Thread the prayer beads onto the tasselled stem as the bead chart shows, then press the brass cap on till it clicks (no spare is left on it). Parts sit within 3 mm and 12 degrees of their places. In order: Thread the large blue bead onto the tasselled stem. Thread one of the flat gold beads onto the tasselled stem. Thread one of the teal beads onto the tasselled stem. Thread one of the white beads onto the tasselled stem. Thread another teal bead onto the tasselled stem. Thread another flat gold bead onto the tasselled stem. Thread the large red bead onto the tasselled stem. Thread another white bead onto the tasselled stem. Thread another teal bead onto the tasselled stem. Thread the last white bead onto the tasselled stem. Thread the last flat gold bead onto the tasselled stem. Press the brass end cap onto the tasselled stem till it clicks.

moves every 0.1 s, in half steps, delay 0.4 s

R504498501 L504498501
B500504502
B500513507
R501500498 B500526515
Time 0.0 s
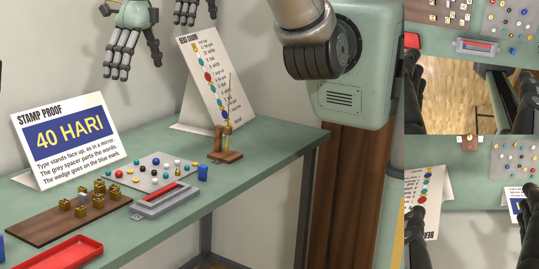C520 R503558650501600500447500415126t500425645i523574647m500574647r477574647e577489663 L469572564500600501553500585126t500576645i523426647m500426647r477426647e519486505

B499538521
L494502487 B499548527
B499554530
B498558532
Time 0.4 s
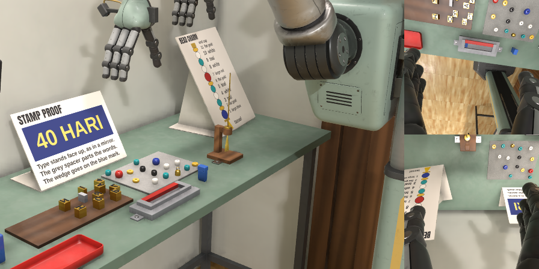C520 R500557645500600500449500414126t500425645i523574647m500574647r477574647e572489658 L467571558500600500552500586126t500576645i523426647m500426647r477426647e518485498

B498556531
B498552529
B499546526
B499536520
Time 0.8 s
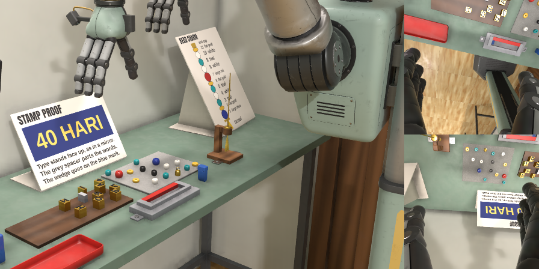C520 R481558613501600500457501410126t500425645i523574647m500574647r477574647e554489635 L457572524500600501544499590126t500576645i523426647m500426647r477426647e514486471

B500525514
B500511506
hold
hold
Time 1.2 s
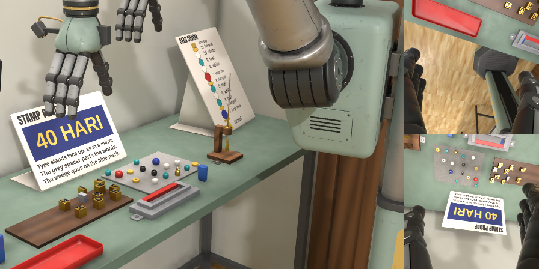C520 R470557587501600501463501407126t500425645i523574647m500574647r477574647e542489617 L452572497500600501537499593126t500576645i523426647m500426647r477426647e512485451

hold
hold
hold
hold
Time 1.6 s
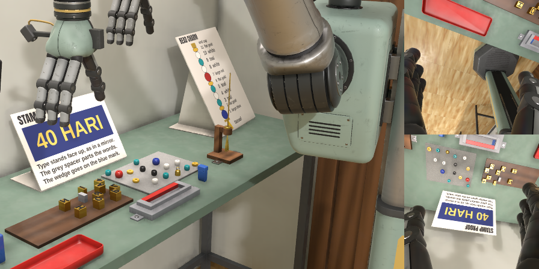C520 R468558583500600500465500406126t500425645i523574647m500574647r477574647e538489611 L451571492500600500536500593126t500576645i523426647m500426647r477426647e512485443

hold
hold
hold
hold
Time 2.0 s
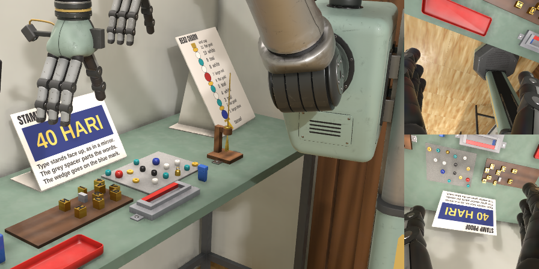C520 R467558581501600501465501406126t500425645i523574647m500574647r477574647e537489610 L451572491500600501536499593126t500576645i523426647m500426647r477426647e512486443

Ri500504499r500504499
Ri500512494r500512494
Ri500518490r500518490
Ri500517490r500517490
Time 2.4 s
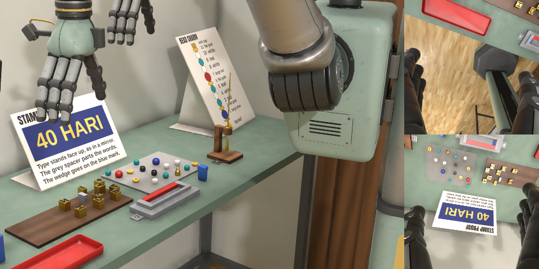C520 R467558582501600500465501406126t500425645i523574647m500574647r477574647e537489610 L451572491500600500536500593126t500576645i523426647m500426647r477426647e512485443

Ri500513491r500513491
Ri500511492r500511492
Ri500508493r500508493
Ri500506496r500506496
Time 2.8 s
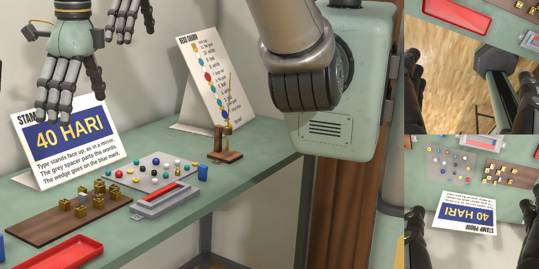C520 R467558582501600500465501406126t500425645i523590638m500574647r477590638e537489610 L451572491500600501536499593126t500576645i523426647m500426647r477426647e512486443

Rt500501500m500499500
R505512506t500505500m500496500
R505528512t500508500m500492500e503502514
R508546521500498500500t500510500m500491500e510500523
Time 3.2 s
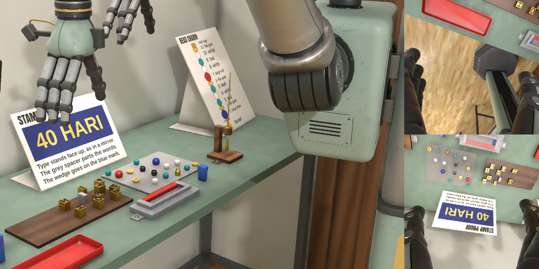C520 R467558582501600500465501406126t500424645i523601630m500574647r477601630e537489610 L451572491500600501536500593126t500576645i523426647m500426647r477426647e512485443

R511560529500496500500t500510500m500490500e508508535
R512576537500494500500t500509500m500490500e497524553
R512588543500492500500t500507499m500489499e490536561
R512594543500492502500t500506499m500489499e490540559
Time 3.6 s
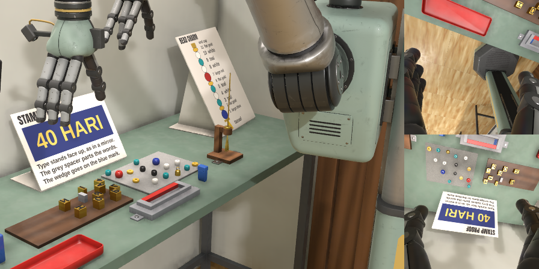C520 R468564584501600501465501406115t500432645i523602629m500566647r477602629e539489613 L451572491500600501536499593126t500576645i523426647m500426647r477426647e512486443

R512596543500492502500t500506500m500489500e488546560
R514596543500490500500t500507500m500490498e486552556
R512594543498490500500t500508500m500489493e487550550
R513596545500490502500t500509500m500489489e490548543
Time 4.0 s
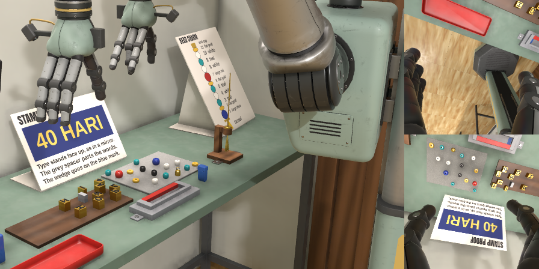C520 R470582592501600501470501405093t500441645i523602629m500552646r477602629e537495625 L451572491500600501536499593126t500576645i523426647m500426647r477426647e512486443

R512594543500490502500t500509498m500490487e490546537
R512596541500492500500t500509495m500490491
R512596543500492500500t500509492m500490495e486566540
R512594543500492502500t500509489m500490498e488570539
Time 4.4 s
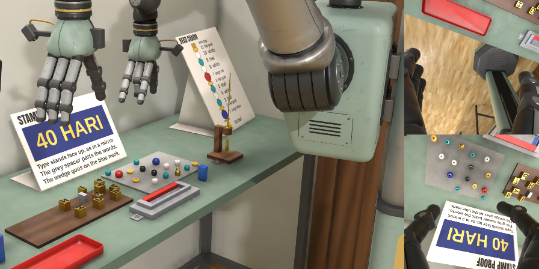C520 R472604602500600501477501403071t500449645i523602629m500538640r477602629e535506636 L451572491500600501536499593126t500576645i523426647m500426647r477426647e512486443

R510590539500492502500t500509488m500494500e492566535
R509578531500494502500t500509491m500495500e493560527
R508564523500496500500t500508495m500497500e495562527
R506548517t500507499e496552521
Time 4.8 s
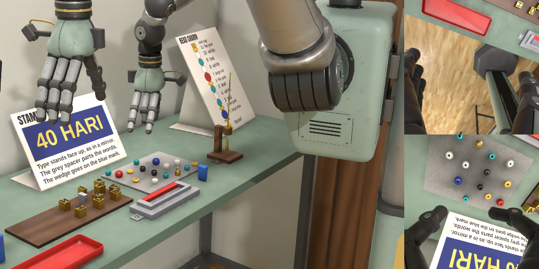C520 R474625611501600500483500401046t500461638i523602629m500525631r477602629e533519644 L451572491500600501536499593126t500576645i523426647m500426647r477426647e512486443

R505538512t500506501e495532509
R503518506t500507501
R502506502t500503499m500497498
Rt500500499m500499500
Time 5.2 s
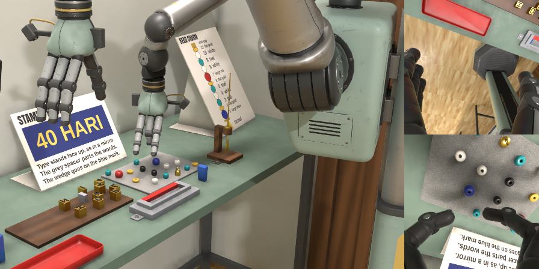C520 R475640616501600500487500401031t500471628i523602629m500521631r477602629e531531650 L451572491500600501536500593126t500576645i523426647m500426647r477426647e512485443

Rt500502500
Rt500502499i500499501m500496499r500499501
Rt500501500i500500499m500501500r500500499
Rt500501500
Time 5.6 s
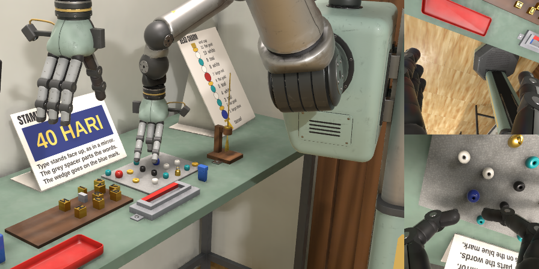C520 R475642617500600500487500401024t500477629i523602629m500519630r477602629e531533650 L451572491500600501536500593126t500576645i523426647m500426647r477426647e512486443

R504496498i500501499r500501499
hold
Rt500501500
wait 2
R506514497
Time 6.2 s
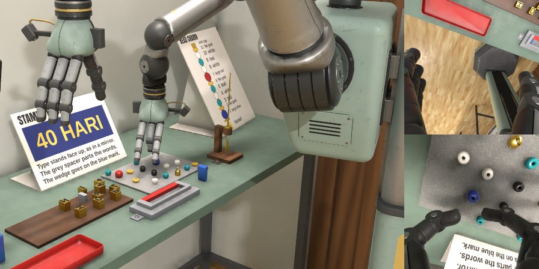C520 R476642617500600500487500401025t500477629i523603629m500520630r477603629e531533650 L451572491500600501536500593126t500576645i523426647m500426647r477426647e512486443

R510530495
R508534497
R504528500
R504522500
R504512500
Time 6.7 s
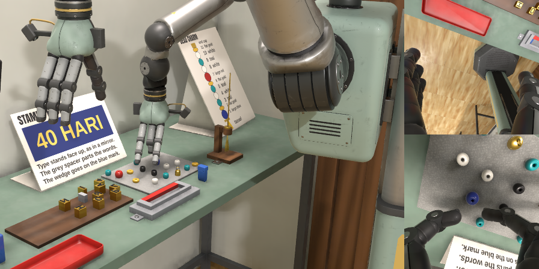C520 R477645616501600500487500401024t500478629i523603629m500520630r477603629e530535650 L451572491500600501536500593126t500576645i523426647m500426647r477426647e512486443

R502504500
R502500500
hold
hold
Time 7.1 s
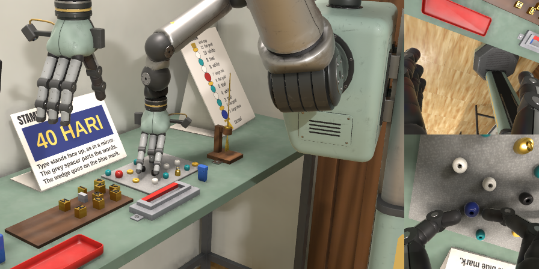C520 R477650616501600500487500401024t500478629i523603629m500520630r477603629e529538650 L451572491500600501536500593126t500576645i523426647m500426647r477426647e512486443

R500500500
hold
R500500500
hold
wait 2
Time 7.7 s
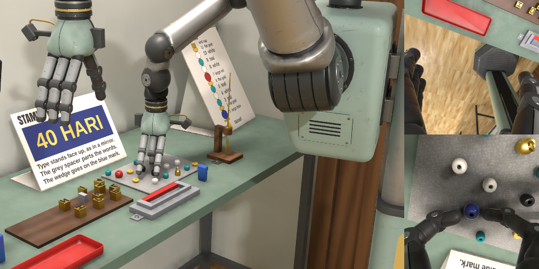C520 R477651616500600500487500401024t500478629i523603629m500520630r477603629e529538650 L451572491500600501536500593126t500576645i523426647m500426647r477426647e512486443

Rt500503500m500497500
Rt500505500m500495500
hold
Rt500504500m500495500
Rt500503500m500495500
Rt500498500m500500501
Rt500500499i500498502m500497498r500498502
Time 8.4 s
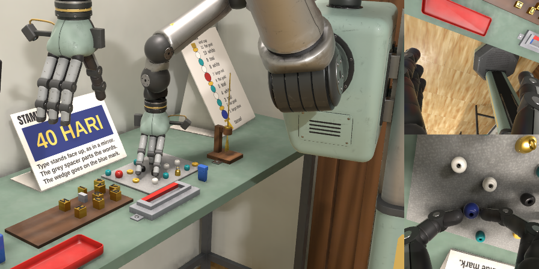C520 R476651616500600500487500401017t500482629i523603629m500516630r477603629e529538650 L451572491500600501536500593126t500576645i523426647m500426647r477426647e512486443

Ri500494505r500494505
Rt500503499i500494505m500495498r500494505
Ri500494505m500496499r500494505
R504490502500498500500i500494505r500494505
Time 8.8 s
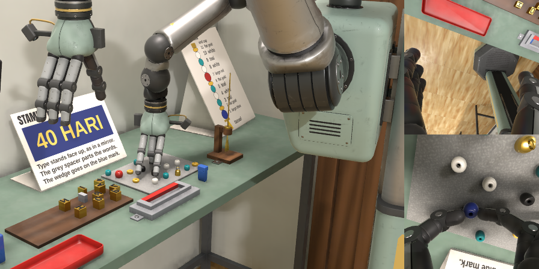C520 R476651616500600500487500401014t500482629i523602629m500514631r477602629e529538650 L451572491500600501536500593126t500576645i523426647m500426647r477426647e512486443

R504474502i500493505r500493505
R506456501500492502500i500496503r500496503
R515438505500484500500m500496498
R523422510500476500500i500498501r500498501e531448509
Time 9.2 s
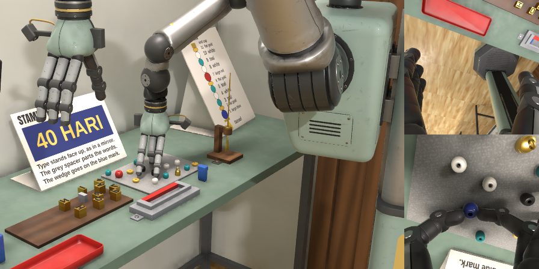C520 R477650616501600500487500401013t500482629i523596635m500514630r477596635e529538650 L451572491500600501536500593126t500576645i523426647m500426647r477426647e512486443

R531412513500470500500e541442512
R540410516500466500500e550442513
R542414516500464498500i500497501r500497501e554448515
R544420516500462498500e554454513
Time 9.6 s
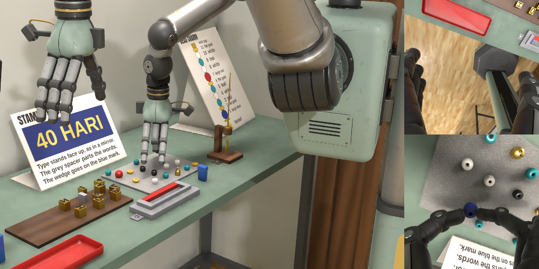C520 R479638617500600500498500400013t500483629i523591638m500513630r477591638e535530652 L451572491500600501536500593126t500576645i523426647m500426647r477426647e512486443

R544424516500464498500e553458511
R544426518500464498500e555462510
R544428516500464500500e555466508
R546430515500464500500e555468506
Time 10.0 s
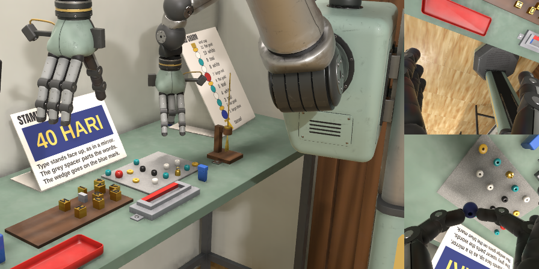C520 R486621620500600500522500402013t500483629i523588640m500513630r477588640e544520655 L451572491500600501536500593126t500576645i523426647m500426647r477426647e512486443

R548428517500464498500
R550430517500464498500
R554430519500464500500
R563432522500464500500
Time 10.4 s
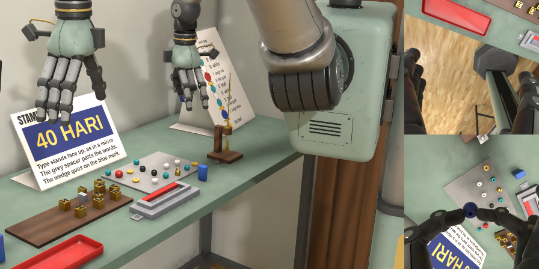C520 R497603625499600500551500414013t500483629i523587640m500513630r477587640e560510659 L451572491500600501536500593126t500576645i523426647m500426647r477426647e512485443

R569436523500466498500
R571448521502470498500e567494503
R564464520502476498500e564494499
R556480516500484498500e558494498
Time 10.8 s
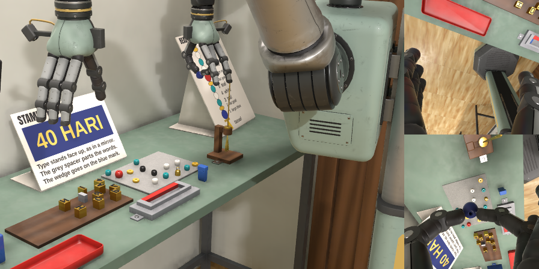C520 R508589629499600500572500431013t500483629i523587640m500513630r477587640e576506661 L451572491500600501536500593126t500576645i523426647m500426647r477426647e512485443

R544492514500492498500e542496498
R527498507e526498499
R512500503e508498499
R504500500
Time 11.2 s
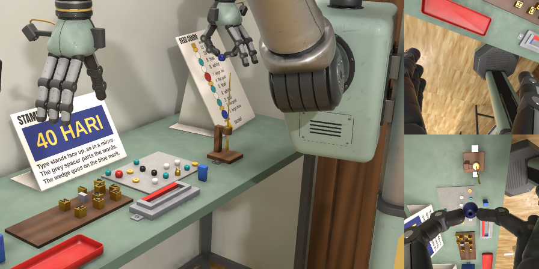C520 R522580634500600500584500445013t500483629i523587640m500513630r477587640e591506662 L451572491500600501536500593126t500576645i523426647m500426647r477426647e512486443

hold
hold
R504524500m500497499
R504546500i500501500r500501500
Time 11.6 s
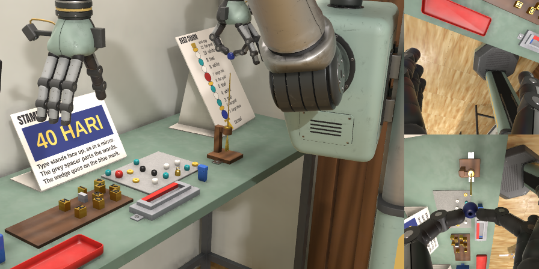C520 R525580635500600500585500447013t500483629i523587640m500513630r477587640e594506662 L451572492500600500536500593126t500576645i523426647m500426647r477426647e512485443

R502540500i500502499r500502499
R502524500498500502500i500503499r500503499
R502514500
R502514500i500502499r500502499
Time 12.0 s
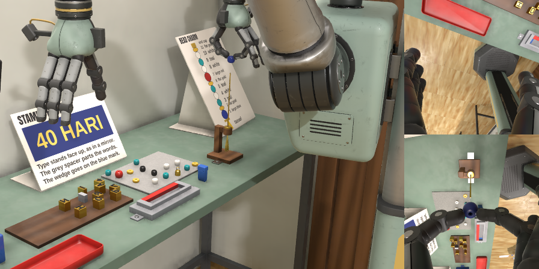C520 R526584635501600500585499447013t500483629i523587640m500514631r477587640e594507663 L451572491500600501536500593126t500576645i523426647m500426647r477426647e512485443

R502518498i500501499r500501499
R502524498496500502500i500501499r500501499
R502530500487500509500
R504534502477500514500i500502499r500502499e544588538
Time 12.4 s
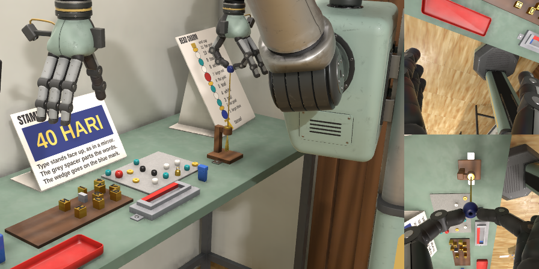C520 R526590635500600499585500447013t500483629i523590639m500514631r477590639e593511665 L451572492500600500536500593126t500576645i523426647m500426647r477426647e512485443

R506534503474500519500e554612539
R504532504472500519500e555616531
R502530502472500519500m500497499e554606517
R504530500472500519500e555602504
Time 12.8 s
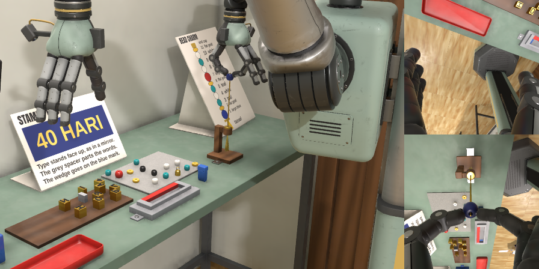C520 R525596635494599490585499447013t500483629i523592638m500514631r477592638e598522670 L451572491500600501536499593126t500576645i523426647m500426647r477426647e512486443

R504530500472500519500
R502532500474500519500
R502544500478500516500e547566485
R502554500481500512500e539542484
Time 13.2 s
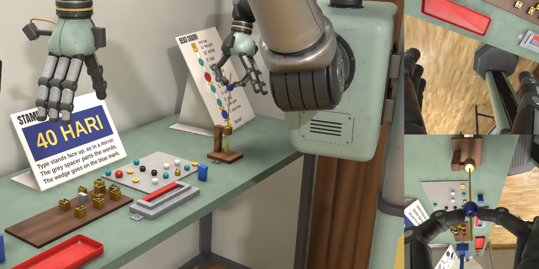C520 R526604635480593468585500447013t500483629i523593637m500514631r477593637e611546675 L451572492500600500536500593126t500576645i523426647m500426647r477426647e512486443

R504560500e525518487
R502558500498500502500e512502495
R500552498e502494500
R500542498e500498498
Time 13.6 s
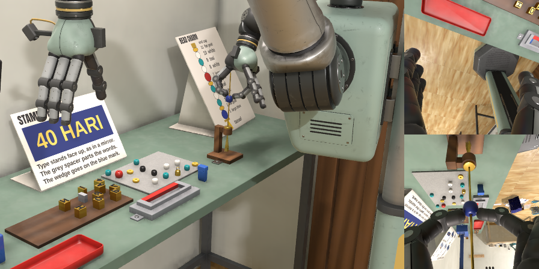C520 R526613635470583452585500447013t500483629i523593637m500514631r477593637e620561672 L451572492500600500536500593126t500576645i523426647m500426647r477426647e512486443

R502530498e500496500
R502518500
R502508498
hold
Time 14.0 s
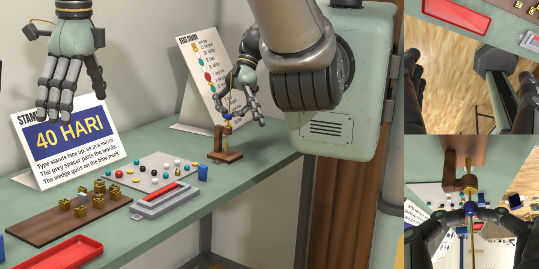C520 R526624635470582451585500447013t500483629i523593637m500514631r477593637e622561671 L451572492500600500536500593126t500576645i523426647m500426647r477426647e512486443

hold
hold
Rt500501499m500499499
Rt500499500m500499500
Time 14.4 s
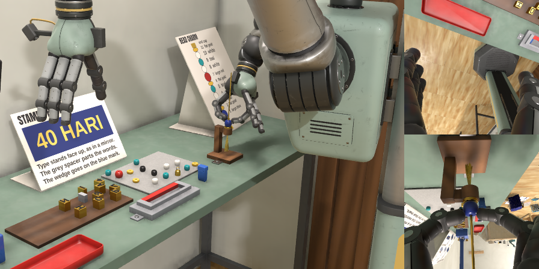C520 R526627635470582452585500447013t500483629i523593637m500514631r477593637e622561671 L451572492500600500536500593126t500576645i523426647m500426647r477426647e512486443

Rm500501500
Rt500499500
Rt500498500m500502500
Rt500497500i500503498m500504500r500503498
Rt500496500i500506495m500505500r500506495
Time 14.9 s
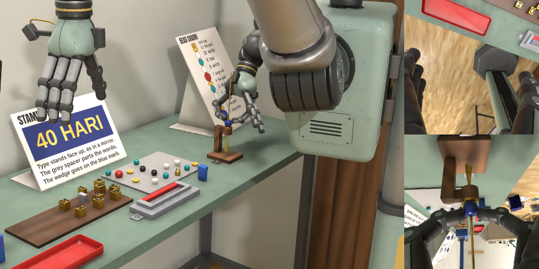C520 R526627635470582452585500447013t500482629i523593637m500514631r477593637e622561671 L451572492500600500536500593126t500576645i523426647m500426647r477426647e512486443

Ri500507494r500507494
Rt500499500i500506495r500506495
Ri500505496r500505496
hold
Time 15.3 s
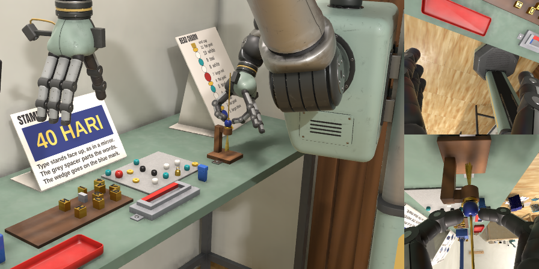C520 R526627635470582452585500447018t500480629i523595636m500516631r477595636e622561671 L451572492500600500536500593126t500576645i523426647m500426647r477426647e512486443

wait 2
Re498510498
R502490500
R502472504
R505450508502500498500
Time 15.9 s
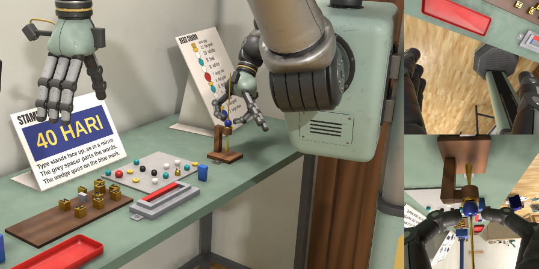C520 R526627635470582452585500447023t500479629i523602629m500520631r477603629e622561671 L451572492500600500536500593126t500576645i523426647m500426647r477426647e512486443

R507432511506500497500
R505416512508496495500
R505404514509488493500
R501418510508488495500
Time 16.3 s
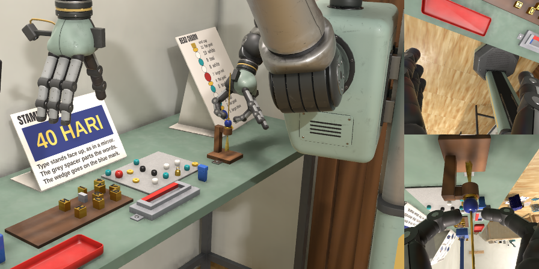C520 R526624636470582452585500447023t500479629i523602629m500520631r477602629e622562671 L451572492500600500536500593126t500576645i523426647m500426647r477426647e512486443

R496454500504492498500
R496478496502494498500
R500484498502496498500
R502486502502498498500e488484501
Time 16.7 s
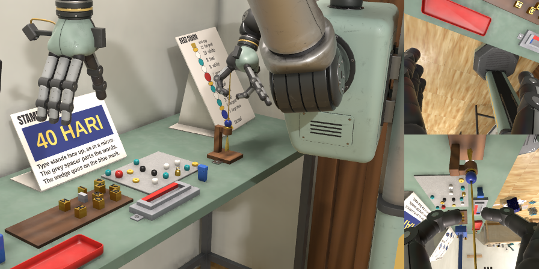C520 R527605639475586456587500451023t500479629i523602629m500520631r477602629e617556673 L451572492500600500536500593126t500576645i523426647m500426647r477426647e512486443

R500486502502498500500e494476501 Le496498500
R500486500502498500500e496476498
R500482500502498500500
R502480500504496500500
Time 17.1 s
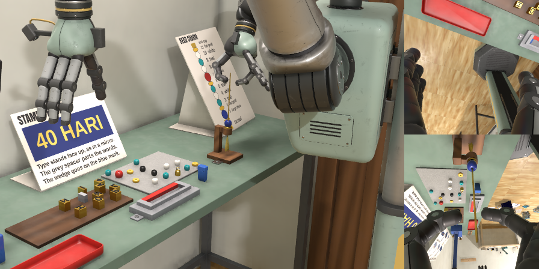C520 R526600639478587456589500454023t500479629i523602629m500520631r477602629e614552674 L451572492500600500536500593126t500576645i523426647m500426647r477426647e512486443

R502482500
R500486498502498500500
R498486498502498500500
R498484498502496500500
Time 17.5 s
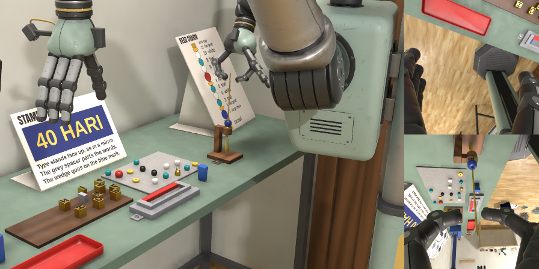C520 R526598640479588457589500455023t500479629i523602629m500520631r477602629e613548674 L451572492500600500536500593126t500576645i523426647m500426647r477426647e511485443

R500486498
R502486500502498498500
R500486500
R498484498502496500500
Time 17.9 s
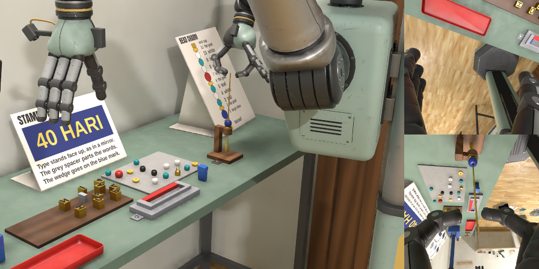C520 R526595640480589458590500457023t500479629i523602629m500520631r477602629e612544674 L451572492500600500536500593126t500576645i523426647m500426647r477426647e511485443

R474474483506490497500e463440496
R442464460512482495500e423400490
R419478440516476494500e394394483
R412502431518472496500
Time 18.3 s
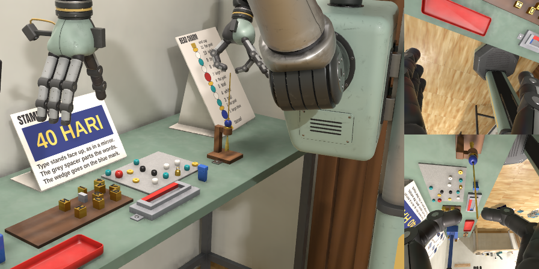C520 R525592640482589459591500459023t500479629i523602629m500520631r477602629e611541674 L451572492500600500536500593126t500576645i523426647m500426647r477426647e511485443

R421528432516472496500
R427544435516474498500e378462470
R433554436516474500500e378482468
R438562440516472500500
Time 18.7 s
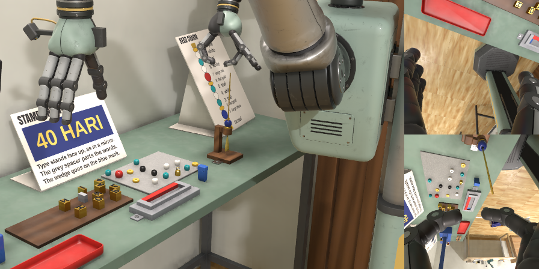C520 R515588633489593464595500470023t500479629i523602629m500520631r477602629e597524671 L451571492500600500536500593126t500576645i523426647m500426647r477426647e512485443

R442568444516472502500
R444570445516474502500
R446574445517474504500
R448576447515474505500
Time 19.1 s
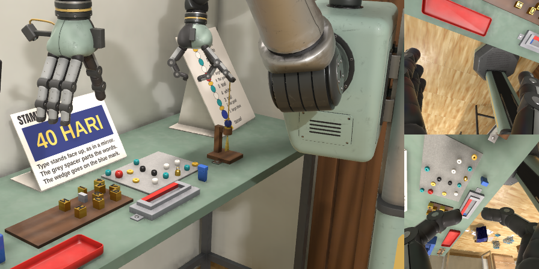C520 R497598617499597476600499493023t500479629i523602629m500520631r477602629e563513661 L451572492500600500536500593126t500576645i523426647m500426647r477426647e512485443

R451578449515476505500
R453576451515478505500e412526431
R453576451513478505500e418530426
R453572453511480505500
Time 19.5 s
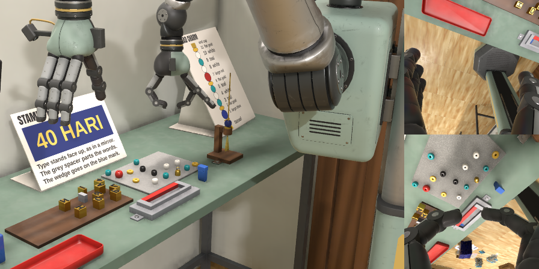C520 R485615605502599488599499514023t500479629i523602629m500520631r477602629e540515649 L451572491500600500536500593126t500576645i523426647m500426647r477426647e512486443

R459564458507484505500
R466554467502488504500
R478542480500492502500
R489534489
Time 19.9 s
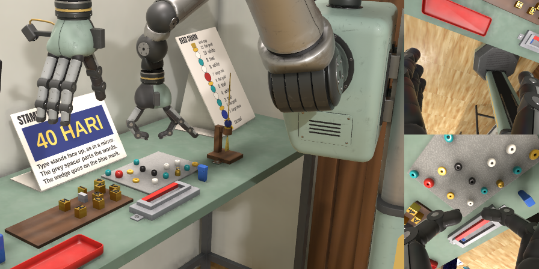C520 R474631594502600498595499531023t500479629i523602629m500520631r477602629e523522634 L451572491500600500536500593126t500576645i523426647m500426647r477426647e512486443

R496520496
hold
hold
hold
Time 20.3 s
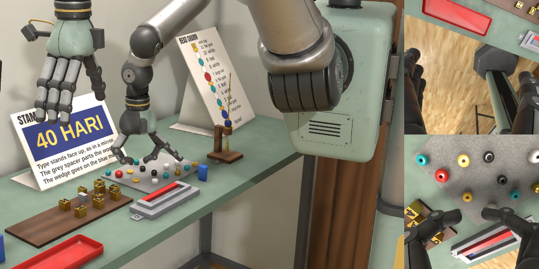C520 R467643587501600500592499538023t500479629i523602629m500520631r477602629e516529627 L451572491500600501536500593126t500576645i523426647m500426647r477426647e512486443

hold
R502510502
R502522500
R502530500
R502528502
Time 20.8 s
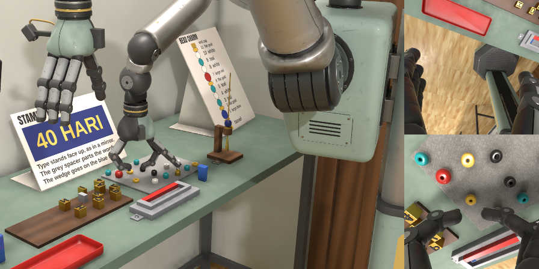C520 R467645587500600500592500538023t500479629i523602629m500520631r477602629e515530626 L451572491500600501536500593126t500576645i523426647m500426647r477426647e512486443

R504520502e494528505
R504512502e497528508
Re499518506
hold
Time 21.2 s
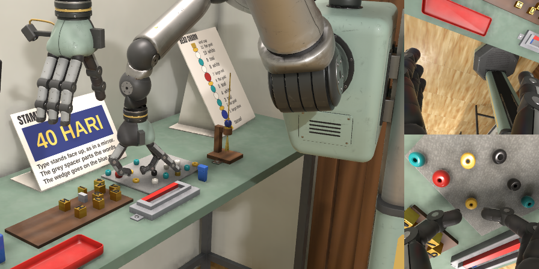C520 R466650587500600500592500538023t500479629i523602629m500520631r477602629e514534626 L451572491500600501536499593126t500576645i523426647m500426647r477426647e512486443

R502498500
hold
Rt500502500m500498499
R502500502t500505500m500494499
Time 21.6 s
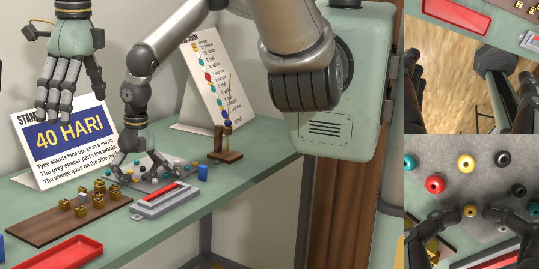C520 R467652587500600500592500538023t500479629i523602629m500520631r477602629e514537628 L451572491500600501536500593126t500576645i523426647m500426647r477426647e512486443

Rt500505500
Rt500504500m500495500
Rt500503500m500495500
Rt500503500m500495500
Rt500503500m500495500
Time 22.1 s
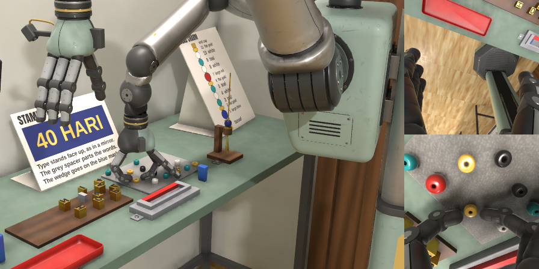C520 R467652587500600500592500538015t500482629i523602629m500515630r477602629e513537628 L451572491500600501536500593126t500576645i523426647m500426647r477426647e512486443

Rt500500499m500498499
Rt500501498i500497503m500496497r500497503
Ri500495505r500495505
R502496502t500504498i500494505m500495498r500494505
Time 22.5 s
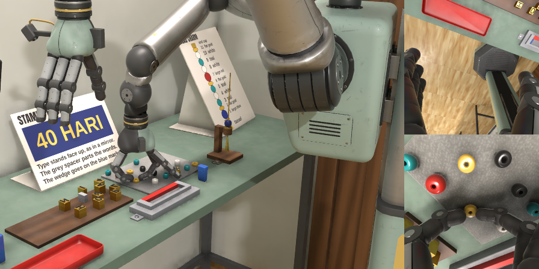C520 R467652587500600500592500538010t500484630i523602629m500512631r477602629e514537628 L451572491500600501536500593126t500576645i523426647m500426647r477426647e512486443

R502482504i500495504r500495504
R503464506i500497502r500497502
R508446515500506500500
R515434527500514500500
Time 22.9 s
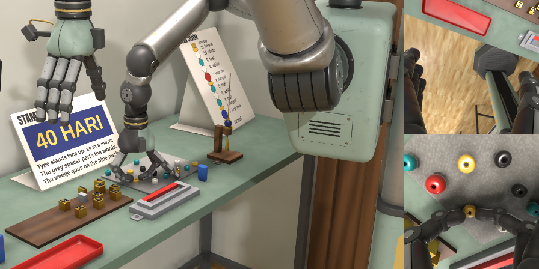C520 R467652587500600500592500538010t500483629i523597634m500512630r477597634e514537628 L451572491500600501536500593126t500576645i523426647m500426647r477426647e512486443

R524424540500522500500
R537418550500526500500
R550418557500528500500
R558426558500530498500e566456554
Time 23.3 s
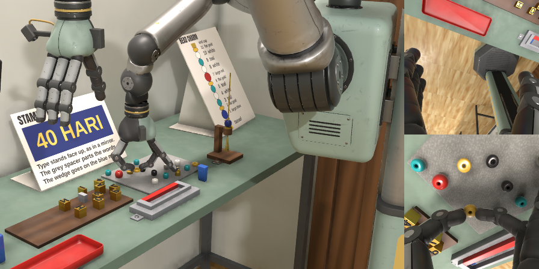C520 R468642590500600500594500534010t500484629i523591639m500512631r477591639e517531631 L451572491500600501536499593126t500576645i523426647m500426647r477426647e512486443

R564428556500534498500e572458551
R570430555500534500500e578466550
R574434551500534500500
R576436553500536498500
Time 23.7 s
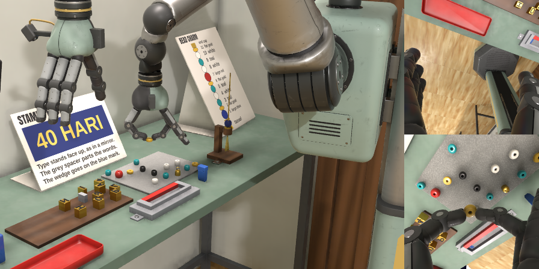C520 R477625602500600500599500513010t500484629i523590639m500512631r477590639e531521644 L451572491500600501536499593126t500576645i523426647m500426647r477426647e512486443

R576438553500534498500
R576438551500534498500e591474529
R577438548500534498500e597468520
R581440548500532498500e598478518
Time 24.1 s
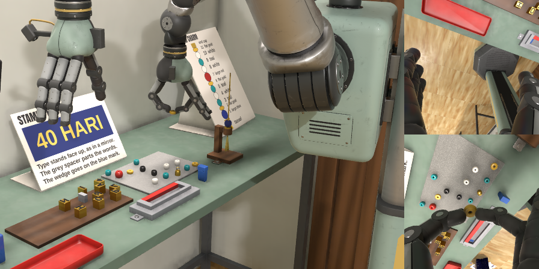C520 R492610614499600500599501487010t500484629i523590639m500512631r477590639e550514656 L451572491500600501536499593126t500576645i523426647m500426647r477426647e512486443

R579444546500528498500e596482512
R575446545500526498500e589490509
R564454538500522498500e571502509
R553462531502516498500e555508506
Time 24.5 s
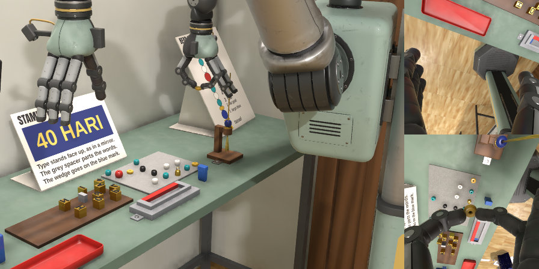C520 R509597625499600500593500463010t500484629i523590639m500512631r477590639e572510662 L451572491500600501536499593126t500576645i523426647m500426647r477426647e512486443

R540474520502508498500t500503499i500504497m500494497r500503497e538502500
R527482511e528492495
R515490507500502498500e514490495
hold
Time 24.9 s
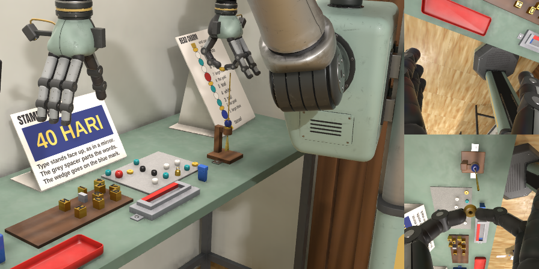C520 R523587633499600500585500448010t500484629i523590639m500512631r477590639e590510665 L451572492500600501536500593126t500576645i523426647m500426647r477426647e512486443

R500498500502500500500
hold
R502502498
R502514498m500495497r500506496
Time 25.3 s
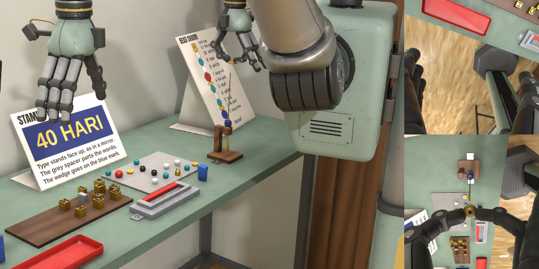C520 R526585635500600499584500446010t500484630i523591639m500511631r477589640e594509664 L451572491500600500536500593126t500576645i523426647m500426647r477426647e512486443

R500526498502500502500i500504497
R500524498t500503498m500496497r500506496
R500516498i500505496r500504497
R502514498m500496498
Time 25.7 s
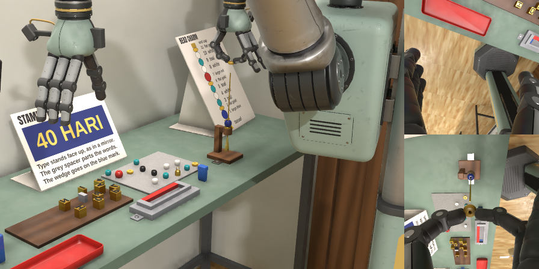C520 R526586635500600500585500447010t500484630i523591639m500511631r477589640e593510664 L451572491500600500536500593126t500576645i523426647m500426647r477426647e512486443

R502516500498500502500r500502498
R504520500492500505500t500502499
R504524500485500510500
R502528502478500516500
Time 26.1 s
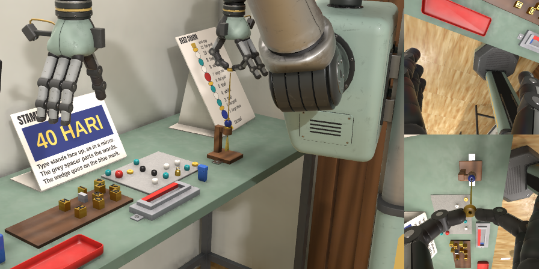C520 R526591635499600501584501447010t500484630i523592638m500512631r477595636e592511665 L451572492500600500536500593126t500576645i523426647m500426647r477426647e512486443

R502530502472500519500i500505496r500505496e554604533
R504532502472500519500e553614527
R504532502472500519500e554614517
R502532500472500519500e553608507
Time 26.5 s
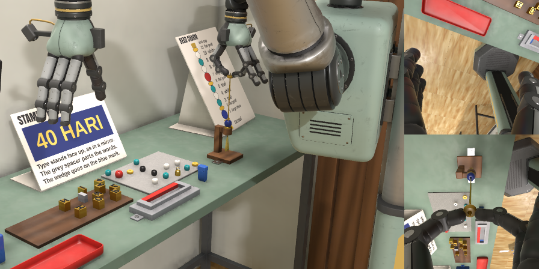C520 R525596635493599490584501446010t500483630i523592638m500511631r477592638e599523671 L451572491500600501536500593126t500576645i523426647m500426647r477426647e512486443

R502532500472500519500
R504534500472500519500
R504540500472500519500
R502552500483500512500e537540484
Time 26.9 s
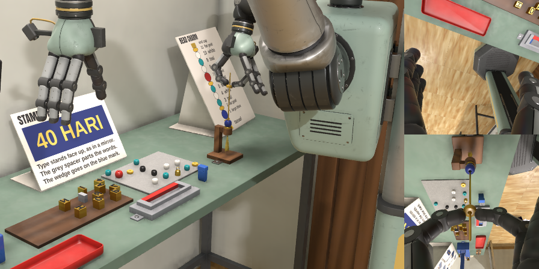C520 R525604635479593469584501446010t500483630i523593637m500511631r477593637e611548675 L451572492500600500536500593126t500576645i523426647m500426647r477426647e512485443

R502560500e519504492
R502558498e508494497
R500544498e502494500
R500532498
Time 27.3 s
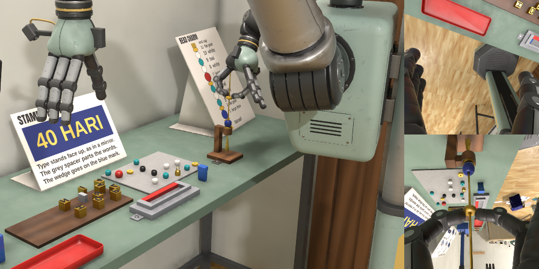C520 R525612635468582452584501446010t500483630i523593637m500511631r477594637e621562671 L451571492500600500536500593126t500576645i523426647m500426647r477426647e512486443

R502520498
R502510498
hold
hold
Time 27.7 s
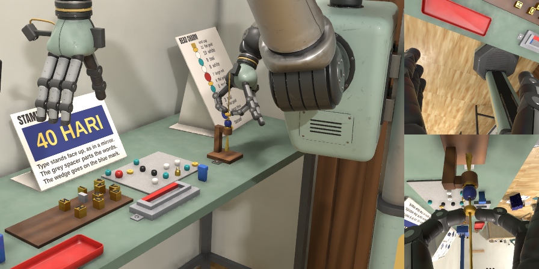C520 R525623635469582452584501446010t500483630i523593637m500511631r477594637e623561671 L451572492500600500536500593126t500576645i523426647m500426647r477426647e511485443

Ri500503498m500497499r500503498
Rt500501500i500501499m500499500r500501499
Rt500499500i500499500m500501500r500499500
Ri500499501r500499501
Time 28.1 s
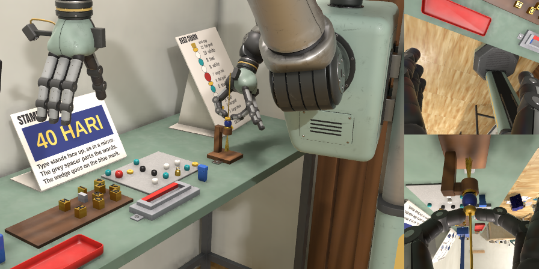C520 R525625635468582452584501446010t500483630i523593637m500511631r477594637e623561671 L451572492500600500536500593126t500576645i523426647m500426647r477426647e511485443

Rt500498500m500501500
Rt500498500m500502500
Rt500496500i500503498m500505500r500503498
Ri500506495m500506500r500506495
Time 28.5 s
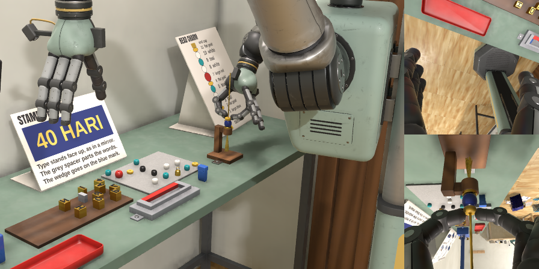C520 R525625635468582452584501446011t500483630i523593637m500512631r477593637e623561671 L451572492500600500536500593126t500576645i523426647m500426647r477426647e511485443

Rt500499499i500505496r500505496
hold
R502496502i500504497r500504496
R499492514i500504496r500504496
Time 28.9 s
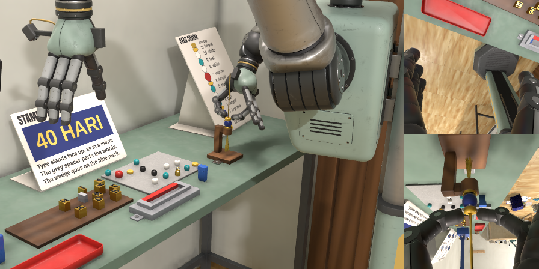C520 R525625635468582452584501446018t500480630i523596635m500516631r477596635e623561671 L451572492500600500536500593126t500576645i523426647m500426647r477426647e511485443

R497488528500496500500
R495480547504490498500i500504496r500503498
R486476560508484495500i500504496
R462474560511476493500i500504496r500504496
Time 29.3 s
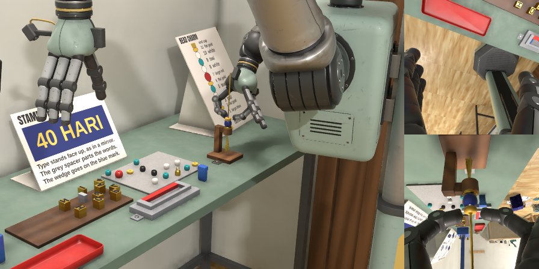C520 R525624636468582452584501446020t500480629i523599632m500519631r477598633e623561671 L451572492500600500536500593126t500576645i523426647m500426647r477426647e511485443

R437476551515472492500
R421482530517470494500
R414490509517470494500
R415494491517470494500i500504496
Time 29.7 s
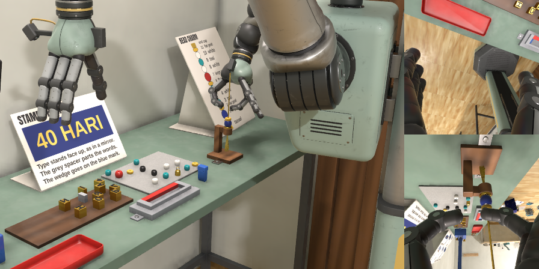C520 R521620648477585453590501457020t500480629i523599633m500519631r477600631e612553675 L451571492500600500536500593126t500576645i523426647m500426647r477426647e511485443

R418500480520470496500
R425506470520470498500
R427510459518470500500
R435516452518472500500i500504496
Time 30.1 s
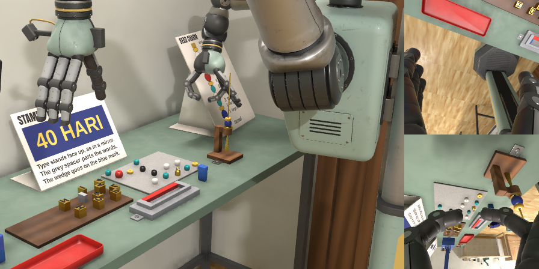C520 R503618652491591460598500478021t500480629i523598633m500519631r477602629e584540676 L451572492500600500536500593126t500576645i523426647m500426647r477426647e512485443

R441518450518472500500e407476457
R444522445518470502500e411482453
R446524441521470504500i500507494
R449530437519470504500
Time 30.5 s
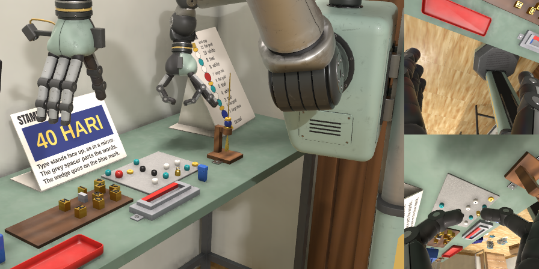C520 R487621644500596472600500501021t500480629i523598633m500519631r477602629e560534669 L451572492500600500536500593126t500576645i523426647m500426647r477426647e512485443

R451536435519470504500i500504496
R453542436517472506500i500501499
R458546440515474507500
R467548449513478505500i500503497
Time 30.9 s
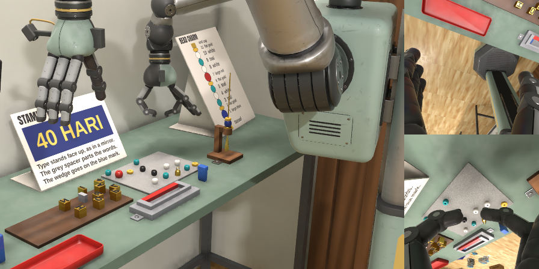C520 R475627632504599486597500524020t500480629i523602630m500519631r477602629e542531659 L451572491500600500536500593126t500576645i523426647m500426647r477426647e512486443

R476546462509484505500i500503498
R488538477504492504500
R497530488502496502500i500501499
R500516496
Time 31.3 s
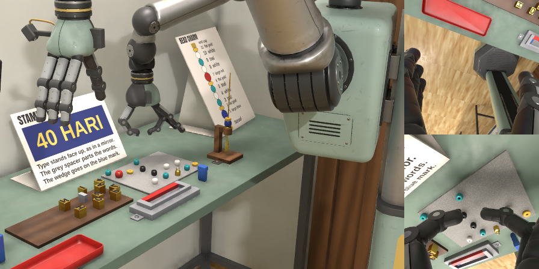C520 R466637619502600498590499543020t500480629i523601631m500519631r477602629e528534647 L451572491500600500536500593126t500576645i523426647m500426647r477426647e512486443

R500504500500500502500
hold
hold
R502510500
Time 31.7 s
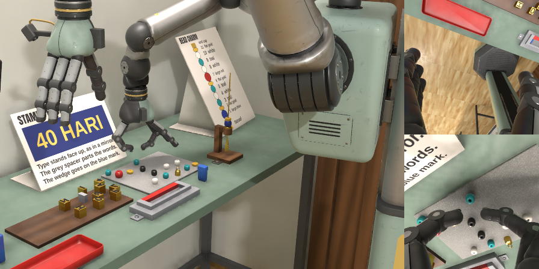C520 R464644615501600500589499547020t500480629i523603629m500519631r477602629e524537644 L451572491500600501536500593126t500576645i523426647m500426647r477426647e512486443

R502522500
R502530500
R502528500
R504520500
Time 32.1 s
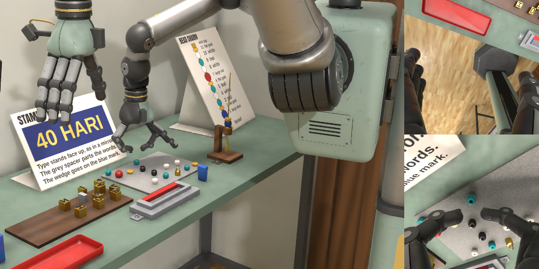C520 R463645615500600500589500546020t500480629i523603629m500519631r477602629e524538644 L451572491500600501536500593126t500576645i523426647m500426647r477426647e512486443

R504512500
hold
hold
hold
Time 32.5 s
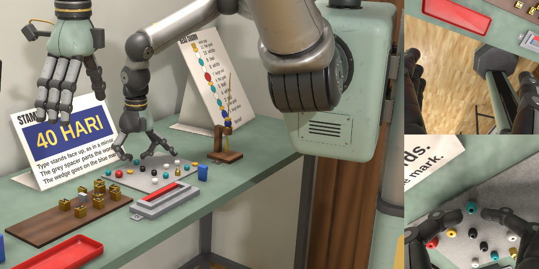C520 R464651615500600500589500546020t500480629i523603629m500519631r477602629e523542644 L451572491500600501536500593126t500576645i523426647m500426647r477426647e512486443

Rt500503500m500496499
R500498502t500505500m500495499
Rm500495500
Rt500504500m500495500
Rt500503500m500495500
Rt500503500m500495500
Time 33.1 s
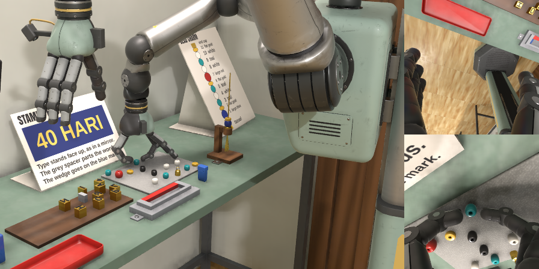C520 R464651615500600500589500546018t500481629i523603629m500517631r477602629e523542644 L451572491500600501536500593126t500576645i523426647m500426647r477426647e512486443

Rt500500499i500499501m500498499r500500501
Rt500501498i500496503m500496497r500496503
Ri500494505r500494505
Rt500503498i500494505m500495498r500494505
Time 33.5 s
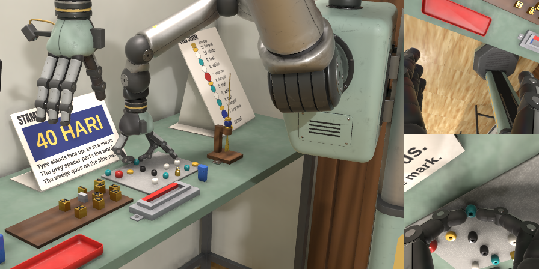C520 R463651615500600500589500546009t500485630i523603629m500512631r477602629e523542644 L451572491500600501536500593126t500576645i523426647m500426647r477426647e512486443

R504490500i500494505r500494504
R504476502500502500500i500494505r500494505
R509456505500506500500r500494504e508472503
R517442508500512500500i500498501r500495504
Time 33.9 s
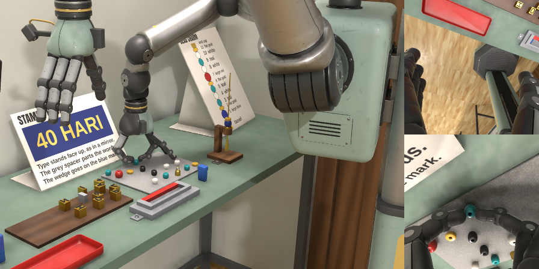C520 R463651615500600500589500546010t500484629i523598633m500512630r477598633e522543644 L451572491500600501536500593126t500576645i523426647m500426647r477426647e512486443

R528428515500520500500i500501499r500495503
R540420520500526500500
R551412523500532500500
R559414524500534500500
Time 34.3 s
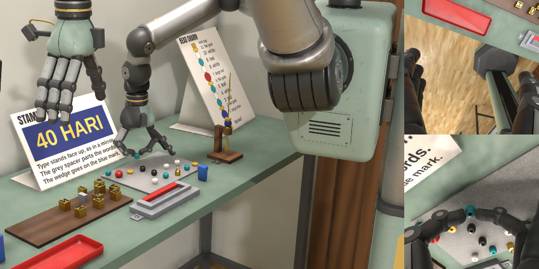C520 R465643616500600500591500542009t500484629i523592638m500512631r477591638e525537646 L451572491500600501536500593126t500576645i523426647m500426647r477426647e512485443

R563418522500536498500e559458530
R562422520500536498500e560446520
R562426520500536498500e562446516
R564426518500536498500e567444511
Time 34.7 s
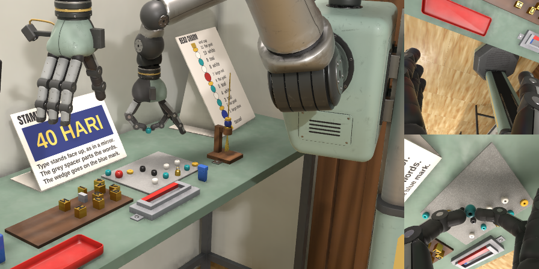C520 R475625621499600500598501521009t500484629i523590639m500512631r477587640e537528654 L451572491500600501536500593126t500576645i523426647m500426647r477426647e512486443

R566428517500536498500e569450509
R568430517500536500500e573454507
R572430519500536500500e579460508
R576434518500534498500e583462504
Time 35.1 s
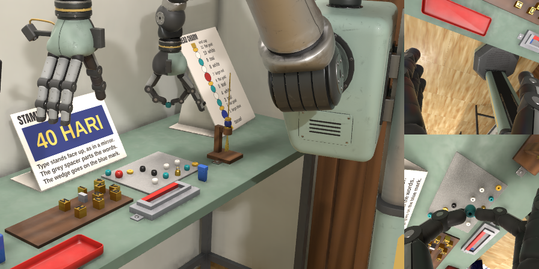C520 R488609626500600500600500493009t500484629i523590639m500512631r477587640e552517658 L451572491500600501536500593126t500576645i523426647m500426647r477426647e512486443

R582438518498534498500e585474505
R582446518500530498500
R578458518500526498500
R570474515500520498500
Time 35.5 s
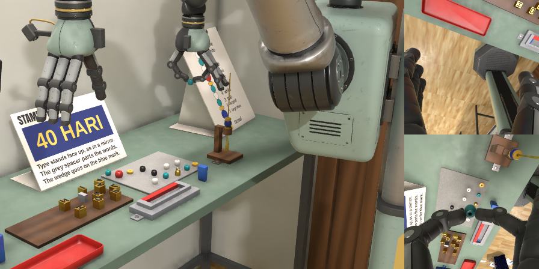C520 R503594630499600500594501467009t500484629i523590639m500512631r477587640e570508660 L451572491500600501536500593126t500576645i523426647m500426647r477426647e512486443

R557488510500514498500e551506505
R543496508e540498498
R528498503e524498498
Re508498499
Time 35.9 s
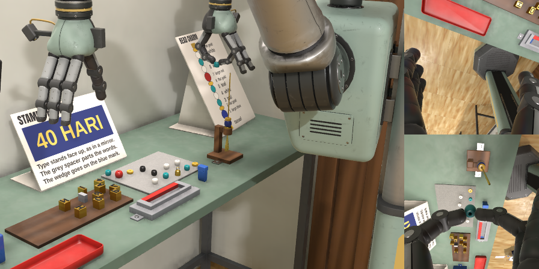C520 R520585634499600500586501449009t500484629i523590639m500512631r477587640e587509664 L451572491500600501536500593126t500576645i523426647m500426647r477426647e512486443

hold
hold
R502498500
R502500500
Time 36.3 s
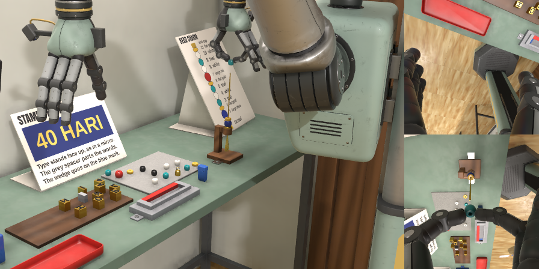C520 R526585635500600500585500447009t500484629i523590639m500512631r477587640e594509664 L451572491500600501536500593126t500576645i523426647m500426647r477426647e512486443

R502510500500500498500t500503499m500496498
R500520500502502496500i500504497r500501500
R500520500i500505496r500502499
R502516500500500500500r500502499
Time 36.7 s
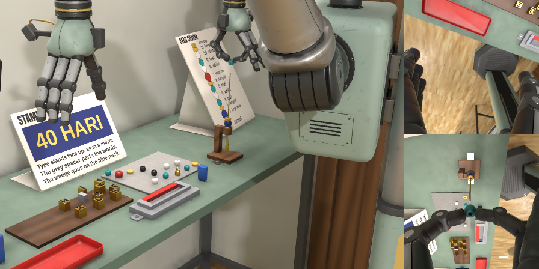C520 R526585635500600500585500447009t500484629i523590639m500512631r477587640e594509664 L451572492500600500536500593126t500576645i523426647m500426647r477426647e512486443

R502514500i500505496r500502498
R502516500i500505496m500497498
R502520498496500502500t500502499r500502499
R502524498491500507500
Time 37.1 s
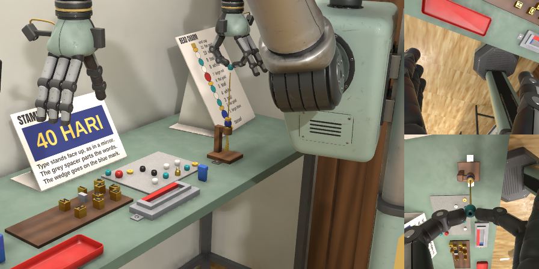C520 R526589635502600500584498446009t500484629i523591639m500512631r477589639e592510665 L451572491500600500536500593126t500576645i523426647m500426647r477426647e512486443

R502528502483500512500
R504534502476500517500i500505496r500500499e548594537
R504534502472500519500r500501499e556612536
R504532502470500519500i500505496e555612525
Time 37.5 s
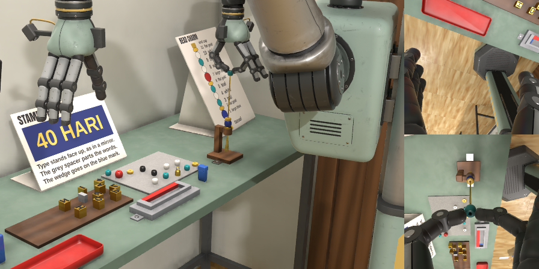C520 R526593635501600498584498446009t500484629i523591638m500512631r477592638e592512666 L451572491500600501536500593126t500576645i523426647m500426647r477426647e512486443

R504530502472500521500e558610512
R504530502472500521500
R504532502472500519500
R502536500472500517500
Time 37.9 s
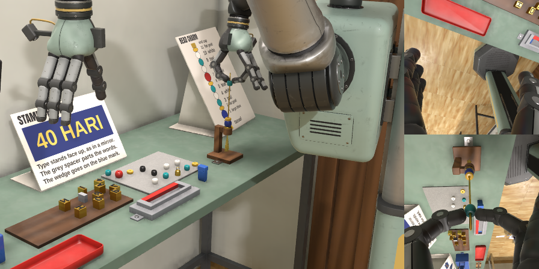C520 R526601635487596477585498447009t500484629i523592638m500512631r477592637e604536674 L451571492500600500536500593126t500576645i523426647m500426647r477426647e512486443

R502544500477500514500e541556488
R502550500487500509500e529530489
R502552498494500505500e517512492
R500542498498500502500e508498497
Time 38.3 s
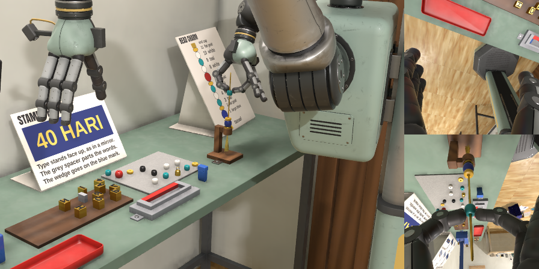C520 R526608635474586457585499447009t500484629i523593637m500512631r477593637e617557673 L451572492500600501536500593126t500576645i523426647m500426647r477426647e512486443

R502532498
R502520498
R502508498
hold
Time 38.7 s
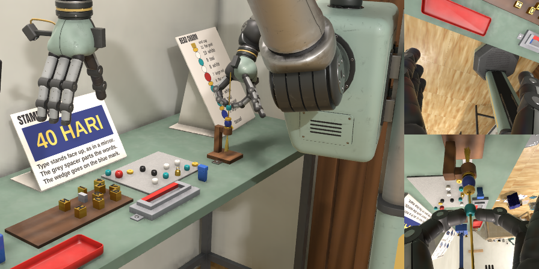C520 R526619635471582451585499447009t500484629i523593637m500511631r477593637e621561672 L451572492500600500536500593126t500576645i523426647m500426647r477426647e512486443

hold
hold
Rt500501499i500502498m500499499
Rt500500499i500501500m500499500
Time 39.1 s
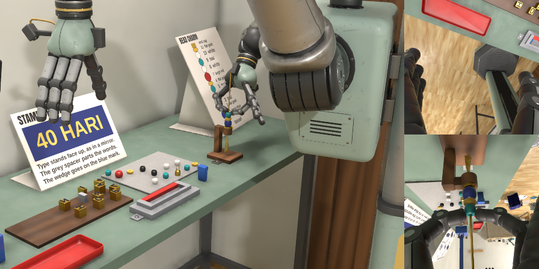C520 R526622635471582451585499447009t500484629i523593637m500512631r477593637e621561671 L451572492500600500536500593126t500576645i523426647m500426647r477426647e512486443

Rt500499500m500501500
Ri500501499
Rt500498500i500502499m500503500r500501499
Rt500496500i500506496m500506500r500505496
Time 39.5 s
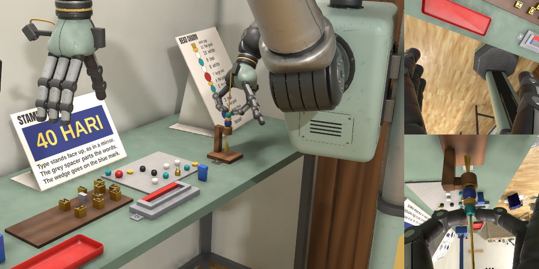C520 R526622635471582451585499447009t500484629i523592638m500512631r477593637e621561671 L451572492500600500536500593126t500576645i523426647m500426647r477426647e512486443

Rt500497500i500507494r500507495
Ri500506495r500507495
Rr500505496
hold
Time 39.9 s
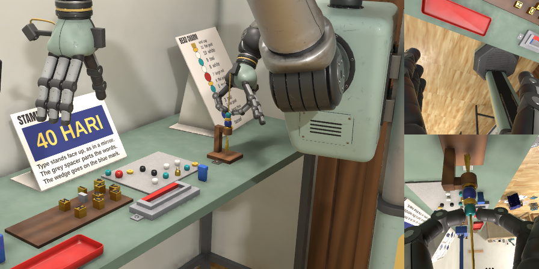C520 R526622635471582451585499447014t500482629i523595636m500514631r477594636e621561671 L451572492500600500536500593126t500576645i523426647m500426647r477426647e512486443

R502490502i500504497
R502472504500496500500r500501499
R503452508500490500500
R505434512502482500500
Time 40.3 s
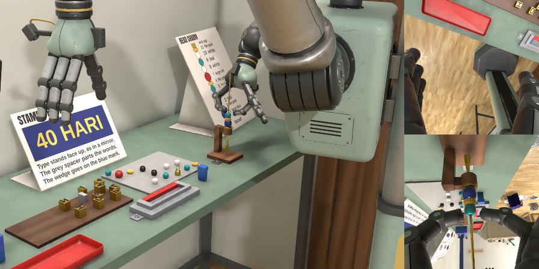C520 R526622635471582451585499447019t500481629i523600632m500518631r477602630e621561671 L451572492500600500536500593126t500576645i523426647m500426647r477426647e512486443

R505438510504482500500
R503460506502488498500
R502478502502492498500r500502498
R500484500502492500500
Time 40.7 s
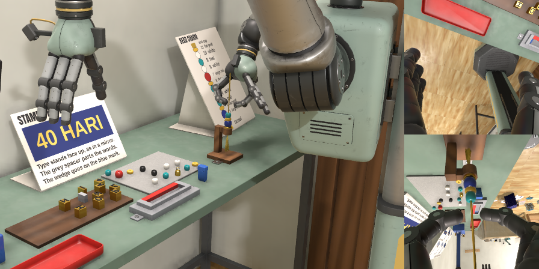C520 R526612637474582449589499453020t500480629i523602629m500518631r477601630e619558672 L451572492500600500536500593126t500576645i523426647m500426647r477426647e512486443

R500484500
R502484500500494500500
R502484500502494500500
R502484500502494500500
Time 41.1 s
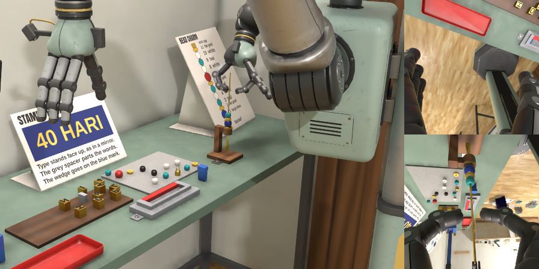C520 R527606638479583449592499460020t500480629i523602629m500518631r477601631e616555674 L451572492500600500536500593126t500576645i523426647m500426647r477426647e512486443

R500484500502494500500
R500484500502494500500
R500484498502494498500e488480501
R500484498500494498500e490470499
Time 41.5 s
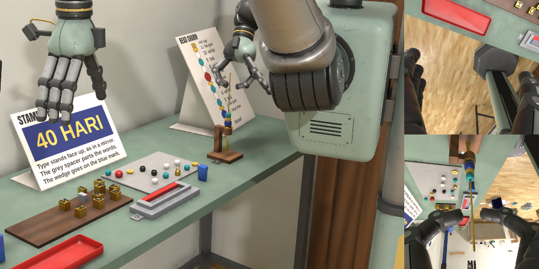C520 R527603639481584449593499464020t500480629i523602629m500518631r477601631e614553674 L451572492500600500536500593126t500576645i523426647m500426647r477426647e512486443

R500478500502492500500e494456499
R496454498506482499500
R487430489508472499500
R471436469510466497500e433406493
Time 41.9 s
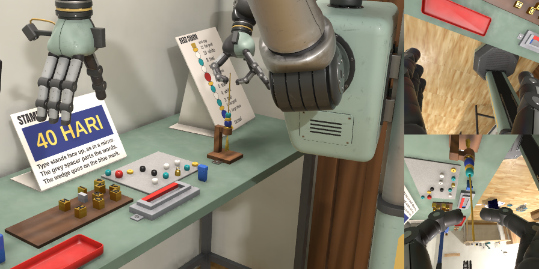C520 R526600639484584449595499468020t500480629i523602629m500518631r477601631e611549675 L451572492500600500536500593126t500576645i523426647m500426647r477426647e512485443

R459454450510466499500e420420488
R454472440510466499500
R453484438510466501500
R453494438508464501500
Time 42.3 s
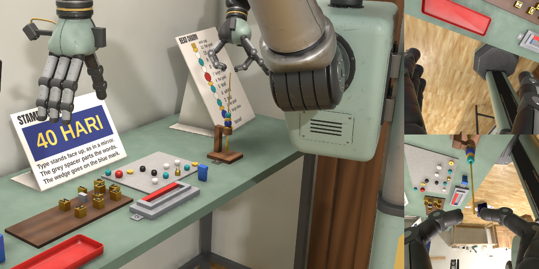C520 R523589637494587452599499486020t500480629i523602629m500518631r477601631e602531673 L451572492500600500536500593126t500576645i523426647m500426647r477426647e511486443

R456500440508466501500
R454508442508466503500
R456514444509466505500e420464462
R458520448509466505500e421470458
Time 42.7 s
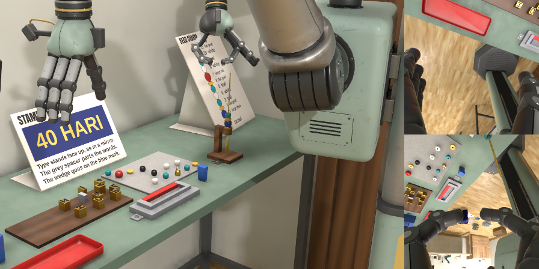C520 R513585624507591458599499513020t500480629i523602629m500518631r477601631e584516668 L451572492500600500536500593126t500576645i523426647m500426647r477426647e512486443

R459526450509466505500e421478458
R461534452509466505500e423486458
R461540456509466507500e427492457
R464546459507466507500
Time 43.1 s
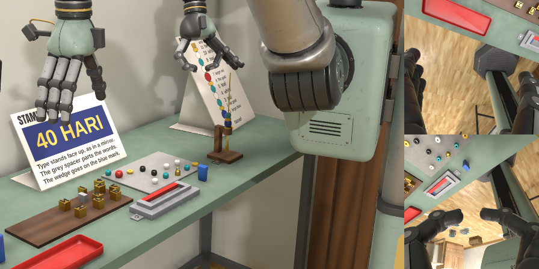C520 R503588612515593468592499538020t500480629i523602629m500518631r477601631e566508659 L451572491500600500536500593126t500576645i523426647m500426647r477426647e512486443

R466550461507466507500
R468554463507466507500
R470556467507468509500
R471562469507466509500
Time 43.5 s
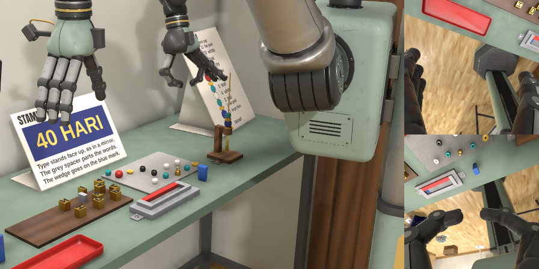C520 R495597602518596478579499561020t500480629i523602629m500518631r477601631e550506650 L451572491500600500536500593126t500576645i523426647m500426647r477426647e512486443

R471566471507464509500
R473570473505466510500
R475574472505466512500
R475578472503466512500e452530459
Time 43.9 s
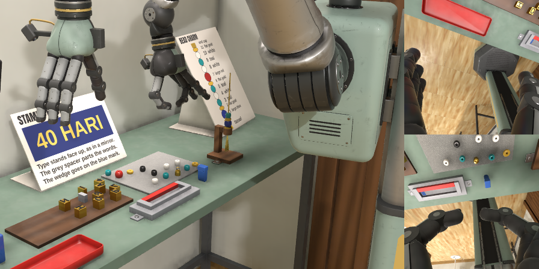C520 R488610595518598487561499579020t500480629i523602629m500518631r477601631e536509640 L451572491500600500536500593126t500576645i523426647m500426647r477426647e512486443

R477580474503468510500e452536461
R486572479503474508500e460552482
R494564484503478508500e469554495
R499550492501486506500
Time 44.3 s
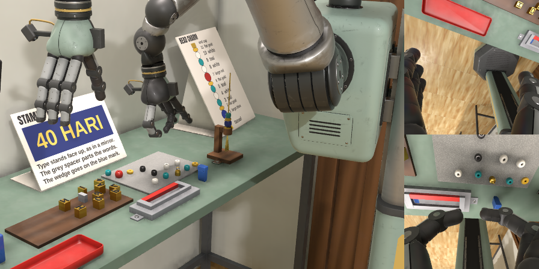C520 R482624589514599494541500591020t500480629i523602629m500518631r477601631e528513634 L451572491500600500536500593126t500576645i523426647m500426647r477426647e512486443

R502538498500494504500
R502518500
hold
R502498500
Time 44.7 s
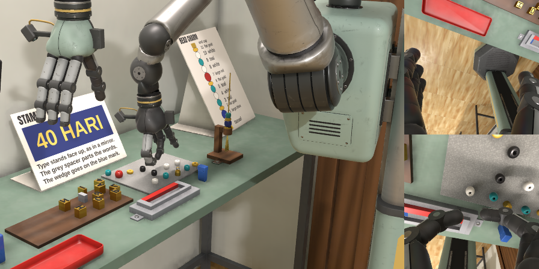C520 R479641585509600498522500598020t500480629i523602629m500518631r477601631e518525628 L451572491500600501536500593126t500576645i523426647m500426647r477426647e512485443

hold
hold
R502498502
R502498504
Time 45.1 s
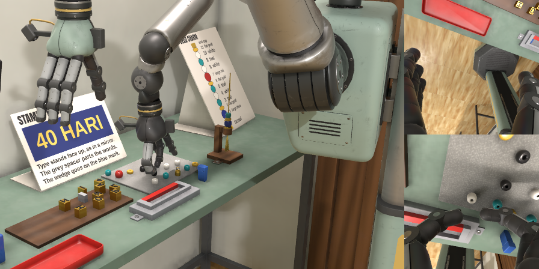C520 R479644585509600498522500598020t500480629i523602629m500518631r477601631e517526628 L451572491500600501536500593126t500576645i523426647m500426647r477426647e512486443

hold
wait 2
R502510502
R502524502e492528505
R502530502e491540511
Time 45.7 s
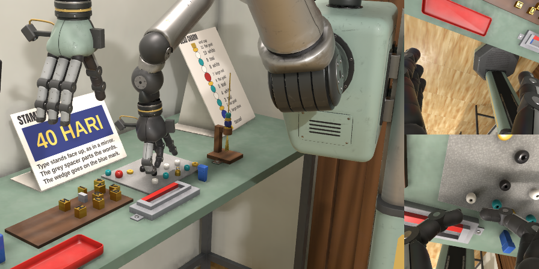C520 R479644585509600498522500598020t500480629i523602629m500518631r477601631e517526628 L451572491500600501536500593126t500576645i523426647m500426647r477426647e512486443

R502528502e493534509
R502520502
R502512500
hold
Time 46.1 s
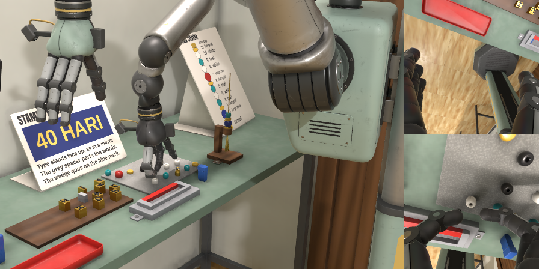C520 R479648585509600498522500598020t500480629i523602629m500518631r477601631e516531629 L451572491500600501536500593126t500576645i523426647m500426647r477426647e512486443

hold
hold
Rt500502500m500498500r500502498
R502500502t500505500m500495500
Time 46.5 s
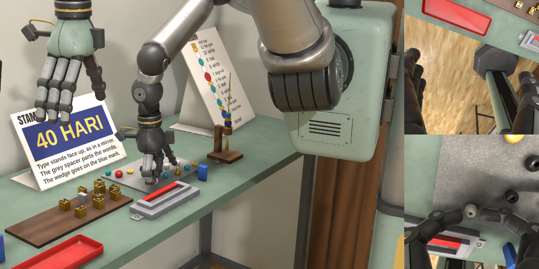C520 R479651585509600498522500598020t500480629i523602629m500518631r477601631e515534629 L451572491500600501536500593126t500576645i523426647m500426647r477426647e512486443

Rm500495500
Rt500504500m500495500r500502498
Rt500503500m500495500
Rt500503500m500495500
Rt500500499m500498499
Rt500501498i500496504m500496497r500499500
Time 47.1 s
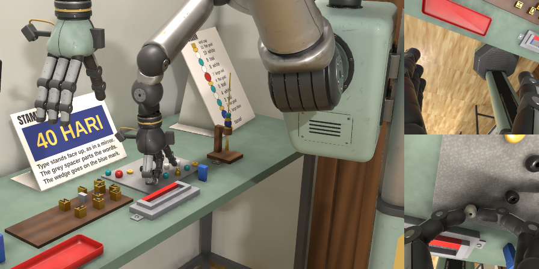C520 R479651585509600498522500598012t500484629i523602629m500514631r477600631e515534629 L451572491500600501536500593126t500576645i523426647m500426647r477426647e512486443

Ri500494505r500497502
Rt500503498i500494505m500495498r500497503
R504496500i500494505r500499501
R504482502500502500500i500494505
R504466504500506500500i500496503m500496498r500499501
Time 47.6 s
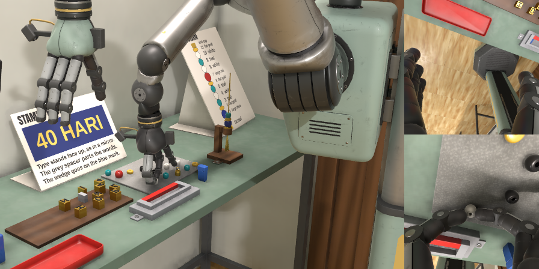C520 R479651585509600498522500598009t500485629i523601631m500511630r477598633e515534629 L451572491500600501536500593126t500576645i523426647m500426647r477426647e512486443

R507450509500516500500i500499501
R512436517500526500500
R517432524498532500500
R521436526498536500500
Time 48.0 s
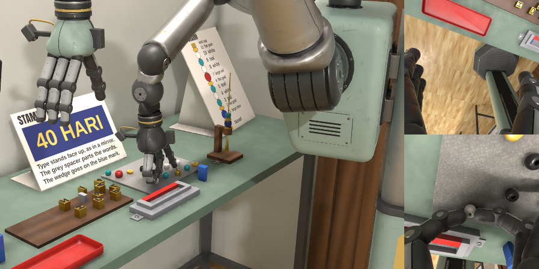C520 R479649585509600498523500597008t500484629i523594637m500511631r477595636e516532630 L451572491500600501536500593126t500576645i523426647m500426647r477426647e512486443

R523442528500536500500
R523446528500536500500
R525448530500536500500
R527450529500538498500
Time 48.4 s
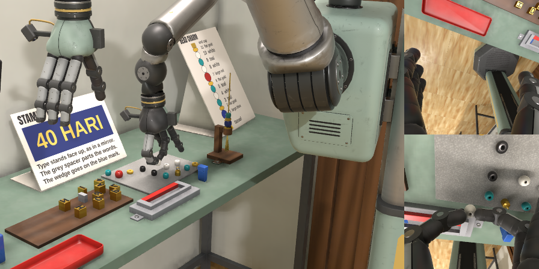C520 R481638588508600497539500592008t500484629i523593637m500511631r477594636e522526636 L451572491500600501536499593126t500576645i523426647m500426647r477426647e512486443

R527454527500536498500
R527456527500536500500e541480526
R527456527500536500500
R529456527500536500500
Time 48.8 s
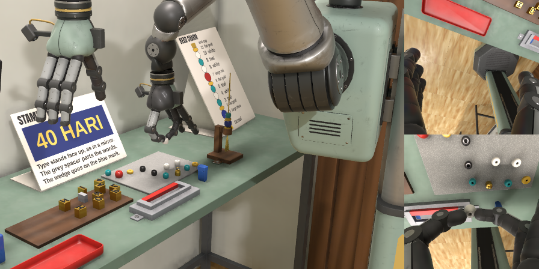C520 R486624595506600494565500576008t500484629i523593637m500511631r477594636e533520646 L451572491500600501536499593126t500576645i523426647m500426647r477426647e512486443

R529458527500536498500
R529460527500536498500
R529460527500534500500
R529460527500534500500
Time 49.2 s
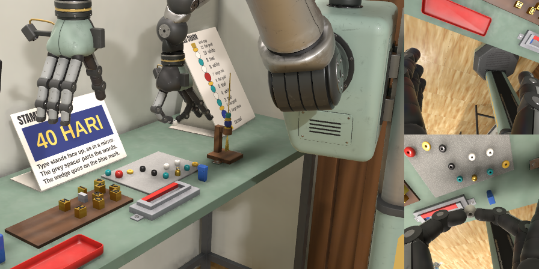C520 R491615601504600493584500555008t500484629i523593637m500511631r477594636e543516653 L451572491500600501536500593126t500576645i523426647m500426647r477426647e512485443

R531460527500536500500e546490515
R533462529500536498500e551480511
R533462529500536500500e553476507
R533462529500536500500e551484509
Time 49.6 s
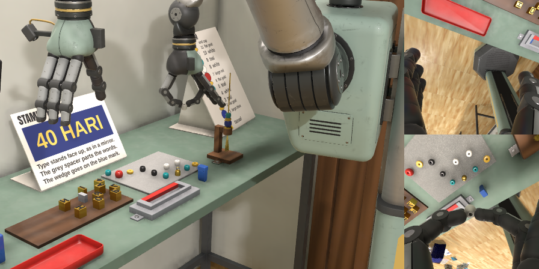C520 R497606607502600491595501530008t500484629i523593637m500511631r477594636e554515659 L451572491500600501536500593126t500576645i523426647m500426647r477426647e512485443

R535462531500536500500e553490511
R537464532500536498500e557486506
R540464534500536498500e557490506
R542466538500536500500e558504512
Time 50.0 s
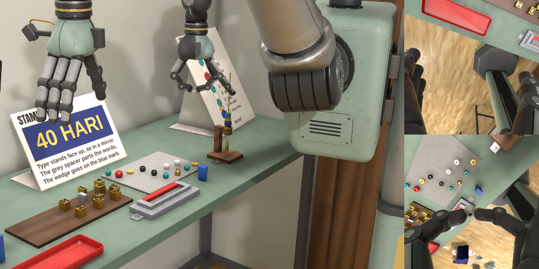C520 R503598614500600491600501503008t500484629i523593637m500511631r477594636e566511661 L451572491500600501536500593126t500576645i523426647m500426647r477426647e512486443

R544470540500536500500e556512514
R548472541502536498500
R551478543502534498500
R548486541500528500500e555516506
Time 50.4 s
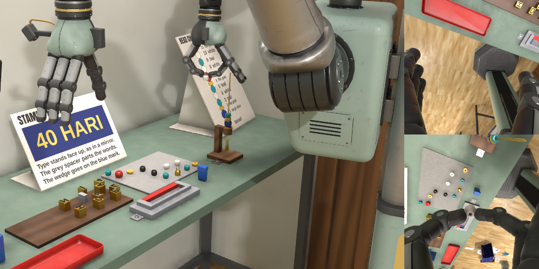C520 R511590621498600491597500476008t500484629i523593637m500511631r477594636e580510664 L451572491500600501536500593126t500576645i523426647m500426647r477426647e512486443

R540494534500518500500e550504499
R529498523e534498497
R515500511e514496497
hold
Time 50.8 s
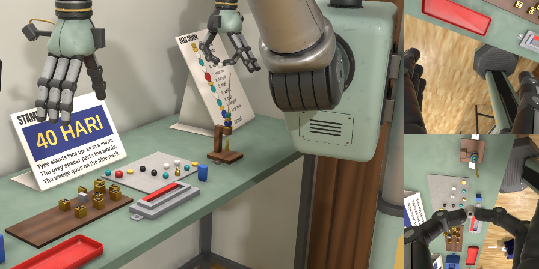C520 R521585631496600492587500451008t500484629i523593637m500511631r477594636e593515667 L451572491500600501536500593126t500576645i523426647m500426647r477426647e512486443

hold
hold
hold
R504498500
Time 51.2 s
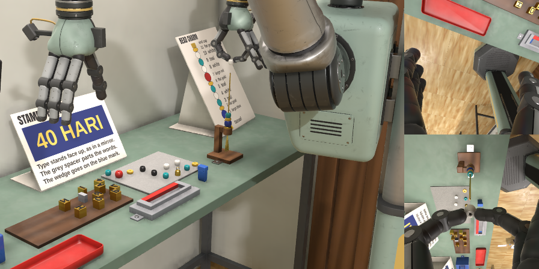C520 R526585635495600492585500447008t500484629i523593637m500511631r477594636e599515667 L451572492500600500536500593126t500576645i523426647m500426647r477426647e512486443

R502504500500500498500t500503499
R500516500499500494500i500501499
R498522500497500494500t500502499i500502499r500501499
R500520500498500496500i500502498
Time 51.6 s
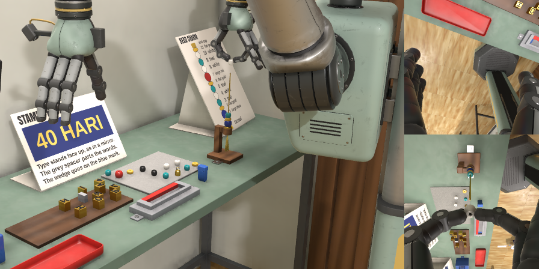C520 R526585635495600493585500447008t500484629i523593637m500511631r477594636e599515667 L451572492500600500536500593126t500576645i523426647m500426647r477426647e512486443

R502514498i500503498m500497498
R504514498i500501499r500499500
R504516498498500502500i500499500
R502522500496500504500t500502499i500499500r500498501
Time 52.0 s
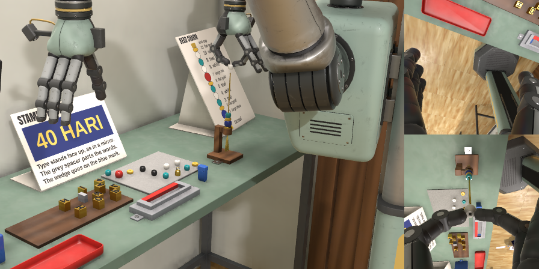C520 R526589636499600491585496447008t500485629i523593637m500511631r477594636e596515667 L451572492500600500536500593126t500576645i523426647m500426647r477426647e512486443

R502528500491500507500i500498501
R502534500481500512500
R502536502474500517500i500499501e547602529
R504536502470500519500e553618525
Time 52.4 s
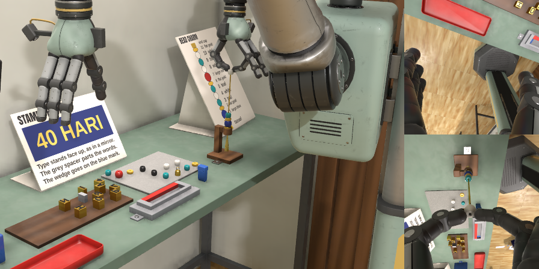C520 R526593635498599490585496447008t500485629i523593636m500511631r477593637e597518669 L451572491500600500536500593126t500576645i523426647m500426647r477426647e512486443

R504536502472500519500e552610513
R504534502472500519500
R504538500472502519500
R502542500474500519500
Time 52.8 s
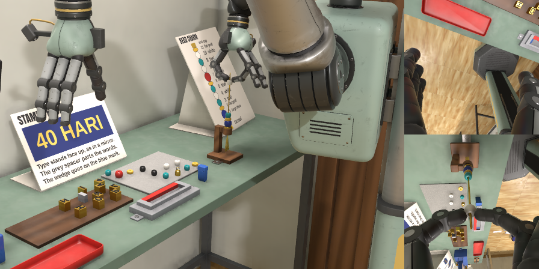C520 R526601635487595472585496448008t500485629i523592637m500511631r477593637e606538674 L451572492500600501536500593126t500576645i523426647m500426647r477426647e512486443

R502546500481500514500e537544490
R502546500
R502538498
R500524498
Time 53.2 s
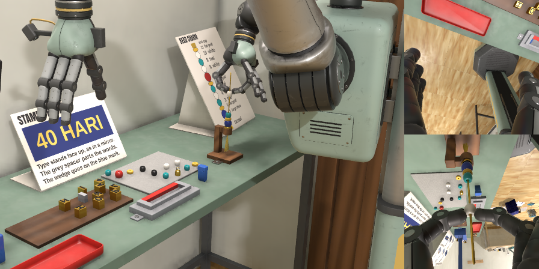C520 R526609635475584453586497448008t500485629i523592637m500511631r477593637e617558673 L451572492500600501536500593126t500576645i523426647m500426647r477426647e512486443

R502514498
R504506498
hold
hold
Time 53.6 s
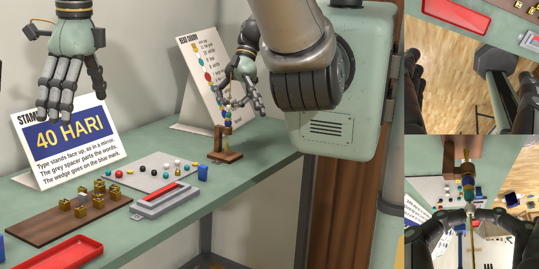C520 R526617635472582450586497448008t500485629i523592637m500511631r477593637e620560672 L451572492500600500536500593126t500576645i523426647m500426647r477426647e512486443

hold
hold
hold
hold
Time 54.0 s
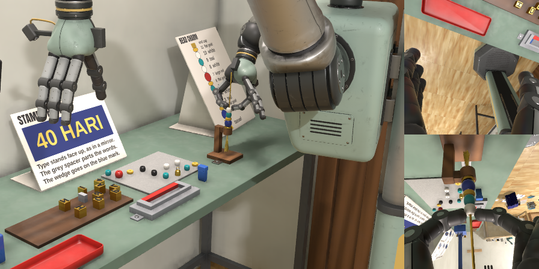C520 R526618635472582450586497448008t500485629i523592637m500511630r477593637e620561672 L451572492500600500536500593126t500576645i523426647m500426647r477426647e512486443

hold
Rt500501499m500498499
Rt500501500m500499500
Rt500499500m500501500
hold
Rt500498500m500502500
Rt500496500i500504497m500505500r500504497
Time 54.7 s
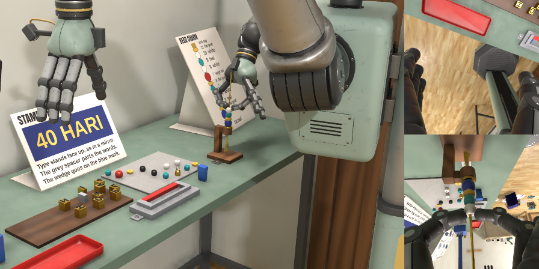C520 R526618635472582450586497448008t500484629i523592637m500511631r477593637e620561672 L451572492500600500536500593126t500576645i523426647m500426647r477426647e512486443

Ri500507495m500506500r500507495
Ri500508494r500508494
Ri500506495r500506495
hold
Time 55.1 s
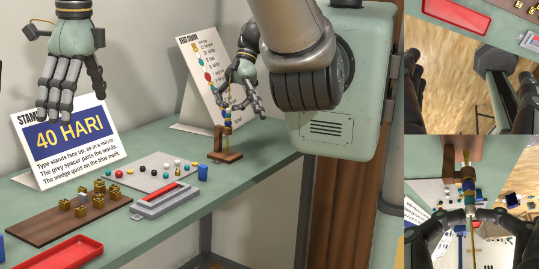C520 R526618635472582450586497448012t500483629i523593637m500513631r477593636e620561672 L451572492500600500536500593126t500576645i523426647m500426647r477426647e512486443

R502490500i500502498r500502498
R502476504500498500500
R503458508502492498500i500501499
R503440512506482497500
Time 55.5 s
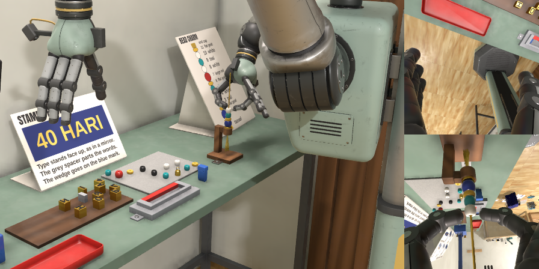C520 R526618635472582450586497448019t500480629i523601631m500518631r477601630e620561672 L451572492500600500536500593126t500576645i523426647m500426647r477426647e512486443

R503438510506480497500
R501454506504484498500
R500472504504490498500
R500478500504490500500
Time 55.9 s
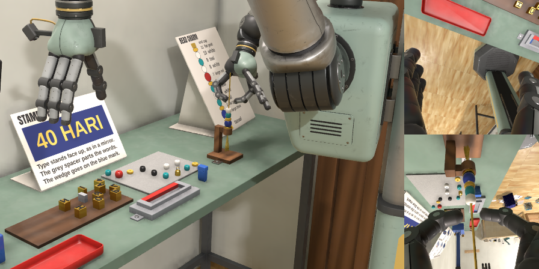C520 R526610637476583450589497454020t500480629i523602629m500518631r477602629e617557673 L451572492500600500536500593126t500576645i523426647m500426647r477426647e512486443

R500478500502490500500e482470504 Le498500502
R500476504502492498500e486462501
R501474506504492500500e488462499
R502476504504490500500
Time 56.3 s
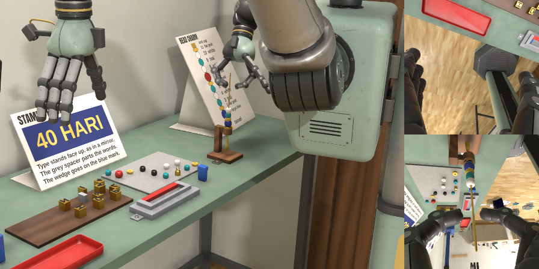C520 R526603639482585450593498463020t500480629i523602629m500518631r477602629e612551674 L451572492500600500536500593126t500576645i523426647m500426647r477426647e512486443

R492462503506484497500
R478444500508474497500
R459446490510468499500
R444462480512468499500
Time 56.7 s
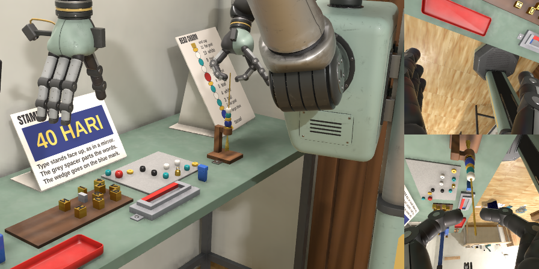C520 R526599640486586451595498468020t500480629i523602629m500518631r477602629e611546675 L451572492500600500536500593126t500576645i523426647m500426647r477426647e512485443

R439480474512468499500
R439490472512466501500
R440500468510466503500
R442508466510468503500
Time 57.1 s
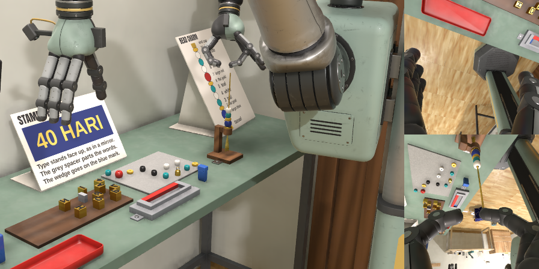C520 R518588639498590456599497490020t500480629i523602629m500518631r477602629e595525672 L451572492500600500536500593126t500576645i523426647m500426647r477426647e512485443

R448516463510468503500e418464462
R452522463510468503500
R460528462511468505500
R464532461511468507500e437500476
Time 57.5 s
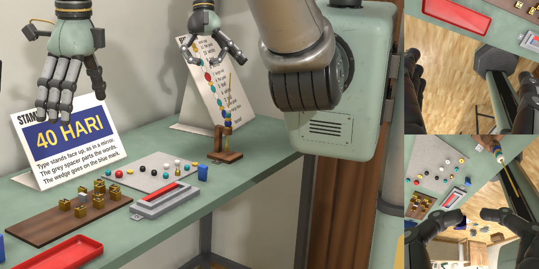C520 R505588632508593464599498515020t500480629i523602629m500518631r477602629e575513665 L451572492500600500536500593126t500576645i523426647m500426647r477426647e512485443

R472538461511468507500
R478542460511468507500
R482546460509468507500
R484548461509468507500
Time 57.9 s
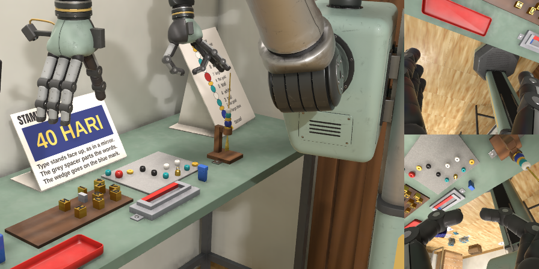C520 R495594624513596474592498539020t500480629i523602629m500518631r477602629e560509658 L451572491500600500536500593126t500576645i523426647m500426647r477426647e512486443

R486552461509468509500
R490554461509466509500
R492554463507468509500
R494556460507468509500
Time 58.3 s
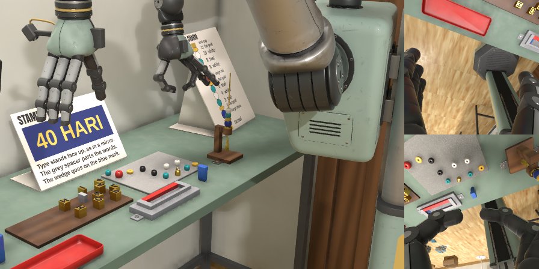C520 R491605616514598484580498560020t500480629i523602629m500518631r477602629e549510652 L451572491500600500536500593126t500576645i523426647m500426647r477426647e512486443

R494560460507466509500
R494562460505466510500
R492566461505468512500
R492568461503470512500e456546486
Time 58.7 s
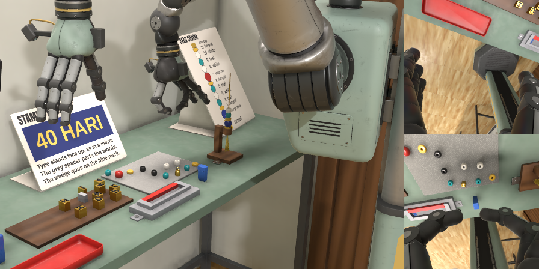C520 R488617608510599493563499578020t500480629i523602629m500518631r477602629e540513648 L451572491500600500536500593126t500576645i523426647m500426647r477426647e512486443

R495566466503472510500e461548490
R493558475503478508500
R496546484503486506500
R499536490500494504500
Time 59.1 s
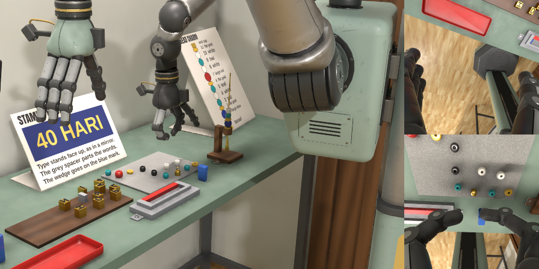C520 R486632599504600499541500591020t500480629i523602629m500518631r477602629e531520643 L451572491500600501536500593126t500576645i523426647m500426647r477426647e512486443

R502520496
hold
hold
R502510500
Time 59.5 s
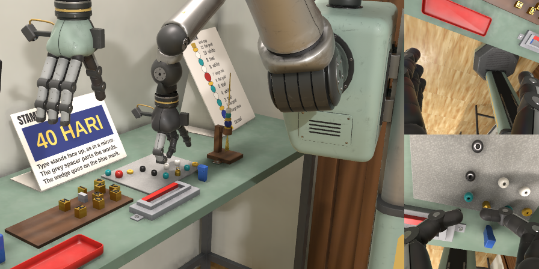C520 R485643595500600500530500595020t500480629i523602629m500518631r477602629e525526640 L451572491500600501536500593126t500576645i523426647m500426647r477426647e512486443

R502522500
R502530500500498500500
R502528500
R502520502
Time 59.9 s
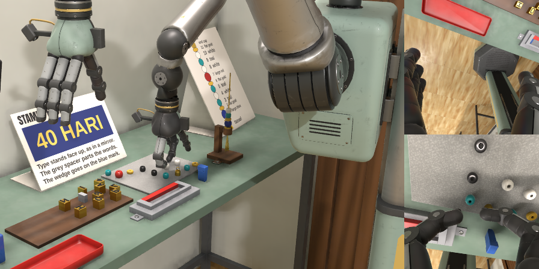C520 R485645594500600500530500595020t500480629i523602629m500518631r477602629e524528640 L451572491500600501536500593126t500576645i523426647m500426647r477426647e512486443

R502512502
R502504500
hold
hold
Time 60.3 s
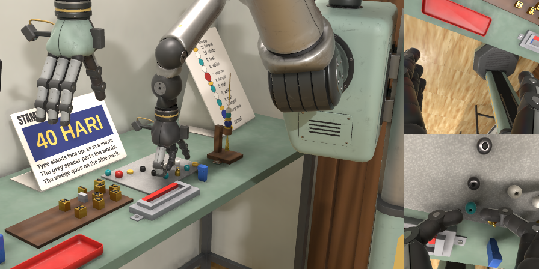C520 R485651594500600500530500596020t500480629i523602629m500518631r477602629e522532640 L451572491500600501536500593126t500576645i523426647m500426647r477426647e512486443

hold
Rt500502500m500498500
Rt500505500m500495500
Rt500505500
Rt500504500m500495500
R502500500t500504500m500495500
Rm500495500
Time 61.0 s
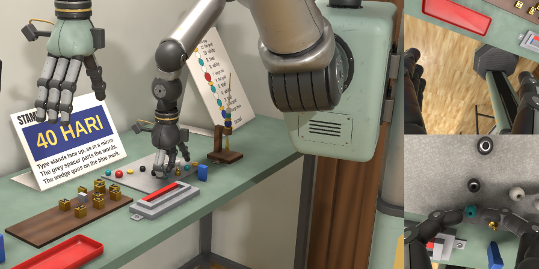C520 R485651594500600500530500596016t500482629i523602629m500516631r477602629e522532640 L451572491500600501536500593126t500576645i523426647m500426647r477426647e512486443

Rt500499499m500499499
Rt500501498i500498502m500496497r500498502
Ri500494505r500496504
Rt500503498i500494505m500496498r500494505
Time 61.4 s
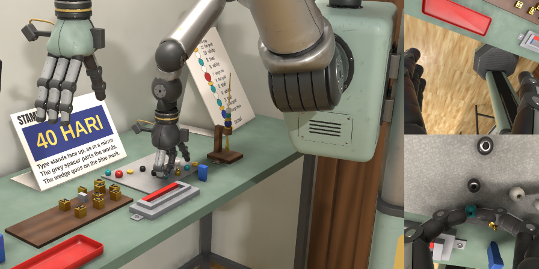C520 R485651594500600500530500596009t500485630i523602629m500512631r477602629e522532640 L451572491500600501536500593126t500576645i523426647m500426647r477426647e512486443

R502496502i500494505r500494505
R502484502500502500500t500503499i500494505r500494505
R504468504500506500500i500493505r500493505
R509452507500516500500i500496502r500496503
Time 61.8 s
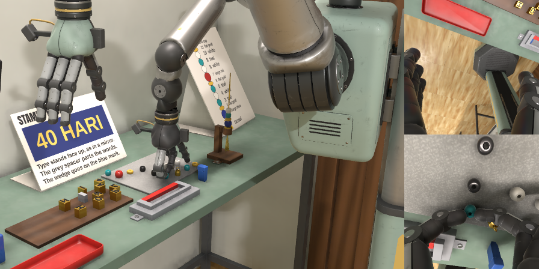C520 R485651594500600500530500596009t500485629i523598633m500511630r477599632e522532640 L451572491500600501536500593126t500576645i523426647m500426647r477426647e512486443

R515442512500526500500
R518438516500532500500i500498501r500499501e532462519
R520440520500534500500i500496502
R522444520500534500500r500500499
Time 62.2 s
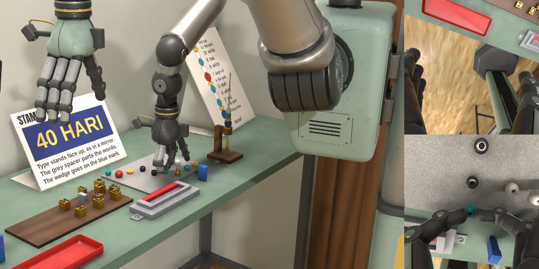C520 R486645595500600500535500594009t500485629i523590639m500511630r477591638e525529641 L451572491500600501536500593126t500576645i523426647m500426647r477426647e512486443

R522448522500534500500r500502498
R522452522500534500500
R524454522500534500500
R524454520500534498500
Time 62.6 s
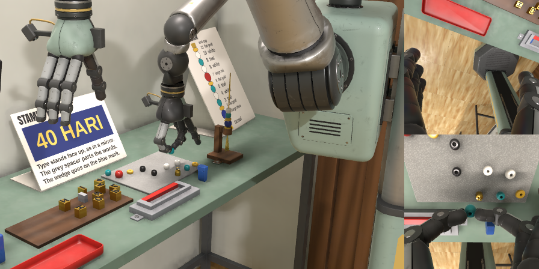C520 R489634598500600500555500584008t500485629i523588640m500511630r477591638e530523645 L451572491500600501536500593126t500576645i523426647m500426647r477426647e512485443

R522454520500534498500
R522456520500534500500
R522458520500534500500e537480512
R524458522500536500500
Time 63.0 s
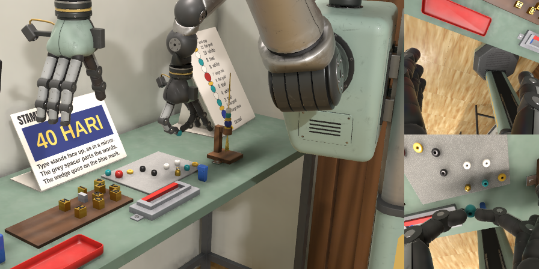C520 R494622604500600500577500564008t500485629i523586640m500511630r477589640e541517652 L451572491500600501536500593126t500576645i523426647m500426647r477426647e512485443

R524458522500536500500
R524458520500534500500
R524458520500534498500
R524460522500534498500
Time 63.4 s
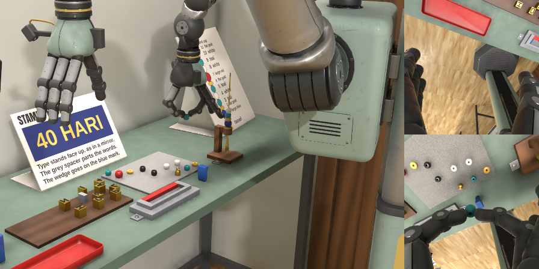C520 R498613608500600500591500542008t500485629i523586640m500511630r477589640e550513655 L451572491500600501536500593126t500576645i523426647m500426647r477426647e512486443

R524460522500534500500
R527460523500534500500e543478504
R529460525500534500500e546470497
R531458525500536500500e546478501
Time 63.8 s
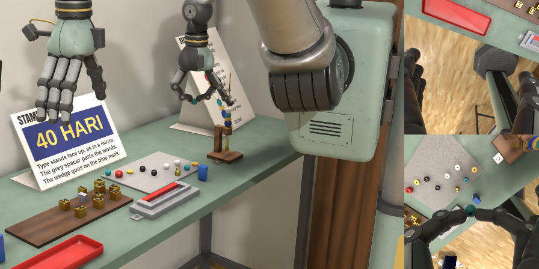C520 R503604613500600500599500517008t500485629i523586640m500511630r477589640e558511658 L451572491500600501536500593126t500576645i523426647m500426647r477426647e512486443

R533462527500536498500e543490506
R533462529500534498500e548486501
R534464533500534500500e550486499
R538464534500536500500e553496507
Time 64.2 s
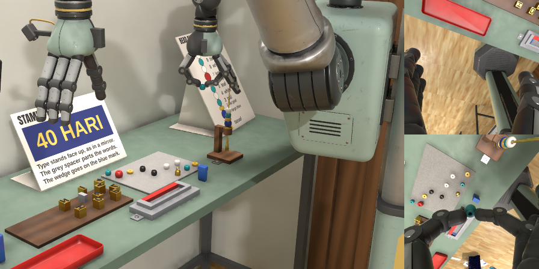C520 R509596618499600500600501490008t500485629i523586640m500511630r477589640e569507660 L451572491500600501536500593126t500576645i523426647m500426647r477426647e512485443

R544470538500534500500
R546478539502532500500
R544486540502526498500
R536494533500516498500e537508504
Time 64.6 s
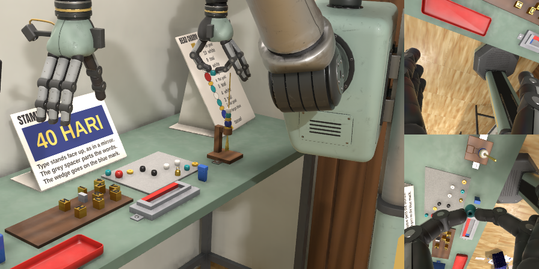C520 R516588625500600499594500465008t500485629i523586640m500511630r477589640e581505661 L451572491500600501536500593126t500576645i523426647m500426647r477426647e512485443

R527498523e532500499
R515498511502502500500e514496497
hold
hold
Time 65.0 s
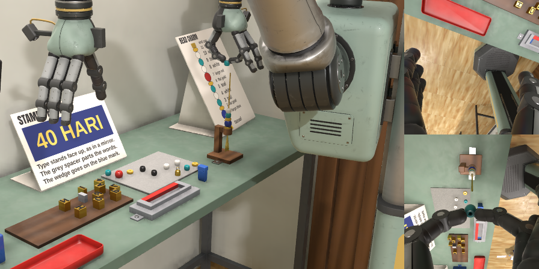C520 R524585634500600499585500447008t500485629i523586640m500511630r477589640e592509664 L451572492500600500536500593126t500576645i523426647m500426647r477426647e512486443

hold
hold
hold
hold
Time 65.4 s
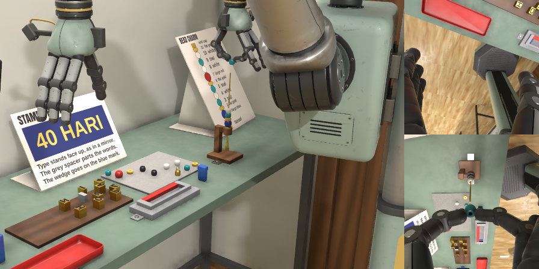C520 R526585635500600500584500446008t500485629i523586640m500511630r477589640e594509664 L451572491500600500536500593126t500576645i523426647m500426647r477426647e512485443

R502498496
hold
R502500498
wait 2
R502510500i500501500m500496499
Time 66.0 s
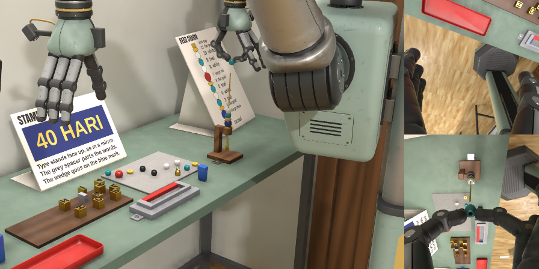C520 R526585635500600500584500447008t500485629i523586640m500511630r477589640e594509664 L451572492500600500536500593126t500576645i523426647m500426647r477426647e512485443

R500522500t500502499r500506496
R500522500502500502500i500502499m500497499
R502516498i500502499r500506496
R502512498i500503498r500504497
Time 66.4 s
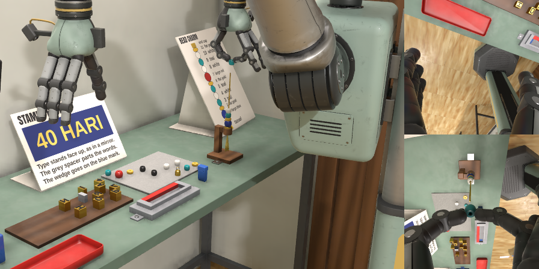C520 R526586635500600500585500447008t500485629i523587640m500511631r477589640e594509664 L451572491500600500536500593126t500576645i523426647m500426647r477426647e512485443

R502514498
R502520500496500502500i500502499r500502498
R504524500490500505500i500502499
R504528500483500510500
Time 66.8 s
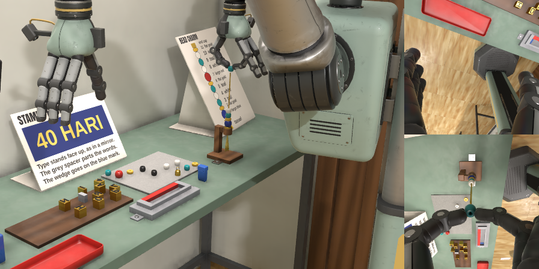C520 R526590635499600501584501447008t500485629i523589639m500511631r477594636e593511665 L451572492500600500536500593126t500576645i523426647m500426647r477426647e512485443

R502532502476500517500r500503497e546594536
R504532502472500519500e554614535
R504532504472500519500e557614524
R502530502472500519500i500501499e553606511
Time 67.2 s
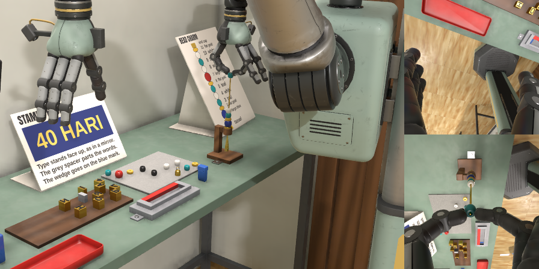C520 R526595635496600494584501446008t500485629i523592638m500511631r477592638e596519669 L451572491500600501536500593126t500576645i523426647m500426647r477426647e512486443

R502530500472500519500
R504530500472500519500
R504532500474500519500
R504538500477500514500e543556486
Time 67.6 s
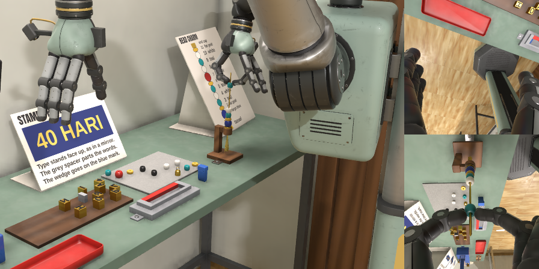C520 R526602635482594473584501446008t500485629i523592637m500511631r477592638e609543675 L451572492500600500536500593126t500576645i523426647m500426647r477426647e512486443

R502540500485500510500e531528487
R502532498492500505500e517512492
R500518498e508502495
R500508498e502498498
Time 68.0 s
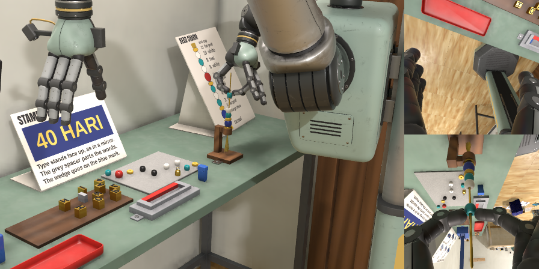C520 R526610635471584455584501446008t500485629i523593637m500511631r477592638e620561672 L451571492500600500536500593126t500576645i523426647m500426647r477426647e512486443

Re498498500
hold
hold
hold
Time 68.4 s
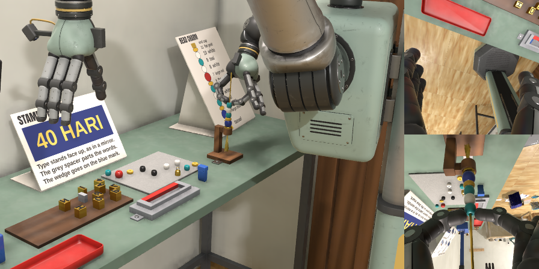C520 R526615635469582452584500446008t500485629i523593637m500511631r477592638e622562671 L451572492500600500536500593126t500576645i523426647m500426647r477426647e512486443

Rt500501500r500504497
Rm500499500r500501499
Rt500499500m500501500r500501500
hold
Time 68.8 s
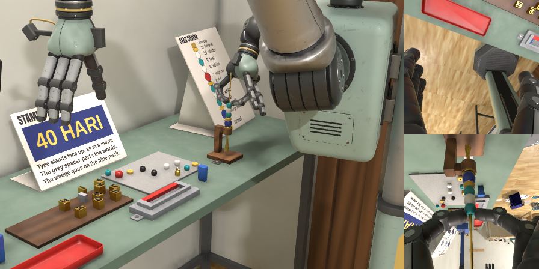C520 R526615635469582452584500446008t500485629i523593637m500511631r477592638e622562671 L451572492500600500536500593126t500576645i523426647m500426647r477426647e512486443

Rt500498500m500502500r500501499
Rt500498500i500502499m500503500r500503498
Rt500495500i500506496m500506500r500506495
Ri500507495m500506500r500508494
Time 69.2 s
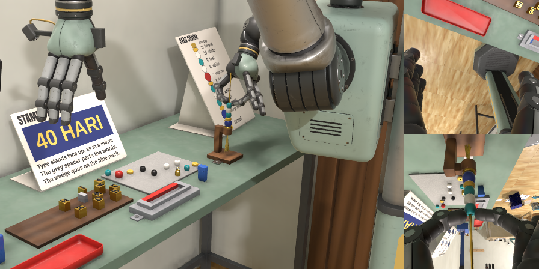C520 R526615635469582452584500446009t500484629i523593637m500512631r477591638e622562671 L451572492500600500536500593126t500576645i523426647m500426647r477426647e511486443

Ri500506495r500505496
Rr500507494
Ri500502498r500504496
Ri500503497r500503497
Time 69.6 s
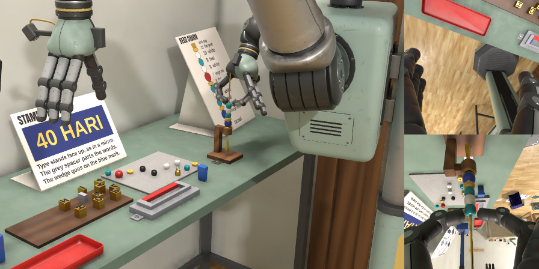C520 R526615635469582452584500446018t500481629i523599633m500517631r477596635e622562671 L451572492500600500536500593126t500576645i523426647m500426647r477426647e512486443

R502498500r500503497
R499488510500498500500
R496476524500494500500
R488466537500484500500
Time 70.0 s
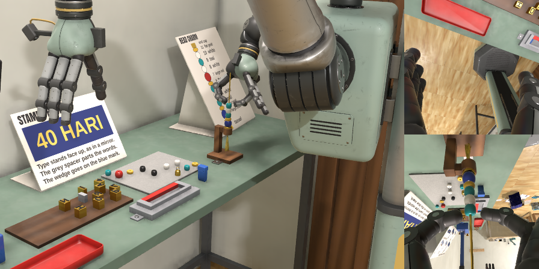C520 R526615635469582452584500446022t500479629i523600631m500519631r477599632e622562671 L451572492500600500536500593126t500576645i523426647m500426647r477426647e512486443

R478462544500476500500
R462468538504470500500r500504496
R445478528508466499500
R439488516510466497500
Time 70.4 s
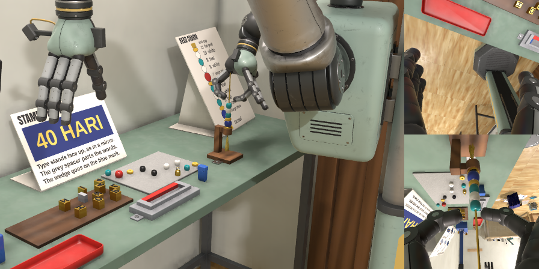C520 R524610640472582450587500451022t500479629i523600631m500519631r477600632e618558673 L451572492500600500536500593126t500576645i523426647m500426647r477426647e512486443

R436494507510466497500
R438500498510468499500t500501500
R441504492512468499500
R446506487512468499500
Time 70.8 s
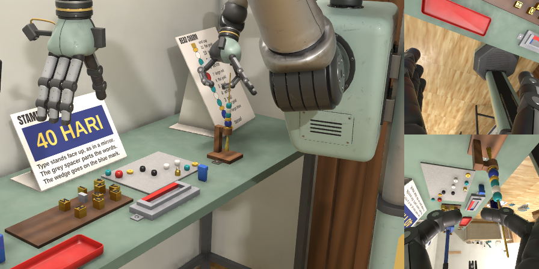C520 R516606647483584448596501471022t500479629i523600631m500519631r477600632e605546676 L451572492500600500536500593126t500576645i523426647m500426647r477426647e511486443

R450508481512468501500
R451512477510468503500
R453512475510468503500
R457514472512466503500
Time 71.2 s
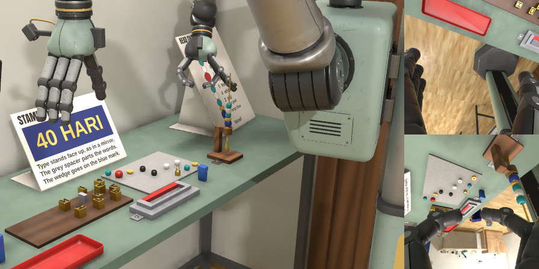C520 R501607646500588453600500499021t500480629i523600631m500519631r477600632e576531673 L451572492500600500536500593126t500576645i523426647m500426647r477426647e512485443

R459514468512466503500
R461516468510468503500
R463516468511468505500
R464516465511468507500
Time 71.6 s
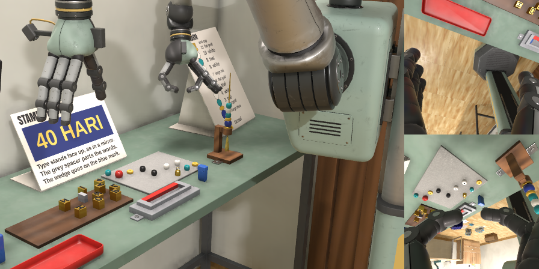C520 R491610641509592461597501524021t500480629i523600631m500519631r477600632e558527666 L451572492500600500536500593126t500576645i523426647m500426647r477426647e512486443

R466516465511468507500
R466518463511466507500
R466518463511468507500
R468520463509468507500
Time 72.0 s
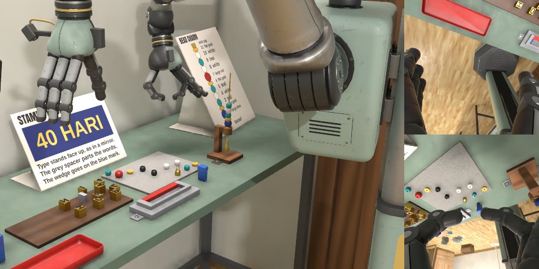C520 R482614634515595471588501547021t500480629i523600631m500519631r477600632e545524658 L451572491500600500536500593126t500576645i523426647m500426647r477426647e512486443

R470522463509466507500
R472524461509466509500
R470524459507468511500
R474524460507468509500
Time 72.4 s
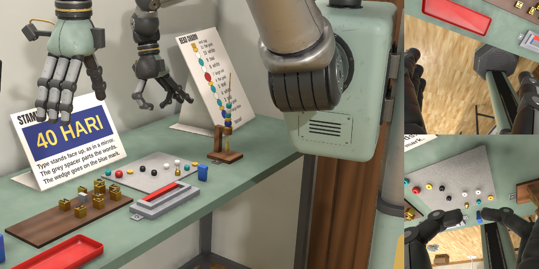C520 R474619627516597482574500568021t500480629i523600631m500519631r477600632e535523649 L451572491500600500536500593126t500576645i523426647m500426647r477426647e512486443

R476528458507466509500
R475532456505468512500
R477534456505468512500
R483540453505466512500
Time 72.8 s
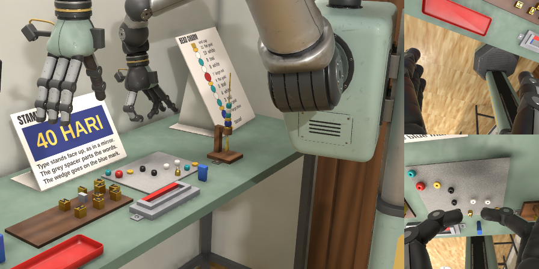C520 R468624618513599492554500584021t500480629i523600631m500519631r477600632e527524641 L451572491500600500536500593126t500576645i523426647m500426647r477426647e512486443

R487544455503468512500
R494546460501472510500
R499546466501476510500
R502542476501484506500
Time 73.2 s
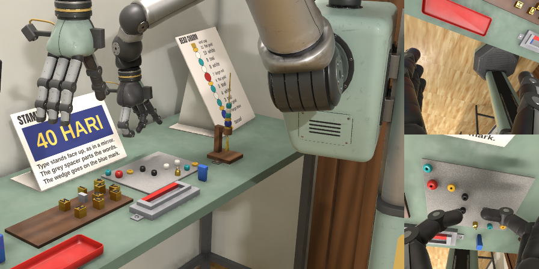C520 R462632608507600498531500595021t500480629i523600631m500519631r477600632e521526635 L451572491500600501536500593126t500576645i523426647m500426647r477426647e512486443

R503532488500494504500
R504518496500498502500
R504504500
hold
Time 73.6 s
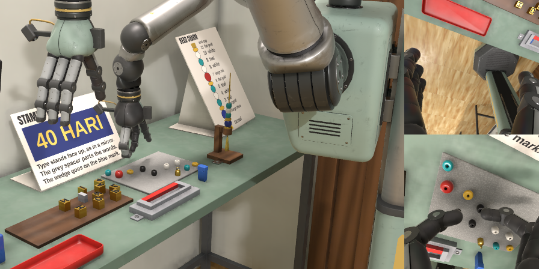C520 R461642601501600500514500599021t500480629i523600631m500519631r477600632e518530633 L451572491500600501536500593126t500576645i523426647m500426647r477426647e512486443

hold
hold
hold
R500510502
R500522502
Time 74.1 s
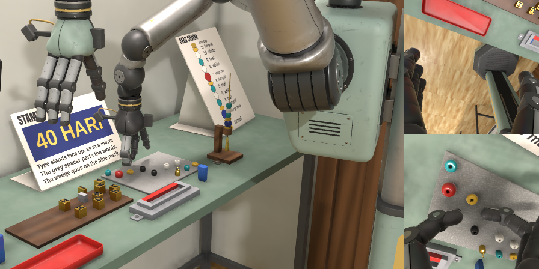C520 R461645600500600500513500599021t500480629i523600631m500519631r477600632e517532632 L451572491500600501536500593126t500576645i523426647m500426647r477426647e512486443

R502528500e492534503
R500526500e495540509
R502522502e494530503
R502514502e496520500
Re498510500
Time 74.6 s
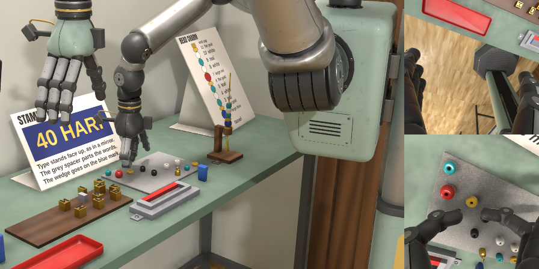C520 R461648600500600500513500599021t500480629i523600631m500519631r477600632e516536632 L451572491500600501536500593126t500576645i523426647m500426647r477426647e512486443

hold
hold
hold
hold
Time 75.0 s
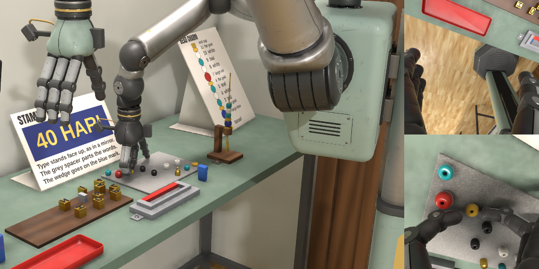C520 R461652600500600500513500599021t500480629i523600631m500519631r477600632e516541633 L451572491500600501536500593126t500576645i523426647m500426647r477426647e512486443

Rt500502500i500502498m500498500r500503497
Rt500505500m500494500
hold
Rt500504500i500503497m500494500
Rt500503500m500494500
Rt500499499m500498499
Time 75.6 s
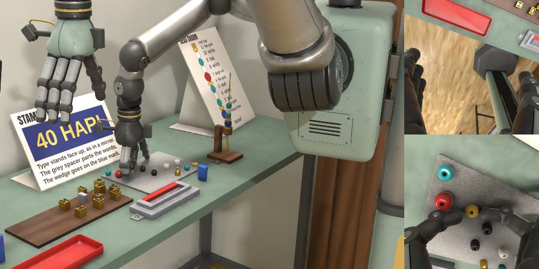C520 R461652600500600500513500599018t500481629i523600632m500517631r477599632e516540633 L451572491500600501536500593126t500576645i523426647m500426647r477426647e512485443

Rt500501498i500502498m500496497r500502498
Ri500499501m500496497r500499501
Rt500503498i500497502m500495497r500497502
Ri500497502m500495498r500497502
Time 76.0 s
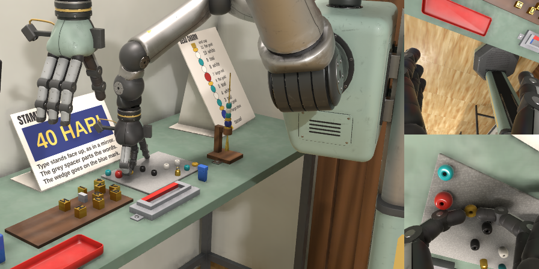C520 R461652600500600500513500599011t500483630i523599632m500513632r477599632e516540633 L451572491500600501536500593126t500576645i523426647m500426647r477426647e512485443

R502496502i500497502
R502484502500502500500i500495504r500495504
R504468504500506500500i500494504r500494504
R507448509500516500500i500496503r500495503
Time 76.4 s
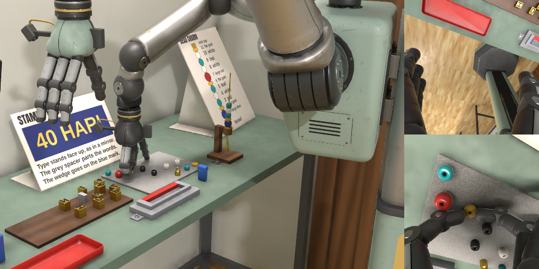C520 R461652600500600500513500599011t500483629i523596635m500512631r477596635e516540633 L451572491500600501536500593126t500576645i523426647m500426647r477426647e512485443

R512436515500526500500i500499500r500499501
R520434518500532500500i500499500r500498501
R526438521500534500500
R529442523500536500500i500497502r500500499
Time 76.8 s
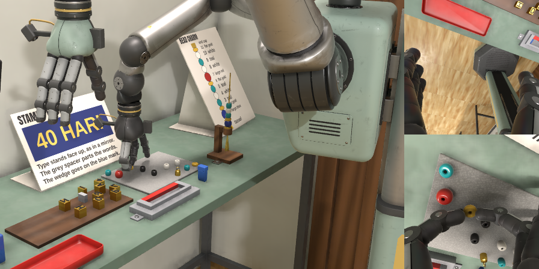C520 R461646601500600500518500598011t500483629i523590639m500512631r477590639e518537635 L451572491500600501536500593126t500576645i523426647m500426647r477426647e512485443

R532446523500536500500r500499500
R534452523500534500500
R534454523500534498500
R534456519500536498500
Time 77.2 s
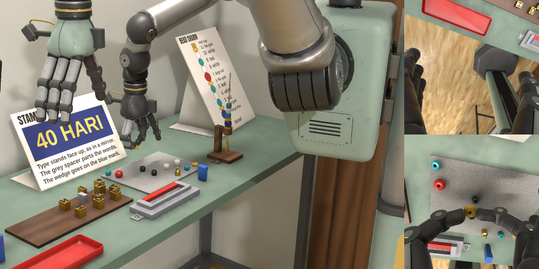C520 R466633606500600500543500590011t500483629i523589639m500512631r477588640e524530641 L451572491500600501536499593126t500576645i523426647m500426647r477426647e512485443

R536456518500536500500e532478521
R538458516500534500500e536468516
R536458516500534500500e535464510
R536460516500536500500e535470512
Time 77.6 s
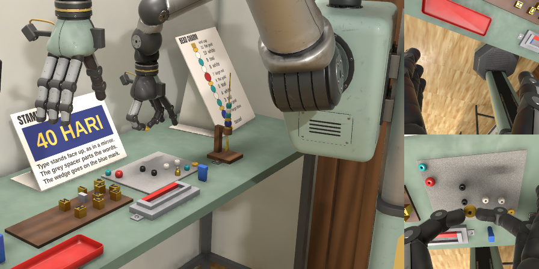C520 R473623610500600500565500576011t500483629i523587641m500512631r477588640e532526648 L451572491500600501536500593126t500576645i523426647m500426647r477426647e512485443

R538460516500536498500e535472512
R538462516500536498500e537470510
R538462516500536500500e539474510
R538462518500536500500e540482514
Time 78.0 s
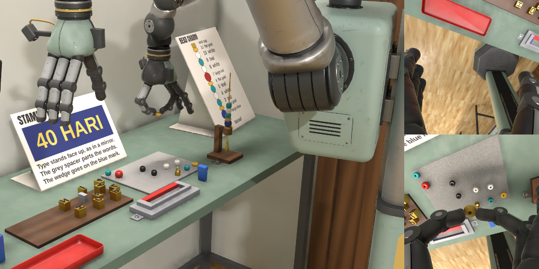C520 R480614614499600500583500556011t500483629i523587641m500512631r477588640e540519652 L451572491500600501536500593126t500576645i523426647m500426647r477426647e512486443

R540462518500534500500e539480512
R540464518500534500500e543474508
R542464516498536498500e545476507
R544464516500536498500e545478505
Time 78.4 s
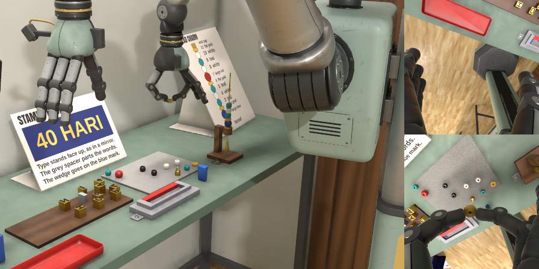C520 R487607617500600500594500534011t500483629i523587641m500512631r477588640e547514654 L451572491500600501536500593126t500576645i523426647m500426647r477426647e512486443

R544466518500536500500e547476503
R544466520500536500500
R546466519500534500500
R550468521500534498500e553486505
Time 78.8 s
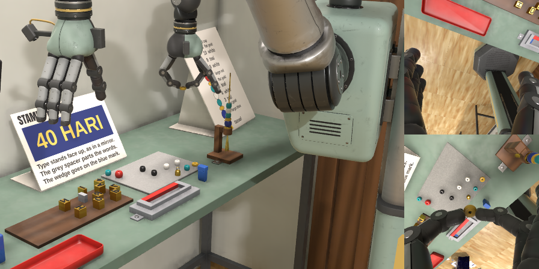C520 R497598622500600500600500505011t500483629i523587641m500512631r477588640e560508657 L451572491500600501536500593126t500576645i523426647m500426647r477426647e512486443

R553468523500536498500e556482500
R559468522500536500500e561496508
R561474524500534500500
R561482524500532498500
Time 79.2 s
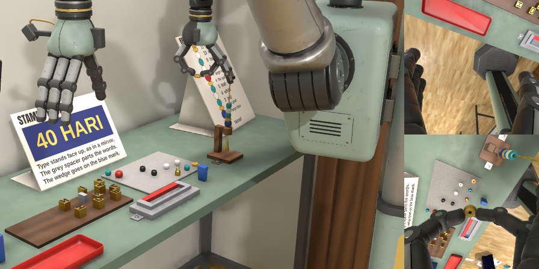C520 R506591626500600500598500478011t500483629i523587641m500512631r477588640e572505659 L451572491500600501536500593126t500576645i523426647m500426647r477426647e512486443

R557488524500528498500
R546494519500516498500e541514510
R535498512500506500500e532504501
R521500506502502500500
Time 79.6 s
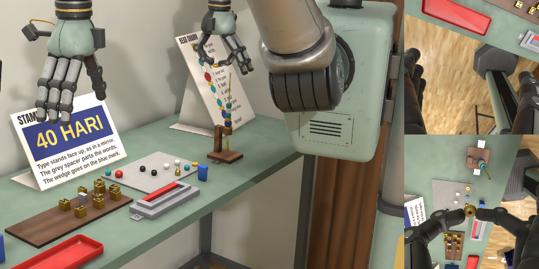C520 R519586632500600500588500453011t500483629i523587641m500512631r477588640e586507663 L451572491500600501536500593126t500576645i523426647m500426647r477426647e512486443

hold
hold
hold
hold
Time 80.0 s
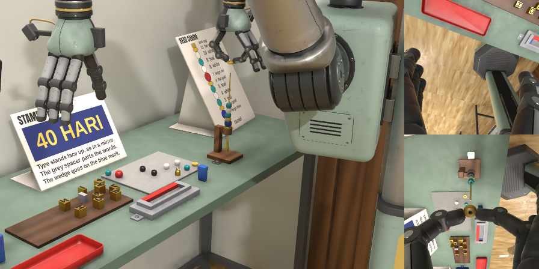C520 R526585635499600500585500447011t500483629i523587641m500512631r477588640e594510664 L451572492500600500536500593126t500576645i523426647m500426647r477426647e512486443

R500512498500500498500
R500526498t500503499m500496498
R500526498502500498500i500501499r500501500
R500518500i500502498r500502499
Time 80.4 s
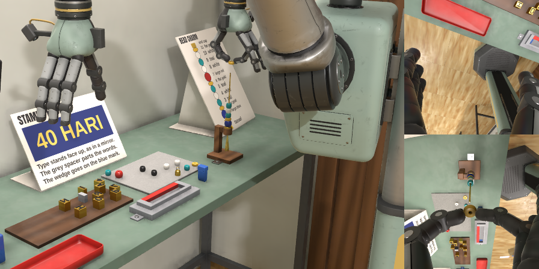C520 R526585635500600500585500447011t500483629i523587641m500512631r477588640e594509664 L451572492500600500536500593126t500576645i523426647m500426647r477426647e512486443

R502514500500500500500i500503498m500497498r500502499
R502514498i500503498r500502499
R502518500496500502500t500502499i500503498r500502499
R502522500491500507500r500502499
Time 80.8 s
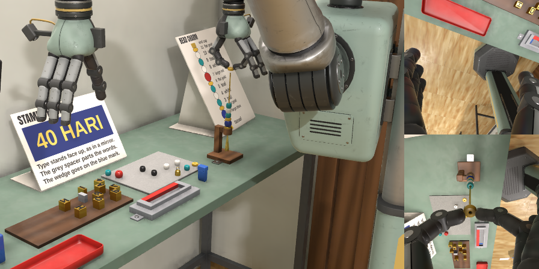C520 R526590635502600501585499447011t500483629i523587640m500512631r477589639e591511665 L451572492500600500536500593126t500576645i523426647m500426647r477426647e512486443

R504530500485500510500
R504536500481500512500
R504544502478500516500i500501499m500497499r500501499e543594530
R502548502476500519500e551610529
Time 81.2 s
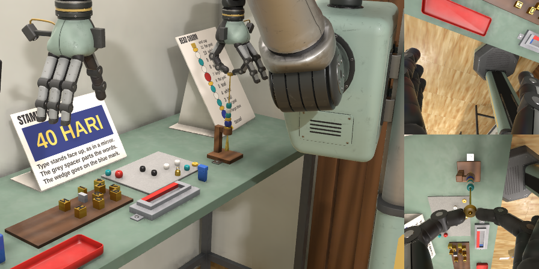C520 R526594635501600499585499447011t500483629i523590638m500512631r477591638e592513666 L451572491500600501536500593126t500576645i523426647m500426647r477426647e512486443

R502546502478500516500e546600517
R502542500479500512500i500501500e539584510
R504532498487500507500
R502520500494500505500
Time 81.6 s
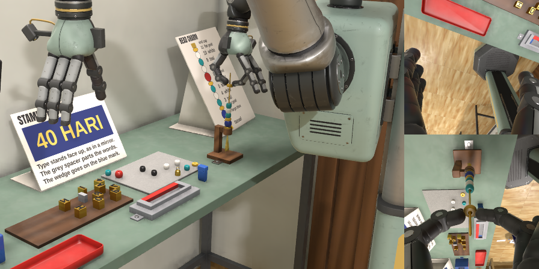C520 R526604635489598481585499447011t500483629i523592637m500512631r477592637e603534674 L451572492500600501536500593126t500576645i523426647m500426647r477426647e512486443

hold
R502500498
R502498498
hold
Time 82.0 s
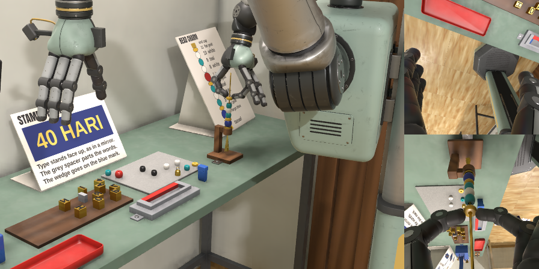C520 R526611635483594471585499447011t500483629i523593637m500512631r477593637e609547675 L451572492500600500536500593126t500576645i523426647m500426647r477426647e512486443

Rm500498499
Rt500501500m500499500
Rt500499500m500501500
hold
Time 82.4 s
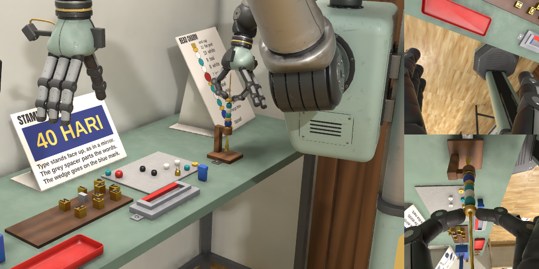C520 R526611635483594470585499447011t500483629i523593637m500512631r477593637e609547675 L451572492500600500536500593126t500576645i523426647m500426647r477426647e512486443

Rt500498500m500502500
Rt500496500i500504497m500505500r500504497
Rt500495500i500507495m500507500r500507495
Ri500508494r500508494
Rt500498500i500506495
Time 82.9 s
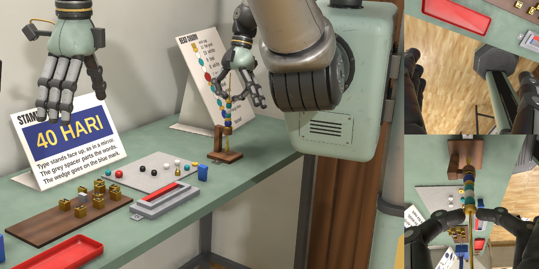C520 R526611635483594471585499447013t500483629i523593637m500513631r477593637e609547675 L451572492500600500536500593126t500576645i523426647m500426647r477426647e512486443

Rr500503497
Rm500500499
Ri500502498
R502496500r500504497
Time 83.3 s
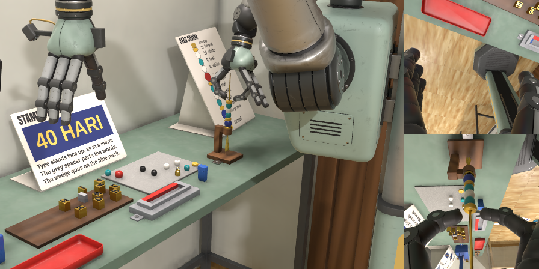C520 R526611635483594471585499447023t500478629i523600631m500519631r477600631e609547675 L451572492500600500536500593126t500576645i523426647m500426647r477426647e512486443

R504480502i500503497
R507464505500498500500r500503497
R507452509502496500500r500501499
R505444510504492498500e492462499
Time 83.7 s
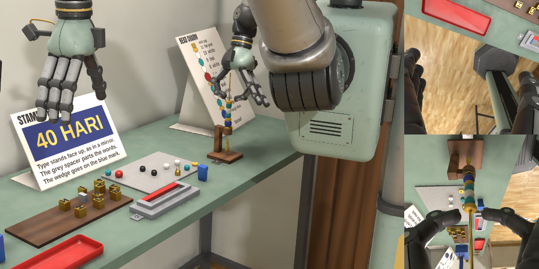C520 R526611635483594471585499447024t500478629i523600631m500520631r477600632e609547675 L451572492500600500536500593126t500576645i523426647m500426647r477426647e512486443

R499434506506490497500e487434493
R486420499508486495500e471410489
R466420485508484495500e448396481
R438446464508482495500e421390474
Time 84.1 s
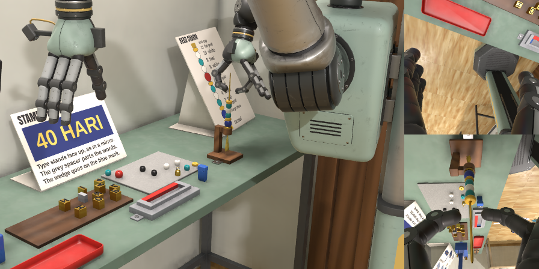C520 R527605637483594471585499448024t500478629i523600631m500520630r477603629e609546675 L451572492500600500536500593126t500576645i523426647m500426647r477426647e512486443

R416476446510480495500
R411502439510478497500
R411520437510478499500
R416536442510478499500
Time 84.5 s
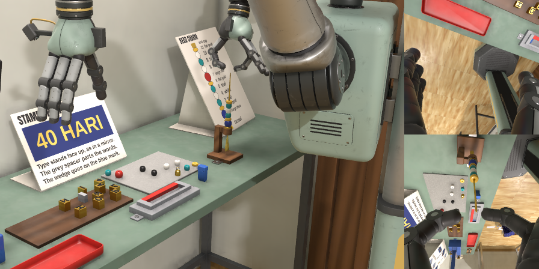C520 R523589637488596474590499457024t500478629i523600631m500520630r477603629e603529672 L451571492500600500536500593126t500576645i523426647m500426647r477426647e512486443

R422546446510478499500e385474454
R424556447510478501500e388486451
R426562449510478501500
R431568453510478501500
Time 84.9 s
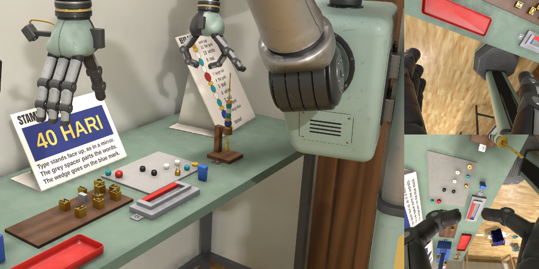C520 R502590623496598481596499474024t500478629i523600631m500520630r477603629e573508662 L451572491500600500536500593126t500576645i523426647m500426647r477426647e512485443

R433572453510478503500
R435572456510478503500
R435574458510478503500
R438578460508480503500
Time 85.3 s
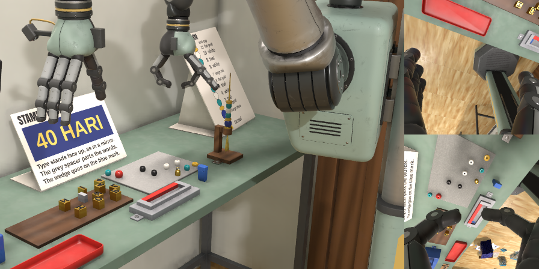C520 R486602612500599489600498490024t500478629i523600631m500520630r477603629e548507650 L451572491500600500536500593126t500576645i523426647m500426647r477426647e512485443

R440578462506482503500
R442576466504484504500
R449572473504486502500e441568458
R460564480502488502500e455568470
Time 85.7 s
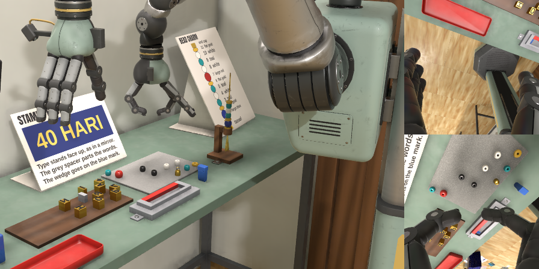C520 R471618602501600497600499507024t500478629i523600631m500520630r477603629e529514636 L451572491500600500536500593126t500576645i523426647m500426647r477426647e512485443

R471556487500492502500
R483542494
R494530499500498502500
hold
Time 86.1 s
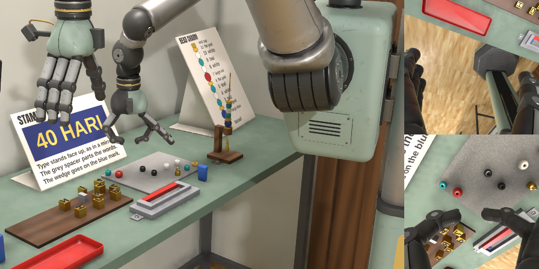C520 R459635595501600500598499519024t500478629i523600631m500520630r477603629e516528626 L451572491500600501536500593126t500576645i523426647m500426647r477426647e512486443

R502502502
hold
hold
hold
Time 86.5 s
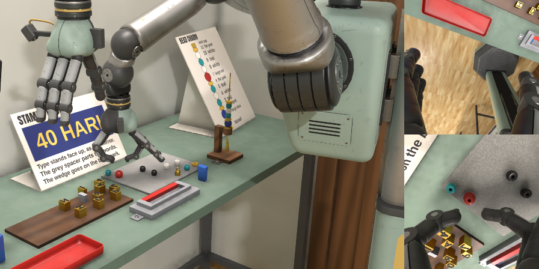C520 R455643593500600500597499522024t500478629i523600631m500520630r477603629e513533624 L451572491500600501536500593126t500576645i523426647m500426647r477426647e512486443

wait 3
R500512502
R498524502
R500530502e492532501
R500526502e495536507
R502522502e494532503
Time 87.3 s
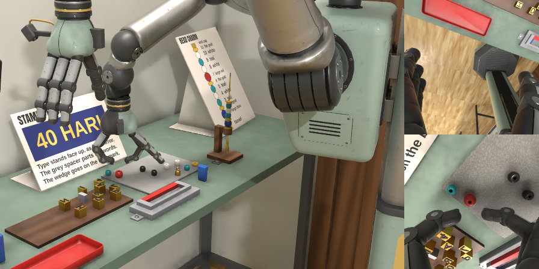C520 R455644593500600500598500522024t500478629i523600631m500520630r477603629e513533624 L451572491500600501536500593126t500576645i523426647m500426647r477426647e512486443

R504512502
R504504500
hold
hold
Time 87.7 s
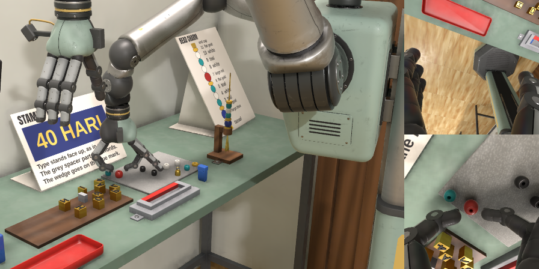C520 R455650593500600500598500522024t500478629i523600631m500520630r477603629e512540625 L451572491500600501536499593126t500576645i523426647m500426647r477426647e512486443

hold
Rt500504499i500502498m500497500
Rt500505499m500495500
Rt500505500
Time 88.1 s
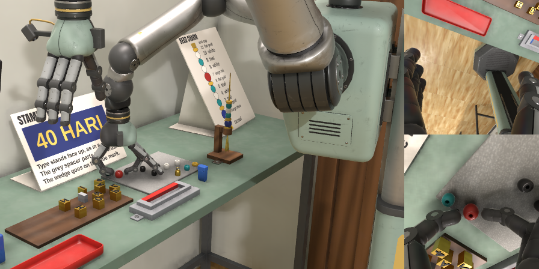C520 R455651593500600500598500522024t500478629i523600631m500520630r477603629e512540625 L451572491500600501536500593126t500576645i523426647m500426647r477426647e512486443

Rt500504500m500495500
Rt500499500m500499500
Rt500500499i500501499m500496498r500496503
Ri500498502r500494505
Rt500503499i500497503m500495498r500494505
R502490502i500497503r500494505
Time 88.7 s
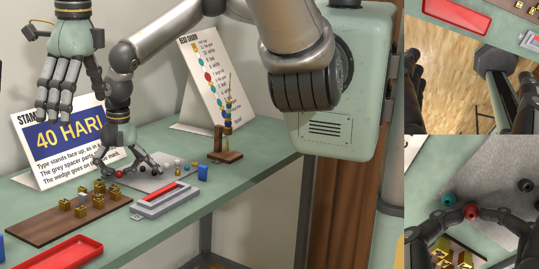C520 R455651593500600500598500522016t500482629i523600632m500516631r477603629e512540625 L451572491500600501536500593126t500576645i523426647m500426647r477426647e512486443

R504476504500502500500t500503499i500497502m500497499r500494505
R509460507500504500500m500497499r500493505
R518444514500508500500t500503498i500498502
R531434525500512500500i500496503r500497502
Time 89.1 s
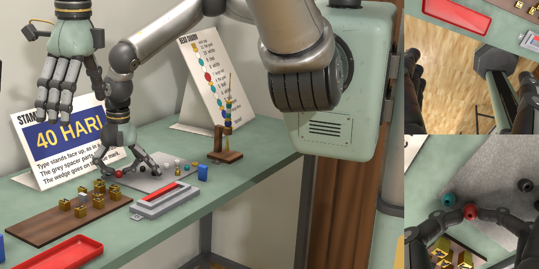C520 R455651593500600500598500522015t500481629i523597634m500514630r477597633e512540625 L451572491500600501536500593126t500576645i523426647m500426647r477426647e512486443

R544428536500516500500m500496499r500497501
R554426541498520500500i500498501r500498501
R563428544498522500500r500497501
R567430545500524498500
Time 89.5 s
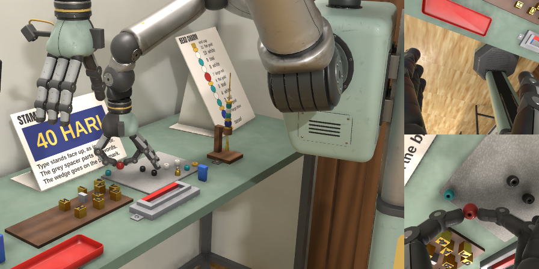C520 R456644595500600500598500519015t500481629i523594636m500514630r477591638e514535628 L451572491500600501536499593126t500576645i523426647m500426647r477426647e512486443

R571434543500524498500i500498501e563460548
R573438541500524498500i500497502e569462545
R575440541500526498500
R577438540500526498500
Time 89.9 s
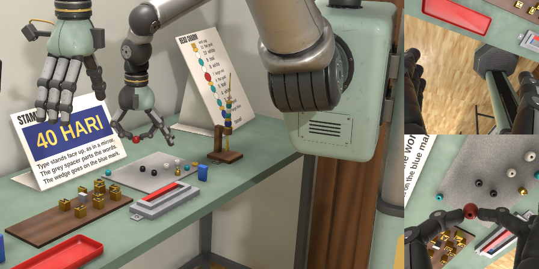C520 R469626604499600500600501503015t500482629i523591639m500514631r477587640e529524644 L451572491500600501536499593126t500576645i523426647m500426647r477426647e512486443

R577438542500526500500e580466534
R577442540500524500500e583462526
R580440538500524498500e587468523
R580444538500524498500e588470515
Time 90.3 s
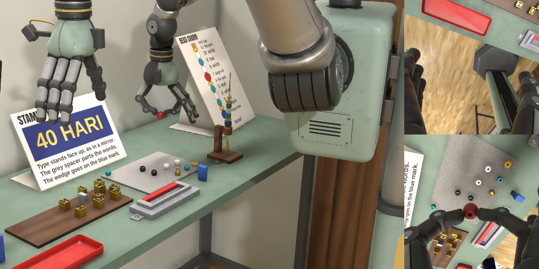C520 R484613614500600500599500483015t500482629i523588640m500514631r477586640e546517654 L451572491500600501536499593126t500576645i523426647m500426647r477426647e512486443

R578444538500524498500e590476513
R578444538500522498500
R574448537500520498500
R568456531500516498500e573494505
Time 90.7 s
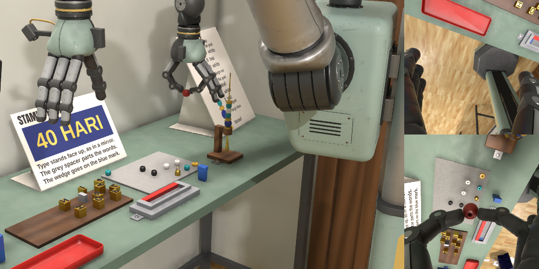C520 R501600622499600500594501466015t500482629i523588640m500514631r477586640e566509660 L451572491500600501536500593126t500576645i523426647m500426647r477426647e512486443

R559462526502512498500e564490497
R546472519502508498500e546496497
R536482514e534498499
R523490510500502498500e520496498
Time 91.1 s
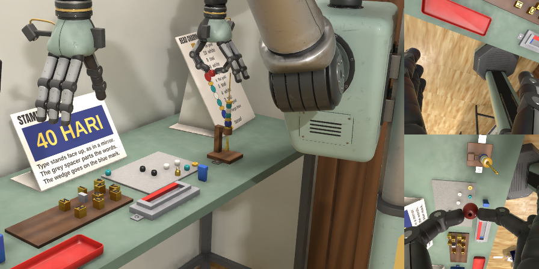C520 R515590630499600500588501452015t500482629i523588640m500514631r477586640e581509664 L451572491500600501536500593126t500576645i523426647m500426647r477426647e512486443

Re508496497
hold
hold
hold
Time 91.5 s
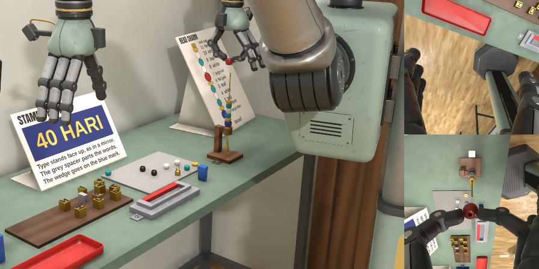C520 R526584635500600500585500447015t500482629i523588640m500514631r477586640e594509664 L451572491500600501536500593126t500576645i523426647m500426647r477426647e512485443

hold
hold
R502498498
hold
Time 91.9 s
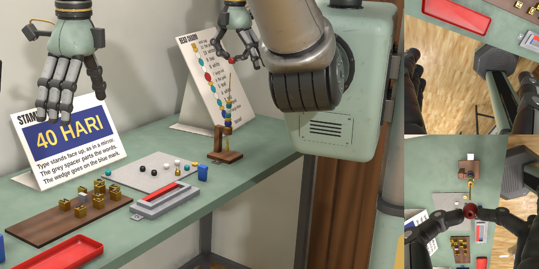C520 R526584635500600500584500446015t500482629i523588640m500514631r477586640e595508663 L451572491500600500536500593126t500576645i523426647m500426647r477426647e512486443

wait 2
R500514498509500507500t500502499r500501500
R500528498516500514500m500497498r500502500
R502526498511500511500i500501499r500502499
R502518500i500502498m500497499r500502499
R502514500i500503498r500502498
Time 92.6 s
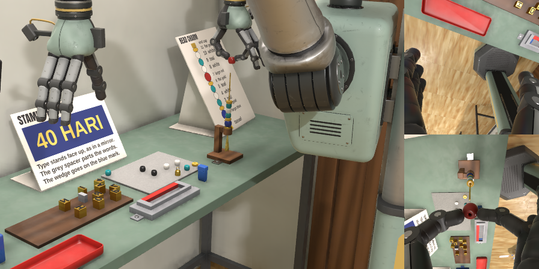C520 R526585635498600502584502446015t500482629i523588640m500514631r477587640e595508663 L451572492500600500536500593126t500576645i523426647m500426647r477426647e512486443

R502514498r500503498
R502518498i500502499
R502522500i500501499
R502526500
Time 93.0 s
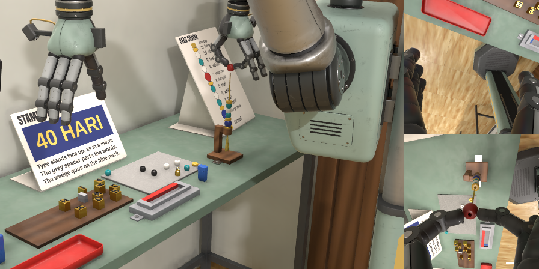C520 R526590635494600507584509447015t500482629i523589639m500514631r477589639e595511665 L451572491500600500536500593126t500576645i523426647m500426647r477426647e512486443

R502532500i500501499r500501499
R502540500e491510507
R502544500
R502544498i500501500
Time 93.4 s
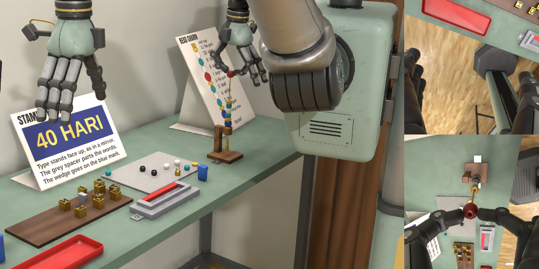C520 R526594635494600507584509447015t500482629i523591638m500514631r477591638e594512666 L451572491500600500536500593126t500576645i523426647m500426647r477426647e512486443

R502538498
R502528500e489524513
R502518500e491524513
Re495514507
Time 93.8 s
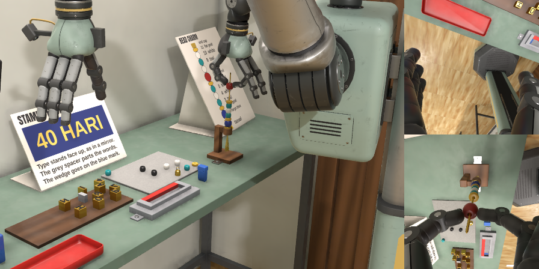C520 R526604635494600507584509447015t500482629i523592637m500514631r477592637e591516668 L451572491500600500536500593126t500576645i523426647m500426647r477426647e512486443

R502502498
hold
hold
Rt500501499i500501499m500498499
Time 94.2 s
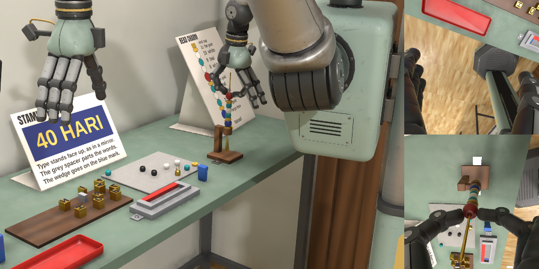C520 R526609635494600507584509447015t500482629i523593637m500514631r477592637e590520670 L451572492500600500536500593126t500576645i523426647m500426647r477426647e512486443

Rt500501500i500500499m500499500
Rt500499500i500500501m500501500
hold
Rt500499500m500501500
Rt500498500i500502499m500503500r500502499
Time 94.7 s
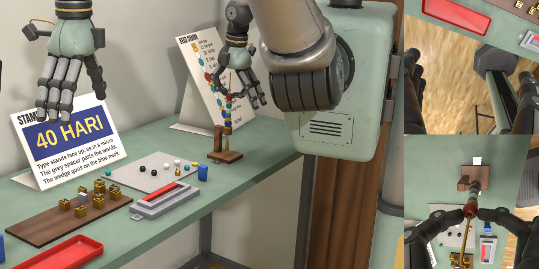C520 R526609635494600507584509447015t500481629i523593637m500514631r477592637e589520670 L451572492500600500536500593126t500576645i523426647m500426647r477426647e512486443

Rt500497500i500506496m500505500r500506496
Rt500498500i500507494r500508494
Rr500507495
Ri500504497r500505496
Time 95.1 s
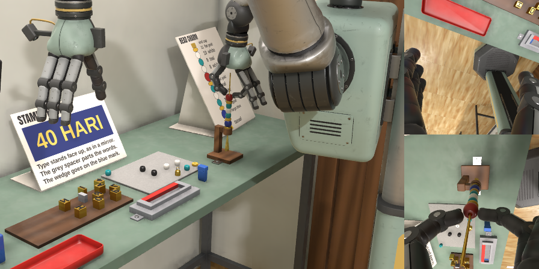C520 R526609635494600507584509447017t500480629i523593637m500516631r477593637e589520670 L451572492500600500536500593126t500576645i523426647m500426647r477426647e512486443

R500498498i500502498
R489494489500498502500i500503498r500501499
R476490478500494502500i500504497
R458486464500486500500i500503497
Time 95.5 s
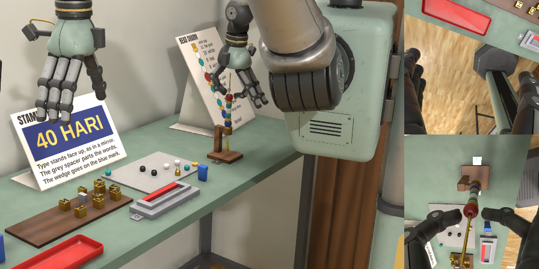C520 R526609635494600507584509447023t500479629i523597634m500520631r477601630e589520670 L451572492500600500536500593126t500576645i523426647m500426647r477426647e512486443

R445488453500478498500i500504496
R436496448500472498500i500504496e420460466
R432506447498466498500e416470464
R437520454498464498500e419488470
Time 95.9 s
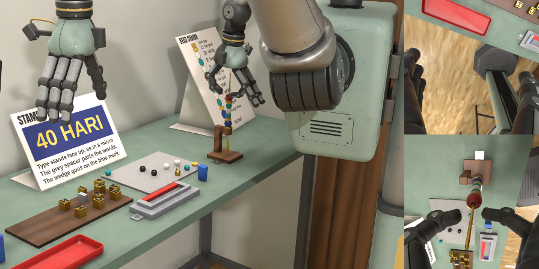C520 R520607631493600506587509451024t500478629i523599633m500520631r477602630e583516668 L451572492500600500536500593126t500576645i523426647m500426647r477426647e512486443

R442536460498464498500
R446546467498464496500e422530486
R451552471498464496500e424542488
R453558475498464496500e430536483
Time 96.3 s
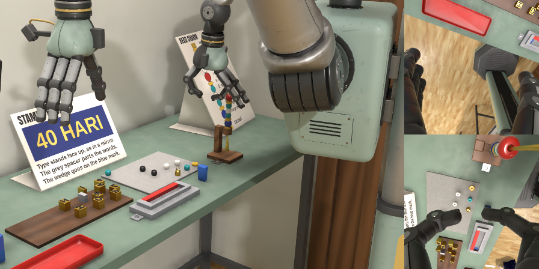C520 R506609620494600504596507473024t500478629i523602629m500520631r477602629e565509660 L451572491500600500536500593126t500576645i523426647m500426647r477426647e512485443

R453560477498464496500e431530475
R456566478498466496500e433532473
R460570482500466498500e437548478
R471570489500470498500e451560491
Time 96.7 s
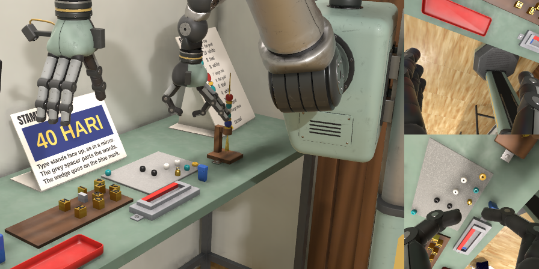C520 R495621613497600501600503500024t500478629i523603629m500520631r477602629e548516656 L451572491500600500536500593126t500576645i523426647m500426647r477426647e512486443

R483562496500478500500
R494548501500488502500
R500534502500496502500
R502518502
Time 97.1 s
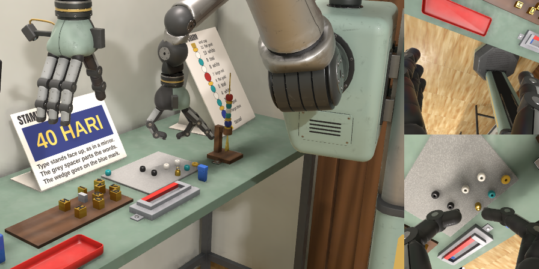C520 R486636609501600500597499525024t500478629i523603629m500520631r477602629e535526651 L451572491500600501536500593126t500576645i523426647m500426647r477426647e512485443

hold
hold
hold
R502510500
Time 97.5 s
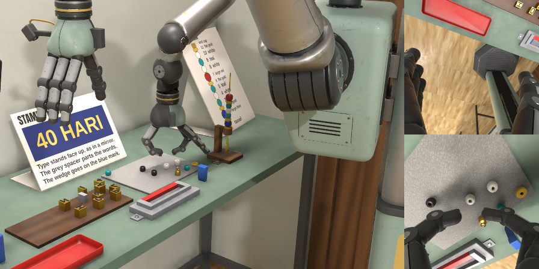C520 R485644609500600500595500530024t500478629i523603629m500520631r477602629e532531650 L451572491500600501536500593126t500576645i523426647m500426647r477426647e512485443

R500522498
R500528498
R502528500
R502520500
R502512500
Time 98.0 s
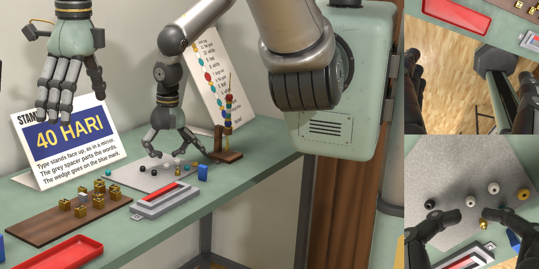C520 R484646609500600500595500530024t500478629i523603629m500520631r477602629e531533650 L451572491500600501536500593126t500576645i523426647m500426647r477426647e512485443

R502506500
hold
hold
hold
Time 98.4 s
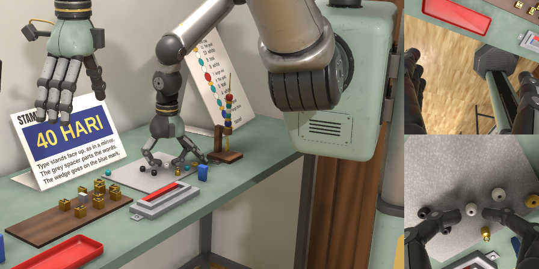C520 R484651609500600500595500530024t500478629i523603629m500520631r477602629e530536650 L451572491500600500536500593126t500576645i523426647m500426647r477426647e512485443

Rt500504500m500496500
R502496502t500505500m500495500
Rm500495500
Rt500504500m500495500
Rt500503500m500495500
Rt500503500m500495500
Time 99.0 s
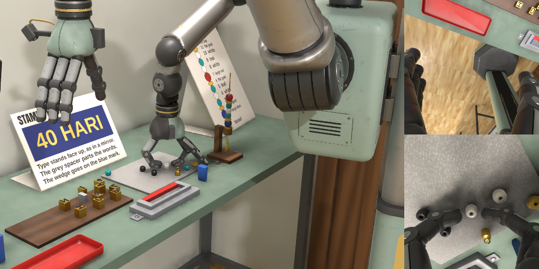C520 R484651609500600500595500530019t500481629i523603629m500517631r477602629e530536650 L451572491500600501536500593126t500576645i523426647m500426647r477426647e512485443

Rt500504500m500495500
Rt500500499m500498499
Rt500501498i500497503m500495497r500497503
Ri500495504r500494505
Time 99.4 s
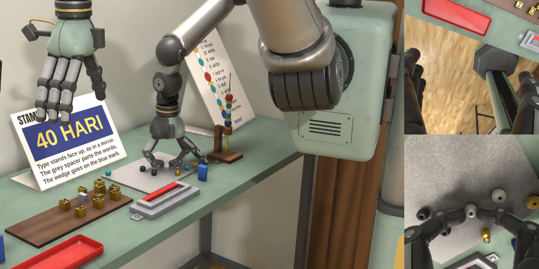C520 R484651609500600500595500530009t500484630i523603629m500512632r477602629e530536650 L451572491500600501536500593126t500576645i523426647m500426647r477426647e512485443

Rt500503498i500494505m500495497r500494505
Rt500504498i500494505m500495498r500495504
R502490500i500494505r500494504
R504476502i500493505r500495504
R507460505500504500500i500494504r500495503
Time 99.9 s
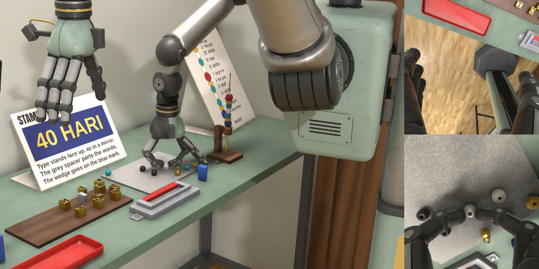C520 R484651609500600500595500530009t500484629i523599632m500511631r477599633e530536650 L451572491500600501536500593126t500576645i523426647m500426647r477426647e512485443

R513444509500512500500
R522430516500520500500i500496503
R533420525500526500500r500497502e551456523
R541412530500530500500e561452524
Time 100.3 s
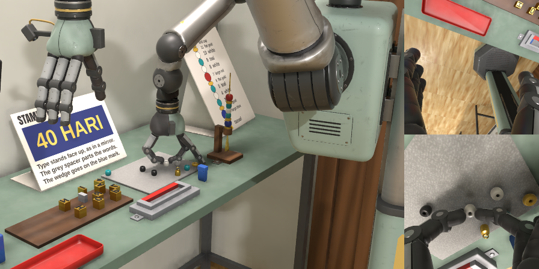C520 R485647609500600500596500529009t500484629i523591638m500511631r477592638e531533651 L451572491500600501536500593126t500576645i523426647m500426647r477426647e512485443

R545410530500532498500i500500499e567456527
R547412529500534498500e567464525
R547416527500534498500i500500499e567468521
R547414525500536498500e568470519
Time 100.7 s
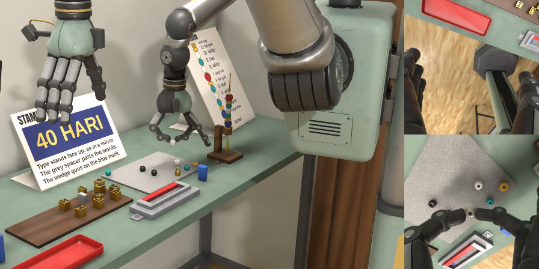C520 R491630614499600500599501511009t500484629i523588641m500511631r477588640e543524656 L451572491500600501536499593126t500576645i523426647m500426647r477426647e512486443

R549416525500536498500e568470513
R551416527500534500500e573460503
R555416529500534500500e580452496
R559420530500532498500e582458494
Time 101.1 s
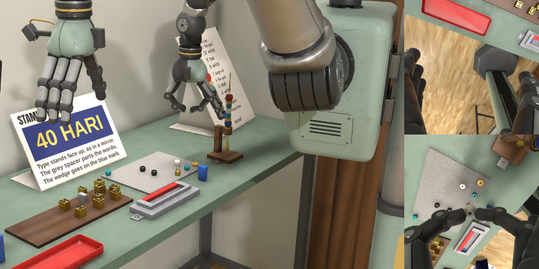C520 R500611621500600500599500485009t500484629i523587640m500511631r477587641e558517662 L451572491500600501536500593126t500576645i523426647m500426647r477426647e512486443

R559432530500528498500e574478498
R559446530500524498500
R555462529500520498500
R547480525500514498500e545506505
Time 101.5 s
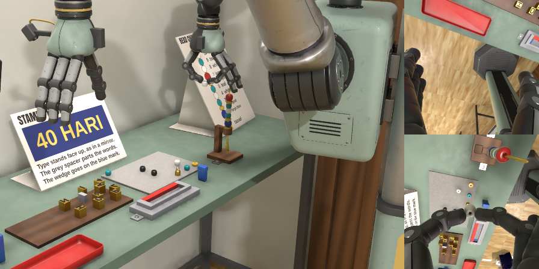C520 R510595626499600500593501463009t500484629i523587640m500511631r477587641e572510662 L451572491500600501536500593126t500576645i523426647m500426647r477426647e512485443

R538492518e536500500
R525498511e524498498
hold
hold
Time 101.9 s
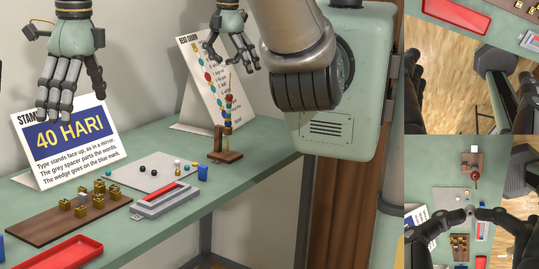C520 R523585633500600499585500447009t500484629i523587640m500511631r477587641e591509664 L451572492500600500536500593126t500576645i523426647m500426647r477426647e512486443

hold
hold
R502510500502500496500
R500520500501500492500t500503499m500495497
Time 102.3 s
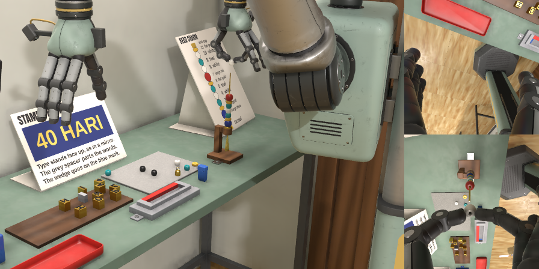C520 R526585635500600500585500447009t500484629i523587640m500511631r477587641e594509664 L451572491500600500536500593126t500576645i523426647m500426647r477426647e512486443

R500520498i500501500r500501499
R500516498t500502499i500502499r500502498
R502514500i500503499m500496498r500503498
R504514500r500503498
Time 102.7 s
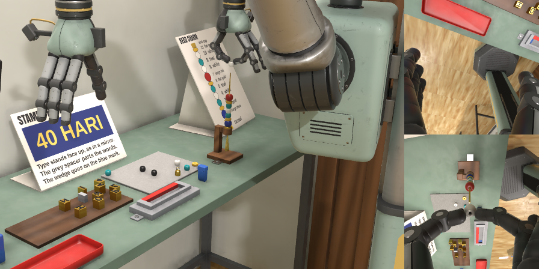C520 R526586635502600500585498447009t500484629i523587640m500511631r477587641e593509664 L451572492500600500536500593126t500576645i523426647m500426647r477426647e512486443

R502518498i500502499
R502522498i500501499r500502499
R502530500
R502536500
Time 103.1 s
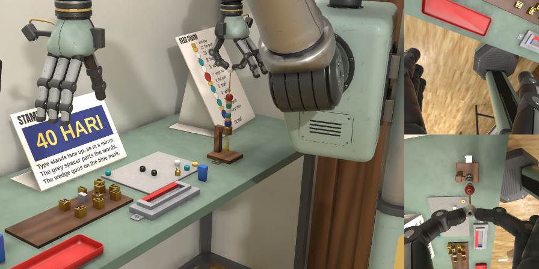C520 R526591635504600500585497447009t500484630i523590639m500511631r477590639e590510665 L451572492500600500536500593126t500576645i523426647m500426647r477426647e512486443

R502538500i500501499r500501499e488508503
R502536500i500501499
R502530498
R502522498
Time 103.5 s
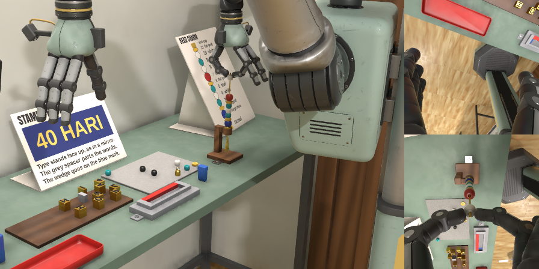C520 R526597635504600500585497447009t500484630i523591638m500511631r477592638e589513666 L451572491500600500536500593126t500576645i523426647m500426647r477426647e512486443

R502510500
hold
hold
R502498498
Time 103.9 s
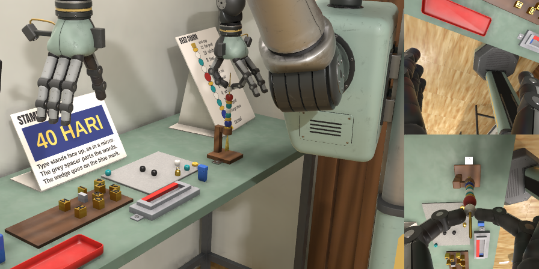C520 R526604635504600500585497447009t500484630i523592637m500511631r477592637e587515667 L451572491500600500536500593126t500576645i523426647m500426647r477426647e512486443

Rt500502499m500497499
Rt500501500m500499500
Rt500499500m500501500
hold
Rt500498500m500502500
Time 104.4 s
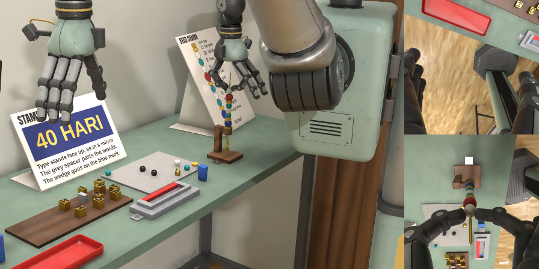C520 R526605635504600500585497447009t500484630i523592637m500511631r477592637e587515667 L451572491500600500536500593126t500576645i523426647m500426647r477426647e512486443

Rt500496500i500505497m500505500r500504497
Ri500507495m500506500r500507495
Rt500498499i500507494r500508494
Ri500505496r500506495
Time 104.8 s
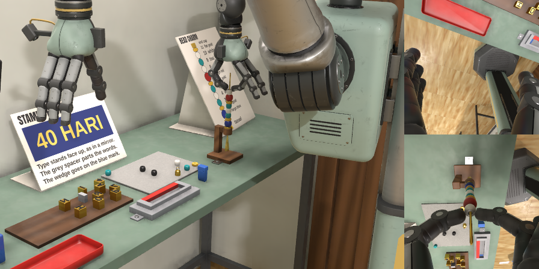C520 R526605635504600500585497447011t500483630i523592637m500512631r477592637e587515667 L451572492500600500536500593126t500576645i523426647m500426647r477426647e512486443

Ri500504497r500504497
R500500498i500503498
R491500489
R477502476500498500500
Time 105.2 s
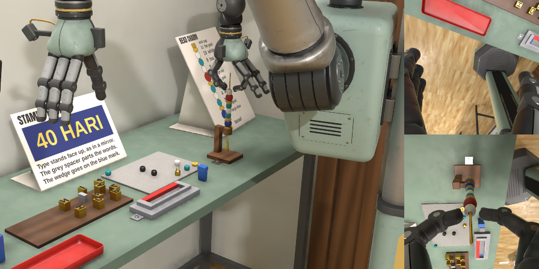C520 R526605635504600500585497447019t500480629i523600631m500518631r477600631e587515667 L451572492500600500536500593126t500576645i523426647m500426647r477426647e512486443

R464506463500488500500
R451510453500480500500
R441522452500472502500
R437536454500466502500
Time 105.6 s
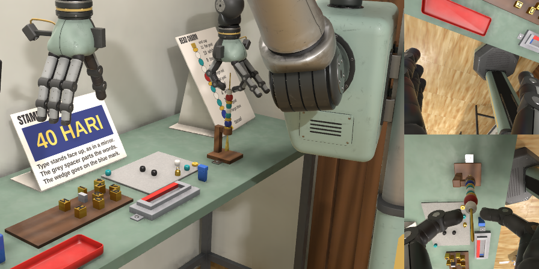C520 R523605633504600500585497447020t500480629i523603629m500518631r477603629e583513666 L451572492500600500536500593126t500576645i523426647m500426647r477426647e512486443

R447548457498464504500e418520484
R458558458498464504500e425534492
R468564463498466504500e433546497
R472568463498464504500e435550495
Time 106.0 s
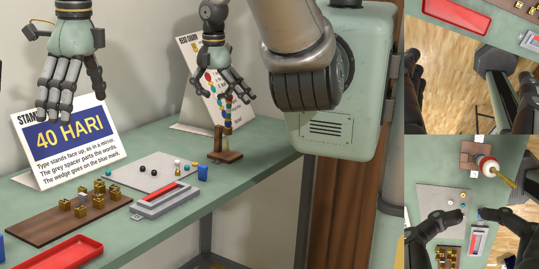C520 R511610623504600501594497465020t500480629i523603629m500518631r477602629e566510661 L451572491500600500536500593126t500576645i523426647m500426647r477426647e512486443

R476574464498466504500
R481574468498468504500
R485570475498472502500
R488560483500480502500
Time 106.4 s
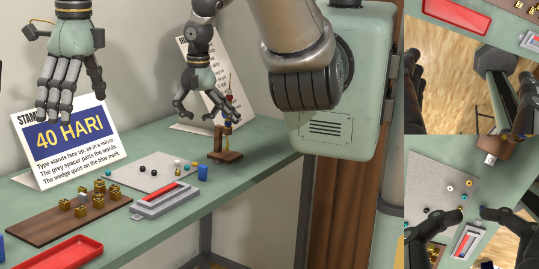C520 R503624614502600501600498491020t500480629i523603629m500518631r477602629e551519659 L451572491500600500536500593126t500576645i523426647m500426647r477426647e512485443

R493546491500490502500
R498532496
R502516500
R504504500500498500500
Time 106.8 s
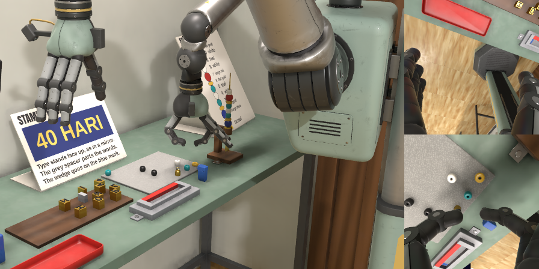C520 R499639609500600500599500511020t500480629i523603629m500518631r477602629e540527656 L451572491500600500536500593126t500576645i523426647m500426647r477426647e512485443

hold
hold
R500510500
R500522498
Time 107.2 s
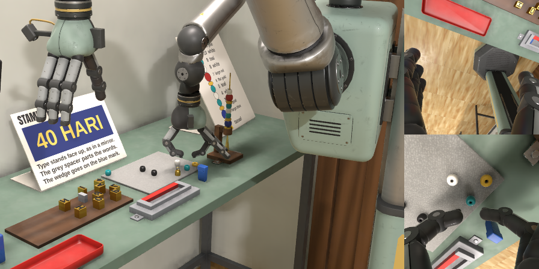C520 R499644608500600500599500513020t500480629i523603629m500518631r477602629e538530655 L451572491500600500536500593126t500576645i523426647m500426647r477426647e512485443

R500528498
R502526500
R502520502
R504512500
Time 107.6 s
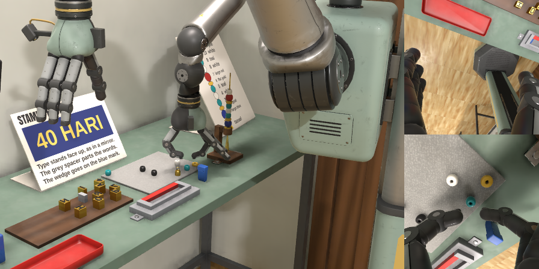C520 R498646608500600500599500514020t500480629i523603629m500518631r477602629e537532655 L451572491500600501536500593126t500576645i523426647m500426647r477426647e512485443

R502506500
hold
hold
hold
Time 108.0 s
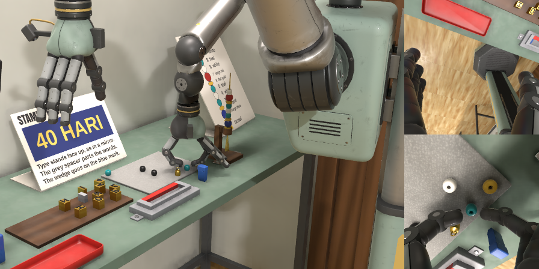C520 R498651608500600500599500514020t500480629i523603629m500518631r477602629e535535655 L451572491500600500536500593126t500576645i523426647m500426647r477426647e512485443

Rt500504500m500496499
R502498498t500505500m500494499
hold
Rt500504500m500495500
Rt500503500m500495500
Rt500499500m500499500
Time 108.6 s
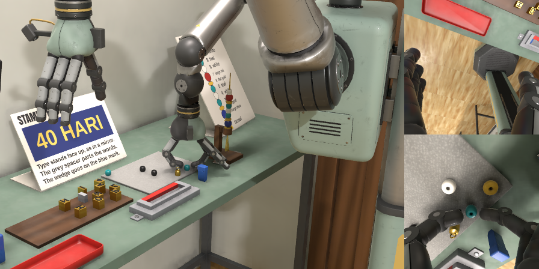C520 R498651608500600500599500514015t500482629i523603629m500515631r477602629e535535655 L451572491500600501536500593126t500576645i523426647m500426647r477426647e512485443

Rt500501499i500499501m500497498r500499501
Rt500501498i500496504m500496497r500496504
Rt500503498i500494505m500495498r500494505
Ri500494505m500496498r500494505
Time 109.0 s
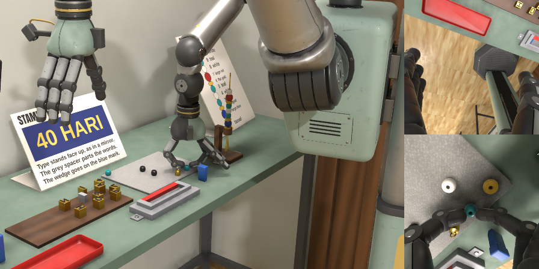C520 R498651608500600500599500514009t500484629i523603629m500512631r477602629e535535655 L451572491500600501536500593126t500576645i523426647m500426647r477426647e512485443

R502490500i500495504r500495504
R504474502i500495504r500495503
R507456505500504500500r500497502
R513440509500510500500r500497502
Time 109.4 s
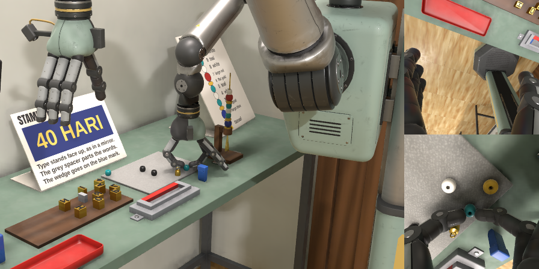C520 R498651608500600500599500514009t500484629i523597634m500511630r477597634e535535655 L451572491500600501536500593126t500576645i523426647m500426647r477426647e512485443

R522424516500516500500i500500499r500495503
R531414525500522500500
R535406531500528500500i500499500
R536402533500532500500i500495503r500498501
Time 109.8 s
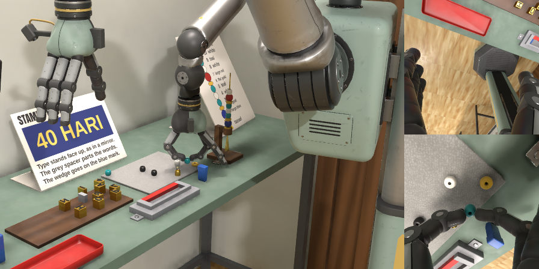C520 R499642609500600500599500510009t500484629i523593637m500511630r477592637e539530656 L451572491500600501536500593126t500576645i523426647m500426647r477426647e512485443

R535402531500532498500e574458515
R535402531500534498500e573460509
R536400533500534498500e573464507
R538402534500534498500e576458500
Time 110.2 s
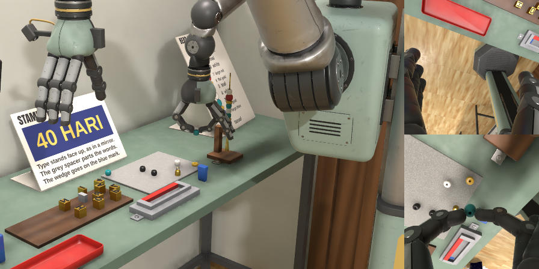C520 R506623615499600500600501490009t500484629i523591638m500511630r477588640e555521662 L451572491500600501536500593126t500576645i523426647m500426647r477426647e512485443

R540408536500532498500e576460494
R542414538500530498500e575462490
R542428538500524500500e568476493
R542448538500518500500e556494500
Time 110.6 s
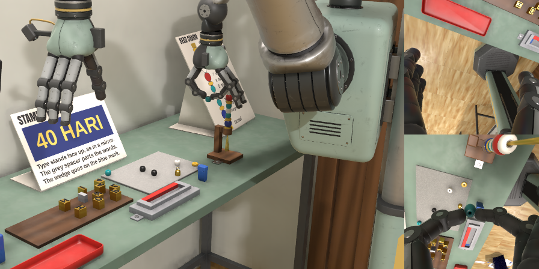C520 R513602622500600500594500466009t500484629i523588640m500511630r477587640e572513664 L451572491500600501536500593126t500576645i523426647m500426647r477426647e512486443

R538470534500512498500e543504504
R531486529e532502499
R520496518502502498500e520498498
R511498507e506496497
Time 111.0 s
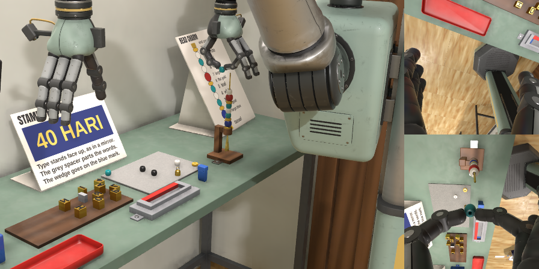C520 R522586631499600499586500449009t500484629i523588640m500511630r477587640e589509664 L451572491500600501536500593126t500576645i523426647m500426647r477426647e512485443

hold
hold
hold
R500512498502500500500m500496499
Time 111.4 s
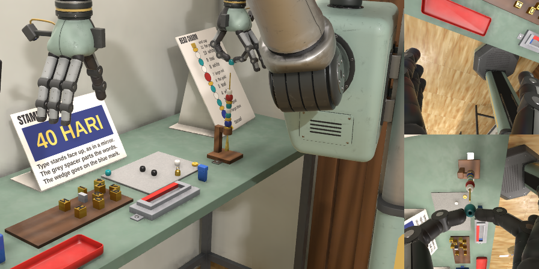C520 R526585635500600500584500447009t500484629i523588640m500511630r477587640e594509664 L451572492500600500536500593126t500576645i523426647m500426647r477426647e512486443

R498522498504500498500m500497499r500501500
R498522498t500502499i500501499r500502499
R500516498i500502499r500502499
R502514498i500503498r500502498
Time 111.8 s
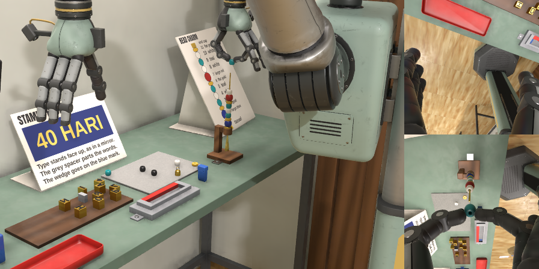C520 R526585635500600500584500447009t500484629i523588640m500511630r477587640e594509664 L451572491500600500536500593126t500576645i523426647m500426647r477426647e512486443

R504514498r500502498
R502518500i500502499r500502498
R502524500i500502499r500502499
R502532500
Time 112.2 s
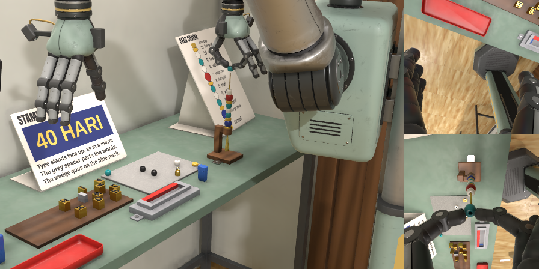C520 R526590635502600502585499447009t500484629i523589639m500511631r477589639e591510665 L451572491500600500536500593126t500576645i523426647m500426647r477426647e512486443

R502536500r500501500e492508505
R502532498r500501500
R502524498
Ri500501499
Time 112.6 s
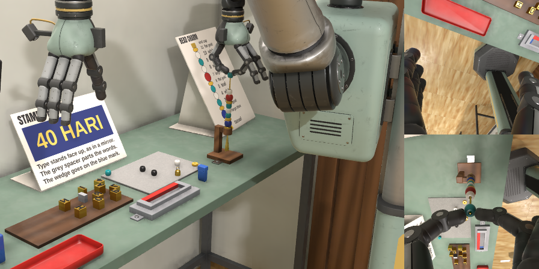C520 R526596635502600502585499447009t500484629i523592638m500511631r477592637e590512666 L451572491500600500536500593126t500576645i523426647m500426647r477426647e512486443

R502502500r500501499
hold
hold
Rm500498499r500499500
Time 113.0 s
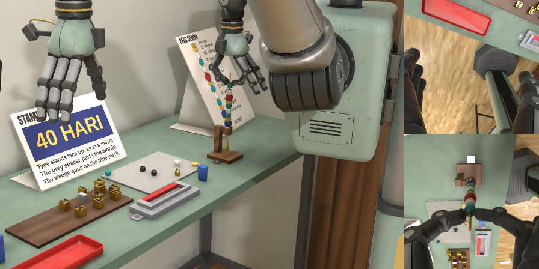C520 R526601635502600501585499447009t500484629i523592637m500511631r477593637e589514667 L451572492500600500536500593126t500576645i523426647m500426647r477426647e512486443

Rt500501500m500499500r500499500
Rt500499500m500501500
Rr500501500
Rt500498500m500502500r500500501
Rt500496500i500505497m500506500r500504497
Ri500507495r500506495
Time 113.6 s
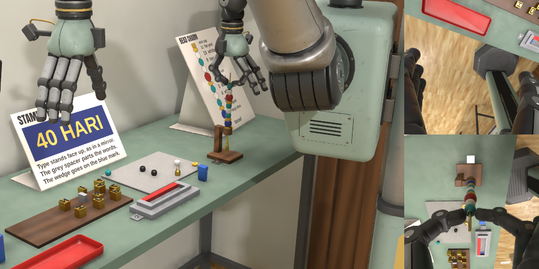C520 R526601635501600501585500447009t500484629i523593637m500512631r477592637e589514667 L451572492500600500536500593126t500576645i523426647m500426647r477426647e512486443

Rt500498500i500507495r500507494
Ri500504496r500506495
Rr500504497
R500498498i500504496
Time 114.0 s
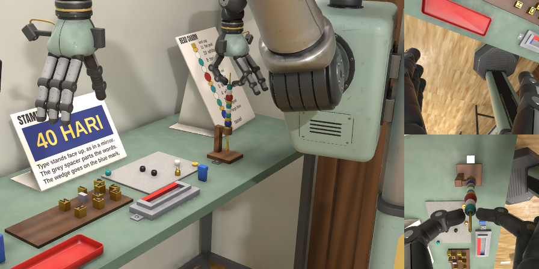C520 R526601635501600501585500447013t500482629i523594636m500514631r477594636e589514667 L451572492500600500536500593126t500576645i523426647m500426647r477426647e512486443

R491502489i500502498r500501499
R482508480
R467516469500494500500
R454522464500488502500i500505495r500503497
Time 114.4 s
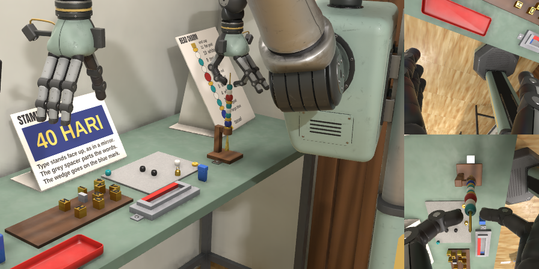C520 R526601635501600501585500447019t500480629i523598633m500518631r477602629e589514667 L451572492500600500536500593126t500576645i523426647m500426647r477426647e512486443

R442532462500482502500r500503497
R434542463500476502500
R432554467498472502500e408522485
R437564470498470502500r500503498e413538491
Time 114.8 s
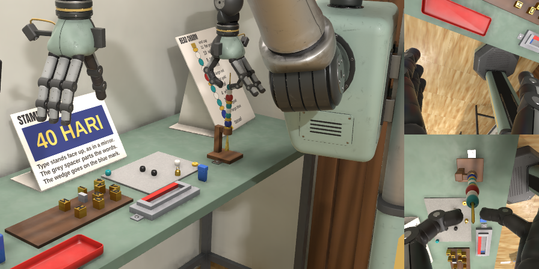C520 R520604630502600502586499449020t500480629i523597634m500518631r477600632e579511664 L451572492500600500536500593126t500576645i523426647m500426647r477426647e512486443

R447574475498470502500e421556498
R456580478498472502500r500503497
R462582482498476502500
R466574485498482502500r500501499
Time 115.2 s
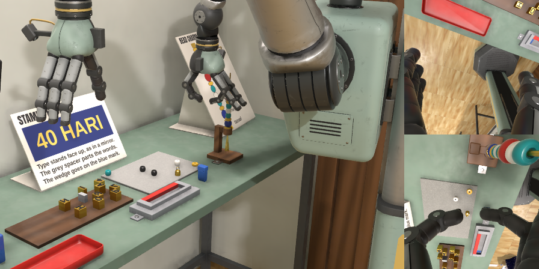C520 R508612623501600502593500463020t500480629i523598633m500518631r477600632e564512661 L451572491500600500536500593126t500576645i523426647m500426647r477426647e512486443

R475564491500490502500e457548492
R481552494e468552499
R489540495
R496530496
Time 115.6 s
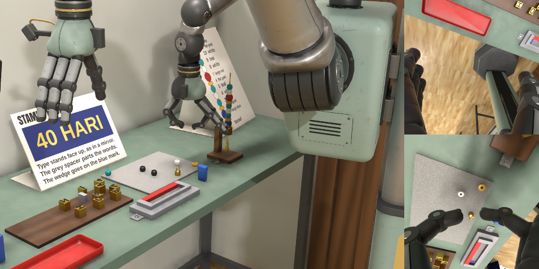C520 R496632618501600500599499484020t500480629i523598633m500518631r477603629e545525658 L451572491500600500536500593126t500576645i523426647m500426647r477426647e512486443

R500514500
hold
hold
R502498500
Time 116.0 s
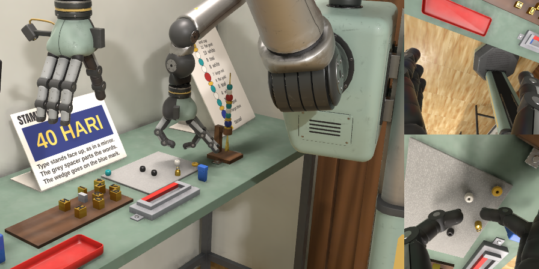C520 R492643616500600500599500487020t500480629i523598633m500518631r477603629e540533658 L451572491500600500536500593126t500576645i523426647m500426647r477426647e512485443

R502500500
R500510500
R500522498
R500528498
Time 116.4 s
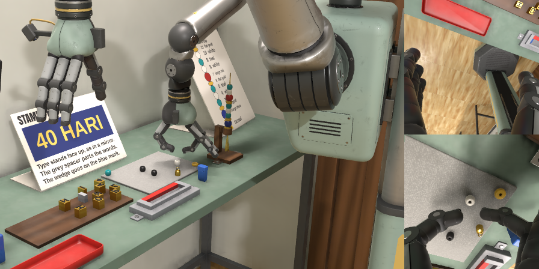C520 R492644616500600500599500487020t500480629i523598633m500518631r477603629e540533658 L451572491500600501536500593126t500576645i523426647m500426647r477426647e512485443

R502528500
R502520500
R502512500
hold
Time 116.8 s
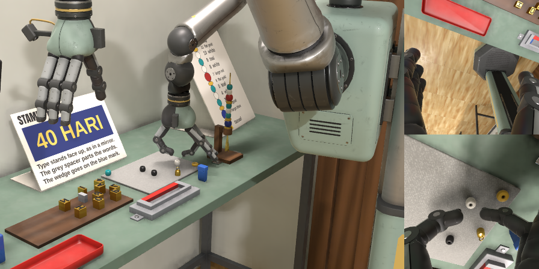C520 R492647616500600500599500487020t500480629i523598633m500518631r477603629e539535658 L451572491500600501536500593126t500576645i523426647m500426647r477426647e512485443

R502500500
hold
hold
Rt500504500m500496500
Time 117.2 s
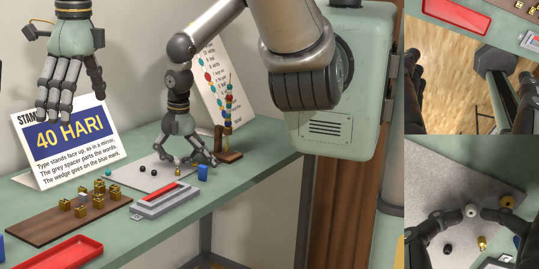C520 R491651616500600500599500487020t500480629i523598633m500518631r477603629e537538657 L451572491500600500536500593126t500576645i523426647m500426647r477426647e512485443

Rt500505500m500494500
R502500500
Rt500504500m500494500
Rt500503500m500494500
Rt500500499i500504496m500497498r500499501
Rt500501498i500501499m500496497r500494505
Ri500499501
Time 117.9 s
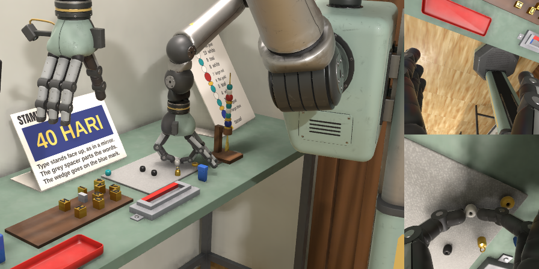C520 R491651616500600500599500487011t500484629i523598633m500513631r477603629e537538657 L451572491500600501536500593126t500576645i523426647m500426647r477426647e512485443

Rt500504498i500498501m500495498r500494505
Ri500499501r500494505
R502490500i500499501r500494505
R504476502i500496503r500495504
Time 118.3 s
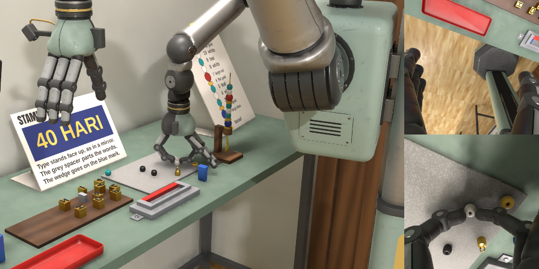C520 R491651616500600500599500487010t500484629i523597634m500511631r477600632e537538657 L451572491500600501536500593126t500576645i523426647m500426647r477426647e512485443

R508456503500502500500i500498501r500498501
R517440506500506500500r500501499
R527424511500510500500i500499501
R540414514500514500500i500496503e554454519
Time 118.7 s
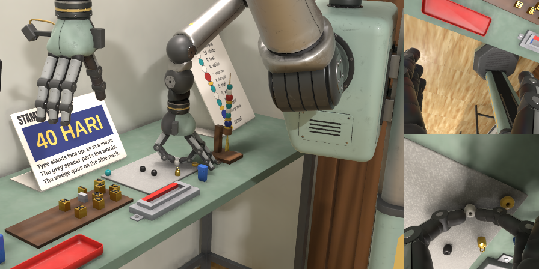C520 R491650616500600500599500487009t500484629i523595635m500512631r477593637e538537658 L451572491500600500536500593126t500576645i523426647m500426647r477426647e512485443

R546406519500516500500i500496502e564450518
R544404520500518498500i500500499e566456517
R542402520500522498500i500500499e568460515
R542402520500522498500i500497502e567460509
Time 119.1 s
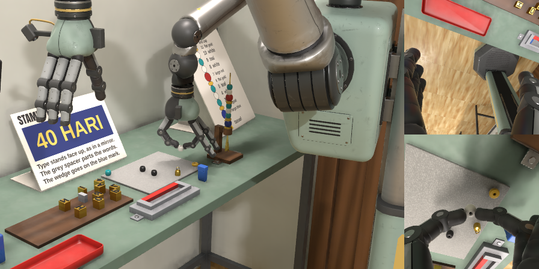C520 R496636618500600500598501481009t500484629i523593637m500512631r477590640e548528661 L451572491500600501536500593126t500576645i523426647m500426647r477426647e512485443

R544402522500520498500e570450499
R544402522500520498500e573442490
R549404523500520498500e577446488
R551412525500518498500e572470495
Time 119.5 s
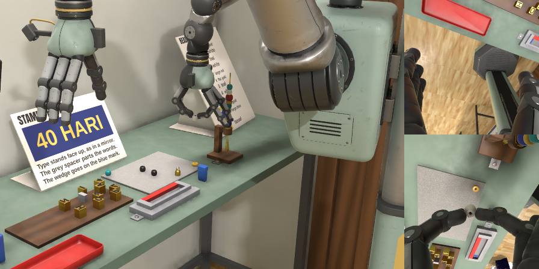C520 R505615622499600500594501467009t500484629i523590638m500512631r477590639e563519665 L451572491500600501536500593126t500576645i523426647m500426647r477426647e512486443

R551428529500516498500e564490501
R549446529500512498500e557496502
R543468526500508498500e548494499
R534486521e540492496
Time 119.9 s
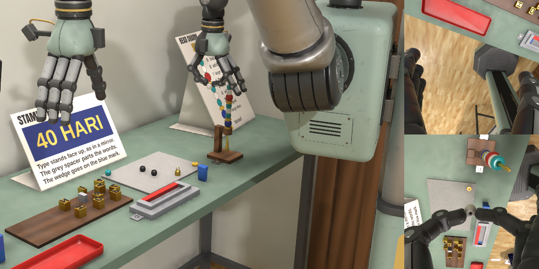C520 R515595628500600500589500454009t500484629i523586641m500512631r477590639e581510664 L451572491500600501536500593126t500576645i523426647m500426647r477426647e512486443

R524496514e524496498
Re510498499
R504498500
hold
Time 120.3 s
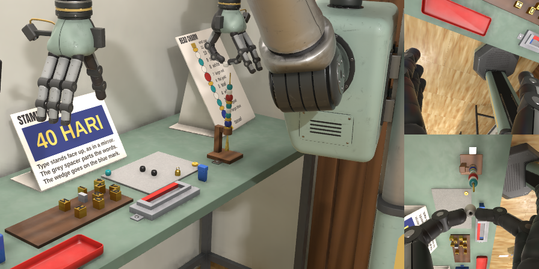C520 R524585634500600500585500447009t500484629i523586641m500512631r477590639e593509664 L451572492500600500536500593126t500576645i523426647m500426647r477426647e512486443

hold
R500510500502500496500t500503499i500501499
R498522500501500490500r500505497
R498522500t500502499i500502498m500496498
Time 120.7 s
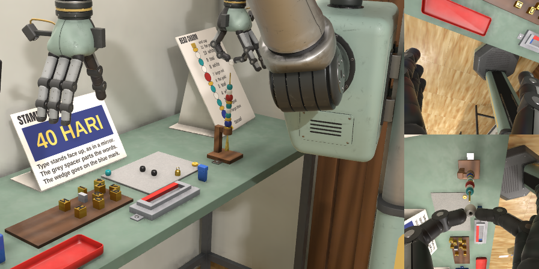C520 R526585635500600500585499447009t500484629i523586641m500512631r477590639e594509664 L451572492500600500536500593126t500576645i523426647m500426647r477426647e512486443

R500516498i500503498r500505496
R502514498i500503498
R504512500i500503498r500500499
R502514500r500498501
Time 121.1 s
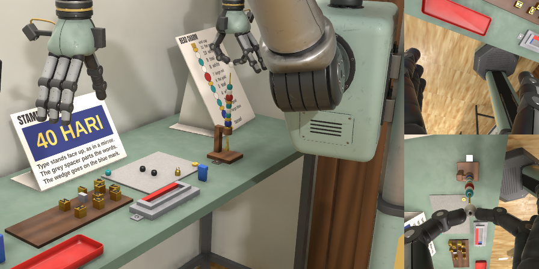C520 R526588635505600500585496447009t500484629i523587640m500511631r477592638e590508664 L451572491500600500536500593126t500576645i523426647m500426647r477426647e512486443

R502518500i500502499r500497502
R502522498
R502522498r500499501
R502520500i500501500
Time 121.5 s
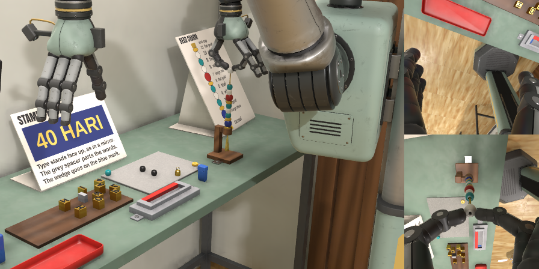C520 R526591635505600500585496447009t500484629i523590638m500511631r477595636e589509664 L451572492500600500536500593126t500576645i523426647m500426647r477426647e512486443

R502514500
R502506500e498496498
hold
R502498498i500501499r500501499
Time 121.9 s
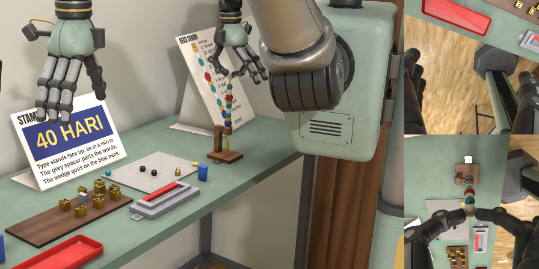C520 R526596635505600500585496447009t500484629i523592637m500511631r477592637e588512666 L451572492500600500536500593126t500576645i523426647m500426647r477426647e512486443

hold
Rt500502499m500497499
Rt500501500i500500501m500499500r500500501
Rt500499500m500501500
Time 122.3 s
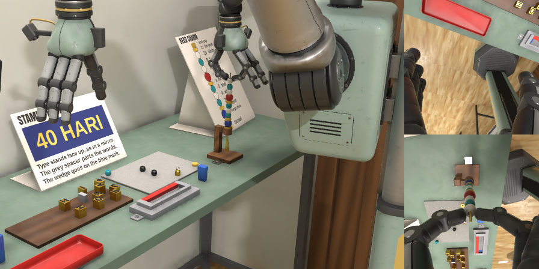C520 R526598635505600500585496447009t500484629i523593637m500511631r477592637e588512666 L451572491500600500536500593126t500576645i523426647m500426647r477426647e512485443

hold
Rt500498500m500502500
Rt500496500i500504497m500505500r500504497
Rt500495499i500508494m500507499r500505496
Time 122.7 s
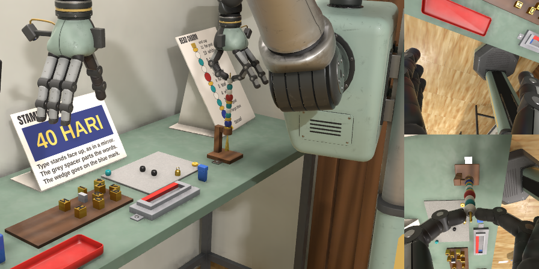C520 R526598635505600500585496447009t500484630i523594636m500512631r477593637e588512666 L451572492500600500536500593126t500576645i523426647m500426647r477426647e512485443

Rt500497499r500508494
Ri500507494r500504497
Ri500504497m500501500r500504497
R500500498500502500500i500504496r500504497
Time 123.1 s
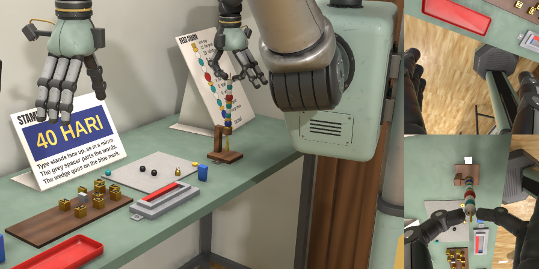C520 R526597635505600500585496447015t500482629i523594637m500515631r477594636e588512666 L451572491500600500536500593126t500576645i523426647m500426647r477426647e512485443

R493502487500504500500
R483506476500508500500
R477510470500518500500r500502498
R477512470500530500500
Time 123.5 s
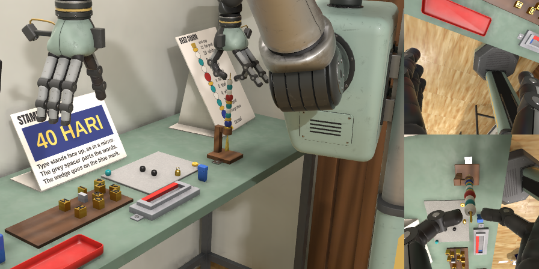C520 R526598635505600500584496447022t500479628i523600632m500519630r477600632e588512666 L451572491500600500536500593126t500576645i523426647m500426647r477426647e512485443

R479512474500534500500
R481512476500536500500
R483514476500536502500
R486514477500534502500e475498494
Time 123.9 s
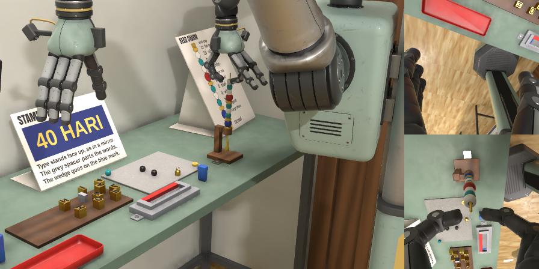C520 R521599630505600500578496438022t500479628i523602629m500519630r477601631e581510664 L451572491500600500536500593126t500576645i523426647m500426647r477426647e512485443

R486514479498534500500e475498493
R486516481498534500500
R486518481500536502500
R486518483500536502500
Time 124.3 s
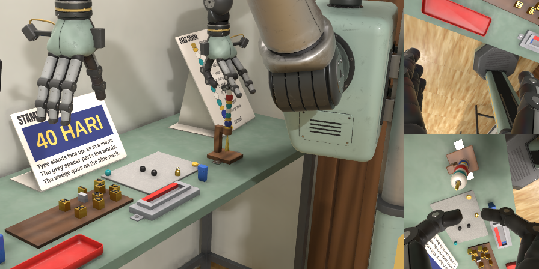C520 R517603625505600499559496419022t500479628i523602629m500519630r477601631e574509663 L451572491500600500536500593126t500576645i523426647m500426647r477426647e512485443

R488518485500534500500
R489518487500534502500
R489520487500534502500
R491522489500534502500
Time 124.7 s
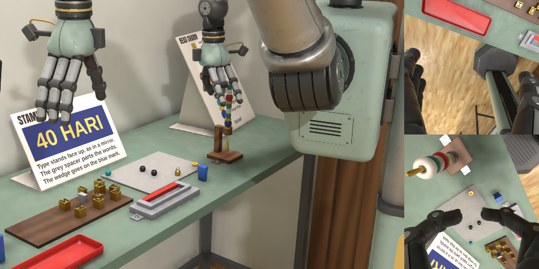C520 R514606621504600497535496407022t500479628i523602629m500519630r477601631e569510662 L451572491500600500536500593126t500576645i523426647m500426647r477426647e512486443

R491522491500536502500e479506496
R493522493500534500500
R491522493502534500500
R493524493502534502500e478526504
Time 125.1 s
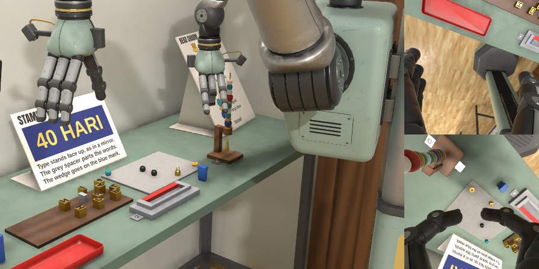C520 R511611618503600497510496401022t500479628i523602629m500519630r477601631e565513662 L451572491500600500536500593126t500576645i523426647m500426647r477426647e512486443

R493524495500534502500e483536512
R494524497500536502500e483532510
R494524499500534502500e482520502
R496526496502534500500
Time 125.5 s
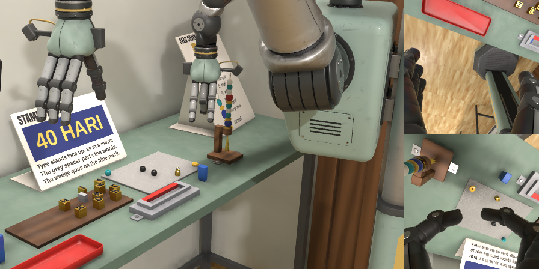C520 R509616616502600497486497401022t500479628i523602629m500519630r477601631e561514661 L451572491500600500536500593126t500576645i523426647m500426647r477426647e512485443

R496526496502534500500
R494526497500536502500
R494528499500534502500
R496528500502534500500
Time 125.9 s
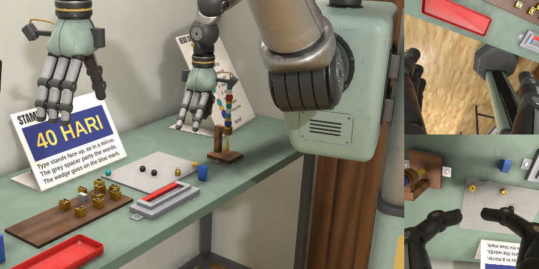C520 R507622616501600497458498409022t500479628i523602629m500519630r477601631e556521663 L451572492500600500536500593126t500576645i523426647m500426647r477426647e512485443

R496528500502536500500
R496530498500534500500
R498532500500534500500e483516496
R498534502502536500500
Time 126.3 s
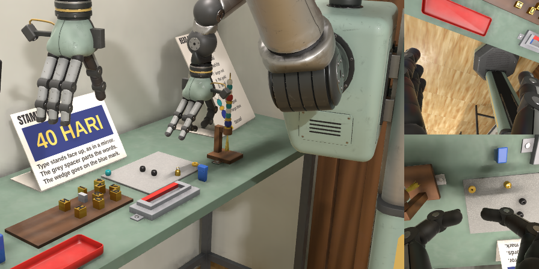C520 R505628615500600498435499424022t500479628i523602629m500519630r477601631e553525663 L451572491500600500536500593126t500576645i523426647m500426647r477426647e512485443

R498534502502534502500
R500536502500532500500
R502536502500522500500
R502530502
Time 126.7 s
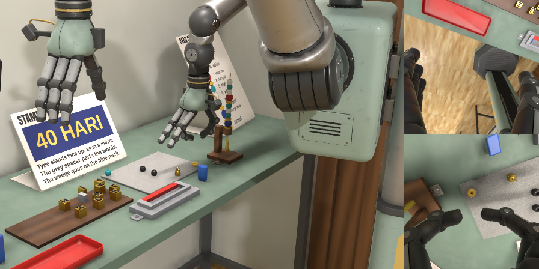C520 R504635615500600499417500444022t500479628i523602629m500519630r477601631e549529662 L451572491500600501536500593126t500576645i523426647m500426647r477426647e512486443

R502518500
hold
hold
R502498500500502500500
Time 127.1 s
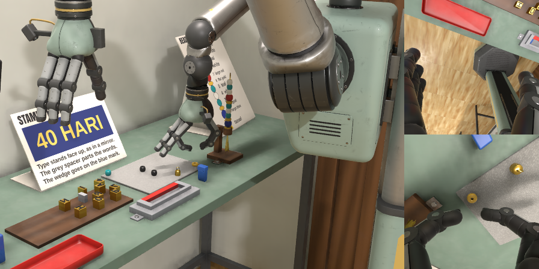C520 R504643616500600500408500461022t500479628i523602629m500519630r477601631e546534662 L451572491500600500536500593126t500576645i523426647m500426647r477426647e512486443

R502498500
hold
R502500500
R502510500
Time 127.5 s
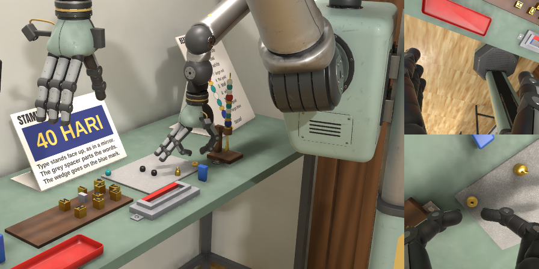C520 R504645616500600500408500461022t500479628i523602629m500519630r477601631e546534662 L451572491500600500536500593126t500576645i523426647m500426647r477426647e512486443

R500520502
R500526502
R500526500e492534503
R502520500e496532504
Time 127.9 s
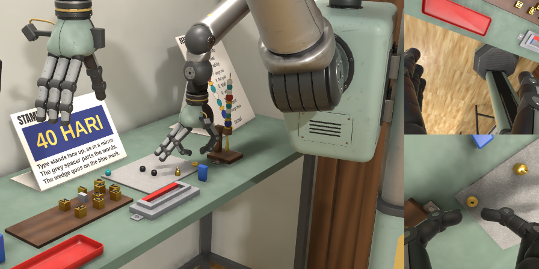C520 R504646616500600500408500462022t500479628i523602629m500519630r477601631e546535662 L451572491500600501536500593126t500576645i523426647m500426647r477426647e512486443

R504514500
R502506500
hold
hold
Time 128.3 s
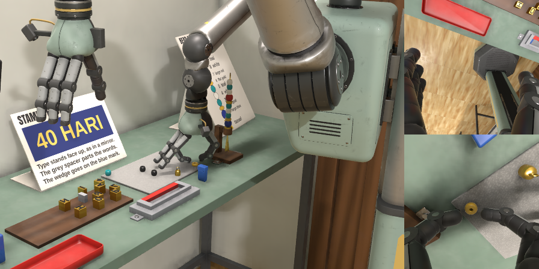C520 R503651616501600500408501462022t500479628i523602629m500519630r477601631e545541663 L451572491500600500536500593126t500576645i523426647m500426647r477426647e512486443

Rt500502500m500498500r500502498
R500498500t500505500m500495500
hold
R502496500m500495500
Rt500503500m500495500
R502498500t500503500m500495500
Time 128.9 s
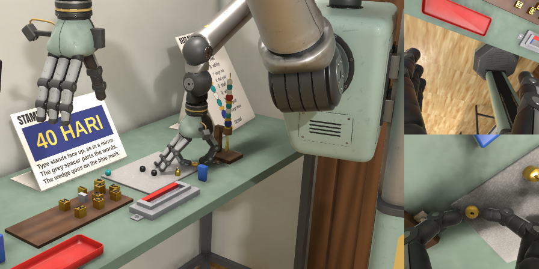C520 R503652616500600500408500462020t500480628i523602629m500518630r477601631e545541663 L451572491500600501536500593126t500576645i523426647m500426647r477426647e512486443

Rt500503500m500495500
Rt500500499i500499501m500497498r500502498
Rt500501498i500496504m500496497r500499501
Ri500494505r500497503
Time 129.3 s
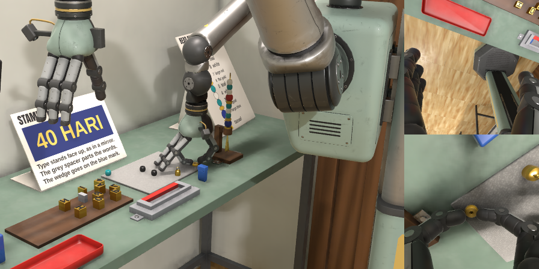C520 R503652616500600500408500462011t500484629i523602629m500513631r477600631e545541663 L451572491500600500536500593126t500576645i523426647m500426647r477426647e512486443

R502496500t500504498i500494505m500495498r500496503
R502484500500498500500i500494505r500496503
R502468500500494500500i500493505r500496503
R504456498500482500500i500495503r500495503
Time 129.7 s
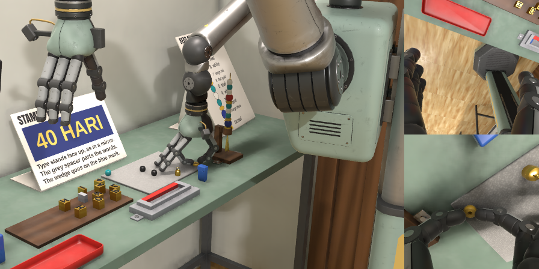C520 R503652616500600500408500462010t500483629i523599632m500511631r477599633e545541663 L451572491500600500536500593126t500576645i523426647m500426647r477426647e512486443

R504450498500470500500
R502448500500466500500i500497502m500494497r500496502
R504450500500464500500i500496502r500496503
R506454499500464500500
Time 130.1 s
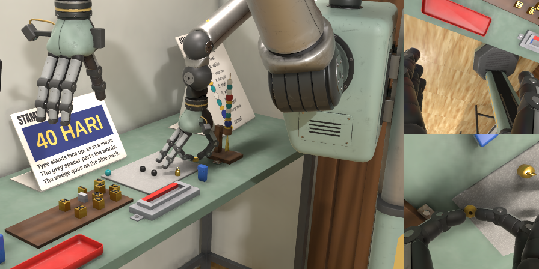C520 R504646616500600500410500456010t500484629i523591638m500512631r477593637e546538664 L451572491500600500536500593126t500576645i523426647m500426647r477426647e512486443

R506454499500464500500e512466495
R506456499500464500500
R506458501500464500500r500501499
R508460501500464500500
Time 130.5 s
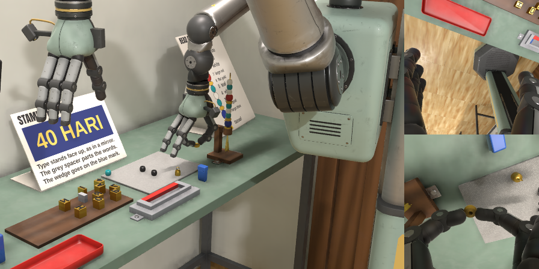C520 R504636616500600500425500434010t500484629i523587640m500512631r477588640e550532664 L451572491500600501536500593126t500576645i523426647m500426647r477426647e512486443

R508460501500466500500
R508460503502466500500r500499501
R508462503502464500500
R508462503500464498500
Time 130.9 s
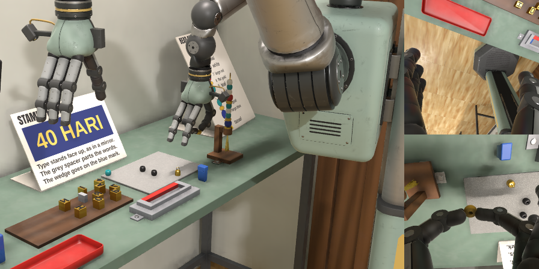C520 R505627616500600500446499416010t500484629i523586640m500512631r477588640e554526664 L451572491500600500536500593126t500576645i523426647m500426647r477426647e512486443

R509462505500464498500t500503499r500501499
R509464505500466500500e518478496
R511464505500466500500e520478496
R513464505500464500500r500499500e520482498
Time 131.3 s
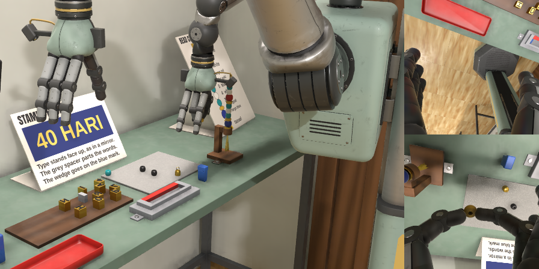C520 R506619617500600500470500405010t500484629i523586640m500512631r477587641e558522664 L451572491500600501536500593126t500576645i523426647m500426647r477426647e512486443

R513464507500464500500
R511464507500466500500
R511464507500466500500e521474494
R513464509500464500500e525464487
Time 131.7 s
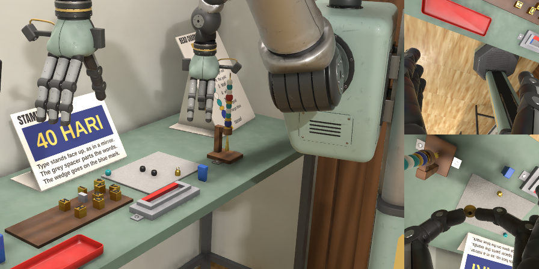C520 R508611618500600500497500400010t500483630i523586640m500511631r477588640e563517664 L451572491500600501536500593126t500576645i523426647m500426647r477426647e512486443

R515464509502464500500e525472491
R515464511500464500500e524484496
R515464512500464498500
R517464512500466500500
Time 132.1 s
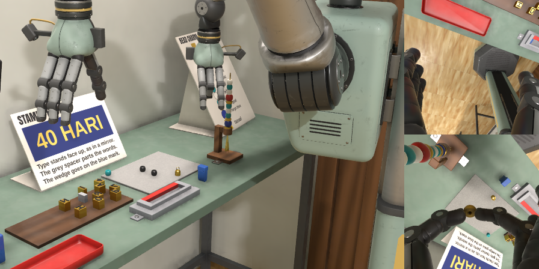C520 R510603620500600500523500403010t500483630i523586640m500511631r477587640e568512663 L451572492500600500536500593126t500576645i523426647m500426647r477426647e512485443

R519466512500466500500
R522466516500464500500e532484495
R522466518502464500500e537476490
R526466521502466500500e537484492
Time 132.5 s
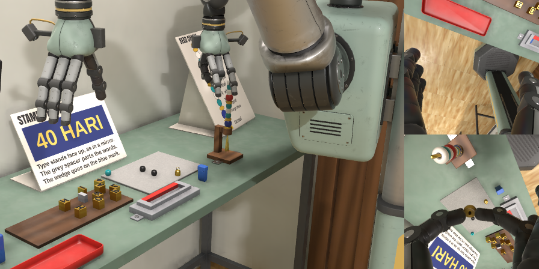C520 R513596623500600500548500412010t500483630i523586640m500511631r477587640e575509663 L451572491500600500536500593126t500576645i523426647m500426647r477426647e512485443

R529470525500466500500e538496500
R531476529500464500500
R535484531500466498500
R533492529500480498500
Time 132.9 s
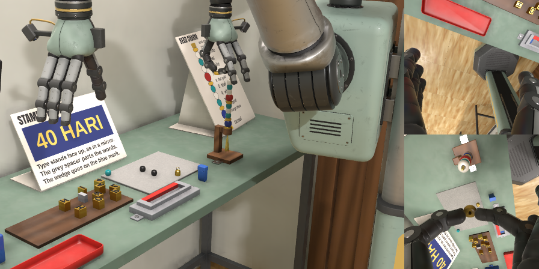C520 R518589627500600500570500428010t500483630i523586640m500511631r477587640e583506662 L451572491500600501536500593126t500576645i523426647m500426647r477426647e512486443

R527498523502492500500e527510505
R515500512502498500500e516500500
hold
hold
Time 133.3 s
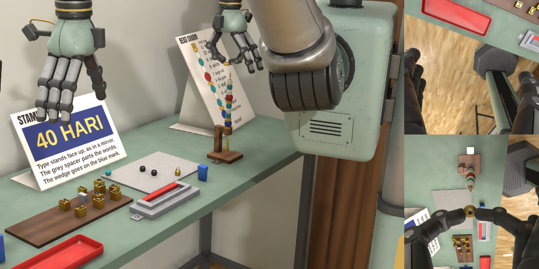C520 R524585633500600499584499446010t500483630i523586640m500511631r477587640e592509664 L451572492500600500536500593126t500576645i523426647m500426647r477426647e512486443

hold
R500512500502500504500
R500526500505500506500i500501500m500496497
R502524498i500502499r500502499
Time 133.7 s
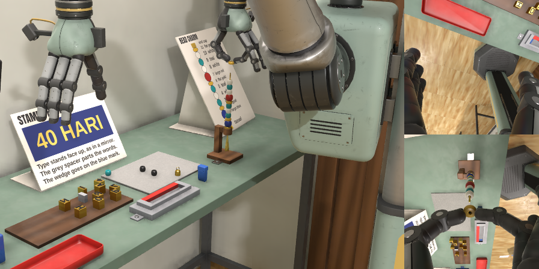C520 R526585635500600500584500447010t500483630i523586640m500511631r477587640e594509664 L451572491500600500536500593126t500576645i523426647m500426647r477426647e512485443

R502518498502500502500i500502499m500496498
R502514498i500502499r500503498
R502514498i500503499
R502514500i500502499r500503499
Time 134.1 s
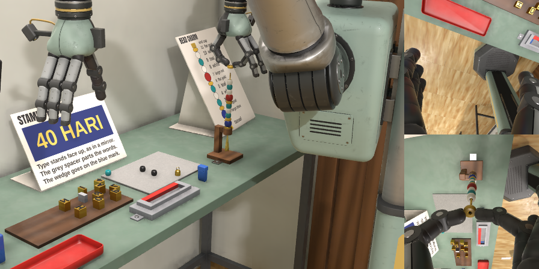C520 R526589635498600502584503446010t500483630i523587640m500511631r477587640e594511665 L451572492500600500536500593126t500576645i523426647m500426647r477426647e512485443

R502514500i500501499m500496498r500502499
R502512500i500503498r500501499
R502510500i500502499r500504497
hold
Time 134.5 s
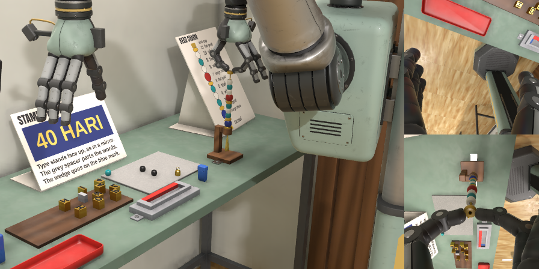C520 R526593635497600503584503447010t500484630i523591638m500512631r477591638e593513666 L451572491500600500536500593126t500576645i523426647m500426647r477426647e512485443

Ri500503498
hold
hold
Rt500501499i500501499m500498499
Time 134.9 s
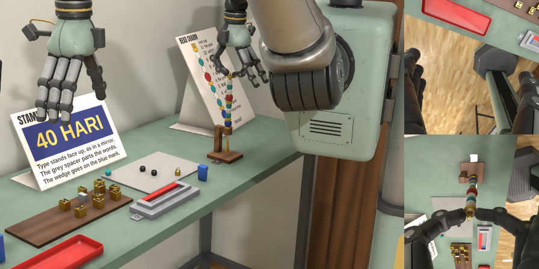C520 R526595635498600502584503447010t500484630i523593637m500512631r477593637e593514667 L451572492500600500536500593126t500576645i523426647m500426647r477426647e512485443

Rt500501500i500499501m500499500r500499501
Rt500499500m500501500
hold
Rt500498500m500502500
Rt500496500i500504497m500505500r500503498
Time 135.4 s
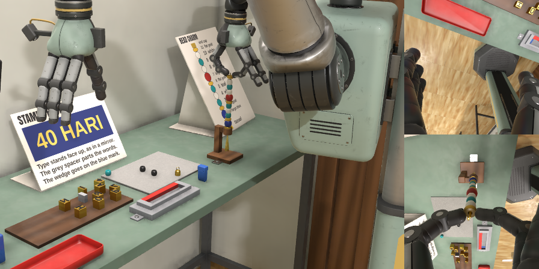C520 R526595635497600502584503447010t500484630i523594637m500512631r477597635e593514667 L451572492500600500536500593126t500576645i523426647m500426647r477426647e512485443

Ri500506495m500506500r500505496
Rm500505499
Rt500499499i500504496r500504496
Rr500503497
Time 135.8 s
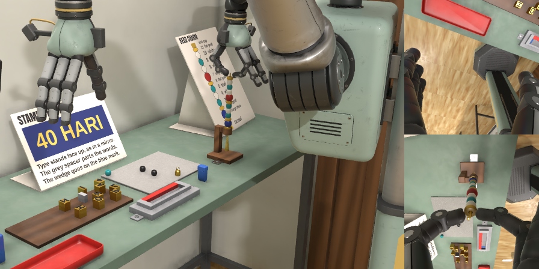C520 R526595635497600502584503447014t500482630i523594636m500514631r477596635e593514667 L451572492500600500536500593126t500576645i523426647m500426647r477426647e512485443

R497504492i500504496r500503497
R490510481500498500500i500502498
R479518470500490500500i500503498e463482490
R466524461500478500500e448476485
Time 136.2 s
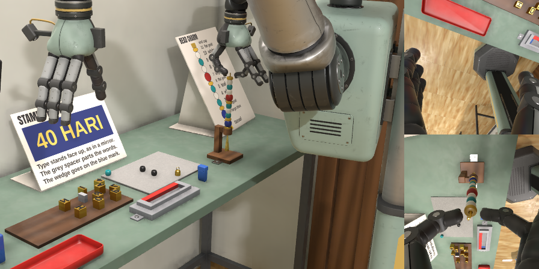C520 R526595635497600502584503447021t500480629i523597634m500519630r477599633e593514667 L451572492500600500536500593126t500576645i523426647m500426647r477426647e512485443

R459526458500470500500e440478482
R458522458500466500500i500504497e436482480
R458520460500464502500i500504497e438486482
R458520462498464502500i500504496e438494484
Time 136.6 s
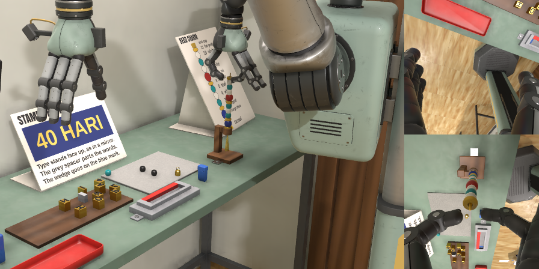C520 R522598631498600502587503451021t500480629i523596635m500519630r477599632e588512666 L451572492500600500536500593126t500576645i523426647m500426647r477426647e512485443

R462524466498466500500i500503497e439512492
R463526468500466500500i500504497e439518492
R467528471500466500500
R471530471500466500500i500503497
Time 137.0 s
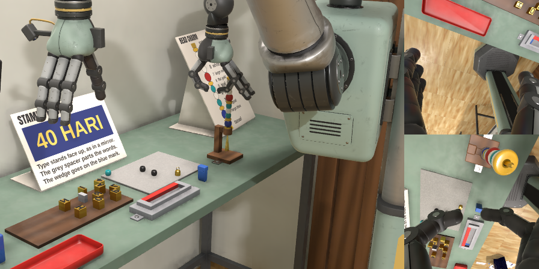C520 R512604621497600501598503478021t500480629i523600632m500519630r477599632e571507660 L451572491500600500536500593126t500576645i523426647m500426647r477426647e512485443

R475534470500464500500
R477536472500464500500
R477540474498464500500
R479542476500466498500
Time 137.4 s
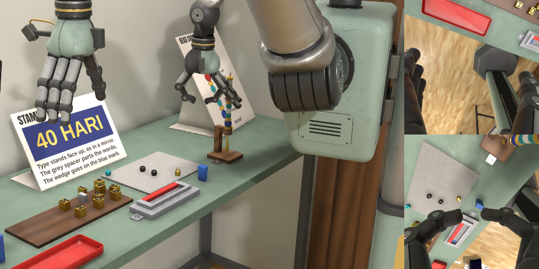C520 R504611614498600501600502505021t500480629i523602629m500519630r477599632e559510657 L451572491500600500536500593126t500576645i523426647m500426647r477426647e512486443

R481546474500466498500
R481548474500466500500
R483550474500466500500e452536487
R485554475500466500500e452544487
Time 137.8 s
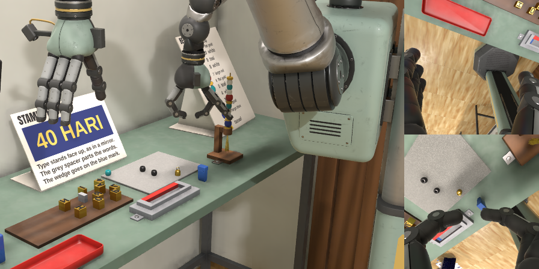C520 R499620608499600500595501531021t500480629i523603629m500519630r477599632e548513653 L451572491500600500536500593126t500576645i523426647m500426647r477426647e512486443

R488556477500466500500
R490556481500470502500
R493550489500478502500
R497538494
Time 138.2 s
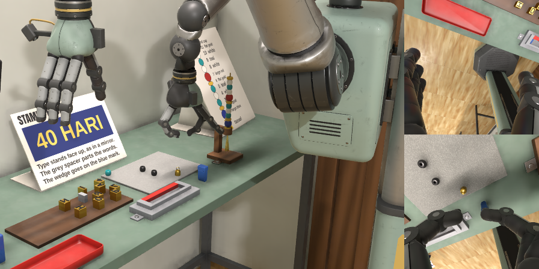C520 R494631602500600500584500555021t500480629i523603629m500519630r477599632e537520650 L451572491500600501536500593126t500576645i523426647m500426647r477426647e512486443

R502524498
R502510500500500500500
hold
hold
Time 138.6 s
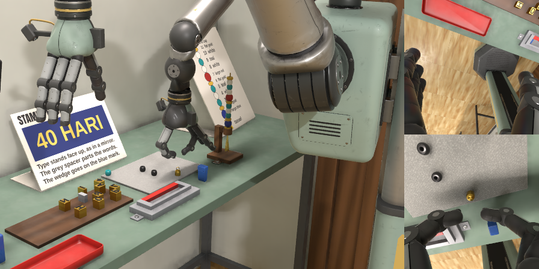C520 R492642599500600500574500568021t500480629i523603629m500519630r477599632e531526647 L451572491500600501536500593126t500576645i523426647m500426647r477426647e512486443

R504498502
R502504502
R502516502
R502526500
R500528500
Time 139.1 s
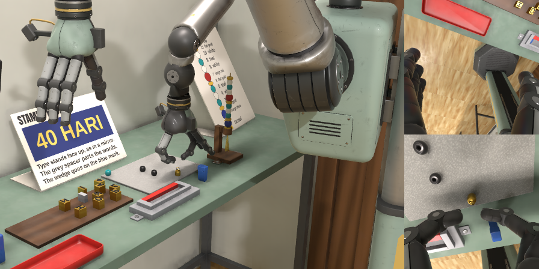C520 R492643599500600500574500568021t500480629i523603629m500519630r477599632e530527647 L451572491500600501536500593126t500576645i523426647m500426647r477426647e512486443

R500524500e492530505
R502516500e497532510
R502508500e499522508
R502502500
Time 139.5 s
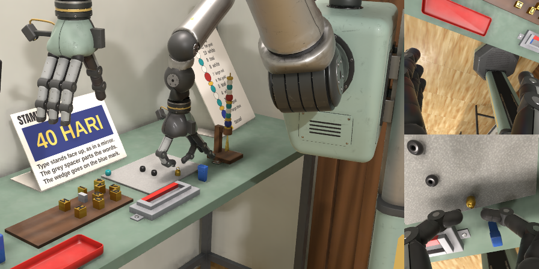C520 R493647599501600500574500568021t500480629i523603629m500519630r477599632e529530646 L451572491500600501536500593126t500576645i523426647m500426647r477426647e512486443

hold
hold
Rt500502500m500499500
R502500502t500505500m500495500
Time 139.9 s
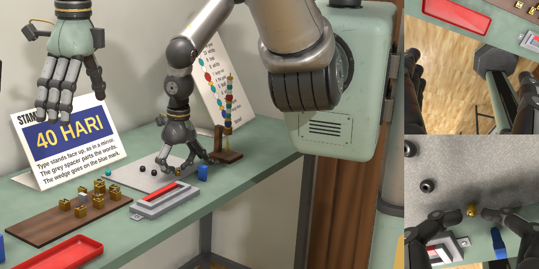C520 R492651599500600500574500568021t500480629i523603629m500519630r477599632e528535648 L451572491500600500536500593126t500576645i523426647m500426647r477426647e512485443

hold
Rm500495500
Rt500503500m500495500
Rt500503500m500495500
Rt500503500m500495500
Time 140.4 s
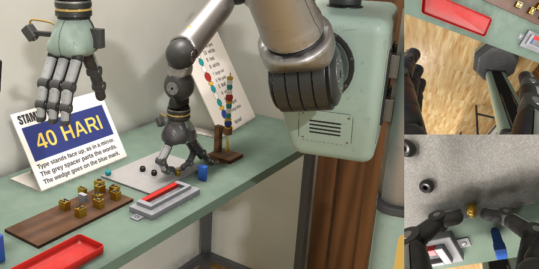C520 R492651599500600500574500568016t500482629i523603629m500516630r477599632e528535648 L451572491500600501536500593126t500576645i523426647m500426647r477426647e512485443

Rt500499500m500499500
R502500500t500501498i500497502m500496497r500502498
Rt500502498i500494505m500495497r500498501
Rt500504498i500494505m500494497r500496503
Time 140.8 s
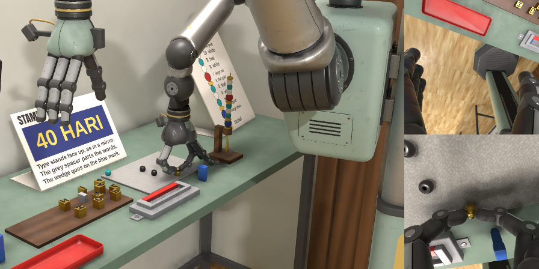C520 R492651599500600500574500568008t500485629i523603629m500512631r477599632e528535648 L451572491500600501536500593126t500576645i523426647m500426647r477426647e512485443

Ri500494505r500496503
R502496500i500494505r500498501
R502484500i500493505
R504466502500504500500i500493504r500501499
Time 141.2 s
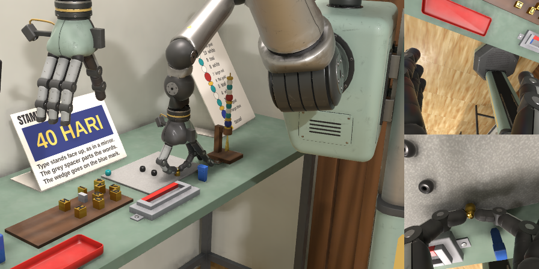C520 R492651599500600500574500568008t500485629i523598633m500511630r477594636e528535648 L451572491500600501536500593126t500576645i523426647m500426647r477426647e512485443

R509446507500514500500i500493504
R513432513500524500500i500493504
R520424516500530500500
R522422520500534500500
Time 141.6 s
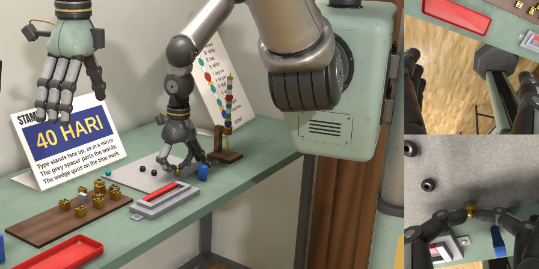C520 R492648599500600500574500567008t500485629i523590639m500511631r477588641e529533648 L451572491500600501536500593126t500576645i523426647m500426647r477426647e512485443

R525426524500536500500e548460519
R525430524500536500500
R527434523500536500500
R527436523500536500500
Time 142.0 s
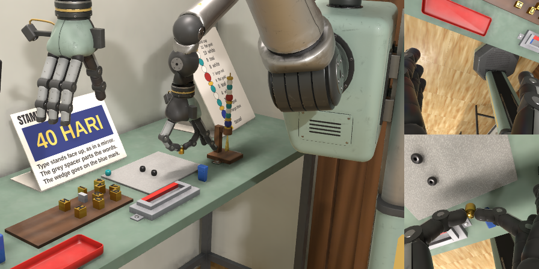C520 R496632603500600500587500550008t500485629i523584642m500511631r477587641e538525653 L451572491500600501536500593126t500576645i523426647m500426647r477426647e512485443

R527438525500536498500
R529440525500536498500
R529440525500536500500e549470505
R529440525500536500500e554458500
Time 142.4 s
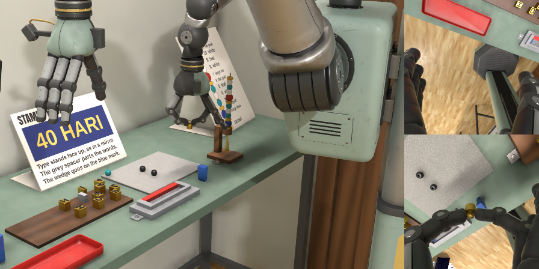C520 R501617608499600500597501524008t500485629i523583643m500511631r477587641e549518658 L451572491500600501536500593126t500576645i523426647m500426647r477426647e512486443

R531440527500536498500e554466500
R533440529500536498500e558470500
R536444533500536500500e562472500
R538444534500536500500e561482504
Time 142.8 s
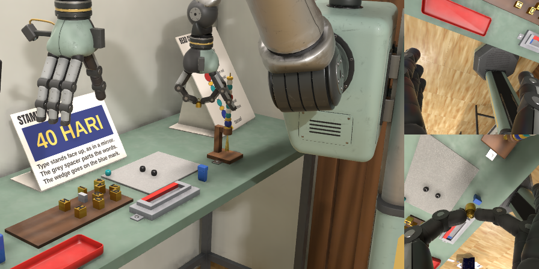C520 R506606613499600500600501500008t500485629i523583643m500511631r477587641e558514660 L451572491500600500536500593126t500576645i523426647m500426647r477426647e512486443

R544444540500536498500e563496510
R547450545500534498500e567496505
R545464548500530500500e564494501
R543476544502524500500
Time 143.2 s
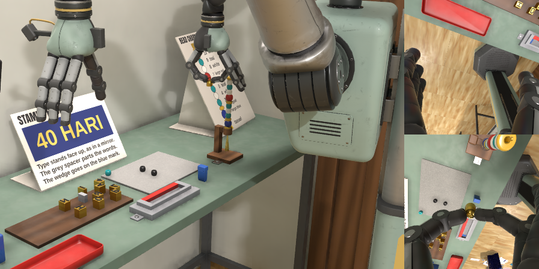C520 R512594620499600500596500473008t500485629i523583643m500511631r477587641e572507661 L451572491500600501536500593126t500576645i523426647m500426647r477426647e512486443

R536488537502514498500
R527498527500506498500e526508503
R514500515e516498498
hold
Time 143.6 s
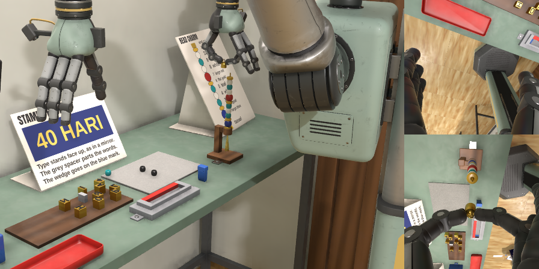C520 R523584631499600500586500449008t500485629i523583643m500511631r477587641e590507663 L451571491500600501536500593126t500576645i523426647m500426647r477426647e512485443

R502500498502500500500
R502500498
R502500498i500499501m500493497r500504497
R500512500t500505497i500497501m500492495r500503498
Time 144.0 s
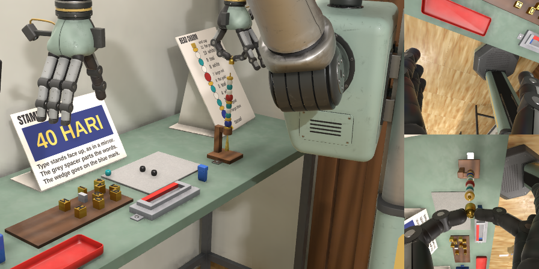C520 R526584635500600499585500447008t500485629i523583643m500511631r477587641e594509664 L451572492500600500536500593126t500576645i523426647m500426647r477426647e512485443

R498524500i500496502
R500524500502500502500t500506497m500491495r500502498
R502516498i500498501
Ri500498501
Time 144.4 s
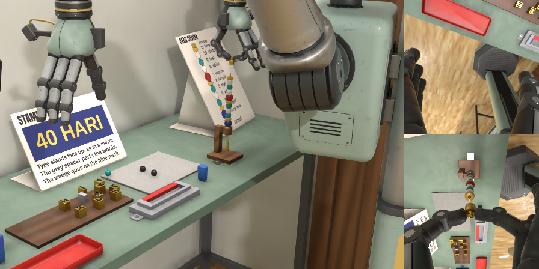C520 R526585635500600500585500447008t500485629i523582643m500511631r477587641e594509664 L451572491500600500536500593126t500576645i523426647m500426647r477426647e512485443

hold
hold
hold
R502502498503500506500
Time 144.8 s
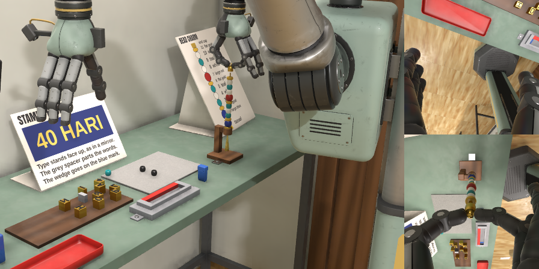C520 R526589635499600501585501447008t500485629i523579645m500511631r477585643e593510665 L451572492500600500536500593126t500576645i523426647m500426647r477426647e512485443

R502504498505500510500
R504506500503500508500
R504506500
hold
hold
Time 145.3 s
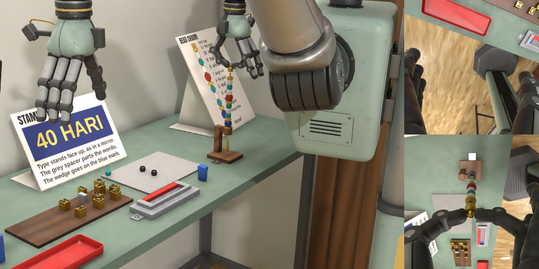C520 R525589635497600502585504447008t500485629i523578645m500511631r477584643e595512666 L451572491500600500536500593126t500576645i523426647m500426647r477426647e512485443

hold
R502500498
hold
R502502500
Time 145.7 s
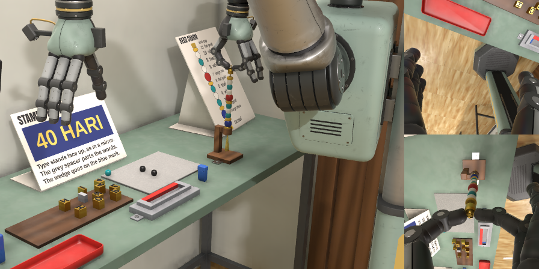C520 R526590635494600503584506447008t500485629i523578645m500511631r477584643e595513666 L451572492500600500536500593126t500576645i523426647m500426647r477426647e511485443

R502504500
R502506498
R502506498
R502504500
R502506500
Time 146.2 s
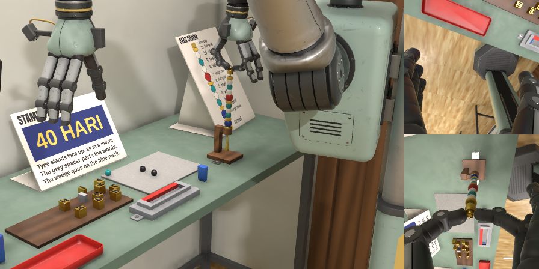C520 R526591635495600503584506447008t500485629i523578645m500511631r477584643e595513666 L451572491500600500536500593126t500576645i523426647m500426647r477426647e512485443

R502508500
R502506500
hold
hold
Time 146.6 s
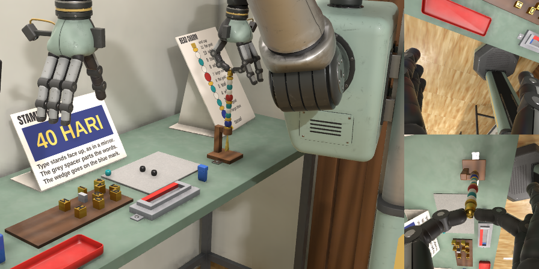C520 R526592635494600503584506447008t500485629i523578645m500511630r477584643e595514667 L451572491500600500536500593126t500576645i523426647m500426647r477426647e511485443

hold
hold
hold
R502502500m500492497
R502498500
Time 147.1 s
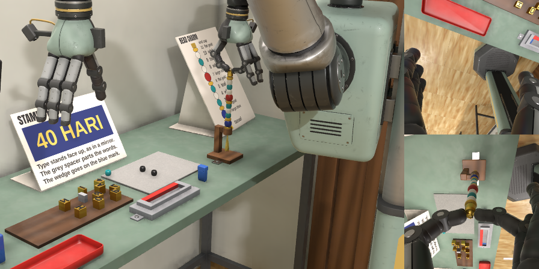C520 R526592635494600503584506447008t500485629i523578645m500511630r477584643e595514667 L451572491500600500536500593126t500576645i523426647m500426647r477426647e511485443

R502496500
R502494500
R502494498
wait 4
R502500500
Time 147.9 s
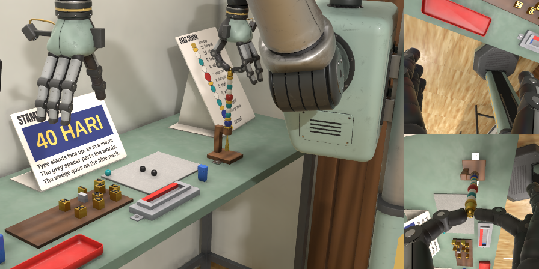C520 R526592635495600503584506447007t500485629i523578645m500511631r477584643e595514667 L451572492500600500536500593126t500576645i523426647m500426647r477426647e512485443

hold
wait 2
Rt500503498m500495498r500502499
Rt500499500m500499500r500501500
Rm500501500
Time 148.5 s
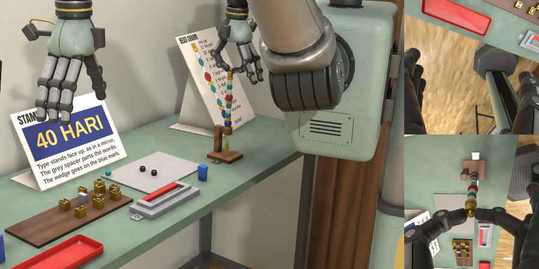C520 R526592635495600503584506447007t500485629i523578645m500511631r477584643e595514667 L451572492500600500536500593126t500576645i523426647m500426647r477426647e512485443

Rt500499500
Rt500498500i500502499m500502500r500501499
Rt500496500i500513493m500506500r500509494
Rt500493500i500514492m500509500r500511493
Rt500490501i500516490m500511499r500511492
Rt500489501i500513491m500511500r500507494
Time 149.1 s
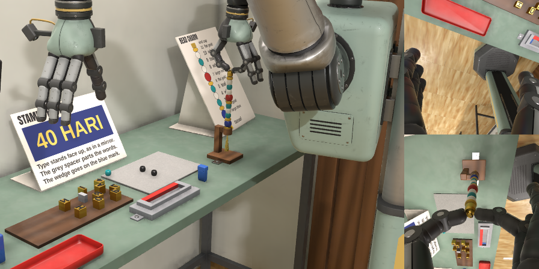C520 R526592635494600503584506447009t500484629i523578645m500511631r477584643e595514667 L451572491500600500536500593126t500576645i523426647m500426647r477426647e512485443

Rt500488501i500510492m500511500
Rt500492500r500505496
Rt500496500i500502498r500504497
Ri500504496r500505496
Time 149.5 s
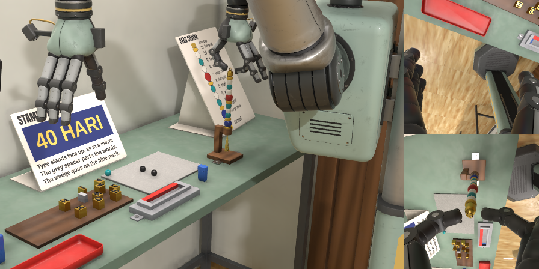C520 R526592635494600503584506447029t500475630i523596634m500522631r477594636e595514667 L451572492500600500536500593126t500576645i523426647m500426647r477426647e512485443

Rt500500499i500504496r500504497
R502494498r500504496
R502486498r500504496
R502474498
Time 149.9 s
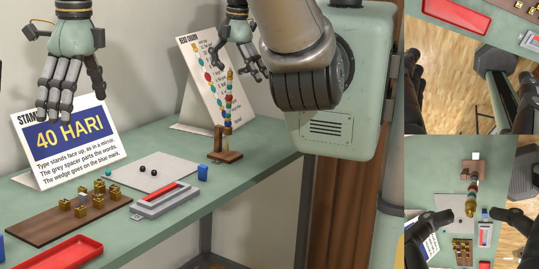C520 R526592635495600503584506447043t500468630i523599632m500530631r477597634e595514667 L451572492500600500536500593126t500576645i523426647m500426647r477426647e512485443

R502460496
R497448492i500504496
R495436486e499456472
R492434481e498448464
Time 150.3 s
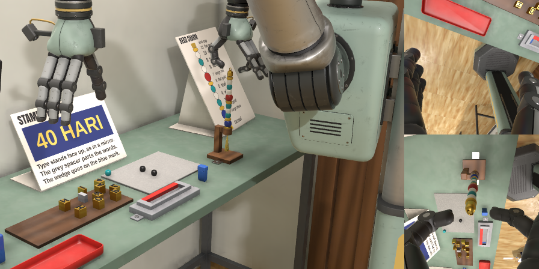C520 R526589635494600503584506447044t500469629i523598633m500530631r477602630e595513666 L451572492500600500536500593126t500576645i523426647m500426647r477426647e512485443

R488436477i500504496e492452465
R488448477e487462471
R490464481
R495480486
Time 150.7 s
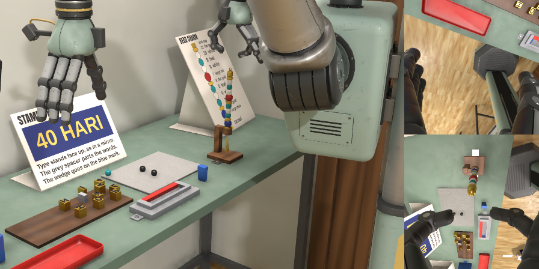C520 R524576633494600503584506447044t500469629i523598633m500530631r477602629e596505661 L451572492500600500536500593126t500576645i523426647m500426647r477426647e512486443

R499492494i500504496
hold
Ri500506494
hold
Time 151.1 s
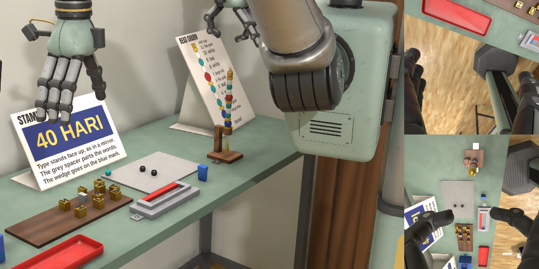C520 R522568629495600503584506447044t500469629i523598633m500530631r477603629e594498656 L451572491500600500536500593126t500576645i523426647m500426647r477426647e512486443

hold
Ri500504496
hold
hold
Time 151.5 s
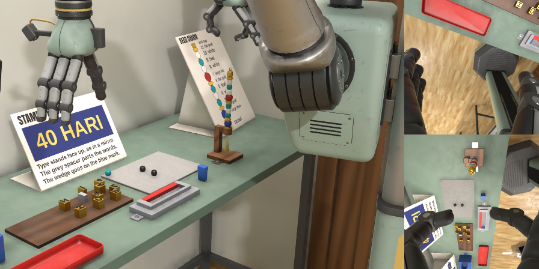C520 R522568628495600503584506447044t500469629i523599633m500530631r477603629e594498656 L451572491500600500536500593126t500576645i523426647m500426647r477426647e512486443

hold
hold
Ri500504496
hold
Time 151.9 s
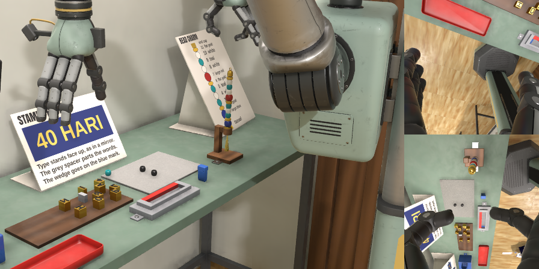C520 R522568628495600503584506447044t500469629i523599633m500530631r477603629e594498656 L451572491500600500536500593126t500576645i523426647m500426647r477426647e512486443

hold
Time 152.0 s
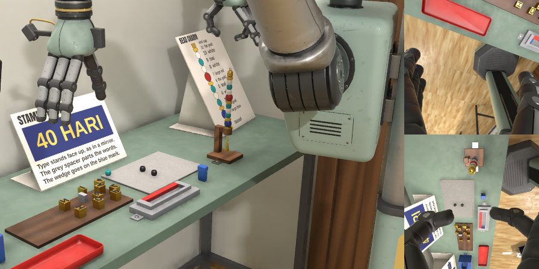C520 R522568628495600503584506447044t500469629i523599633m500530631r477603629e594498656 L451572491500600500536500593126t500576645i523426647m500426647r477426647e512486443

hold
Ri500504496
hold
hold
hold
Ri500504496
hold
hold
hold
Ri500504496
hold
hold
hold
Ri500504496
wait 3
Ri500504497
hold
hold
Ri500504496
done
